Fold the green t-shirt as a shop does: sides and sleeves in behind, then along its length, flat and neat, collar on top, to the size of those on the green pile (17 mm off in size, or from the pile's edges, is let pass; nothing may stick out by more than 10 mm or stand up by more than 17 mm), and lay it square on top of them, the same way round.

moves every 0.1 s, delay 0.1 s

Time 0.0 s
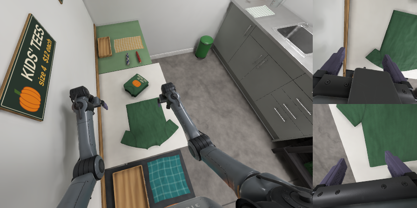C565 R517703345500600500403500475094e551642261 L402682324500600500597500525094e431636239

hold
R501500498500497500500 L503501500500503500500
R501499496500493500495 L507502499500507500495
R502499494500491500500 L510503498500509500500
R503499493500489500497 L512504498500511500492
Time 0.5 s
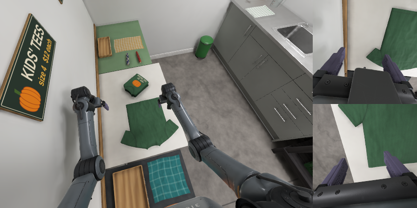C565 R518703344500600500406500466089e552643260 L405683324500600500599500517089e432637238

R503498493500488500500 L513504499500512500500
R503498493500487500497 L513504499500513500497
R502498492500486500500 L514504499500514500500
R502498491500485500496 L515505498500515500496
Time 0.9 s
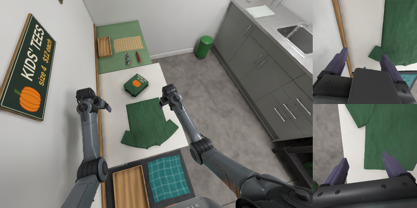C565 R519702341500600500413500451083e553644257 L409685323500600500600500500083e434638237

R503498491500484500500 L516505498500516500500
R504498490500484500496 L517505498500516500496
R503498490500484500500 L517506498500516500500
R503498490499483500496 L517506498500517500496
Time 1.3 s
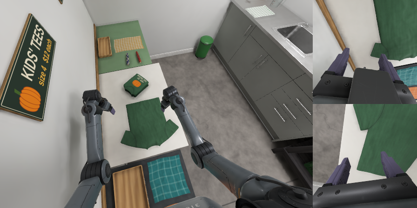C565 R520701337500600501427500431075e554646253 L417687322500600500597500476075e437640235

R503497490500482500500 L518505498500517500500
R503498490500482500496 L519505498500518500496
R504498489500483500500 L519506498500518499500
R503497490500483500497 L517506498500517499497
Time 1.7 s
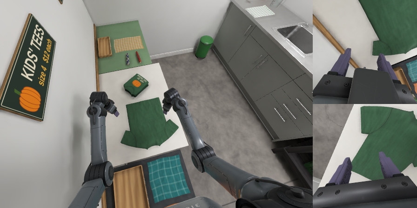C565 R521700332500600500448500414067e555647249 L425690321500600500587500450067e440641233

R503498490500482500500 L517506498500517500500
R503498490500482500496 L518506498500518500496
R503498489499483500500 L518505498500517500500
R503498490499484500497 L517505498500517500497
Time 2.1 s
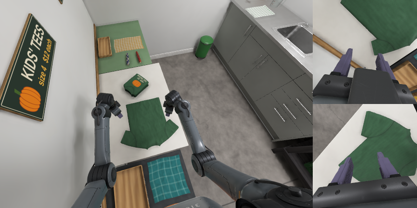C565 R523699327500600500476500403060e554649244 L434692320500600500568500427060e444642232

R503498491500484500500 L516505498500516500500
R503498491500484500497 L516505498500515500497
R503498491500485500500 L515505498500515500500
R503498492500486500497 L515505499500514500497
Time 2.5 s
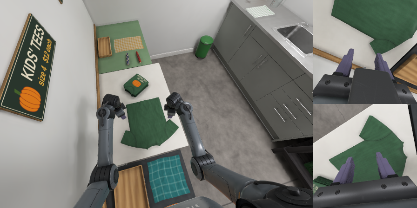C565 R524698323500600500498500400054e554650241 L440694320500600500552500414054e446643231

R502498492500487500500 L514504499500513500500
R502498493500488500500 L513504498500512500500
R502499493500489500500 L511504498500511500500
R502499494500490500500 L510503499500510500500
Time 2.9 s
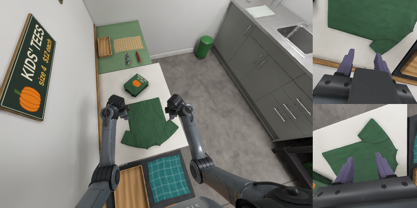C565 R525697320500600500519500402051e552650237 L446696319500600500532500405051e447643230

R501499496500493500500 L507502500500508500500
R501499498500497500497 L503501500500503500497
hold
hold
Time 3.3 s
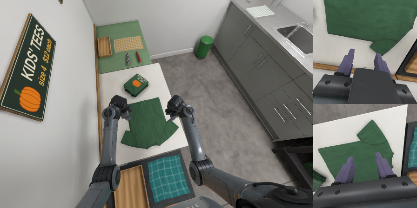C565 R526697318500600500526500403051e552650236 L448697319500600500525500403048e448643230

hold
hold
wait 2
B501497504
B502492510
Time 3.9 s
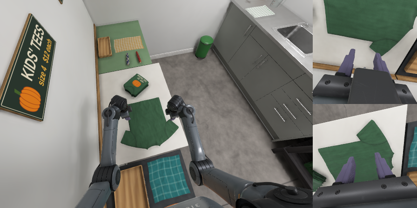C565 R526697318500600500526500403048e552650236 L448697319500600500526500403048e448643230

B503487517
B505482524
B507477531
R500500501 B508472537
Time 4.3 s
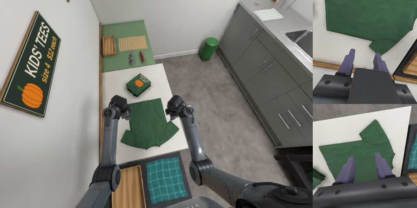C564 R526694319500600500526500403048e551648236 L448694319500600500526500403048e447641231

B509467543
B511463548
B512459554
B513456559
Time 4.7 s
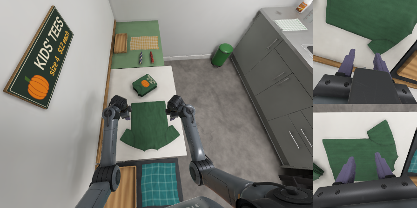C565 R525697318500600500527500404048e552651234 L448697317500600500527500404048e448644228

B515452564
B516449568
B517446571
B518444575
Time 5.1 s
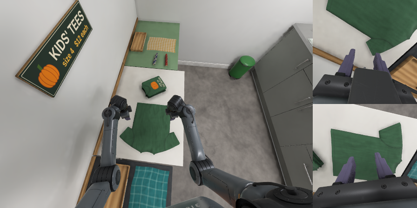C565 R525698321500600500531500405048e555651240 L447698317500600500531500405048e452644229

B519442578
B520440580
B520439581
B520438583
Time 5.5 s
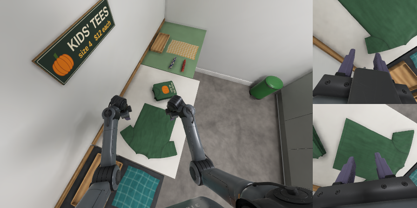C565 R524701322500600500529500404048e551654238 L446700320500600500529500404048e447647232

R499500500500500500500 B521438584
B521437584
R500499501 B521438583
B520439582
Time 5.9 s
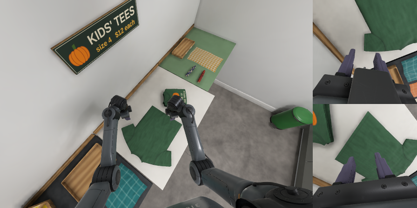C565 R524696321500600500528500404048e551649237 L447696320500600500528500404048e447642231

B519440580
B519441578
B519444575
B518446572
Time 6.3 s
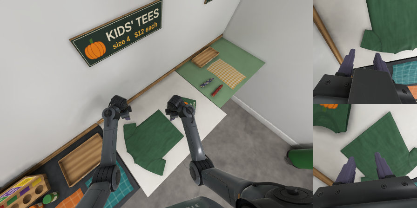C565 R527694319500600500531500405048e557648238 L449694315500600500531500405048e453640226

B516449569
B515452564
B514455560
B512459555
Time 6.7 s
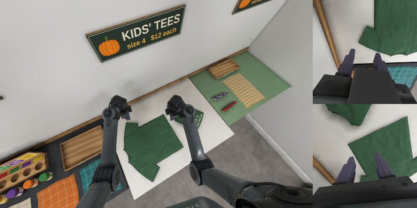C565 R523694320500600500529500404048e552647239 L445694317500600500530500404048e448640228

B511463549
B509467543
B508472538
B507476532
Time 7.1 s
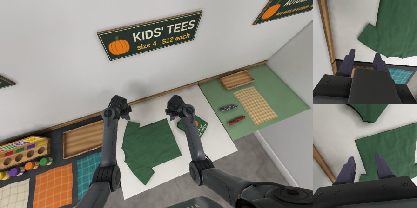C566 R527699316500600500527500404048e553653233 L449700316500600500527500404048e449646227

B505481525
B503486518
B502492511
B501496505
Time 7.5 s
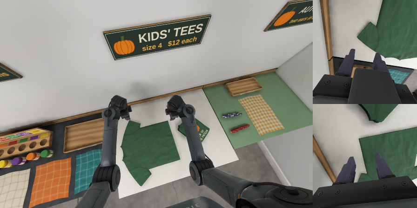C565 R526694319500600500525500403048e551648236 L448694319500600500526500403048e447641231

hold
hold
hold
R500504500e500504500 L500504500e500504500
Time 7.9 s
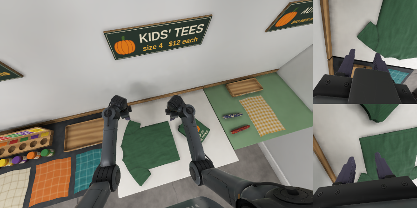C565 R523696316500600500525500403048e549650234 L446697317500600500525500403048e445643228

R500511500e500511500 L500511500e500511500
R500518500e500518500 L500518500e500518500
R500524500e502521500 L500523500e499521500
R500526500e503521501 L500526500e498521500
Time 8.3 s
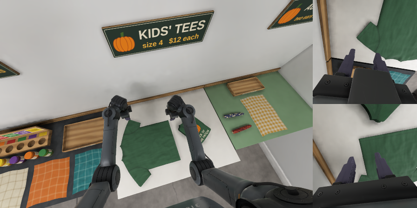C565 R524699320500600500525500403048e550650238 L446699321500600500525500403048e446643232

R500523500e501520500 L500523500e499520500
R500520500e500520500 L500520500e500520500
R500519500e500520500 L500519500e500520500
R500520500e500520500 L501520500e500520500
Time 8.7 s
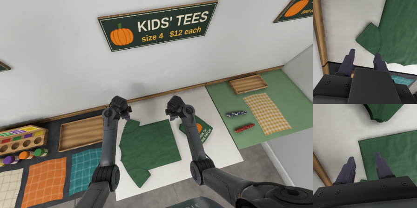C565 R525699318500600500525500403048e552650236 L447699319500600500525500403048e446642230

R499520500e499520500 L501520500e501520500
R500516500e497520499 L500516500e502521500
R500508500e496515499 L500508500e503516500
hold
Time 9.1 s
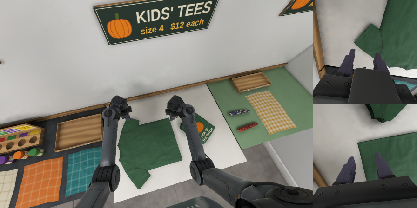C565 R528701319500600500525500403048e554653236 L451701320500600500525500403048e449646231

hold
hold
L499501500
hold
R500503500 L499503501
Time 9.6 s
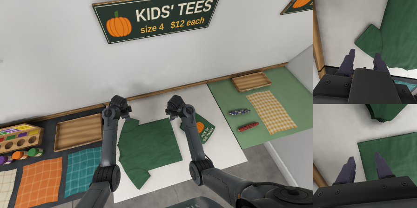C565 R526699315500600500524500403048e550653233 L448699317500600500524500403048e446646229

R500507501 L499507501
R499512501 L498512501
R499516502499500500500 L498516503
R498520503 L498520504499500500500
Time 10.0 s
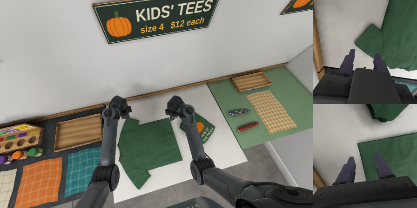C565 R526702316500600500524500403048e552653233 L448702318500600500524500403048e445645229

R498524504 L497523505499500499500
R498526504499500500500 L496526505499500499500
R498527503 L495528504
R497527504499500500500 L496527505
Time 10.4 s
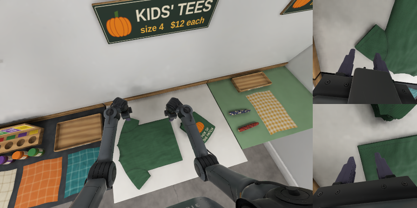C565 R525714317500600498524498403048e558652239 L446714320500600498524498403048e440642234

R498527504 L497527505499500500500
R498524504 L497525504
R499521503500500500500 L497520505
R499517502 L497516503
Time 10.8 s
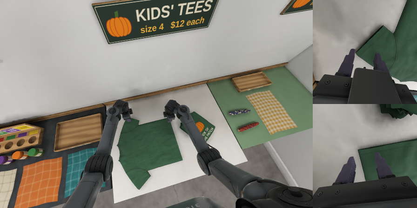C565 R524724319500600497523497403048e561651243 L445724322500600497524497403048e439638240

R499512501499500500500 L498512502500500499500
R499508501 L499509501
R499506501 L500506501
R500506500 L500505500
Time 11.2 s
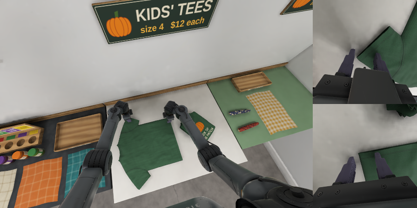C565 R523730320501600496524496403048e562650247 L444730323501600497524497403048e439634245

R500506500 L500506500
R500506500 L500506499
R500505500 L500505500
R500503500 L500504500
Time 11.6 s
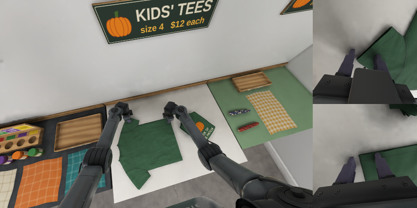C565 R524732320501600496524496403048e562650248 L444732323501600497523497403048e440632247

R500503499
hold
hold
R500503498500500500495 L501503498500500500496
R501502497500500500491 L501502497500500500491
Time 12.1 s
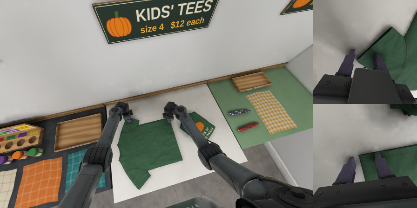C565 R524733320501600496523496403048e562650248 L444733323501600496524496403048e440632248

R501502496 L501502496
R501502495500500500487 L501502496500500500487
R501502496 L501502496
R501503497501500500495 L501502497501500500495
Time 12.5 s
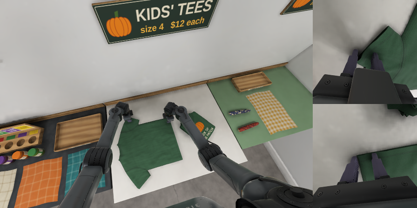C565 R524732319501600496523496403035e563650247 L444732322501600496523496403035e440633246

R501503495 L501503495
R501503495500500500496 L501503495500500500496
R501503495 L501503495
R501503495500500501496 L501503495500500500495
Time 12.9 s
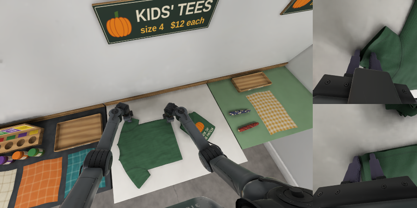C565 R524732318501600497523497403025e563651246 L444732321501600497523497403026e439635244

R502503494 L501503494
R502503495500500500495 L501503494500500500496
R502503495 L501503494
R501503495499500500496 L500503495499500500496
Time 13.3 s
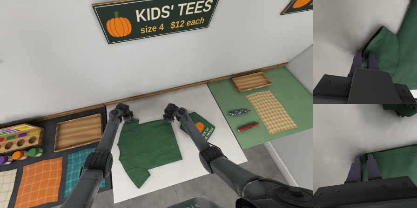C565 R524732317501600497523497403016e564651244 L445732320501600497523497403017e439637242

R502503494 L500503494
R501503495500500500494 L500503495500500500494
R502503494500500500494 L501503494500500500494
L500503494
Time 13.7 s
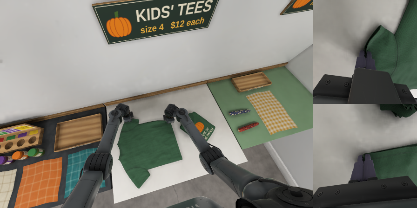C565 R524732316501600497524497403005e564652243 L445732319501600497523497403004e439638240

R502503496 L500503495499500500495
hold
hold
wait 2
R501500498500500500500 L500498498501499500500
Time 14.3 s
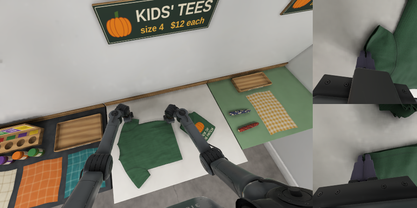C565 R524732315500600497524497403005e564652243 L445732319501600497523497403003e439638240

R500498499501500500500 L500492499502499500500
R500496499502500500500 L499487498502500501500
R500494500504500501500 L500484498503500501500
R501494499505500501500 L501484497504500501500
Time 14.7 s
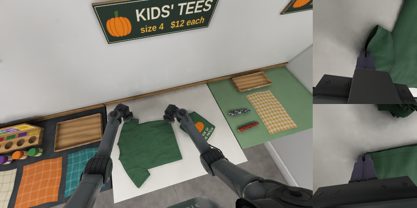C565 R524731315500600499524499403005e566652241 L445728318500600500523500403003e438642234

R501494498505500501500 L501483494505500501500
R500493497506500502500 L502481492506500502500
R501492497507500502500 L502480489507500502500
R502493495508500502500 L504480486508500502500
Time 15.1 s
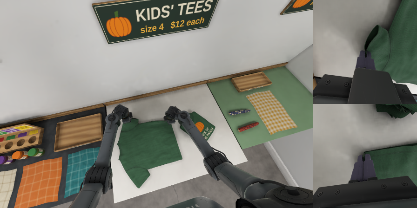C565 R524728315498600507524507403005e569653237 L445721316498600507523507403003e437647226

R501493495509500503500 L504481484509500502500
R501493494510500503500 L505482481510500503500
R502494494510500503500 L505483479511500503500
R502495492511500503500 L506485477511500503500
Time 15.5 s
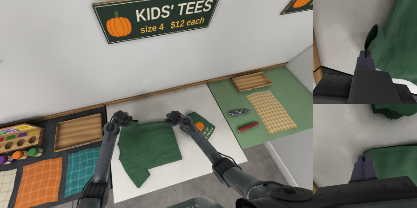C565 R525725312495597522523523405005e583653230 L448711308494597522523523405003e432652206

R502495492511500503500 L506486475511500503500
R502496492511500503500 L507489474511500502500
R501497492511500503500 L507492474511500502500e458488475
R502497492510500503500 L507494475510500503500
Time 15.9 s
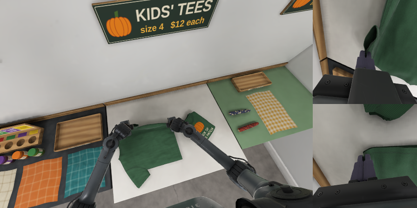C565 R526723309491593536522537410005e594649229 L450706298491593537522538410003e420651195

R502498492510500502500 L507496476510501502500
R502499493509500502500 L506499478509501502500
R501500494508500502500 L506501478507500502500
R503500495507500502500 L505503480506500502500
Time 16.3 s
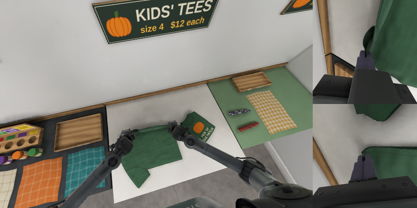C565 R527722305488585551520552417005e605645230 L453704286488585551520552417003e396639195

R502500496506500502500 L504504482506500501500
R501501496505500501500 L504503486505500501500
R501501496504500501500 L503503489504500501500
L501502494
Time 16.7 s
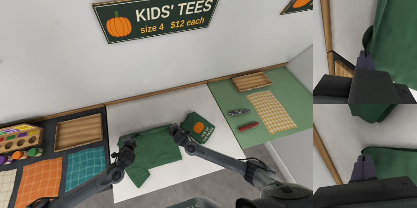C565 R527722303486580558519559422005e607644229 L455705279487580558519559422003e392635202

R501500499501500500500
R500500500
hold
hold
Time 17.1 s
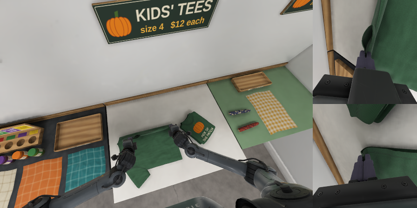C565 R528722302486579559519561423005e607644229 L455705278487580559519560422003e392635202

hold
R500501499501500500500 L502501496502500501500
R500501497503500501500 L503503491503500501500
R501501496504500501500 L503505488504499501500
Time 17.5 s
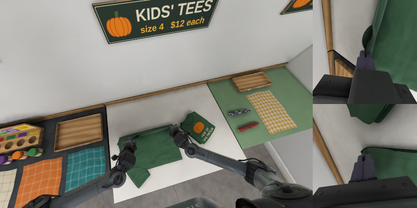C565 R528722302486579559519561423005e607644229 L455706277486579560518561423003e392635203

R501502495504500501500 L503506486504499501500
R501503495504500501500 L504508485505500502500
R501503495505500501500 L504510484505500502500e511508502
R502503495505500501500 L504512483505500502500
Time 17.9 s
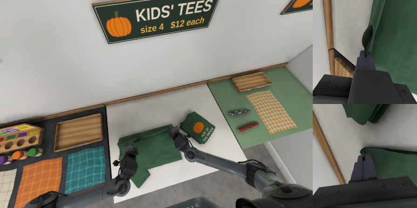C565 R528723300485575564518566427005e607644227 L456708271485575564518566427003e395637205

R501504495504500501500 L504513483505500501500
R501505495503500501500 L505515483
R501505495 L504517485
R501505496 L503518488
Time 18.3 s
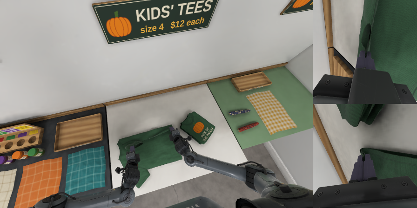C565 R529725298484571569517570431005e606644225 L458714264484571569517571431003e400641202

R501506497 L503518490
R501506497 L502518492
R501505498 L501517494
R501505499 L501515496e505503501
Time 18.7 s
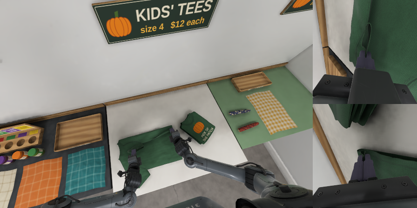C565 R529727296484571569517571431005e605645224 L459723259484571569517571431003e403643199

R500504500 L501514497
R500503500 L500512499
R500503500 L500509499
hold
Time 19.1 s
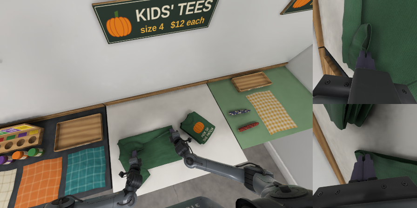C565 R529729296484571569517571431005e605645224 L460728258484571569517571431003e405644200

L500501500
hold
hold
R499499501500500500509 L500499502500500501511
R499497502500500500514 L499498504500500501516
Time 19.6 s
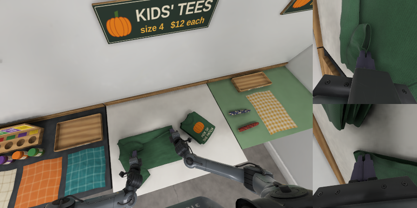C565 R529729296484571569517571431005e605645224 L459729258484571569517571431003e405645200

R499496503 L499497505500500500500
R500497503500500500519 L498496504500500500521
R499497502 L499496504
R499497502 L499497504
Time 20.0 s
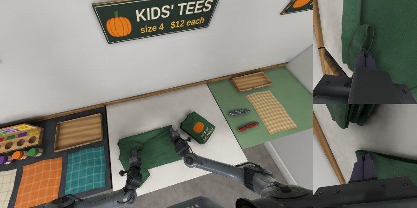C565 R529728297484571569517571431011e605645225 L459728259483571569516571431013e405644200

L499499503
R500500501
hold
hold
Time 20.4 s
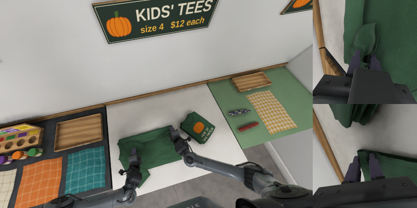C565 R529727298484571569517571431024e605645225 L459727260483571569516571431024e404644201

hold
R501500495 L502499495
R503499490 L503499491
R504499487 L504500487
R504499487 L504499486
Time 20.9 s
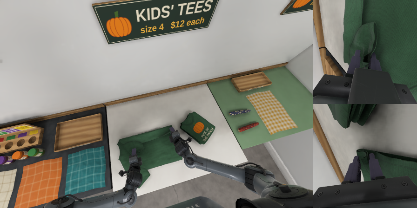C565 R529727295483571569517571431024e606645223 L459727258483571569516571431024e405644199

R503498486 L504498486
R503498485 L503498486
R504498485 L504498484e503503484
R504497485500500500503 L504497484500500500503e504503478
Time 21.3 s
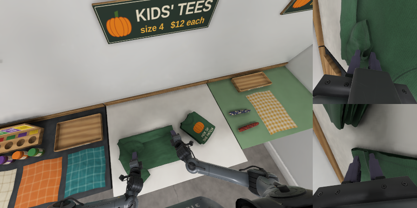C565 R531726289484571569517571431024e608644220 L461726252483571569516571431024e406646195

R504496484498500499500 L504496484498500499500e501501478
R504495485495500499506 L504495485495500499506e499499479
R504493485493500498500 L503493485493500498500e497497480
R504491485492500498504 L504491485492500498510e495496482
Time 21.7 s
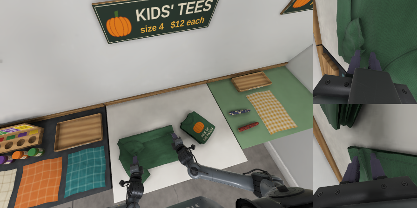C565 R532725283484573566517568429030e611642219 L462725245484573566517568429024e406646187

R503490485491500498500 L504490485491500498500e494496488
R504490485490500497504 L504490485491500497504
R504491484490500497500 L504490485491500497500
R504492484490500498500 L504492483490500498500
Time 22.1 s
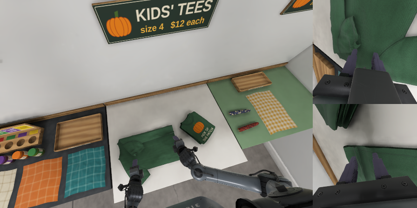C565 R534720275487583554520555419038e616638218 L464720238488583554520556419038e403643181

R505494483490500498500 L505495482490500498500
R506496483491500497503 L505497483490500497503
R504497482491500497500 L504497482490500497500
R503498483490500498500 L503497482491500498500
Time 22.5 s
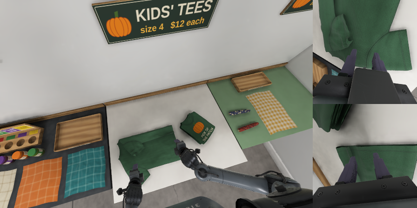C565 R536718267490591541522542412041e619636217 L466718230491591541521542412041e401642179

R504498483490500498500 L505497483491500498500
R505497483491500497504 L506497483491500498504
R504497483491500498500 L504497482491500498500
R504498484491500498500 L504498483491500498500
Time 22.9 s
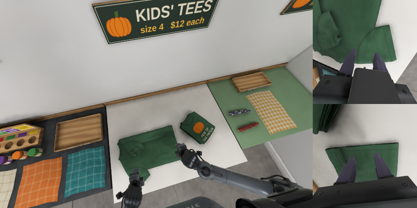C565 R537717261493595529523530407045e620635213 L468717223493595530522530407045e400641178

R503499484492500498500 L504499484492500498500
R503499486492500498500 L504498484492500498500
R503499486493500498500 L504499485493500498500
R504499486493500498503 L504499486493500498503
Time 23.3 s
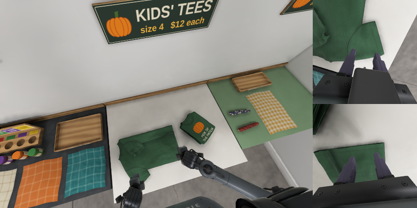C565 R539716254496598517523518404045e616636200 L469716216495598517523518404045e399639173

R504499489494500498500 L504499487494500498500
R503500489494500499504 L503499488494500498504
R503500490495500499500 L503500490495500498500
R502500491496501499500 L503500490496500499500
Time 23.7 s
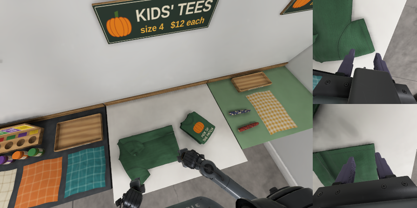C565 R541716248498600506524507403049e606637185 L471715210499600506523506403049e402637160

R502500496498500499500
hold
hold
L500500499
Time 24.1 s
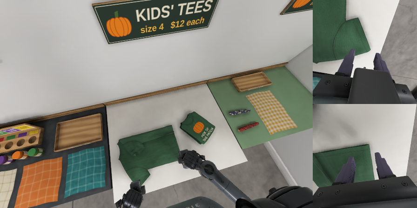C565 R541716246499600504524504403049e604637184 L471715208499600504523504403049e402637160

hold
R500503500 L501503501
R500507500 L502507502
R500511500 L504511503
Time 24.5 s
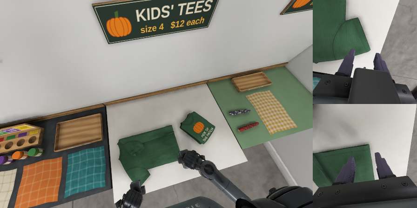C565 R541716246499600504524504403049e605637184 L472716208499600504523504403049e403637159

R500514500 L504515504
R500517500 L505517505
R500518500 L505518505
R500517500 L505517505
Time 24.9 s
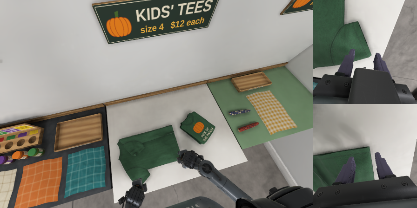C565 R541723246499600503524504403049e606639189 L474723210499600504523504403049e411640155

R500515501 L504515504
R499512500 L503512504
R500509500 L502509503
R500506500 L501506501
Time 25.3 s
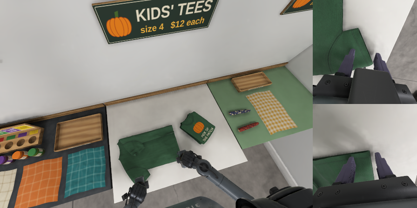C565 R541729246499600503524504403049e606640191 L475729211499600504523504403049e415641154

R500505499 L501505500
R500505500 L500505500
R500505500 L500505500
R499505500 L500505500
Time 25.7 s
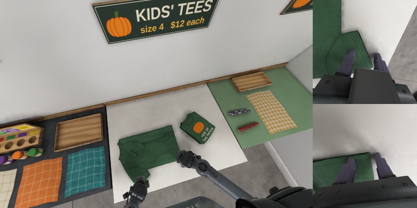C565 R541731246499600504524504403049e606640192 L476732212499600504523504403049e417642153

R500504500500500500495 L500504500500500500495
R500502501 L499503501
R499502503500500500491 L499502502500500500491
R499502504 L499502503
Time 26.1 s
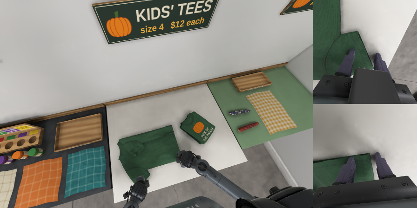C565 R541733246499600504524504403049e606640192 L476733212499600504523504403049e418642153

R499502504500500500490 L499502505500500500486
R500502503 L499502502
R500502502499500500495 L499502501500500500496
R499502503 L499502503
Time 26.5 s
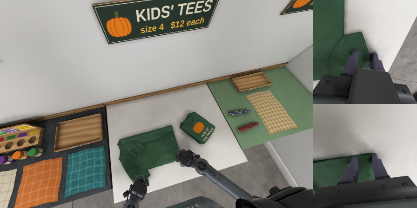C565 R541732248499600504524504403030e604641193 L475733213499600504523504403031e418642153

R500502502499500500496 L499502502499500500496
R500502503 L499502503
R500502502500500499496 L499503502500500500495
R500503503 L498503504
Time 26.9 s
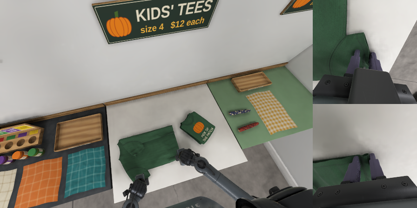C565 R540732249499600504524504403022e603642193 L475732214499600504523504403022e419642153

R500503502499500500496 L498503503499500500496
R500502503 L498503503
R500503502500500500495 L499503502500500500496
R499503503 L498503503
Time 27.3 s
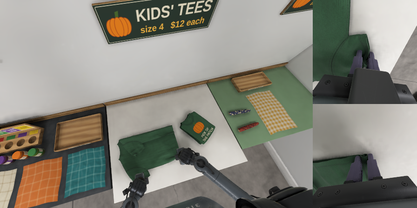C565 R540732250499600503524503403017e602642193 L475732215499600503523503403017e419643153

R500503503500500500494 L498503503500500500494
R499503504500500500494 L498503504500500500494
R500503502 L499503502
R500503502
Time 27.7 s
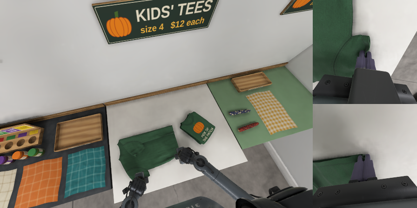C565 R540732252499600504524504403004e602643193 L475732217500600504523504403004e420643153

hold
hold
hold
hold
R500500501499501500500 L499498501499500500500
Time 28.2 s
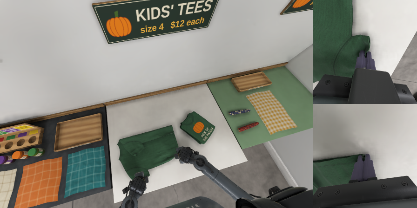C565 R540732252499600504524504403004e602643194 L475732217500600504523504403004e420643153

R500497500498501500500 L499493501498500500500
R499496500497500499500 L499490501498500500500
R500495500497500499500 L500489501498500499500
R500495501497500499500 L500488502497500499500
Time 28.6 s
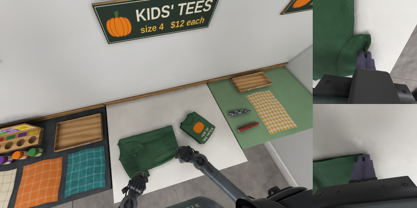C565 R539731252500600500523500403004e598644191 L474729217500600501523501403004e420643153

R500494501496500499500 L500487503497500499500
R500494502496500499500 L499486505497500500500
R499494502496500499500 L497486506496500500500
R499493504496500499500 L498485508496500499500
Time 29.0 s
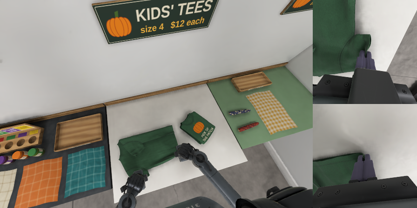C565 R539728253501600494523494403004e589646187 L474722219501600495523495403004e423643151

R499493504496500499500 L499484508496500498500
R499493504495500498500 L497484510495500499500
R499493505495500498500 L496485513495500499500
R498493508495500498500 L496485517496500499500
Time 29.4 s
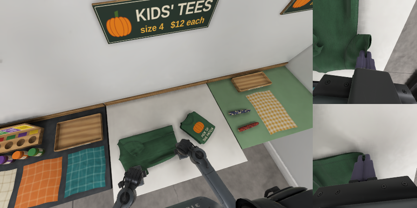C565 R539725255503599487523487404004e578648186 L473715224503599489523488403004e432645151

R498494507494500498500 L496486517495500499500
R498495507494500499500 L495487519495500499500
R498495509494500499500 L495488521495500499500
R498495509494500498500 L494490523495500499500
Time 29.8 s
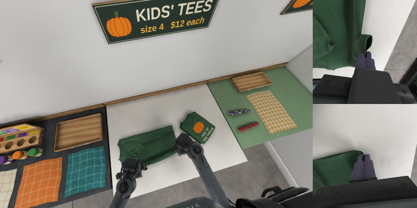C565 R538722258505597478523477405004e567650189 L471709232505598481523481405004e440649157

R497496510494500498500 L494492524494500499500
R497497510494500498500 L494494525494500499500
R498498510494500498500 L493496526495500499500
R498499510494500498500 L493498525495500499500
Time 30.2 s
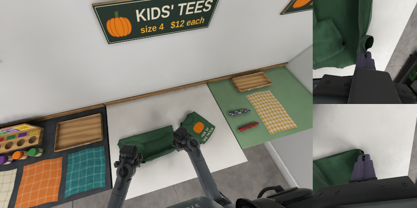C565 R537721262507595469522468408004e561652196 L468707243506596473522472407004e447653169

R498500510494500498500 L494500525495500499500
R497501510494500498500 L494503525495500499500
R497502510494500499500 L494505524495500498500
R498503509494500499500 L494507523495500498500
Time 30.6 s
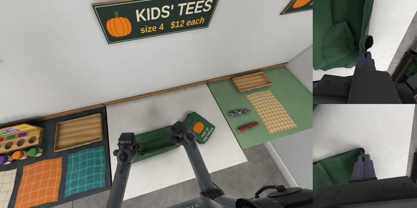C565 R536721266510592461521460411004e557653203 L466707253508594466522465409004e450655180

R498503508494500498500 L495508521495500499500
R498504508495500498500 L495510519495500499500
R498505508495500499500 L495511518495500499500
R498505506495500499500 L496512516495500499500
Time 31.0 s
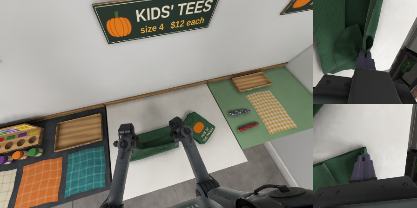C565 R535723270511588454520452414004e554654211 L464711262510591459521458412004e453655193

R498505506495500499500 L496513514496500499500
R499505505495500499500 L497514511496500499500
R500505503495500499500 L498514510496500499500
R500505503496500499500 L498513508497500499500
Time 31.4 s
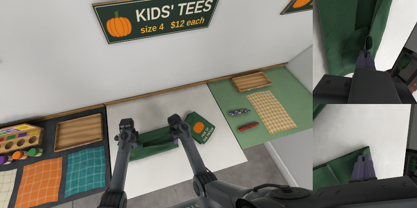C565 R535725272512584447520445419004e553654218 L462717268511587452520451415004e454654204

R499506503498500499500 L498513506497500499500
R499506502 L499512505497500499500
R500505501 L499511504497500500500
R500504501 L499511503497500500500
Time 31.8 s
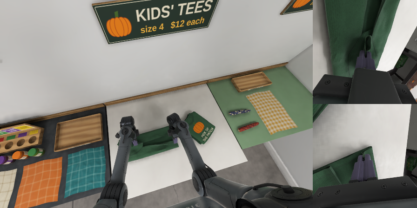C565 R535728273513582444519443420004e553654223 L462723270512584447520446418004e454652213

R500504501 L499510502498500499500
R500504501 L500509501498500499500
R500503500 L500507500
L500504500499500500500
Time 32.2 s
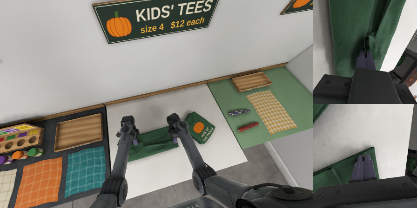C565 R535729274513582445519443420004e553654224 L462727271513582445519443420004e454650217

L500501500
hold
hold
R501500497499500500510 L501499497500500500510
R501499496499500500515 L501498495500500500518
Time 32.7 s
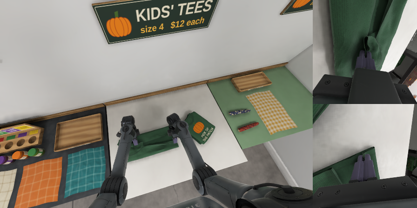C565 R535729273513582445519443420004e553654224 L462727271513582444519443420004e454650217

R501498495500500500500 L501497494
R501498495500500500515 L501497495500500500522
R501498496 L501497495
R501498497 L501497495
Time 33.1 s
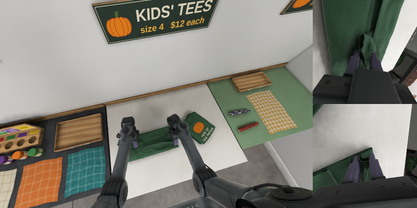C565 R535729271513582444519442421024e553654221 L462726269513582444519443420030e454651213

R501499497
hold
L500500500
hold
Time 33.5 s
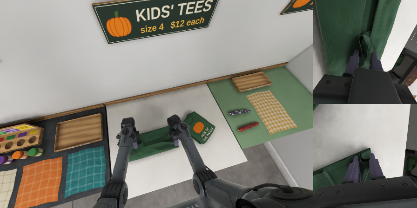C565 R535728270513582444519442421024e553654220 L462726267513582444519443420030e454652212

hold
hold
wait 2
R499499505 L498500504
R497499510 L496501508
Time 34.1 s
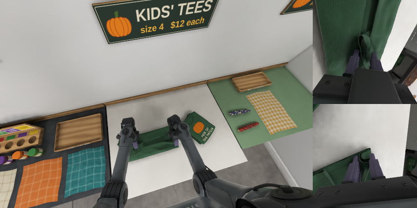C565 R535728270513582444519442421024e553654220 L462726267513582444519443420030e454652212

R496499513 L495500511
R497499514 L495500511
R497499514501500500500 L495500512
R496499516 L495500513
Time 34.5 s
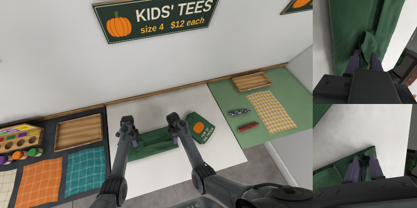C565 R534728275513582444519442421024e552654226 L460726271513582444519443420030e453650217

R495498518503500501500 L495500515501500500500
R494495520505500502500 L494500517503500501500
R495494520506500502500 L494499518504500501500
R495493520507500501503 L494497518504500501500
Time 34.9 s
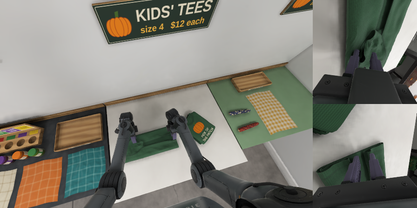C565 R532726284512585449520447418024e551653232 L458726279512584446519445419030e452647224

R494492519507500501500 L495496519505500501500
R492491519506500502506 L495496518506500501504
R491491519506500502500 L495495518506500502500
R490490519506500502503 L495493518507500502506
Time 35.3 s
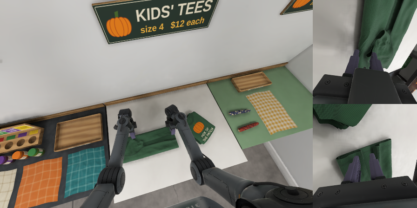C565 R530723292511589456521455413030e551653234 L456724286512587452520451415030e451646227

R489489518506500502500 L497492517507500502500
R488488517506500502503 L498491516507500502503
R488488516506500501500 L498489517508500502500
R487488515506500501503 L498488516507500502500
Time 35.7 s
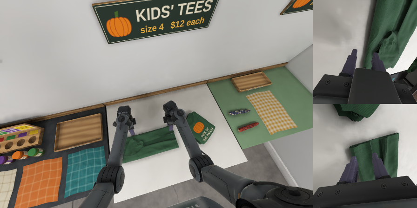C565 R524718301508594466522465409036e550652237 L454720295509592463521462410039e450646228

R486488514506500502500 L498487514506500502500
R485487514506500502500 L499486514507500501504
R485487513506500501500 L500486513507500501500
R486488511505500501504 L500486512506500502500
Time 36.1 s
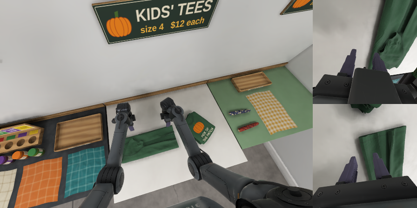C565 R519713307506596473523473406039e549651239 L454715301507596472522471407043e450646227

R487488509505500501500 L500485512505500502500
R487488509505500501500 L501485511505500501503
R487489508504500501500 L501486509505500501500
R488490506503500502504 L501488507504500501500
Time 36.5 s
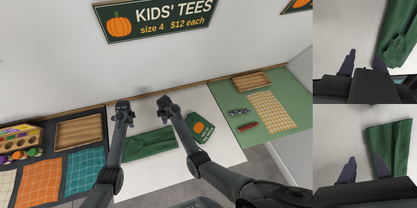C565 R513707311505598481523480405043e547650240 L454708306505598480523480405046e450647227

R489491505503500501500 L502489506504500501500
R491492504503500501500 L502490505503500501500
R495495502 L501494503502500500500
hold
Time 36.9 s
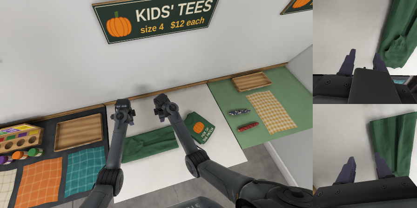C565 R508703314503599486523485404047e546650241 L455704309503599486523486404046e449647226

R500500500
hold
hold
B500502497
B499505490
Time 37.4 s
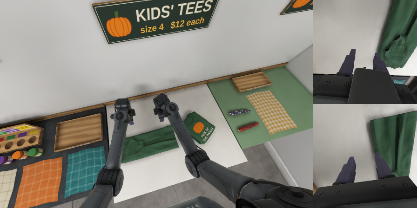C565 R508703314503599486523486404047e546650241 L455703309504599487523486404046e449647226

B498509482
B498513474
B498517467
B497520461
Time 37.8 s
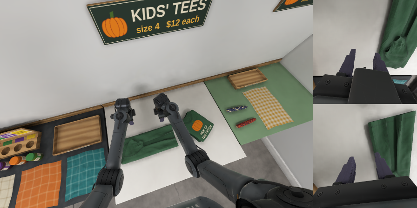C565 R507700316503599486524486404047e545647244 L454700311504599487524486404046e449644228

B497523455
B497526448
B496529442
B496532437
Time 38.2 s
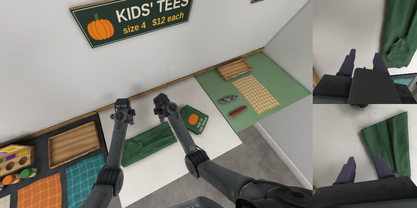C565 R508695313503599486523486404047e546642240 L455695308503599486522486404046e449639225

B496535433
B496537429
B496538426
B496539422
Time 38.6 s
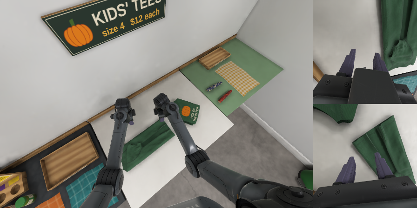C565 R515704313502599486520486403047e550651239 L461704310503599486520486403046e453648227

B496540420
B496541419
B496542418
B496542417
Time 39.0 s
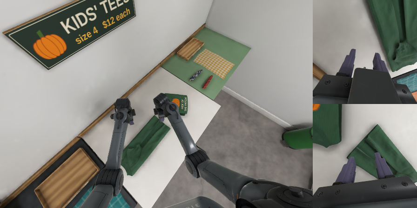C565 R512699312502599486519486403047e545646236 L459699310503599486518486403046e448643228

B496542417
B496542419
B495541421
B495539423
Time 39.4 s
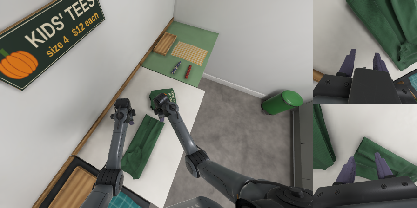C565 R509697314502599486519486403047e542644238 L455698312503599486518486403046e445641230

B496537426
B497535430
B497533435
B496531440
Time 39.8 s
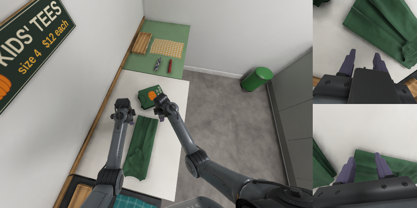C565 R509697315502599486521486403047e545644240 L456697312503599486520486403046e448641230

B496528445
B496525450
B497522456
B498519463
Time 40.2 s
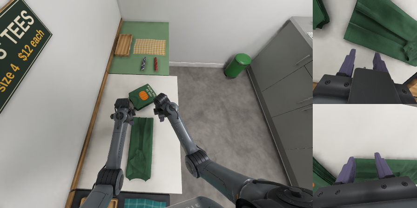C565 R509700314503599486521486403047e544647239 L455701310503599486520486403046e447644228

B498515470
B498512477
B498508484
B499504492
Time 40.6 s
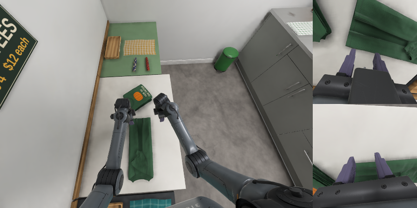C566 R510702314503599486524486404047e548649242 L457702309504599487524486404046e452646226

hold
hold
hold
hold
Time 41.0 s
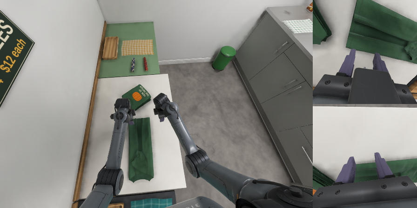C566 R509702315503599486525486404047e549649243 L457702309504599487525486404046e453646226

R492501501500501500500 L498502503500501500503
R484501503501502500500 L496505506501502500500
R476502505502502500500 L493508509502503500500
R472505506502503500503 L492510509502504501505
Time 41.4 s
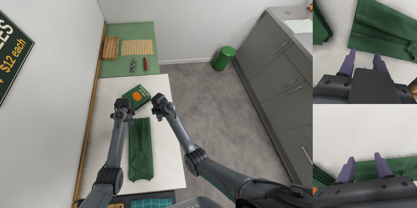C566 R503703316503599487523487404047e547648245 L455704311503599488522487403046e452645227

R468508506502504501500 L492513510502504501500
R467510507502504501500 L491515511503505500506
R469514506502505501500 L492516511503505500500
R472516506503505501503 L493518509503505501500
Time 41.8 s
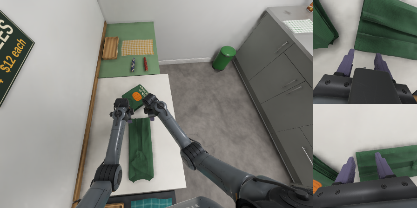C566 R491706318502599490518490402050e543645251 L452710315502600491516490402052e451644230

R478519504503505500500 L495519506503505501500
R483520504503505500500 L497519503503505501500
R490520502502504501500 L499519502
R496520501502503501500 L500519501
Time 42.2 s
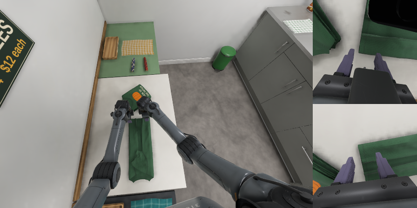C566 R482716320501600494510494401052e539640257 L450719317500600495509495401052e449642232

R499521501 L500517500
R500521500 L500514500
R500518500 L500512500
R500515500 L500509500
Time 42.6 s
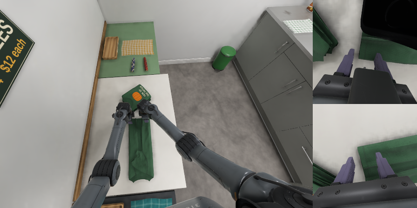C566 R481724320501600495508495400052e538638259 L450725318500600495509495401052e449641234

R500511500 L500507500
R500508500 L500507500
R500507500 L500508500
R500508500 L500508500
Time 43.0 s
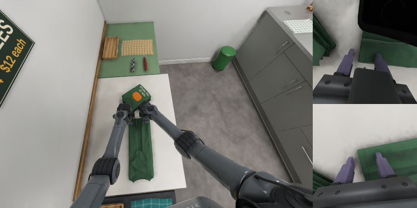C566 R481729320501600495508495400052e536636262 L450729318500600495509495401052e449640236

R500508500 L500508500
R500506500 L500506500
R500504500 L501504500
hold
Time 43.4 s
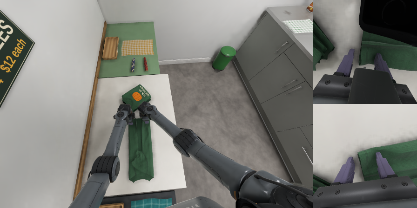C566 R481731320500600495509495401053e534634264 L450731318500600495509495401052e449639238

hold
hold
R501502498501500500496 L500502498500500500497
R501502497501500500491 L501502497
R501502496500500500500 L501502496501500500492
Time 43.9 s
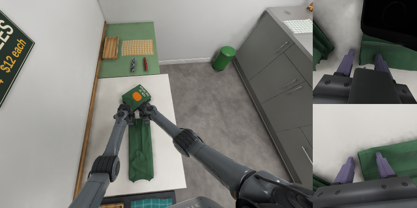C566 R481731320501600495509495401052e534634263 L450731317500600494509494401052e449639238

R501502495500500500487 L500502495501500500488
R501502495 L500502495
R502502496500500500495 L500502496500500500495
R501502495 L500502495
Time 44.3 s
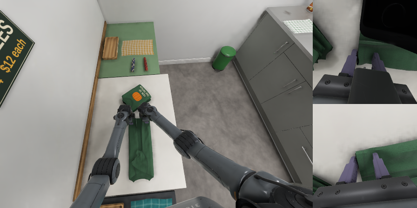C566 R481731319501600495509495401034e535635262 L450731316500600495509495400035e449640236

R501503496500500500495 L500502495500500500495
R501503495 L500502494
R502502495500500500495 L500503495500500500495
R502503494 L500503494
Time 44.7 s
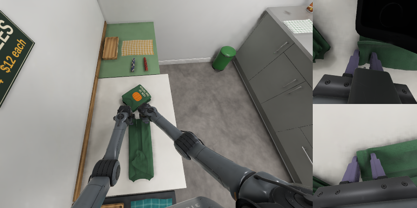C566 R481731318500600495509495401025e536636261 L450731315500600495508495400025e449641234

R502503495500500500496 L500502494500500500496
R502503495 L500503494
R502503495500500500495 L500503495499500500495
R502503494 L500503494
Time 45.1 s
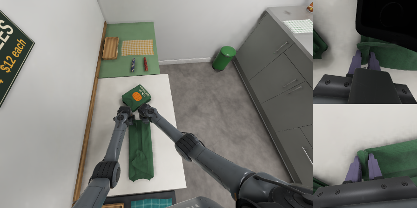C566 R481731317500600495509495401016e537638259 L450731314501600495508495400017e449642232

R502503495500500500492 L500503494500500500492
R502503494500500499492 L500503494500500500492
R502503494 L500503494
hold
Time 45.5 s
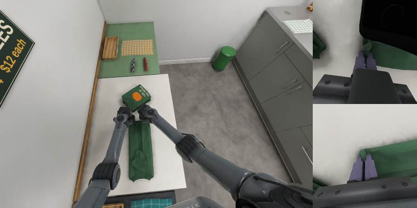C566 R481731315501600495509495400008e538639257 L450731313501600495508495400008e449644231

hold
hold
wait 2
R502497498500500500500 L500497497500500500500
R501490498502500500500 L500490498502500501500
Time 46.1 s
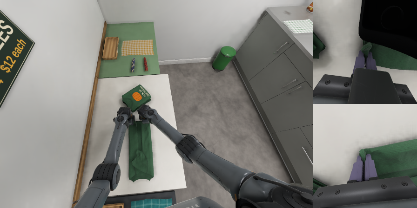C565 R481731315501600495509495400008e538640257 L450731312501600495508495400008e449644230

R501486498503500500500 L500485498503500501500
R500484498503500501500 L500484498503500500500
R501482497504500501500 L500482497504500500500
R502480494505500500500 L500480494505500500500
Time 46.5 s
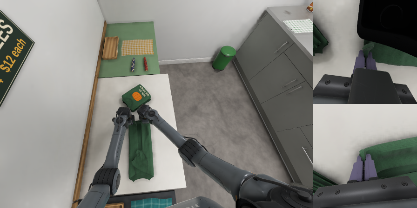C566 R481725315500600499509499400008e542643253 L450725312500600499508499400008e449646225

R501479491505500500500 L501479490505500501500
R501478489505500500500 L501478488505500501500
R501477486506500500500 L502477486506500500500
R502477483507500500500 L502477483506500500500
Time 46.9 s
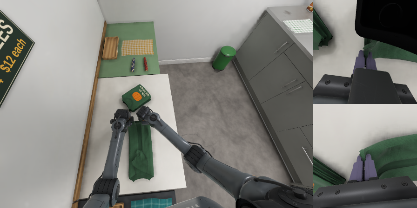C566 R482714310499600508509508401008e551649245 L451714307499600508508508401008e449651211

R503477479507500501500 L502477479506500501500
R503477476506500501500 L502478476507500501500
R502479473506500500500 L502479473507500501500
R502481470507500500500 L503481470507500500500
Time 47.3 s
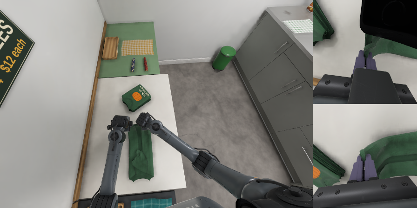C566 R483705302498598517509517402008e559651241 L452705299498599517508517402008e448654199

R503483468507500501500 L503483468507500500500
R504485466507500501500 L504486466507500501500
R503488465507500500500 L503488465507500501500
R502490465506500500500 L502490464507500500500
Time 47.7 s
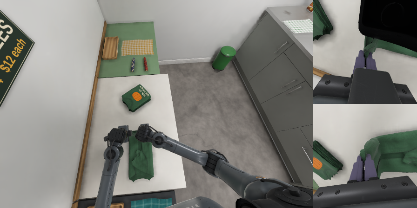C566 R484697288497596528508528404008e571651242 L453697285497596528508528404008e443654180

R503493465506500501500 L503493464506500500500
R503496465506500501500 L504496465506500501500e463483465
R503498468506500500500 L503498468506500501500e454479474
R503500470505500500500 L502500469505500500500e445475484
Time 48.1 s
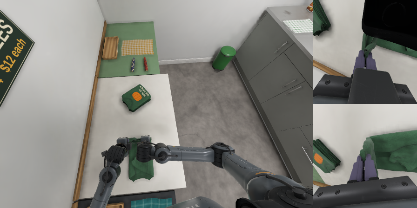C566 R486694272496593538508538408008e578647252 L455694270497593538508538408008e430648163

R502501472505500500500 L502502472505500500500e444474496
R501502474504500500500 L503503474505500500500e454477504
R502503477504500500500 L503504477504500500500e469483504
R503505479504500500500e487493513 L501505480504500501500e483489501
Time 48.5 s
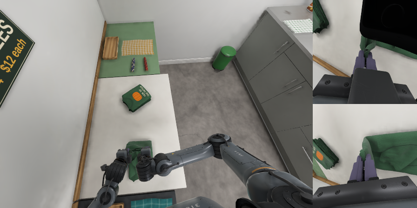C566 R487694259496589545508545411008e576643262 L456694257496589545508545411008e407637159

R502504483503500500500e487494510 L501505483503500501500
R501504487502500500500 L501504486502500501500
R501503492 L500502492
L500501497501500500500
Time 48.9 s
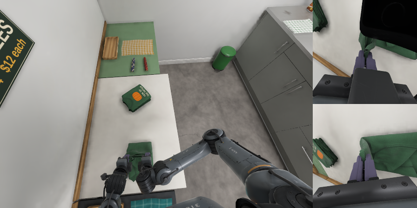C566 R488696252496587550508550414008e570641266 L456696249496587549507549413008e402633158

hold
hold
hold
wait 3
R500501495501500500500 L501502496501500500500
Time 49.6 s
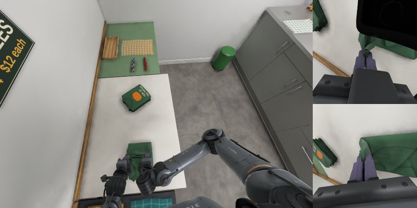C566 R488696251496587550508550414008e570641266 L456696248496587550507550414008e402633158

R501503490502500500500 L501503490502500500500
R501505486503500501500 L501505485503500500500
R501507484504500501500 L501507484503500500500
R502509482504500500500 L501509483504500501500
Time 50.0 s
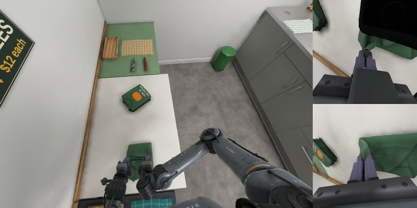C566 R488698247495585552508552415008e567640267 L457698244496585552507552415008e402631155

R502510481504500500500 L502510481504500501500
R502512480504501500500 L502512479505500500500
R502513480505500500500 L502513479505500500500
R502515480505500500500 L501516480505500501500
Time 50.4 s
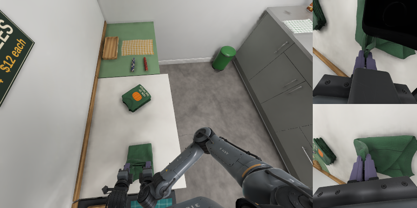C566 R489702239495582558507558419008e558640266 L458702236495582558507558419008e402628150

R502517481505500500500 L502517482506499501500
R502519483503500500500 L503518483504500500500
R501519485502500501500 L502519485502500500500
R501519488 L500520488
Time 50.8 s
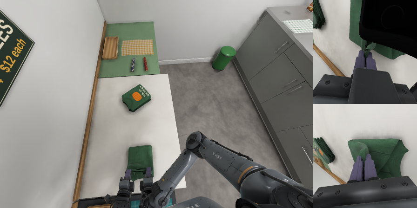C566 R490710231495577563507564423008e550641261 L459709228495577563506564423008e404627146

R501519490 L501520490
R502519492 L501518492
R501517494 L501517494
R501515496 L500516496
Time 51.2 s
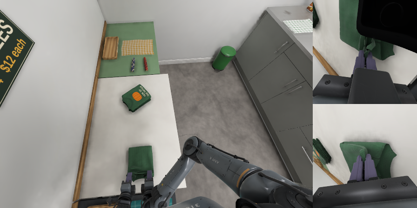C566 R490718226494576564506564424008e547643256 L459718224494577564507564424008e407629146

R500514498 L500514497
R500512499 L500512499
R500509499 L500509500
R501505499 L500505500
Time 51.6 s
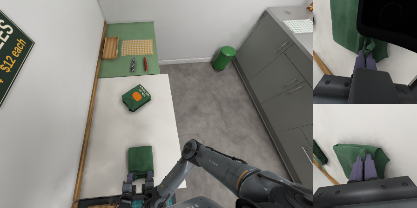C566 R490725225494577564506564424008e546645253 L459725222494577564507564424008e409631146

hold
R500500500
hold
R500500501500500500506 L500500500500500500506
R500499501 L500499501
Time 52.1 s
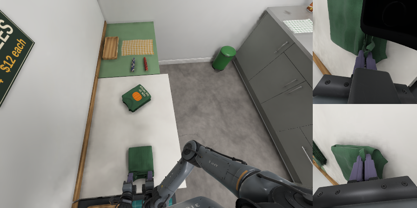C566 R491726225494577564506564424008e546645253 L459726222494577564507564424008e409631146

R500498502500500500512 L500498503500500500512
R499497503 L499497504
R500497504500500500510 L499497504500500500519
R500497504 L500498503
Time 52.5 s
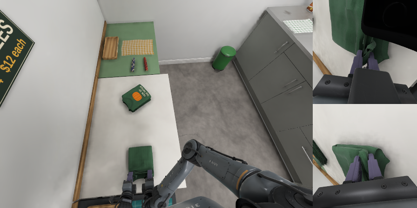C566 R490725226494577564506564424026e546644253 L459725223494577564507564424023e409631147

R500498503 L500498503
R500499502 L500498502
hold
hold
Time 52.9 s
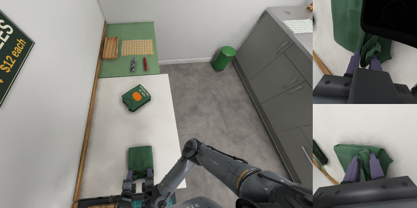C566 R490724227494577564506564424026e547644255 L459724224494577564507564424027e408631147

hold
R500500495499500499500 L501500495499500500500
R501500490497500499500 L501500490497500500500
R501500487496500500500 L501501487496500500500
R501501487496500500500 L501501487496500500500
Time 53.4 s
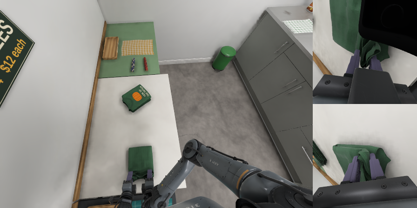C566 R491724225495578562507563422026e548645254 L459724222494578562507563422027e408630146

R501501487496500500500 L502501488496500499500
R501501487496500500500 L501501487496500499500
R501501487495500499500 L501501487494500500500
R501502488493500499500 L501502487493500500500e495497501
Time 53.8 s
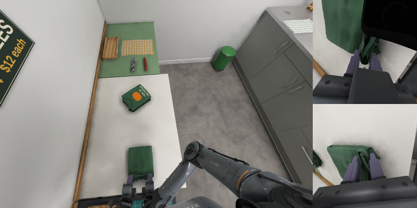C566 R491724219495582557507558419026e549646251 L460724217495582557507558419027e407628145

R501503488492500499500 L501503488493500499500
R501504488492500500500 L501503488492500499500
R501503488492500500500 L501503489492500499500
R502501490492500499504 L501502490492500499504
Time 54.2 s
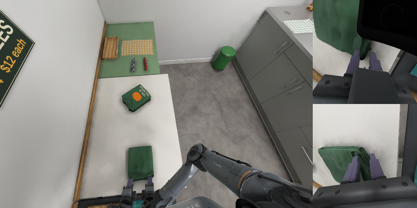C566 R491726214496588548508548413026e553648249 L460725211496588548508548413027e405627145

R501495492492500499500 L500495492492500500500
R500488492492500500508 L500487492492500500508
R500481492493500500500 L501481492492500499500
R501477493493500499504 L501477493493500499503
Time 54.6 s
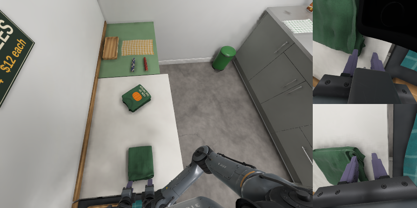C566 R492723210497593537508537407034e560650247 L460723207496593537508537407035e403626145

R500477495493500499500 L500477495493500499500
R500480497493500499500 L501480497493500499503
R500485500494500500500 L500485500494500500500
R501488503496500500505 L500488503495500500500
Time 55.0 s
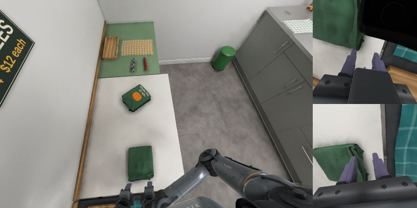C566 R492714207498596526508526404038e568651243 L461714205498596526508527404041e400622145

R500490507497500499500 L500490508496500500500
R499491510496500499500 L499491510496500500505
R498491512496500500500 L499492512496500500500
R499492514497500500504 L499492515497500499500
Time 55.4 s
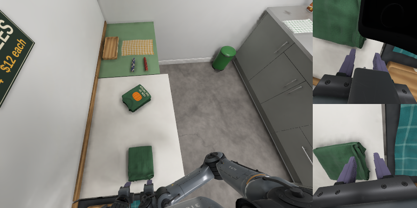C566 R492708211499598519509519402043e575652239 L460708208498598519508519402046e399624147

R498493516497500500500 L499493517497500499500
R498495517497500500500 L498495517496500500503
R499496518497500500500 L500496518497500500500
R499497518497500500503 L500496518497500499500
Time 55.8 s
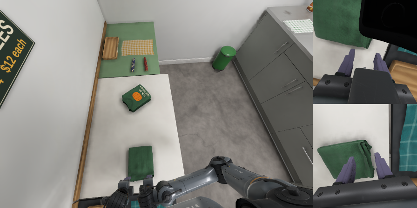C566 R491706218499599514509514401047e580652234 L460706215499599514508514401049e404626145

R499498517497500500500 L498497517497500499500
R500498516 L498499514497500500503
R499499516499500499500 L497499516
R498499516498500500500 L497499516499500500500
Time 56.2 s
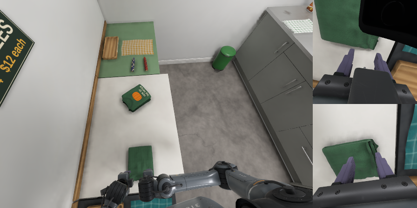C566 R491705225499599510509510401050e581653229 L459705222499600510508510401052e421631138

R499500508499500500500 L499500508
hold
hold
hold
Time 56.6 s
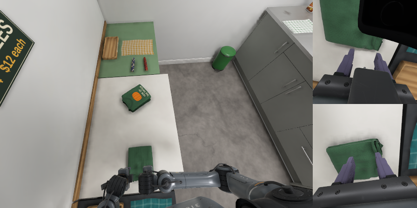C566 R491705228499600509509509401050e581653227 L459705225500600509508509401052e426633138

R500504500499500500495
R500509500497500500484 L500500500
R499514500496500500500
R499516499496500500471
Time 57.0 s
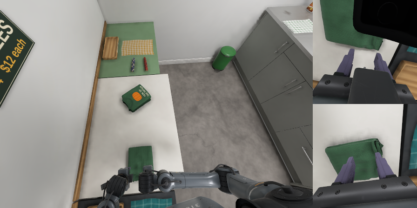C566 R490707229500600507509507401050e581653225 L459705226499600509508509401052e426633138

R500518500495500499500
R500519500495500499481
R500519499495500500500
R500517500495500500496
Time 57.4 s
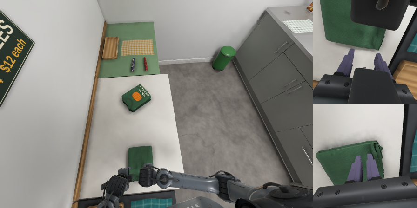C566 R490715228500600499509499400010e579654216 L459705226499600509508509401052e426633138

R500514500496500500500
R499511500498500500500
R500509500
R500508500
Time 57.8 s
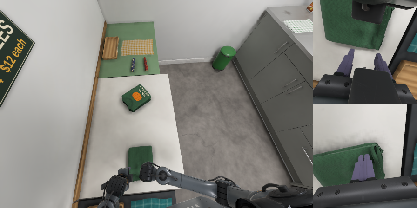C566 R490721228501600494509494401002e577654213 L459705226499600509508509401052e426633138

R501509500
R500511500
R500512500
R500512500499500500500
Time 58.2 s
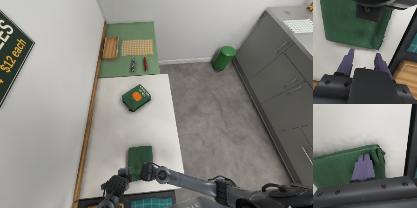C566 R490725228501600494509494401002e577654213 L459705226499600509508509401052e426633138

R500510500
R500508500500500500510
R500504498
R501502496500500500515
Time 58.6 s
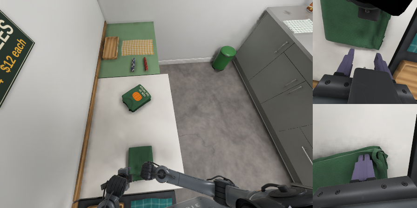C566 R490729228501600493509493401002e576654214 L459705226499600509508509401052e426633138

R501501495
R501501495500500500520
R501501496
R501501499500501500505
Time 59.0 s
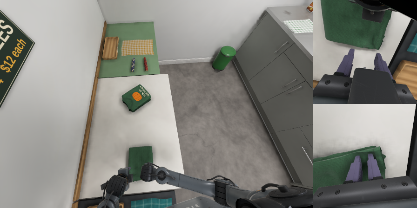C566 R490729226501600493509493401022e577654214 L459705225499600509508509401052e426633138

R501501498
R501501497500500500506
R501501497
R501501498500500500505
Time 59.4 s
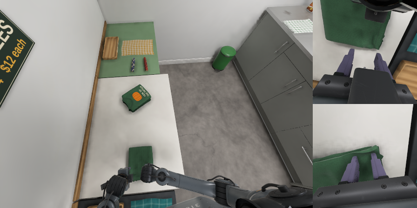C566 R490729225500600493508493401032e577654214 L459705226499600509508509401052e426633138

R501501497
R501501497500500500505
R501501497
R501501497
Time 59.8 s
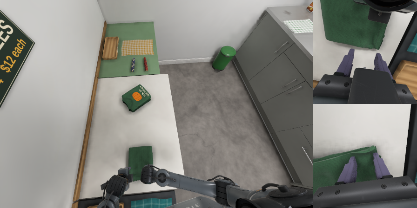C566 R490729224500600494508494401042e577654214 L459705226499600509508509401052e426633138

hold
hold
hold
R501495499 L500501502499500500500
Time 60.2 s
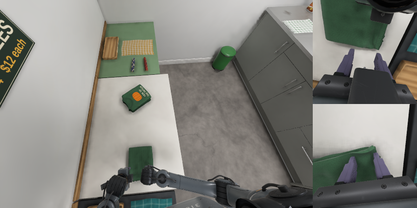C566 R490729224500600494508494401042e578654214 L459705226499600509508509401052e426633138

R501488499 L500501505
R501484501 L500502509498500500500
R500482502 L499502511498500500500
R499482503499500499500 L499503514498500500500
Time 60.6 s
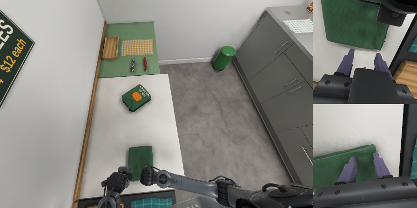C566 R491723224500600494508494401042e579653213 L459705229500600506508506401052e432637140

R499484505 L498504515497500500500
R499484511499500500500 L498504517496500500500
R499484518499500500503 L499504519496500500497
R498485524499500500500 L499504521496500499500
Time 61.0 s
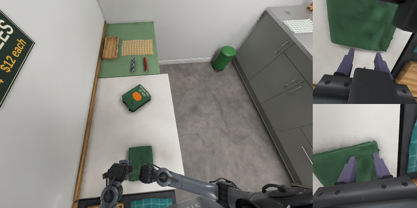C566 R490716229501600492508492401042e577653211 L458707236500600501508501400052e440643148

R497487528499500500504 L497504522496500499500
R498490530499500500500 L498505522496500500500
R497493531499500500500 L498505522496500500500
R497497529498500499500 L498505522496500500500
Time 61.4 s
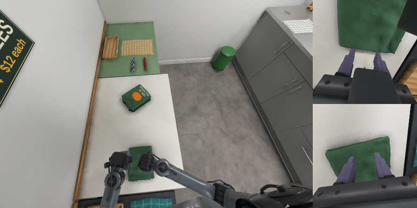C566 R489711240500600490508490401046e573654209 L457709245500600495508495400049e445648156

R497499527498500499500 L498505522496500500500
R497500525498500500500 L498505521496500500500
R498501525498500500500 L498504519496500500497
R498502523498500500500 L498504517496500500497
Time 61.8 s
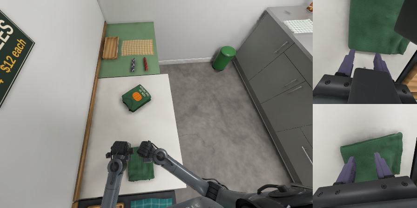C566 R488711251501599487508487401046e565654210 L456711254501599489508489401049e449652169

R498502522 L498504516497500500500
R499503521499500500500 L499503514498500499497
R499503519498500500500 L500502511498500499500
R498504516 L499502509498500500500
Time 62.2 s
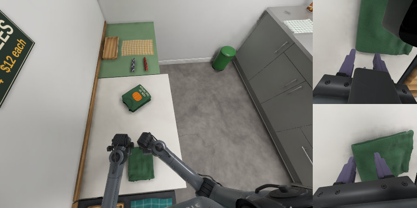C566 R487712262501599483508483402046e557653214 L456713261502599484508484402046e451654180

R498504513499500500500 L499502506
R500502508 L500501503
hold
hold
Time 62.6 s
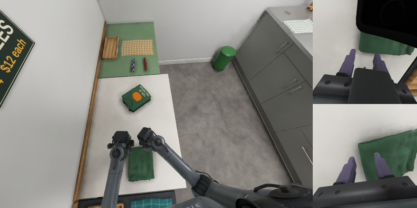C566 R487713266501598482508482402046e554653216 L456713263501599483508483402046e451654182

hold
R500505500 L500504500
R500510500 L500509500
R500514500 L500514500
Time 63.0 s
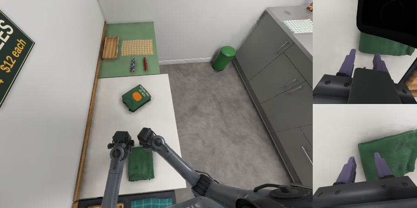C566 R487715266501598482508482402046e554653216 L456715263501598483508483402046e451654182

R500515500 L500516500
R500516500 L500516499
R500517499 L500516499
R500515499 L500514500
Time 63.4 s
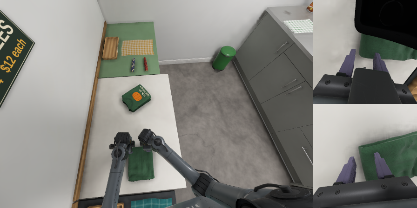C566 R487722266501598483508482402046e555653218 L456722263501598483508483402046e451654183

R500511500 L500511500
R500508500 L500508500
R500506500 L500506500
R500506500 L500506500
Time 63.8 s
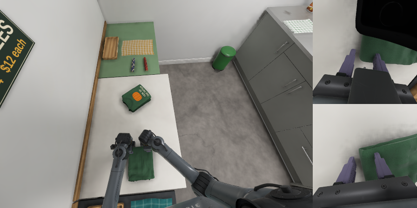C566 R487726265501598483508482402046e555653219 L456726263501599483508483402046e451654183

R500507500 L500507500
R500507500 L500508500
R500507500 L500508500
R500506500 L500506500
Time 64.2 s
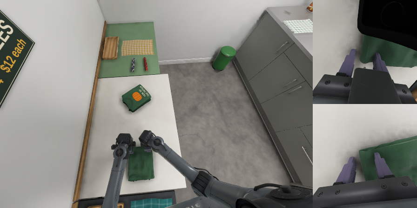C566 R487730265501598483508483402046e554653220 L456730263501599483508483402046e451654184

R500505500 L500505500
R500503500
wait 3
R501502500500500500496 L500502499500500500497
R501502499 L500501498499500500500
R501501497499500500492 L500501497498500500493
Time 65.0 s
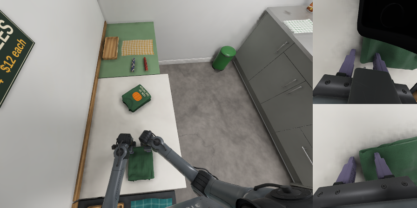C566 R487731266501598482508482402046e554653221 L456731263501598483508483402046e451654185

R501501496498500500500 L500501496
R501501495498500499488 L500501496499500500495
R501501496498500499500 L500501496498500500500
R500501497498500500496 L500501497498500500496
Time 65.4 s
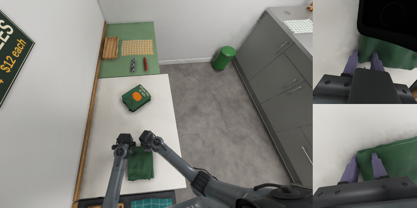C566 R487731264502598480508480402034e554653220 L456731261502598480508480402034e451654185

R500501496 L500501496498500500500
R501501495499499500496 L500501495498500500496
R501501496498499500500 L501501496
R501501496498500500495 L501501496499500500495
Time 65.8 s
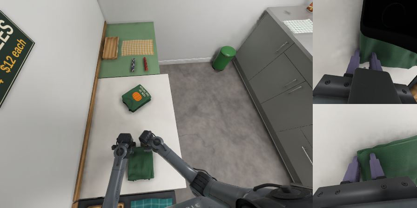C566 R487730263502597478509478403027e552653219 L456730260502597477508477403027e451654185

R501501496498500499500 L500501496498500500500
R501501496498500499496 L500501496498500500495
R501501497 L500501497498500500500
R501501496498500500495 L501501496498500499495
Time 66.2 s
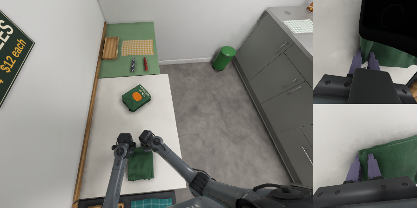C566 R487730262502597475508475404019e551653219 L456730259502597475508475403019e451654185

R501501496 L501501496
R501501496498500500500 L500501497499500500500
L500501497
L500501498499500500500
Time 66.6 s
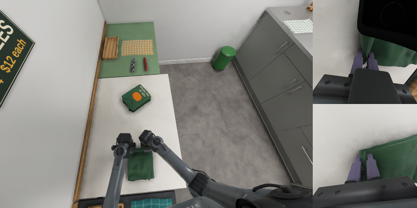C566 R487730261502596473508473404015e551652218 L456730258503596473508473404014e452654185

hold
R501501498500500500493 L501501499500500500493
R501501498500500500493 L500501499500500500493
R501501498500500499493 L500501499500500500493
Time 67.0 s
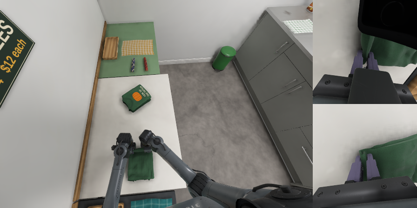C566 R487730261502596473508473404015e551652218 L456730258503596473508473404014e452654186

hold
R501502499500500500495
R501502499500500500495 L500502498500500500495
L500502499500500500495
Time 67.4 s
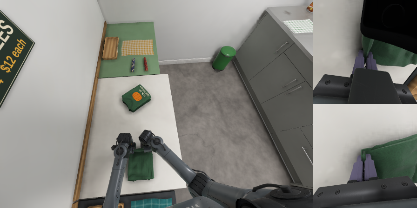C566 R487730261502596473508473404008e551652218 L456730258503596473508473404010e452654186

L500502499500500500495
hold
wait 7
L500501499
R501497499e500496499 L500498499e498497500
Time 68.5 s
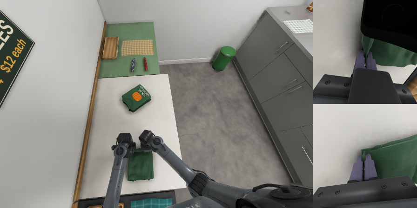C566 R487730261502596473508473404008e551652218 L456730258503596473509472404008e452654186

R501491499e500490499 L500491499e498490500
R500484499e500483499 L500484499e499483500
R500477500e500479499 L499477500e499480499
R500473500e500479499 L499474500e500479499
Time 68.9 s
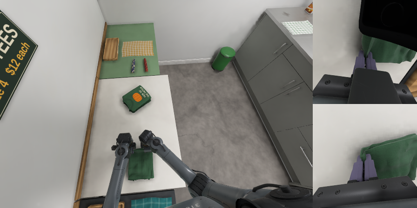C565 R489727260503596473509473404007e553651217 L458727257503596473509473404008e454652184

R500477500e500479500 L500477500e500479500
R500479500e499479500 L500479500e500479500
R500480500e499479500 L500479500e500479501
R500479500e499479500 L500479500e500479500
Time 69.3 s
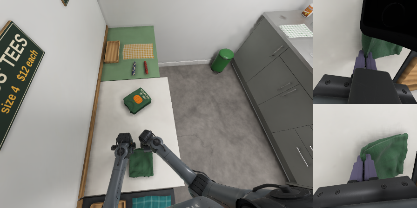C564 R484723264502596473507473404007e547647219 L453723262502596473507473404008e447648189

R500479500e499479500 L500480500e500479501
R500479501e499479500 L500480500e500479501
R500480500e499479500 L499480500e500479501
R500483500e500479501 L499482500e500479501
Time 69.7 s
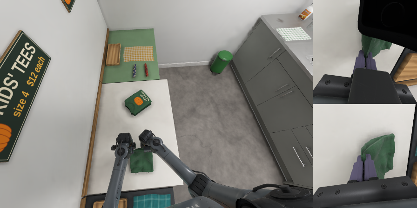C565 R485721263502596473508473404007e548645219 L454721260503596473508473404008e449647187

R500488500e499481503 L500487500e500481502
R500494500e499489502 Le500490502
Re500498500
hold
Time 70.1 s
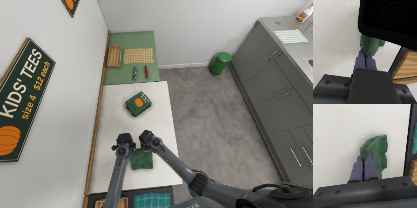C565 R484730262502596473507473404007e547652219 L453731260503596473507473404008e448654188

hold
hold
L500499500
R500499500 L500498500
R500497500 L500496500500501501500
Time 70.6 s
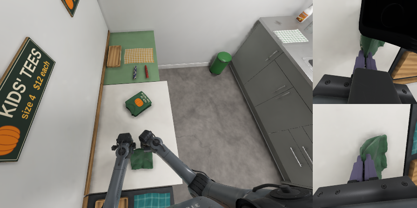C565 R484730262502596473507473404007e547652219 L453730260503596473507473404008e448654188

R501494500 L499494500501501501500
R501492499501500500500 L499492500
R500491500502500501500 L500490500502500500500
R500489500503500500500 L500489500503500500500
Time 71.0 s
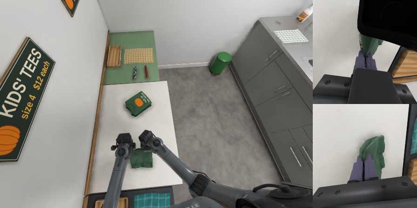C565 R485727262502597474507474404007e549652217 L453726260501597475507475403008e447654186

R500487500503500500500 L500488500503500500500
R500485500503500500500 L500486500503500500500e501499491
R500484501504500500500 L500484501504500501500e501499490
R500483501504500500500 L500483501504499501500e499499491
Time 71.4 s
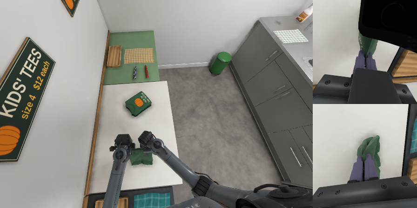C565 R484720262502598480507480402007e552653216 L453720260501598480507480402008e447654182

R501483503504500500500 L500482503504499500500e498499493
R502482508505499501500 L502481507504500500500
R503481514505498501500 L504481511505499501500
R505481519505498500500 L504481517505498501500
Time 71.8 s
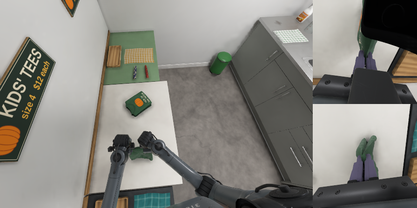C565 R485714265501599486509486401007e555653216 L454713262501599486508486401008e446653180

R505481524505498500500 L505482521505498500500
R507482528505497500500 L507482526505497500500
R508483532505497501500 L508483528505496501500
R508484534505496501500 L509484530506496501500
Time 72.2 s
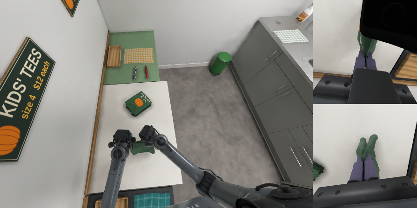C565 R488705277501600494513494401007e556654222 L457704273500600494513494401008e445654187

R508485535506496501500 L509485531506497501500
R508487535506497501500 L508486531505497501500
R508488534505497501500 L508488530505497501500
R508489532505497501500 L508490528505497501500
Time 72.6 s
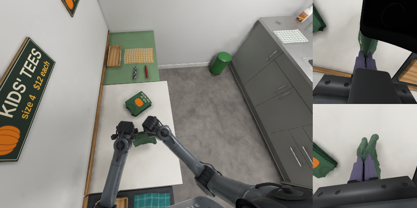C565 R492699291499600501518502402007e556653226 L460699285499600501518501402008e444654195

R507491528505497501500 L507491525505497501500
R506493525505497500500 L507493522505497501500
R505495521505498501500 L506494519505497501500
R504496517504498501500 L504496516504498500500
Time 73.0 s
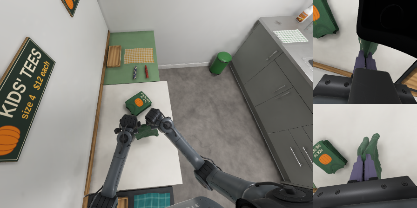C565 R494695303498600509522509403007e556653232 L464695296497600508522509403008e444653204

R503497513504498501500 L503497511504499500500
R502497510504499501500 L502497508503499501500
R502498506 L501498506503499501500
R501499504502500500500 L501499504503500501500
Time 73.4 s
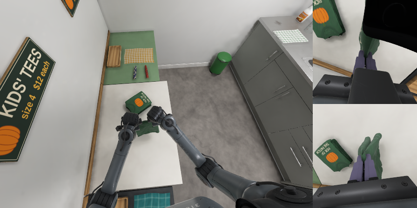C565 R496694308496599514524514404007e558653234 L465694301496599513524514404007e443653207

R500500503502500501500 L500500502502500501500
R500500501502499501500 L500500501
R500500500 L500500501501500500500
hold
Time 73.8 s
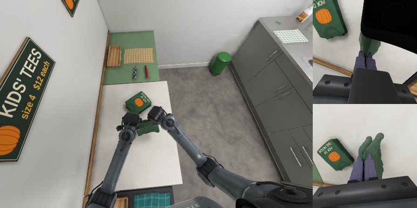C565 R496694309495599516524517404007e559653235 L465694302495599516524516404007e442652207

L500500500501500500500
hold
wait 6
B500499501
B501496504
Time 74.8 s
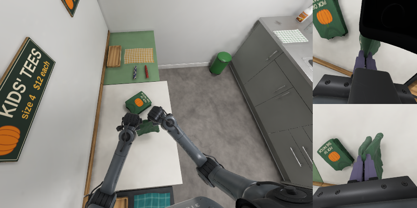C565 R496694309495599516524517404007e559653235 L465694302496599517523517404007e442652207

B502492509
B504488514
B505483518
B506479522
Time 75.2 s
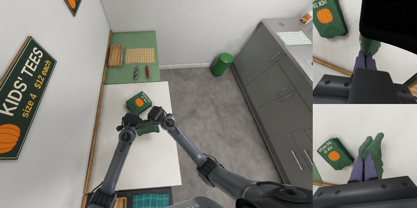C566 R502695305495599516526517405007e566653232 L471695297495599517525517405007e450653201

B507475527
B508471531
B509468535
B510464539
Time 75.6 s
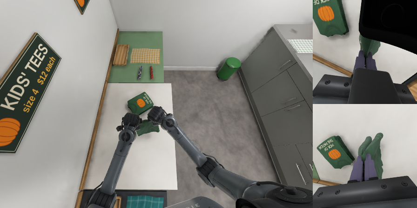C565 R500689313495599516526517405007e565647240 L469688304495599517525517405007e448647209

B512460544
B513457547
B514454551
B515451554
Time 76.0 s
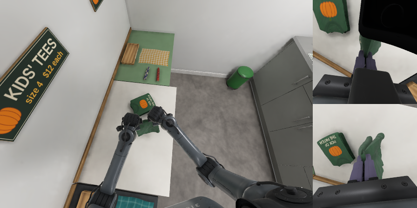C565 R496691308495599516529517406007e562650237 L466691299495598517528517405007e446650203

B517447557
B518444560
B518442564
B519441566
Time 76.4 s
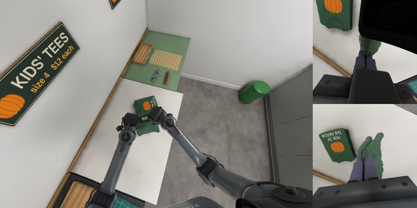C565 R496691311495599516530517406007e566650244 L467691302495598517529517406007e452650206

B520438568
B521436570
L500500501500499500500 B521434572
L499500500 B522433574
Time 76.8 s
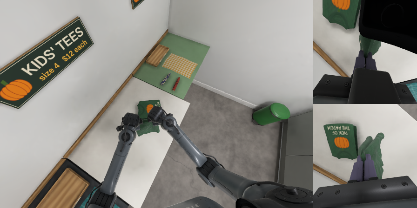C565 R498696310495599516527517405007e563655237 L467696301495598517526517405007e446654206

B523432576
B523431577
B523430577
B523429578
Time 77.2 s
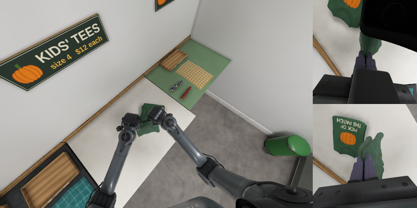C565 R496693311495599516528517405007e562651239 L466693303495598517527517405007e446651207

B524429578
B524430578
B524430578
B523430577
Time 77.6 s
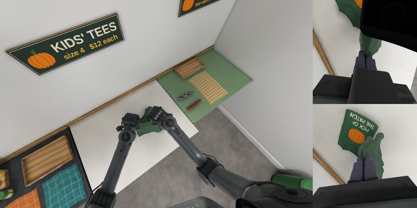C565 R498693310495599516528517406007e564651239 L468693301495598517528517406007e448651206

B523430576
B523431576
B522433575
B521435572
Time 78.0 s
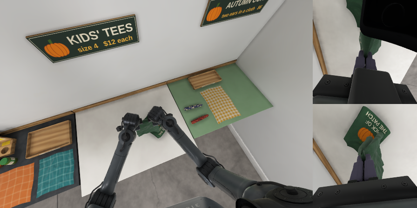C565 R498692310495599516529517406007e565650239 L468691301495598517528517406007e449650206

R500500500500500500500 B521436570
B520438569
B519440567
B519442564
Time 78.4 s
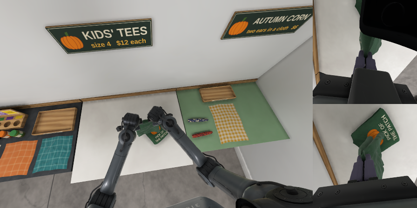C565 R499688309495599516529517406007e568647241 L469688300495598517529517406007e453646204

B518444561
B516447557
B515450554
B514453551
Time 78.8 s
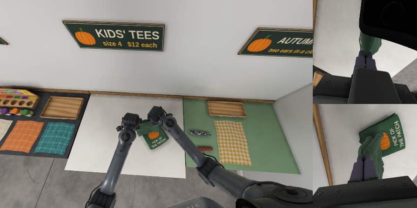C563 R498691316495599516529517406007e566650247 L468691306495598517529517406007e451649211

B513457548
B512460544
B511463540
B510467536
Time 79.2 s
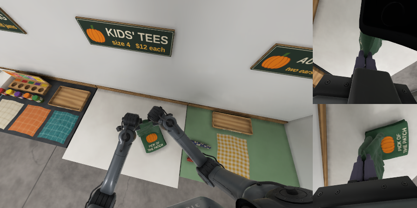C565 R499693309495599516528517405007e565652237 L468693300495598517527517405007e448652204

B509471532
B507475528
B506479523
B504483519
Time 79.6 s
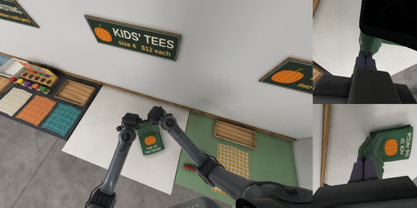C565 R497691312495599516527517405007e563650240 L467691303495598517527517405007e447650208

B503487514
B502491509
B502495505
hold
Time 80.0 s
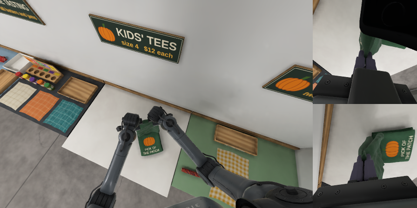C564 R492694314496599516524517405007e555652240 L461693306496598517524517405007e438652211

hold
hold
hold
hold
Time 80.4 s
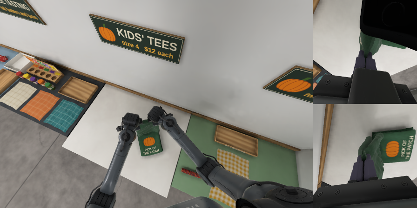C564 R492694314496599516524517404007e555652239 L461693306496598517524517405007e438652211

hold
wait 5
R499500502 L499500502
R498500505501500500500 L498500505501500500500
R497500508 L497500509
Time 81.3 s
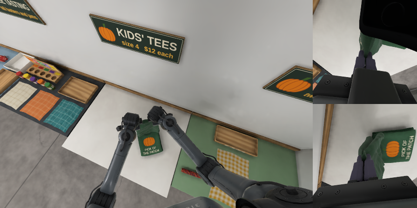C564 R492694314496599517524517404007e555652240 L461694306496598517524517405007e438652211

R496500510501501500500 L496501511501501500500
R495500513502501501500 L495501514
R495502515502501501500 L495502515502501501500
R495503517502501500500 L495503517503500501500
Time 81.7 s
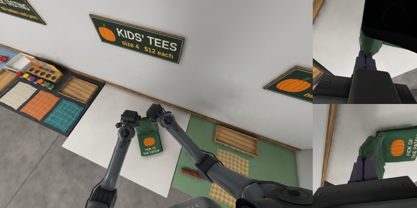C564 R490694319495598519523519405007e554651243 L459694312496598518523519404007e439651214

R494503518503501500500 L493504519503500501500
R495504518503500501500 L494504519503501501500
R496506518504500501500 L495505519504501501500
R495509519504501501500 L495509519504501501500
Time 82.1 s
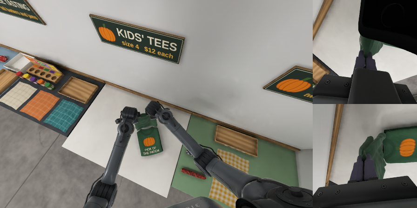C564 R487696327495597523522523405007e553650249 L457696320494597523521524405007e439650219

R496513518504501501500 L496512520504500501500
R497514514505500501500 L497515515505500501500
R498516508505500501500 L498516508505500501500
R499516503505500501500 L499516503505500501500
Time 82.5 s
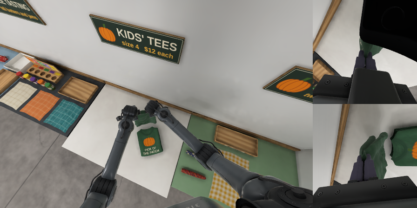C564 R486703334494595530520531407007e555648256 L455703327493595530520531407007e438649223

R500515501504500501500 L499515501505500500500
R501513500504500501500 L500514500504500500500
R500512500503500501500 L500512499503500501500
R500509500502499501500 L500509500
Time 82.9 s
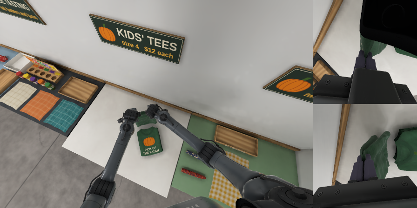C564 R486709334493593535520536409007e558648257 L455709328492593536519536409007e436649221

R500506501 L499506500501500500500
R500503500501500500500 L500503501501500500500
L500501500
hold
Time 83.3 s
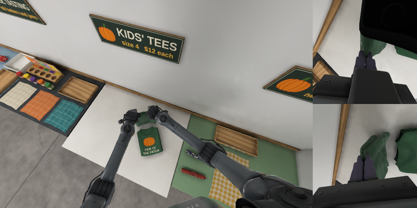C564 R486710334492593536520537409007e559648257 L455711328492593536519537409007e436650221

hold
hold
R500500500
hold
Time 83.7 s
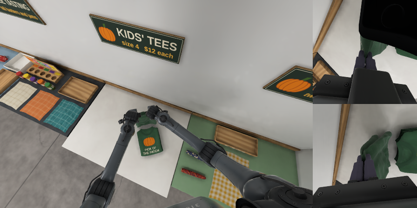C564 R486710334492593537520537409007e559648257 L455710328492593536519537409007e436650221

hold
hold
hold
hold
hold
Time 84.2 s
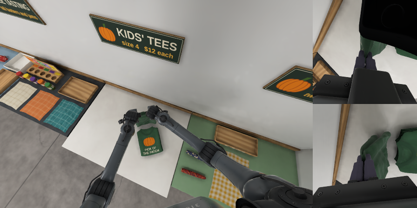C564 R486710334492593536520537409007e559648257 L455710328492593536519537409007e436650221

hold
hold
R501500497501500500500 L501500497501500500500
R502500493 L502500493502500500500
R503501490502500501500 L502501489502500501500
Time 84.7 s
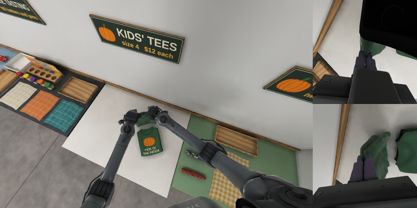C564 R486710333492593537520538410007e560648256 L456710326492592538519538410007e436650219

R503501489503500501500 L502501489502500501500
R503501486503500501500 L503500487503500500500
R503500484503500501500 L503501484503499500500e495503482
R504501482503500500500 L504501482503500501500e493503482
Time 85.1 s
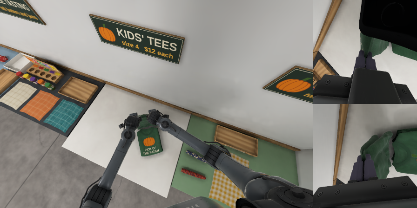C564 R487711328491591541519542411007e565648254 L456711321492591541519542411007e433651214

R505501482504500500500 L505501481504500501500
R504501480504500501500 L504501480504500501500
R505501478504500501500 L504502478504500501500
R505501477504500501500 L505502477505500501500
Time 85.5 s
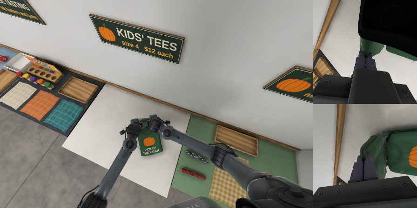C564 R489711318490588546518547414007e575648254 L459711311490588546518547414007e427652205

R505501477505500501500 L505501476505500501500
R505502476505500501500 L505501476505500501500
R505502477505500501500 L505502477505500501500
R505503479505500501500e508494509 L505503479505500501500
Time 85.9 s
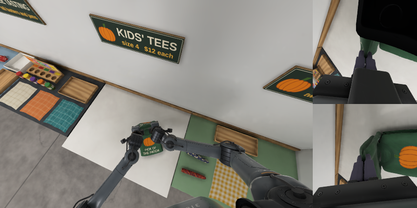C564 R491712309489585552518553417007e581645257 L461712302489585552518553417007e421651199

R505504481505500501500e504495509 L504504481505500502500
R504507482505500501500e500495510 L504506482505500502500
R504509484505500501500e496496510 L503509484505500501500
R503511486505500501500 L502512486505500501500
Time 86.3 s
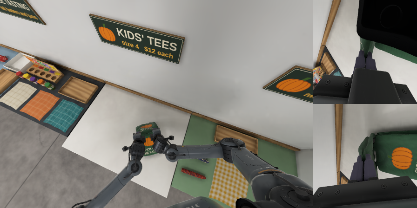C564 R493714300488581558517559421007e583643261 L463714294488580558517560421007e417650196

R503512487505500501500 L503512488504499501500
R502511490504500501500 L503511490504499501500
R502511492504500500500 L502511491504500501500
R502510493503500500500 L501510493503500501500
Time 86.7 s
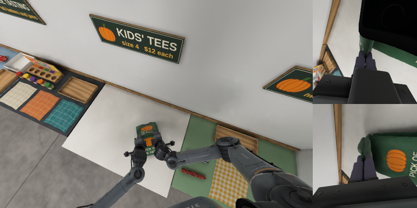C564 R494719295486576563516565425007e580643262 L464719288486576563516565426007e417650193

R501507494502500501500 L501507495502500501500
L501503498
R500501499501500500500 L500501499501500500500
hold
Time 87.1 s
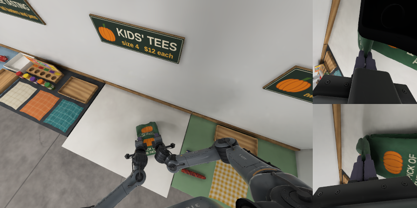C564 R495721293486574565515567427007e578644261 L464722287486574565515567427007e418650191

hold
hold
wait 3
R501502498 L500502499
R501504497501500500500 L500503497501500500500
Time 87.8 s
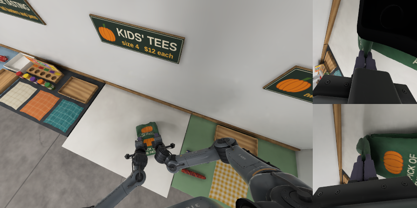C564 R495722293486574566515567427007e578644261 L464722287486574566515567427007e418650191

R501505495502500500500 L501505494502500500500
R501506493503500501500 L501507493503500501500
R502508492504500501500 L502508492504500501500
R503509491504500501500 L503509491504500501500
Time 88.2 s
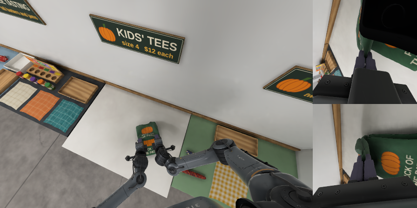C564 R495725290485571569515570430007e575645259 L465725284485571569515570430007e419650190

R502510490504500501500 L502511489504500501500
R503512488504500501500 L503512489504500501500
R503513487504500501500 L503512487504500501500
R503513487505500501500 L503513487505500501500
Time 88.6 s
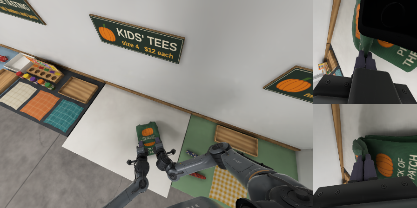C564 R496729286484568572514574434007e573647256 L466729280484567572514574434007e421651188

R503513486505500501500 L502513486505500501500
R503513486504500501500 L503513486504500501500
R503513486504500501500 L503513486504500501500
R503513486504500500500 L504513486504500501500
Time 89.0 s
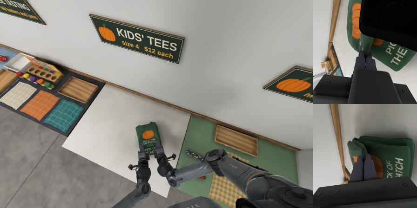C564 R497735280483562576513578439007e568650249 L467735273484562577513578439007e425651185

R503512486504500500500 L503512486504500501500
R503511487503500501500 L503511488503500501500
R503509489502500501500 L502510489502500501500
R503508489502500500500 L502508489502499500500
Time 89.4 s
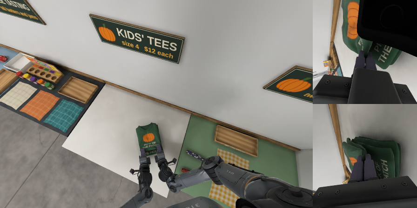C564 R499740274483558580512582443007e563652240 L468741267483558580512582443007e432652183

R502507490502500500500e492502491 L502507490
R502506491e493501493 L502506492501500500500
R501504495501500500500 L501504494
R501504496 L501503495501500501500
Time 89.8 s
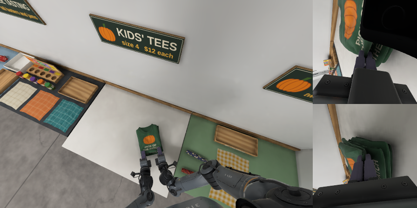C564 R499743270483556581512583445007e561653237 L469743264483556581512583445007e434652183

R501502497 L500502497
L500501499500500500500
R500500500
hold
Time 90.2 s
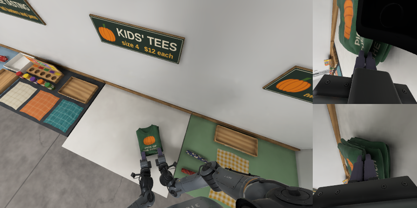C564 R500744270483556581512583445007e560653235 L469744263483556581512583445007e436652182

L500500500
hold
R501500499 L501500499
R501501498 L501500498
R502501497 L502501497
R501500497500500500507 L501501498500500500507
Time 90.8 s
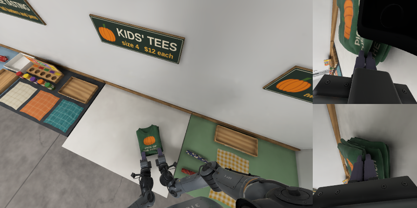C564 R500744269483556581512583445007e560653235 L469744262482556581512583445007e436652182

R501498500 L501498500
R500497502500500500515 L500496502500500500515
R500496503 L499496503
R499496503500500500517 L499496503500500500508
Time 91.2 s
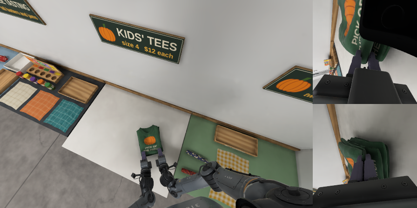C564 R500743269483556581512583445013e561653235 L470743262483556581512583445022e435652182

R499496503 L499496503
R500496503 L499496503
hold
hold
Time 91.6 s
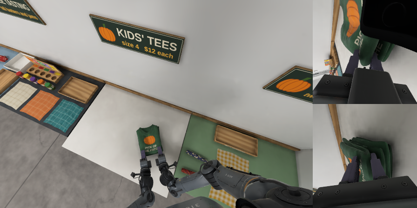C564 R500741270483556581512583445030e562653237 L469741264482556581512583445030e434652182

hold
R500500497 L501500497
R501500494 L502500494
R501500492 L502500492
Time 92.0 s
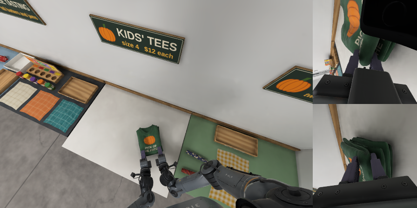C564 R500741270483556581512583445030e562653237 L469741263482556581512583445030e434652181

R502500492 L502500493
R502500492 L502500492
R502500491 L502500491
R502500490 L502500490
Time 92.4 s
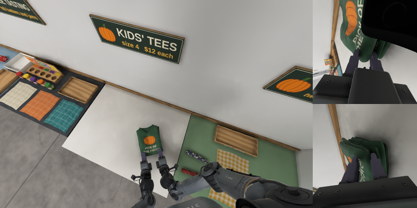C564 R501741266483556581512583445030e562653235 L470741259483556581512583445030e434652180

R502500490 L502500490
R502500490 L503500489
R503500489 L503500489
R503499488499500500500 L503499488499500500500
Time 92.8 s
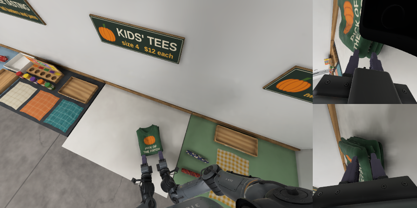C564 R502741261482556581512583445030e562653231 L471741254483556581512583445030e435651177

R503497487497500499500e508501494 L503498487497500499500
R503496488495500499500e512500496 L502496488495500499500
R502494490495500499500e513499500 L501494490495500499500
R501493495495500499500e512499503 L501493495495500499500
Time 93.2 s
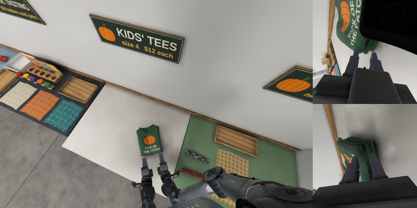C564 R503740256483561578513579441030e565653230 L472740249483560578513580441030e433650174

R501493498495500499500e513499504 L500492498495500499500
R500492500495500499500e513499504 L500492500495500499500
R500491499494500499500e512499504 L500492499494500499500
R501491499494500499500e512498503 L500491499494500499500
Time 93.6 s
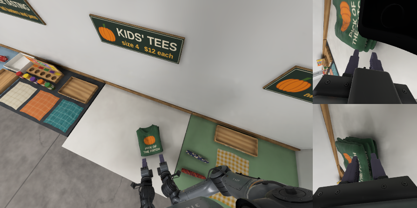C564 R503736255484568572514573434030e572653231 L472736248484568572514574434030e427649172

R500490500495500499500e511498501 L500490500495500498500e489498501
R500490499496500499500e510499500 L500490500496500499500
R499490499496500499500e509499500 L500489499496500499500
R501490499496500499500e509498499 L501490498495500499500
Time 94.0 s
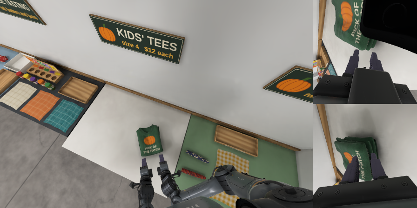C564 R503731254486573567516568428030e577652232 L473731248486573567515568429030e423648171

R500490499496500499500e508498498 L500491499496500499500
R500491500496500499500e507499497 L500491500497500499500
R500492499496500499500e507499496 L500491499496500499500
R500492499497500499500e506499495 L500492500
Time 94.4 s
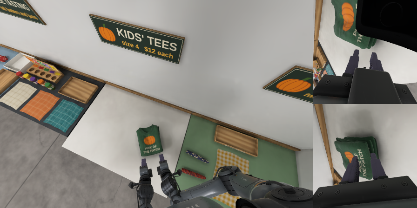C564 R503728254486577562517564425030e579651231 L473728247487577563516564425030e421647171

R500493500498500500500e504499495 L500493500498500500500
R501496500 L500496500498500500500
hold
hold
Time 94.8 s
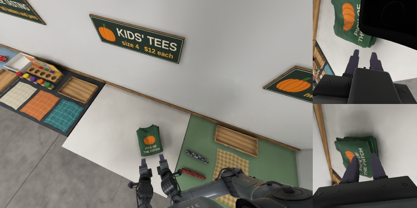C564 R504725254487579560517562423030e582651229 L473725247487579560516561423030e420647171

hold
R499499504499500499500 L499500503499500499500
R500499508497500499497e504499500 L497499508497500499500
R500499514495500499500 L494498513496500499500
R501499516494500499500 L494499515494500499496
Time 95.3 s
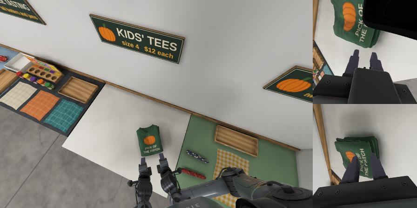C564 R503725256488581558517559421030e582651230 L472725250488581558517559421030e419647171

R500499521493500499500 L492499518492500498500
R500499524491500498497 L490499522491500498494
R500499528490500498500 L488499524490500498500
R501499529489500498497 L488500527489500497500
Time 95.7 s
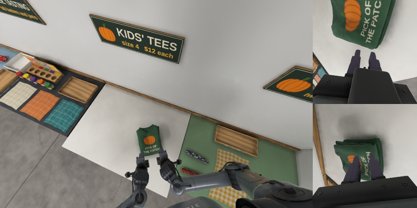C564 R503725268490588546519547414024e588649236 L467725260490588546518547414024e416648178

R502500531488500497500 L487500528488500497500
R501500532487500497500 L486500529488500497496
R502500533488500498500 L484500528488500497500
R504501532488499498500 L484501527488500497500
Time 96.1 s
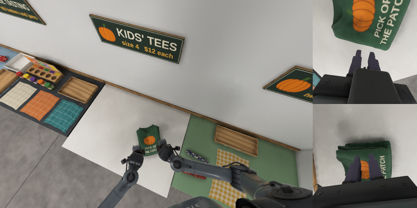C564 R504725282494595529520530407021e587650230 L461725272494595529520530407020e421650181

R505504533489499498500 L484504528489501498500
R505506533491500498500 L483506528491501498500
R504508531492500498500 L483507527492500498500
R504509530492500498500 L485509524492500498500
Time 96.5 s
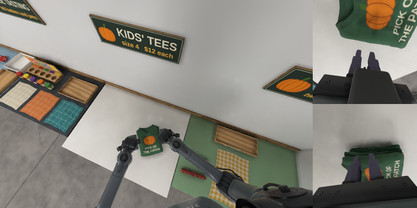C564 R506727294496599516521516404021e575652225 L455727283497599516521516403020e432653187

R504509527493500498500 L486510523493500499500
R503509524494500499500 L487510520494500499500
R503509520494500499500 L489509516494500499500
R503508517495500499500 L491507514495500499500
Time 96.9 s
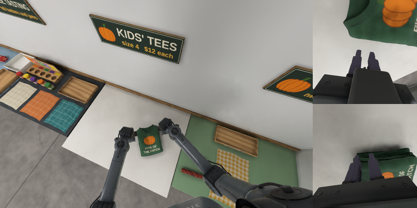C564 R508731305498600505521505402021e562653231 L449731292499600505521505402020e439653201

R502506514497500499500 L493505511497500499500
R502504509498501499500 L494505507498500499500
R501502504 L497503503
hold
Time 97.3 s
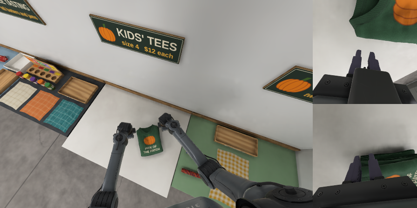C564 R509734310500600500521500402021e557653238 L446734297500600500521500402020e440652210

hold
L500500500
R500501500
R500502500 L500501500
R500503500 L500503500
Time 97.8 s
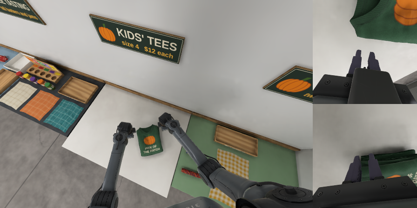C564 R509734310500600500521500402021e557653238 L446734297500600500521500402020e440652210

R500504500 L500504500
R500505500 L500504501
R500507500 L500506500
R500509500 L500507500
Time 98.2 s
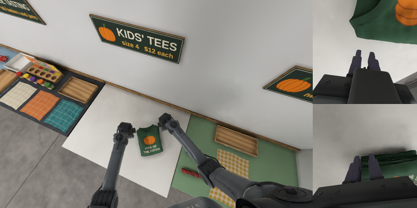C564 R509735310500600500521500402021e557652239 L446735297500600500521500402020e440652211

R500510500 L500508500
R499510500 L501509500
R499510500 L501510499
R499511499 L501509500
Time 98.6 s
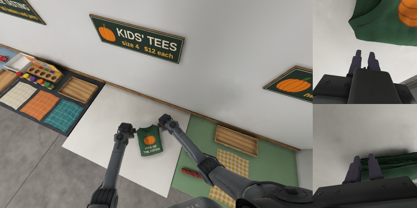C564 R509740310500600500521500402021e556652240 L446739297500600500521500402020e440652212

R499511500 L501509501
R498509500 L501509501
R495508499 L501508501
R492507498 L502508500
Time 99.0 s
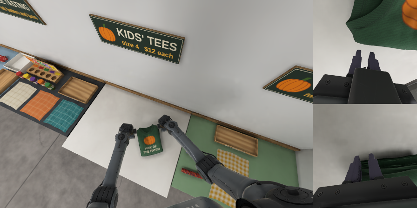C564 R508744310500600500521500402021e555652242 L446743297500600501521500402020e440651214

R491504498 L504507500
R491501498 L506506501
R491500498 L507503502
R492500498 L506501502
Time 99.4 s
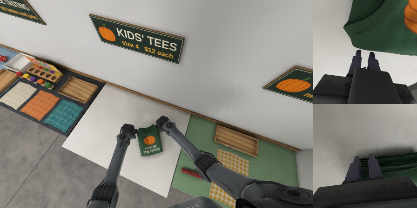C564 R505746309500600500521500402021e553651244 L448746297500600500521500402020e441651216

R493500499500499500497 L505500501
R494500499500499500496 L505500500
R495500499500500500508 L504500501
R496500499 L503500501
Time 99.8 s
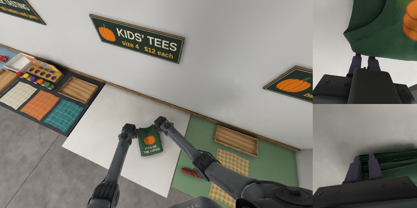C564 R501746309500600500521500402017e551651245 L451746298500600500521500402020e442651217

R498500499
hold
hold
hold
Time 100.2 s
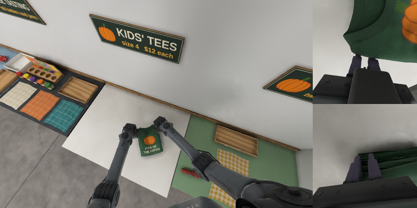C564 R500746308500600500521500402019e550651245 L451746298500600500521500402020e442651217

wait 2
R503499501 L497499499
R507498502 L494498499
R509498502 L493497498
R509496502500500500503 L494494498500500500503
R508492500e504502491 L496490497e502502491
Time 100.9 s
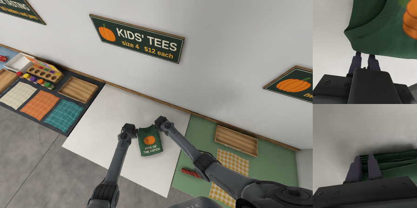C564 R503746309500600500521500402019e552651244 L449745298500600500521500402020e441651216

R505488498500500500506 L498485496500500500507
R502482495 L501480495
R501477495500500500511 L502477495500500501504
R500477494 L504480494
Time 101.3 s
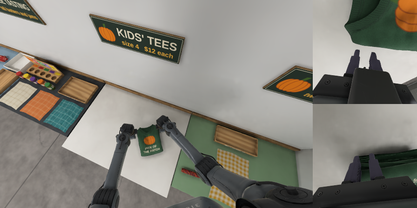C564 R505740308500600500521500402025e554652240 L448739296500600501521501402027e441652211

R499482492500500500504 L505486493499500500504
R499490489 L506492491
R499496487500500500504 L508496489500500500504
R499499484 L510500486
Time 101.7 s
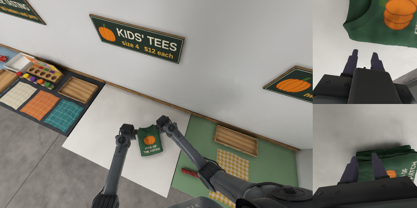C564 R505732305500600501521501402034e557653234 L450732293500600500521500402035e442653206

R497499481499500500504 L511500484500500500504
R496499479 L513499483
R495500478500500500504 L514499482500500500503
R495500477 L515500482
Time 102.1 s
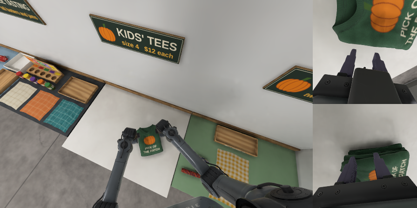C564 R504732297499600500521500402042e559653229 L455732286500600500521500402043e441653199

R495500477 L515500482500500500503
R495500477 L514500483
R495500478500500500504 L514501483
R495500481 L513500485
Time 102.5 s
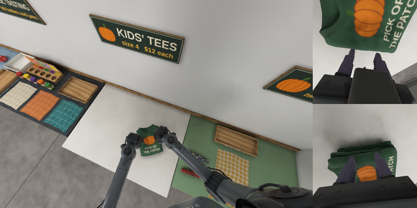C564 R501732287500600500521500402046e563654224 L462732278499600500521500402049e441654193

R496500484 L511500487500500500503
R497500487 L508500490
R497500490 L506500493
L504500496
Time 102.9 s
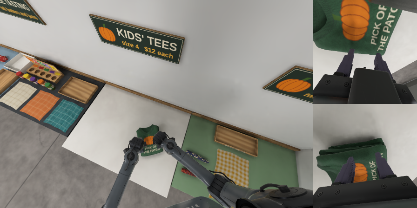C564 R500732279500600500521500402050e566653222 L466732272499600501521501402052e439653189

hold
R500500500
R500500500
hold
R500501500 L500501500
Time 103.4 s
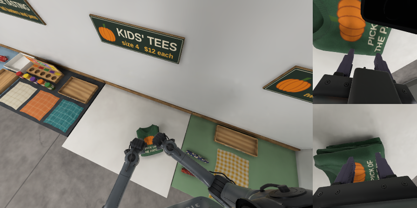C564 R499732278500600500521500402050e566653221 L467732271500600500521501402052e439653188

R500503500 L500503500
R500506500 L500506500
R500508500 L500508500
R500509500 L500510500
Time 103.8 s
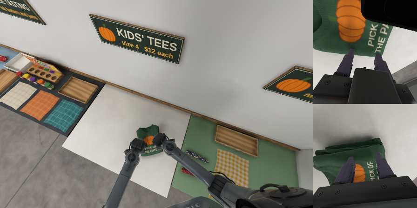C564 R499734278500600500521500402050e566653221 L467734271500600500521501402052e439653188

R500511500 L500511500
R500512500 L500512500
R500513500 L500512501
R500512500 L500512500
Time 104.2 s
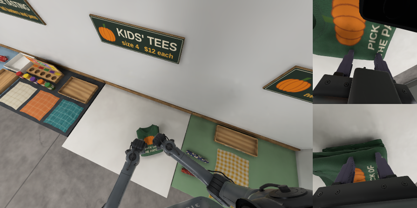C564 R499739278500600500521500402050e564654223 L467739271500600500521500402052e440653190

R500511500 L500511500
R500510500 L500510500
R500509500 L500509500
R500506500 L500507500
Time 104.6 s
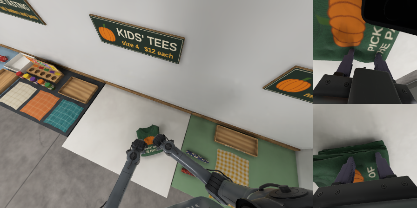C564 R499743278500600500521500402050e563654224 L467743271499600500521501402052e441654192

R500504500 L500504500
Le505500499
hold
hold
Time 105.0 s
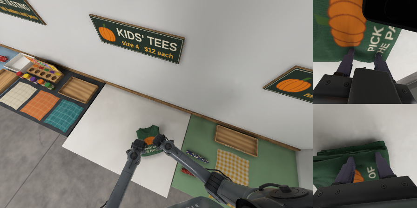C564 R499745278500600500521500402050e563654224 L467745271500600501521501402052e442654192

hold
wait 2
R500501500 L500501500
R500502500 L500502500
R500502500 L500502500
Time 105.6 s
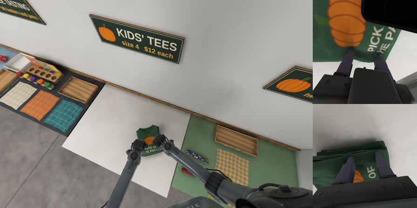C564 R499745278500600500521500402050e563654224 L467745271500600500521501402052e442654192

L500502500
R500501500
hold
hold
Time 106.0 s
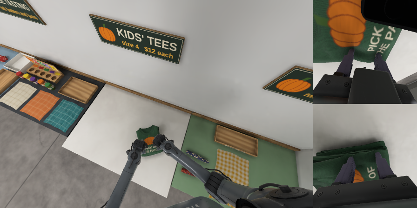C564 R499745278500600500521500402050e563654224 L467746271500600500521501402052e442654192

L500500500
R500497500 L500497500
R500494500 L500494499
R500491499 L500491499
R500488499 L500488500
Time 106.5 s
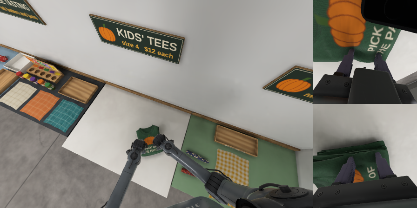C564 R499744278500600500521500402050e563654224 L467744271499600500521501402052e442654191

R500486500 L500486501
R501485501 L500485500
R500486501 L500485500
R499486502 L500486502
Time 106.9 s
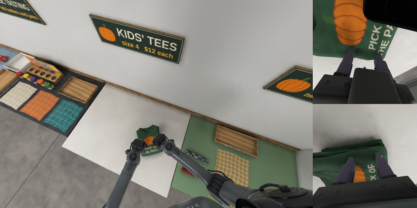C564 R499738278500600500521500402050e565653223 L467738271500600501521501402052e441653190

R498487508 L498488509
R497489516 L496489516
R495491521 L495491521
R495495522 L495495522
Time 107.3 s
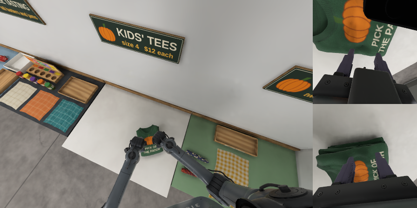C564 R499733282500600500521500402050e564654223 L467733275500600500521501402052e441653191

R495498520 L496498520
R496499518 L496499518
R496500516 L496499517
R496500516 L497500515
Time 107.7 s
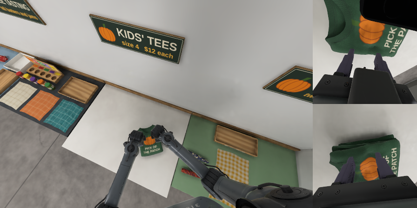C564 R497731290500600500521500402050e559654229 L465731284500600500521501402052e443654199

R497500514 L497500514
R498500512 L497500512
R498500508 L498500509
R498499506 L499500506
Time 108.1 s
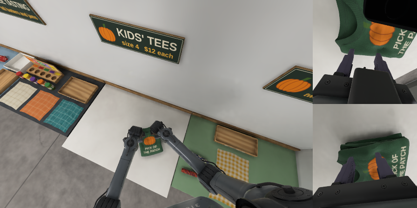C564 R495731297500600500521500402050e556653233 L463731290500600500521500402052e444653204

R499500503
hold
hold
R501500502501499501500
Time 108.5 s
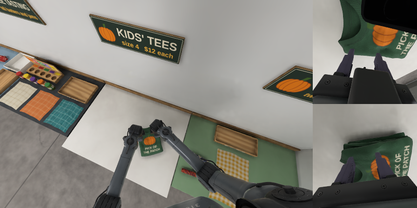C564 R495731298500600500521500402050e555653234 L463731292500600500521501402052e444653206

R502500503501497501500 L500501500
R503500504501495502500
R503500504502494503500 L500501500
R504500505502494503500 L500502500
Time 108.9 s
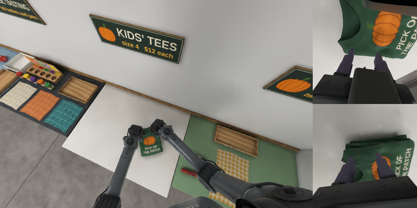C564 R496731300497600502527502404050e555653234 L463731291500600500521501402052e444653206

R504500505502493503500e502501494 L500502500
R503500506503493504500 L500502501
R503500506503492504500 L500502500
R504500507503491504500 L500503500
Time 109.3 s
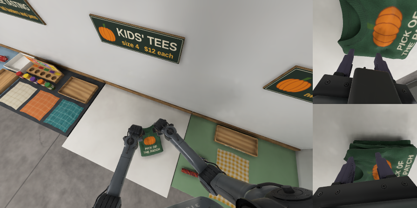C564 R497731302491599505538508408050e557653232 L463732292500600500521501402052e444653206

R504500507503490505500 L500503500
R504500506503489506500 L500503500
R504500507503489506497 L500503500
R503499507504489506497 L500504500
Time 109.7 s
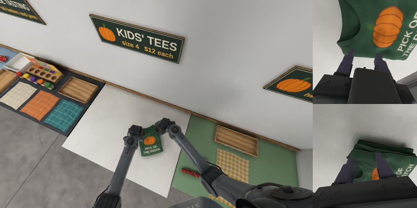C564 R499731305483598507550515415050e558653230 L463734292500600500521500402052e444653207

R503499506504488506500 L500504500
R503500505504487506500 L500504499
R503500506504487506497 L500504500
R502499506504487507500 L500504500
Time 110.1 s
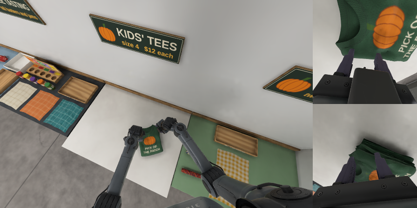C564 R500731308472596509563525426047e560653230 L463735291500600500521500402052e444653207

R502499505504487507500 L500504501
R502500504504486507500 L500504500
R501499505504486507500 L500504500
R501499504504486507497e502499509 L500505500
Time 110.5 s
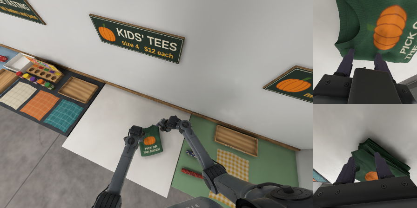C564 R501731310461592508573537443047e562653232 L463737291500600500521500402052e444653208

R501499503505486507500 L500505501
R500499502505486507500 L500504500
R500499503504486507500 L501504500
R500499502504486507500 L500504500
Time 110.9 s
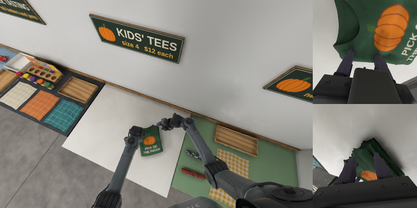C564 R501730311450586505579548462044e564653237 L463739291500600500521500402052e444653209

R500499501504487507500 L500504500
R500499501504487507500 L500505499
R500499501504487506497 L500505500
R500499500504487506500 L500504501
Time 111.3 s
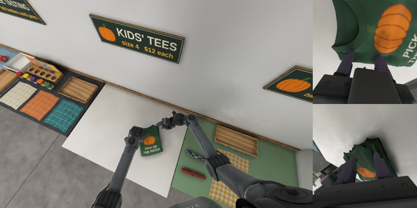C564 R501730312441581499579558482044e566651244 L463741291499600500521501402052e444652209

R499499500504488506500 L500503500
R499500500503488506500 L500503499
R499499499503488506500 L500504500
R500499499503489505500 L500504501
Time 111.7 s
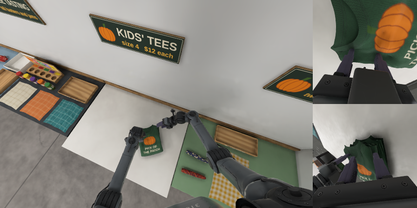C564 R501729312435575492575566500041e568649251 L463743291500600500521500402052e444652210

R500500499503491505500 L500503500
R499500499502492506500 L500503499
R498501499501494506500
R496504500500497507500 L500502501
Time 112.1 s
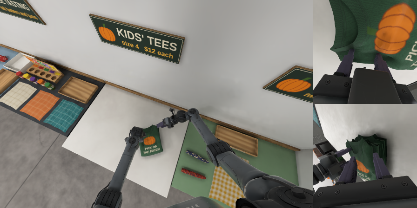C564 R500729311429569485568572514041e568646260 L463744291500600500521501402052e445652211

R495507500499499507500 L500502500
R493509500498500507500 L500502500
R496510503499501506500
R506512511502503502500e487484525 L500501500
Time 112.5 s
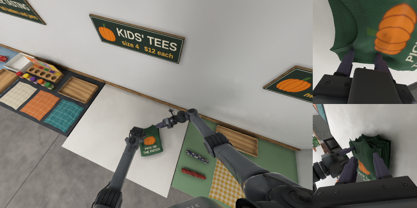C564 R498733311423562483560579513041e564642267 L463745291499600500521501402052e445652211

R507510508501502500500e492489516
R491503489497498504500e495492511
R487498488497497505500 L499501500
hold
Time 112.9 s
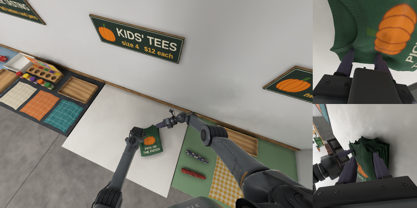C564 R497735311420558483556582512041e561637276 L463745291500600500521501402052e445652211

hold
hold
hold
hold
R500500500
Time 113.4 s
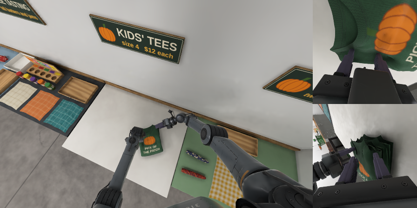C564 R497735311420557483556582512041e560637277 L463745292500600500521501402052e445652211

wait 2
R499501500500500499500e497505494
Re496508489
R499502499501500499500
R500502499501500498500
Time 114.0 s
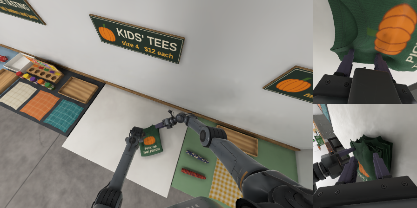C564 R496735311420558483557582512041e559638274 L463745292500600500521501402052e445652211

R500502499500500498500
R499502500500500498500
R498503500501500498500
R498503499501500498500
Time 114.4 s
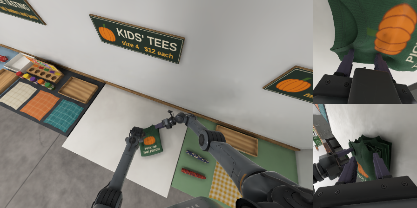C564 R496736311422560483559580513041e558640271 L463745292500600500521501402052e445652211

R497503499500500498500e498503496
R498503500500500497500e499502497
R498504500501500497500e498502496
R498505498501500498500
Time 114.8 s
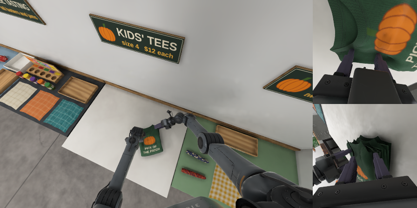C564 R495737311424563483562577513041e557642269 L463745292500600500521501402052e445652211

R497506498500500498500
R497505500500500498500
R496504500501500498500
R495504499
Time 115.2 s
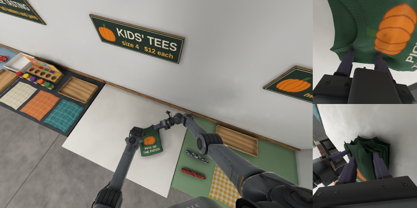C564 R494739310426566484564575514041e556642268 L463745292500600500521501402052e445652211

R495504498500500499500
R495501500
R494501498
R494501498
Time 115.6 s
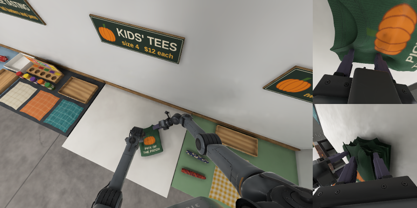C564 R492741310428567484566574514041e554642268 L463745292500600500521501402052e445652211

R495500499
R496500499
R496500498
R496500499
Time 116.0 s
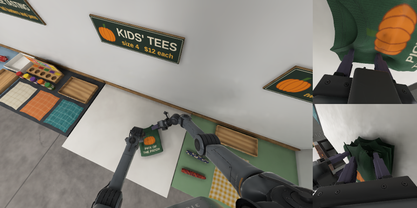C564 R489741309428567484566574514041e553642267 L463745292500600500521501402052e445652211

R497500500
R497500500
R497500499
hold
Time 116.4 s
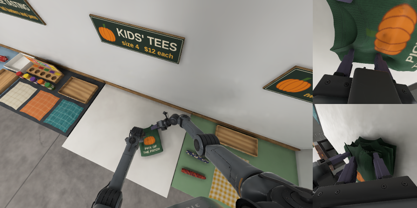C564 R488741309428567484566574514041e553642268 L463745292500600500521501402052e445652211

hold
hold
R500498500
R500497500
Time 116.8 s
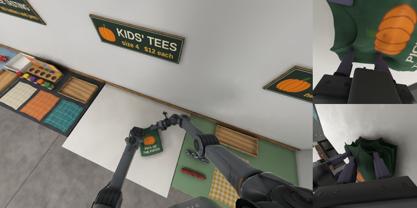C564 R488741309428567484566574514041e552642267 L463745292500600500521501402052e445652211

R501496500
R502495501
R503496500
R504496500
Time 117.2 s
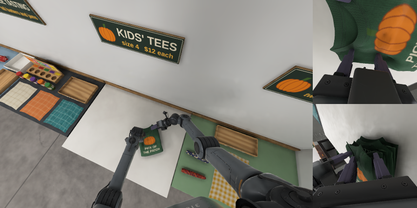C564 R488739309428567484566574514041e553643265 L463745292500600500521501402052e445652211

R505496501
R507496502
R508497502
R508497502
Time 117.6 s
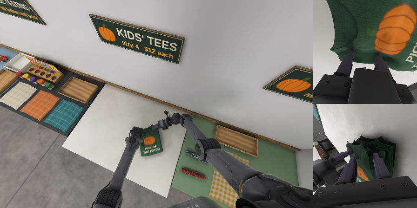C564 R491737309428567484566574514041e554645263 L463745292500600500521501402052e445652211

R508497502
R508497502
R507497502500500499500
R506497501
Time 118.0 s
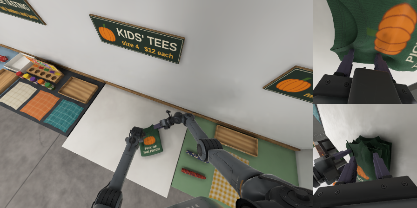C564 R495736310428568484566574514041e557645262 L463745292500600500521501402052e445652211

R505498500
R505498501
R504498501
R503499501
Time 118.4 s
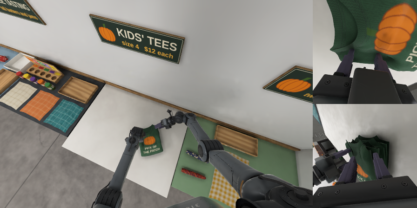C564 R497735311428568484566574514041e558646261 L463745292500600500521501402052e445652211

hold
hold
R500499500501500499500
hold
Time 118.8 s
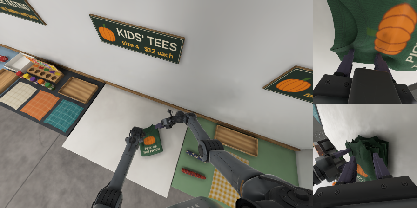C564 R497735311429568485567573515041e558646260 L463745292500600500521501402052e445652211

R500500499500500500500
hold
R500500501
hold
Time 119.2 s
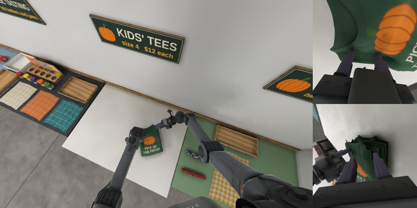C564 R497735311429568485567573515041e558646260 L463745292500600500521501402052e445652211

hold
R499499499500500498500 L500497500
R498497498501500496503 L500494499
R496497496501500495500 L500491499
R495496496501500493504 L501488500
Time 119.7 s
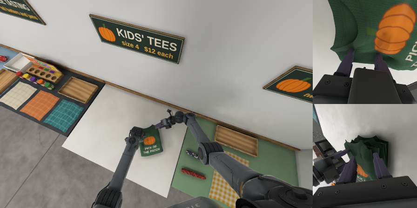C564 R497734311431570485569571515041e558647258 L463744291500600500521501402052e444652210

R495494496502500492500 L500485501
R495494496502500491503e492506479 L499484500
R494495494502500489500 L499484499
R493496495503500488503 L498484499499500500506
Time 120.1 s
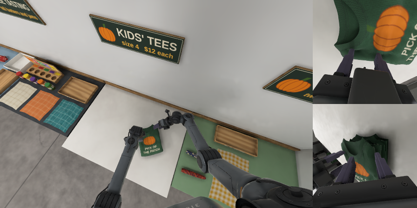C564 R494732308441580487578560517048e554650247 L463737291500600500521500402052e444653207

R494497495503500488500 L493485497
R494499495503500488500 L487487494500500500510
R493501495503500487500 L482488491
R494502495503500487504 L481488490500500500506
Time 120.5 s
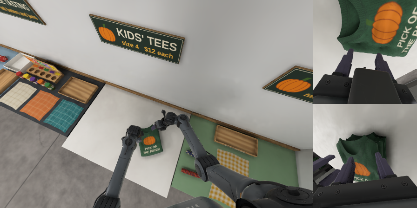C564 R492731306457590491588544519051e553652242 L459730289500600500521500402062e442653202

R495502495503500487500 L483489489
R495502495503500487500 L486489488500500500513
R495502496503500488500 L489490488
R497502496502500488503 L491491489500500500508
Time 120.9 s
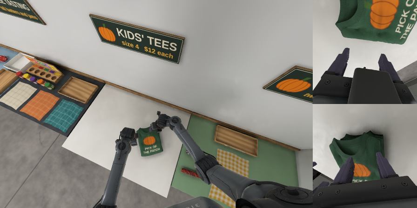C564 R489731304476597495595525520055e554651243 L452725285500600500521500402081e441654195

R497503496502500489500 L493492490
R496503497502500490500 L494493491500500500505
R497503498502500492500 L496495493
R498502498502500493500 L498496495
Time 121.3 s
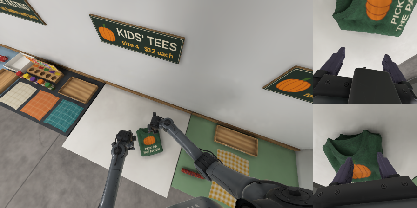C564 R487733303492600498597509521058e553651247 L449722280500600501521501402094e441653191

R499502498502500494500
R499503499501500495503
R500504500
R499505500 L500500500
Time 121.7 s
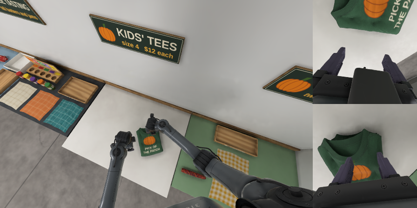C564 R487734302500600500598500521058e552650249 L449721279500600500521500402094e441653190

R500509499
R500512500500500500503
R500515500
R499515500
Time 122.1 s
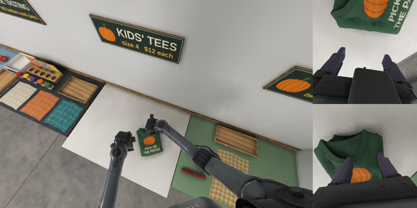C564 R487738302500600500598500521061e551649250 L448721279500600500521500402094e441653190

R500515500
R500513500
R500510500500500500497
R500507500
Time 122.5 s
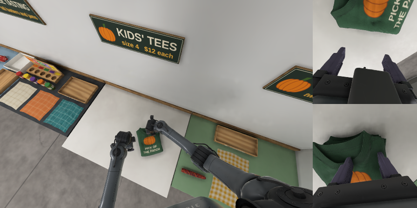C564 R487744302500600500598500521061e549648253 L449721279500600500521500402094e441653190

hold
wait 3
R500501500500500500503
hold
hold
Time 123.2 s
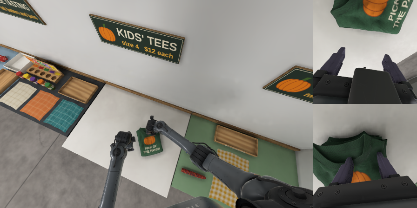C564 R487746302500600500598500521058e548648254 L448721279500600500521500402094e441653190

hold
R500500500500500500497
hold
hold
R500498500500500500509
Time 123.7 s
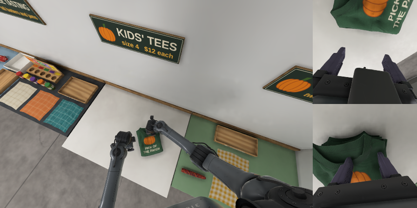C564 R487746302500600500598500521061e548648254 L449721279500600500521500402094e441653190

R500494500e503503494
R500491500e504503492
R500489499
R500487500
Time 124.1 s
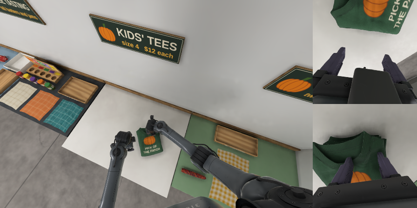C564 R487743302500600500598500521060e549648252 L448721279500600500521500402094e441653190

R500487500
R501489497
R501491494
R503493488
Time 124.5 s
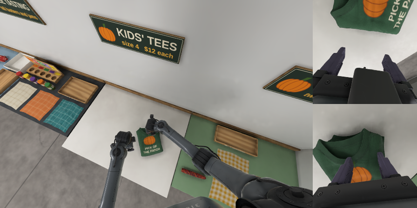C564 R487738302500600500598500521060e551649250 L448721279500600500521500402094e441653190

R504495481
R505499478
R504503479
R503506485
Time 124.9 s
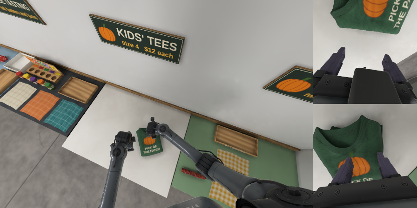C564 R489736294500600500598500521060e555651244 L449721279500600500521500402094e441653190

R503508492
R501510496
R500512499
R499513500
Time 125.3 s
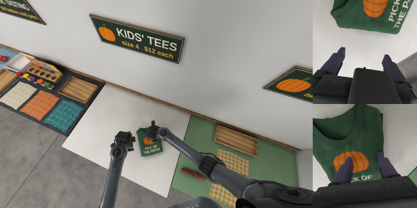C564 R490739290500600500598500521060e558652242 L449721279500600500521500402094e441653190

R499512500
R500509500
R500507500
R500505500
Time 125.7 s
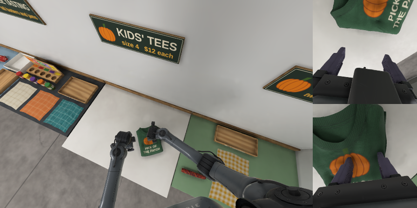C564 R490744290500600500598500521060e556651245 L448721279500600500521501402094e441653190

hold
hold
R501500500
R501497500
R500494500
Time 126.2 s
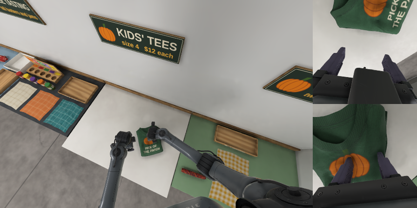C564 R489745290500600500598500521060e556651245 L448721279500600500521500402094e441653190

R500490500
R500487500
R500487500
R500487499
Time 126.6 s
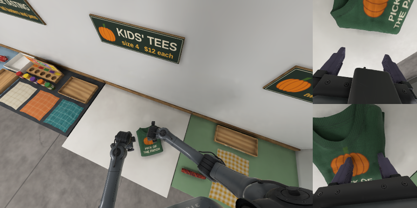C564 R490741290500600500598500521060e557652243 L449721279500600500521500402094e441653190

R501490494
R502493487
R502495479
R503497475
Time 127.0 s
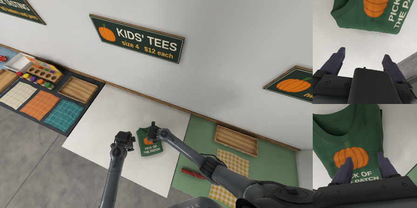C564 R490736287500600500598500521060e559652240 L449721279500600500521500402094e441653190

R504500473e513502483
R504502474e512501485
R503505479e509500491
R501506488
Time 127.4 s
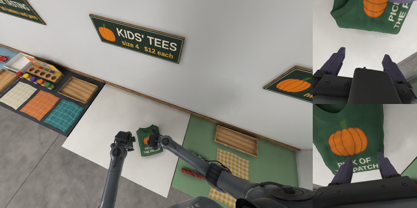C564 R492736274500600500598500521060e566653232 L449721279500600500521500402094e441653190

R500510494
R500513498
R501514500
R500514501
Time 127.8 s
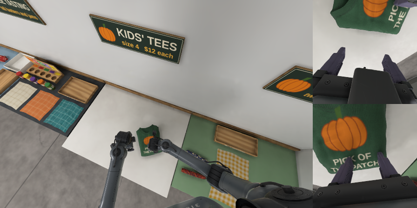C564 R492740272500600500598500521060e566653233 L448721279500600500521500402094e441653190

R500512501
R500508500
R500504499
hold
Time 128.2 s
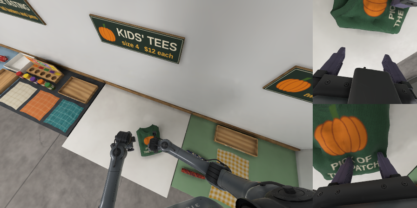C564 R492745272500600500598500521060e564653235 L448721279500600500521501402094e441653190

hold
hold
R500501500
hold
hold
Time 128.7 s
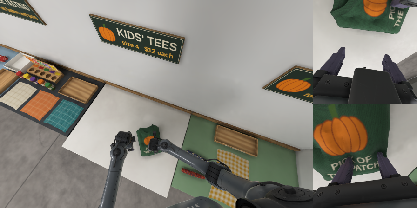C564 R492746272500600500598500521060e564653235 L448721279500600500521500402094e441653190

hold
R500497500
R500493500
R500490500
R500487500
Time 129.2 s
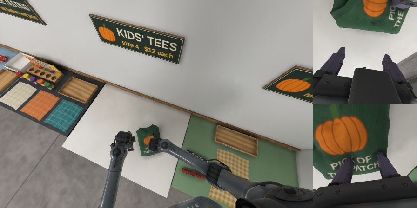C564 R492744272500600500598500521060e565653235 L448721279500600500521500402094e441653190

R501485500
R500484500500500500504
R500483502
R499482504500500500510
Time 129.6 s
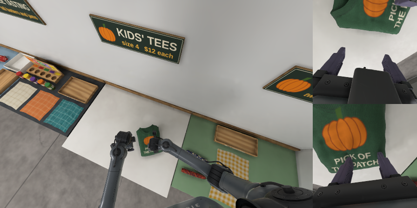C564 R492738272500600500598500521060e566653233 L449721279500600500521500402094e441653190

R499482510
R499482516500500500516
R498482522
R497483525500500500506
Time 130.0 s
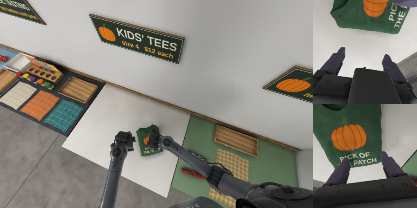C564 R492730276500600500598500521076e565653231 L449721279500600500521500402094e441653190

R497485526
R497487525500500500504
R498488523
R498489523500500500503
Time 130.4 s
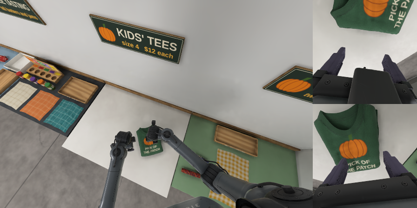C564 R490723287500600500598500521086e559653233 L449721279500600500521501402094e441653190

R498490522
R498492521
R498493519
R498494518500500499504
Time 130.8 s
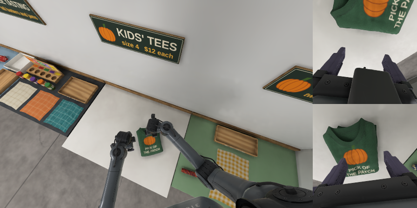C564 R490719297500600500598501521089e553652238 L448721279500600500521501402094e441653190

R498495516
R498497513
R499498510
R500498508
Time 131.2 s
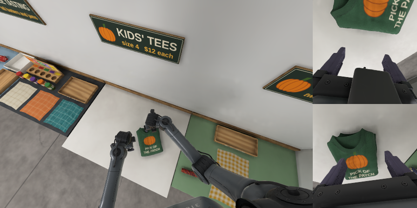C564 R489717304500600499598500521093e550651242 L448721279500600501521501402094e441653190

hold
hold
hold
hold
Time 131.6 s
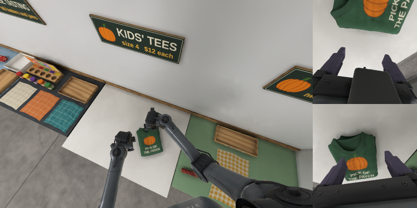C564 R489716306500600500598500521093e549651244 L449721279500600500521500402094e441653190

R501501501500500502500 L502500502
R503501502500500503497 L504500503500500500495
R505501502499500504500 L506501504
R504502502499500505500e499502490 L506501505500500500490
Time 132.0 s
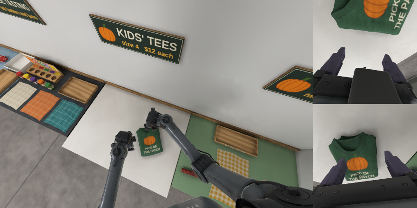C564 R489716306498600500598502521093e550651243 L449721280500600500521500402094e441653191

R504503503499500506500 L508502506
R505503503499500506500 L509502507500500500486
R506503504498500507492 L511503508
R506504503498500508487 L511504509500500500493
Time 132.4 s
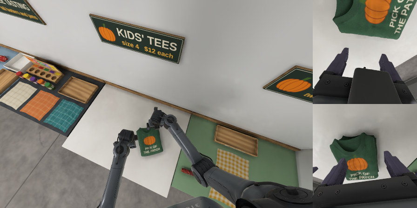C564 R492717307490599498597511521090e549652239 L453722283500600500521500402078e441654194

R507506502498500509500 L511505509
R506506503498500509495 L512506509500500500492
R506507504498500509500 L512507509
R505507504498500510494 L512508509500500500492
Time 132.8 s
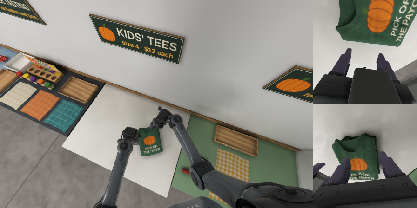C564 R494720309477597494595524520072e546652236 L458724286500600500521500402063e441654199

R506509503498500511500 L512508509
R504509503498500511495 L512509509500500500494
R504509502498500510500 L511510509
R502509502498500510495e502498512 L510511508500500500495
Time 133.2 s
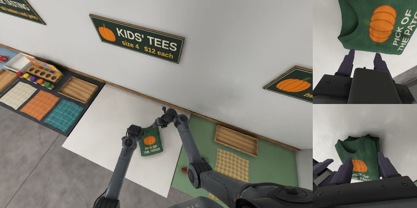C564 R497723310461592492590540519061e543651237 L463728290499600500521500402049e443653204

R502509501497500510500e505498515 L510512508
R502509502497500510495e504498515 L510513508500500499496
R500509501498500510500 L507513506
R500509500498500510496 L504514503500500500500
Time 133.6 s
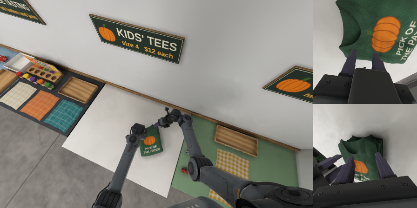C564 R497728311446583488581555518051e545650244 L468734294500600500521500402040e445652211

R500510500498500509500 L502514501e505499506
R499509500498500508497 L501513500
R499509499498500507500 L501512499
R499509499499500507500 L500511500
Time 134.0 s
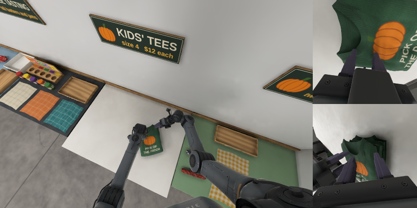C564 R497732311435575486573566516044e548649251 L469740295500600500521500402040e447651214

R499508500499500506500 L500510501
R500507500499500505496 L499509500
R499506501499500504500 L499506500
R500505500499501503500 L500505500
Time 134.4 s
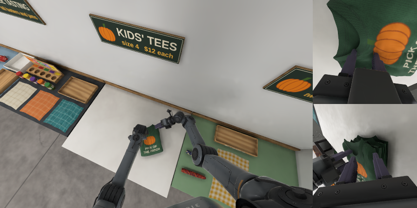C564 R497735311429569484568572515040e551647256 L469744295500600500521500402040e447651215

R500503500
L500501499
hold
hold
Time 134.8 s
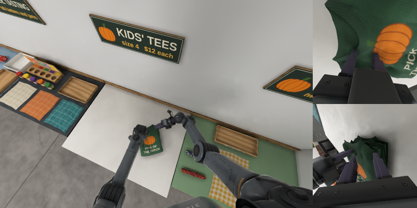C564 R497736311427567484566574514040e552646259 L469745295500600500521500402040e448651216

R500501499
R499502499
R499503500
R499503500
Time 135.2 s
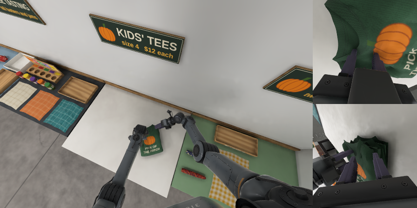C564 R496737310427567484566574514040e552646259 L469745295500600500521500402040e448651216

R499503500
R499503499
R499503499
R498504500
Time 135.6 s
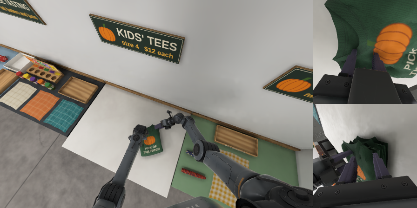C564 R496738310427567484566574514040e552646260 L469745295500600500521500402040e448651216

R497504500
R497504499
R496504499
R495503499e502496508
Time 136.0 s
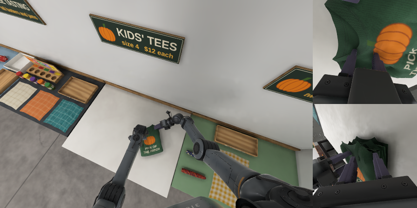C564 R495740310427567484566574514040e552645261 L469745295500600500521500402040e448651216

R495501500e501497506
R496501499
R494501497
R493500498
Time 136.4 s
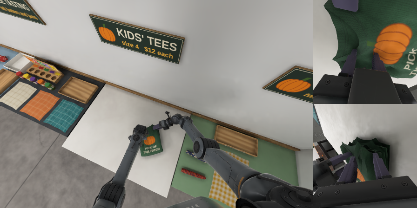C564 R492741310428567485566574514040e552644263 L469745295500600500521500402040e448651216

R494500499
R495500499
R495500498
R495500499
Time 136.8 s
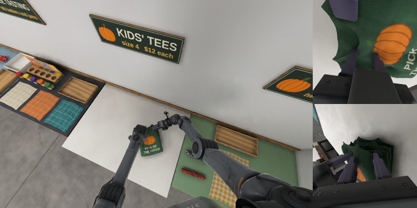C564 R490741309428567484566574514040e551644262 L469745295500600500521500402040e448651216

R495500499
R495500499
R495500499
R496500499
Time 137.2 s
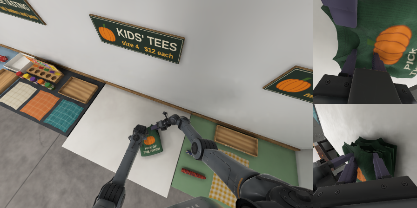C564 R487741309428567484566574514040e550644262 L469745295500600500521500402040e448651216

R496500499
R497500499
R497500499
hold
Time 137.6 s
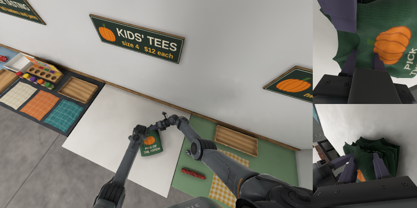C564 R486741308428567485566574514040e549644262 L469745295500600500521500402040e448651216

R499500500
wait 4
R500499500
R500497500
R500496499
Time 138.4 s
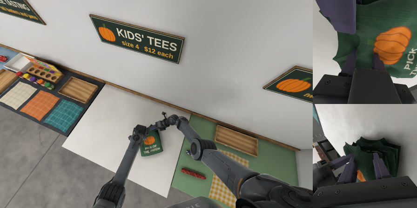C564 R486741309428567485566574514040e549644262 L469745295500600500521500402040e448651216

R501495499
R502496500
R502497501
R503498501
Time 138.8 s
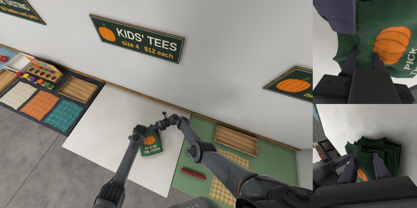C564 R486739308428567485566574514040e548646259 L469745295500600500521500402040e448651216

R505498501
R507498502
R509499502
R509499502
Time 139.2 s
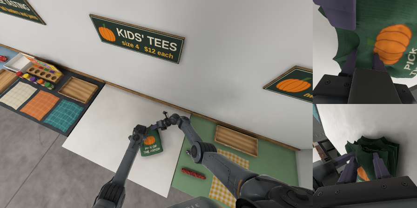C564 R488738309428567485566574514040e549646259 L469745295500600500521500402040e448651216

R509499502
R508498502
R508498502
R508498501
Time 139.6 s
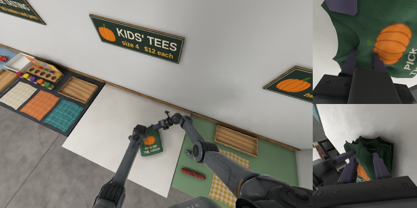C564 R492737310428567485566574514040e551646259 L469745295500600500521500402040e448651216

R507498501
R506498502500500499500
R506498502
R505499501
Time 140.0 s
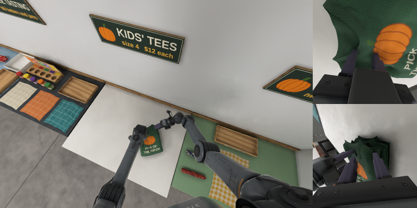C564 R495737311428568485566574514040e553646259 L469745295500600500521500402040e448651216

R504499501
R503499501
R502499500
R501499500e497502496
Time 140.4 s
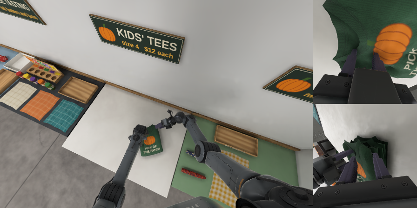C564 R497736311428568485566574514040e554646259 L469745295500600500521500402040e448651216

Re497501497
hold
hold
hold
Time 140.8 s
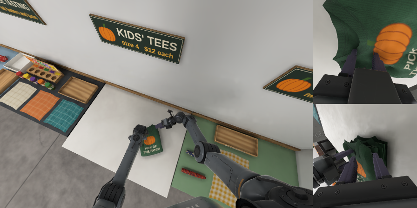C564 R497736311428568485566574514040e553647258 L469745295500600500521500402040e448651216

hold
R500498500501500498500 L500497500
R500495500501500497504 L500494500
R499493499501499497500 L500491499
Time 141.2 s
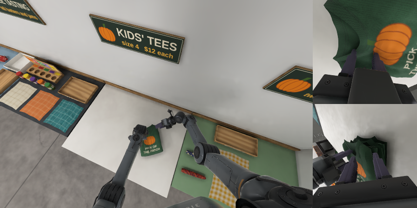C564 R498735311430570485568572514040e552647256 L469744295500600500521500402040e447651215

R500492500501500496507 L500489500
R499490500501500495500 L500487500
R499489499501500494506 L500487500
R499489500501500492500 L500490498
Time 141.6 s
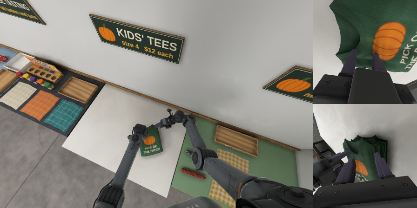C564 R497731311434574486572567516051e550649252 L469739295500600500521500402040e447652213

R499489500502500492505 L502492496
R499490499502500492500 L503494488
R500491499502500491505 L504495482
R500491499502500490500 L504497477
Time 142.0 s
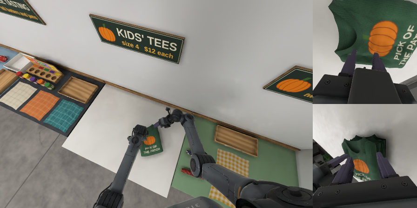C564 R497726311444582488580557517061e547650245 L470736291500600500521500402040e446652209

R499491500502500490506 L505498475
R500491500502500489500 L506500474
R500490500502500489505 L507502475
R500491500502500490500 L506503477
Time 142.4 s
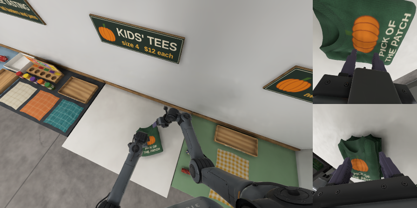C564 R497722311458590491588543519072e546651241 L472735280500600500521500402040e444653199

R501492500503500490506 L505504480
R501493500503500489500 L503506486
R501493500502500489505 L502507493
R500494500502500490500 L501509498
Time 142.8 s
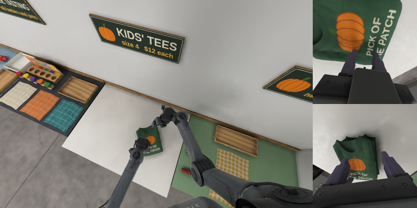C564 R497719310473596494594527520083e548651239 L474737273500600500521500402040e442654193

R501495501502500491504 L500512500
R501497500502500491500 L500513500
R500497500502500492503 L500512501
R501498500501500493500 L500510500
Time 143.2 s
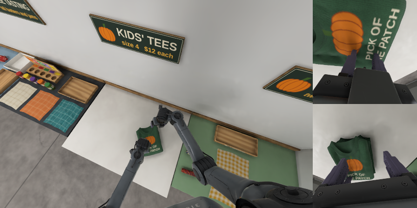C564 R497717310487599497597513521090e550651241 L474742272500600500521500402040e442654194

R502498500501500493503 L500508499
R501499500501500494500 L500504500
R501500500501499495500
R500500500501499497500
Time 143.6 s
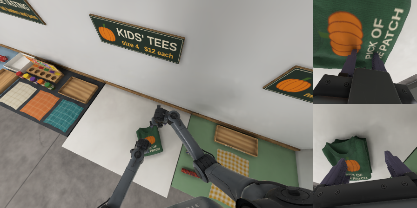C564 R498716310498600499598502521093e552651244 L474745272500600500521500402040e443654195

R500499500501500498500
L500497500
L500493500
L500490500
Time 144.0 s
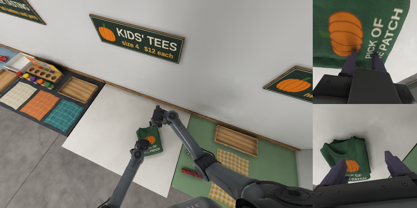C564 R498716311500600500598500521093e552651245 L474743272500600500521500402040e443654195

L500487500
L500484500
L499482500500500500507
L497482500
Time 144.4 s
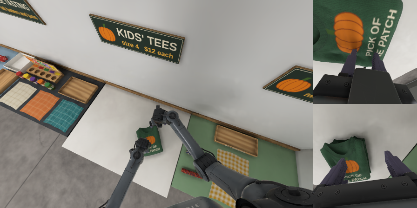C564 R498716310500600500598500521093e552651245 L474738272500600500521500402040e442654193

L494482501500500500516
L487482502
L480483503500500500525
L477484504
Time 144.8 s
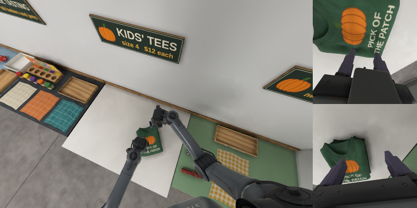C564 R498716310500600500598500521093e552651245 L468729273500600500521500402063e440653189

L477485506500500500513
L480487508
L483488509500500500509
L485490511
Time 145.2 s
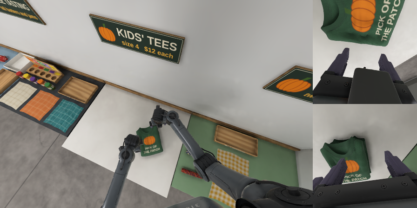C564 R498716310500600500598500521093e552651245 L460723276500600500521500402082e440653188

L486491512500500501506
L489492512
L491494510500500500503
L493496508
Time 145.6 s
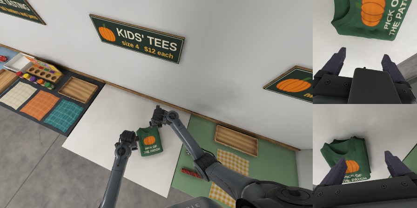C564 R498716310500600500598500521093e552651245 L455719281500600500521501402094e441654191

L495498506
L497499503
hold
hold
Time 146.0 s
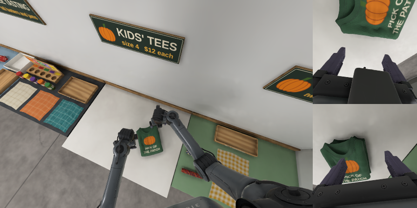C564 R498716310500600500598500521093e552651245 L453719283500600500521500402094e441654193

R499502500
R497504499500500500491
R496505498
R495507498500500499481
R494509498
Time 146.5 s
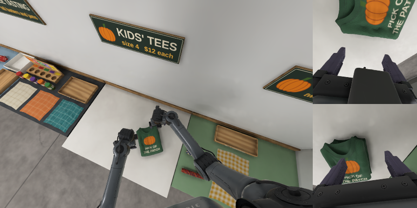C564 R497717310500600500598500521093e553651245 L453719283500600500521500402094e441654193

R493510498500500500482
R493512497
R493513496500500501486
R493514496
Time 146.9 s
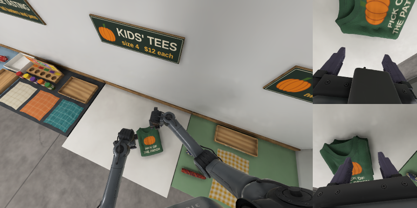C564 R494722309501600500598500521062e553650248 L453719283500600500521500402094e441654193

R494515497500500500485e499499504
R494516497e498498504
R494517496500500500487e498498505
R496517497
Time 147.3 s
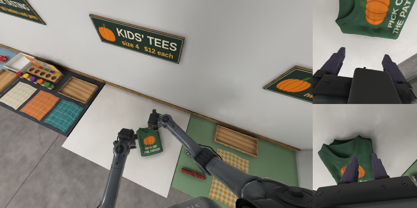C564 R491729307500600500598500521034e553649250 L453719283500600500521500402094e441654193

R497517497500500500495
R498516498
R498515498
R499514500
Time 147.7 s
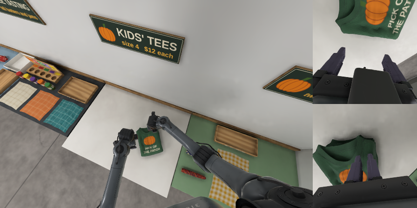C564 R490737306500600500598500521016e551648254 L453719283500600500521500402094e441654193

R500513500
R500511500
R500509500
R500506500
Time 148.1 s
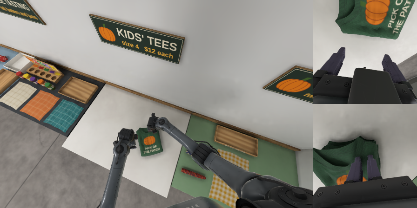C564 R490743306500600500598500521016e550647256 L453719283500600500521500402094e441654193

R500504500
R500503500
R500501500
R500498500
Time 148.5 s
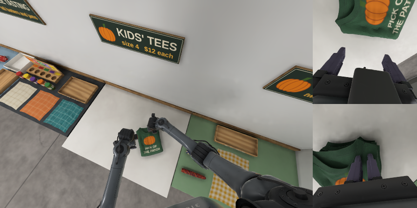C564 R490744306500600500598500521016e549647256 L453719283500600500521500402094e441654193

R500495500
R500492500
R501491500
R500490500
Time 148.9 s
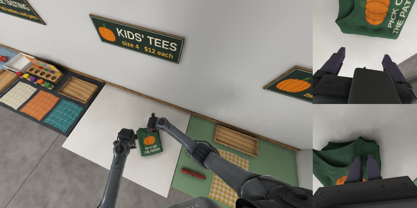C564 R490742306500600500598500521016e550647256 L453719283500600500521500402094e441654193

R500490499
R500491498
R501492496
R502494490
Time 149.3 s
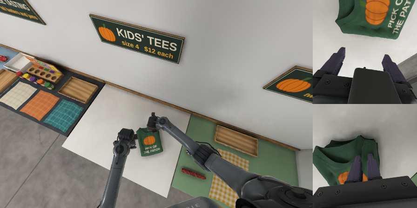C564 R490737306500600500598500521016e552648253 L453719283500600500521500402094e441654193

R503496484
R503498481
R503499481
R504502482
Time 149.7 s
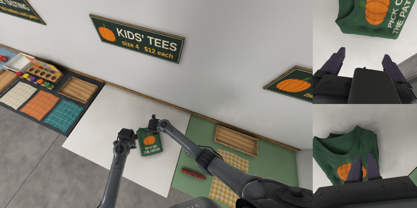C564 R491736300500600500598500521016e555650249 L453719283500600500521500402094e441654193

R503505483
R502506488
R501507494e503501495
R501509498
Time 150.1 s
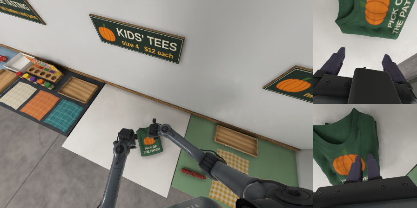C564 R492737293500600500598500521016e559651245 L453719283500600500521500402094e441654193

R500510499
R500510501
R500510501
R500508500
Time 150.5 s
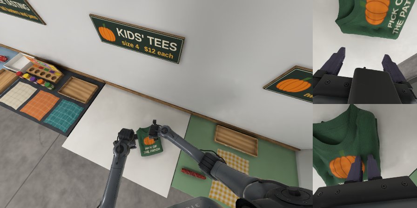C564 R492742292500600500598500521016e558651245 L453719283500600500521500402094e441654193

R500506500
hold
hold
hold
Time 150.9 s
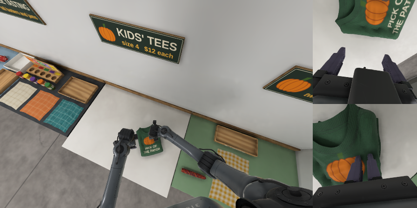C564 R492744292500600500598500521016e558651246 L453719283500600500521500402094e441654193

hold
R500498500
R500495500
R500492500
R500489500
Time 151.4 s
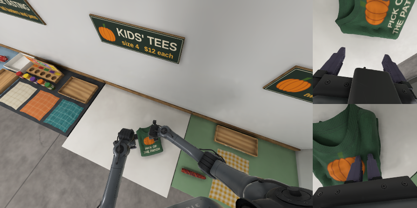C564 R492743292500600500598500521016e558651246 L453719283500600500521500402094e441654193

R500487500
R500486500500500500506
R500484500
R500482502500500500521
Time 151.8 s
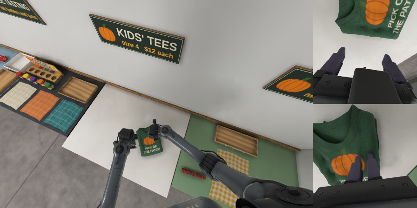C564 R492738292500600500598500521016e559652244 L453719283500600500521500402094e441654193

R501482505
R502482508500500500532
R503482512
R504482515500500500516
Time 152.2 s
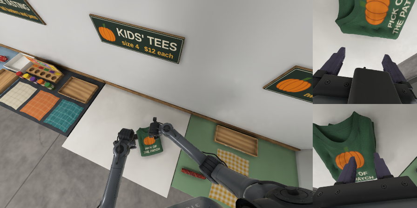C564 R493730294500600500598500521050e559652242 L453719283500600500521500402094e441654193

R504483515
R505486514500500500510
R505487514
R504488515500500500508
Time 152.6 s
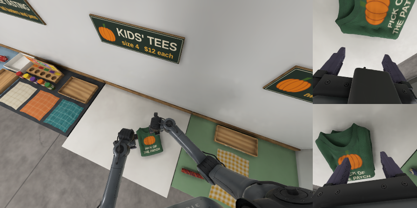C564 R495722301500600500598500521076e555652241 L453719283500600500521500402094e441654193

R504490514
R505492513500500499506
R504494511
R503495510500500500503
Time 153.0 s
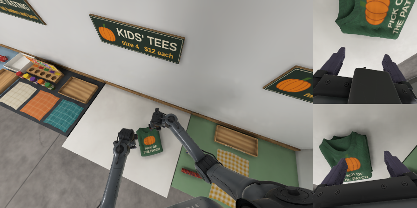C564 R497718307500600500598500521090e553651243 L453719283500600500521500402094e441654193

R503496508
R503498506
R501499503
hold
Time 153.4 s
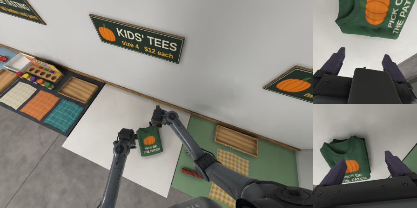C564 R498716310500600500598500521093e552651245 L453719283500600500521500402094e441654193

R500500500
hold
R501500499
R503499497 L498498498
R507497494 L496496496
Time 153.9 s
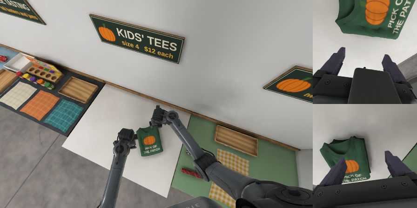C564 R499716310500600500598500521093e553651244 L453718283500600500521500402094e441654193

R511496491 L494495493
R513494488 L492494491
R517493485 L490492488
R519492483 L488490487
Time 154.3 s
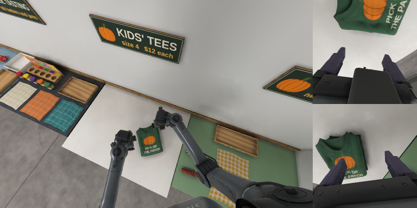C564 R504713305500600500598500521093e554653236 L449715279500600500521500402094e441653189

R522491480 L487489486
R524490479e504501465 L486488485
R525490478 L486488484
R525490478 L486488483
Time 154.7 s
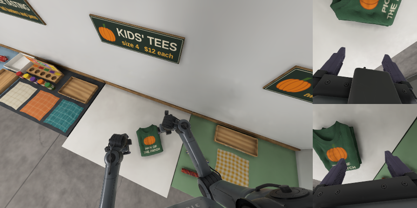C564 R513709297500600500598500521093e555653225 L444711273500600501521501402094e442653184

R524490479 L485488484e502497485
R524490479 L485488485
R523491480 L486489486
R521491482 L488490486
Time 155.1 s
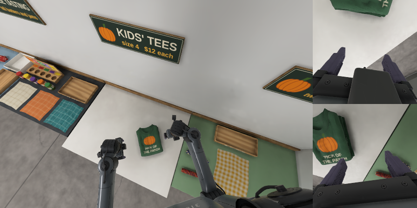C564 R525705286500600500598500521093e554651207 L437705265500600500521500402094e445651175

R518492485 L490491489
R515494487 L492493491
R511496490 L493495493
R508497493e502497490 L495496494
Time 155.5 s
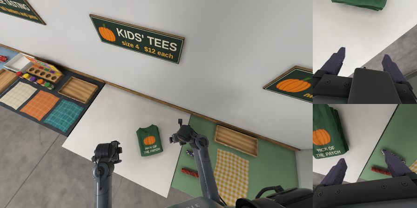C564 R532702281500600500598500521093e552649199 L433702261500600500521500402094e447650172

R504498496
hold
hold
L499500500
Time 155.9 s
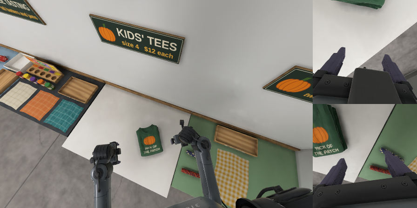C564 R533701280500600500598500521093e552648197 L432701261500600500521500402094e448650171

hold
hold
hold
hold
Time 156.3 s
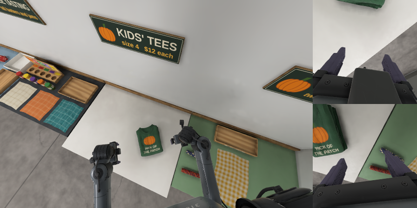C564 R533701279500600500598500521093e552648197 L432701260500600500521500402094e448650171

hold
hold
hold
hold
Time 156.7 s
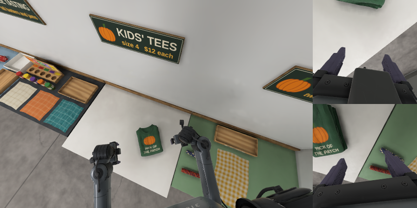C564 R533701280500600500598500521093e552648197 L432701260500600500521500402094e448650171

done
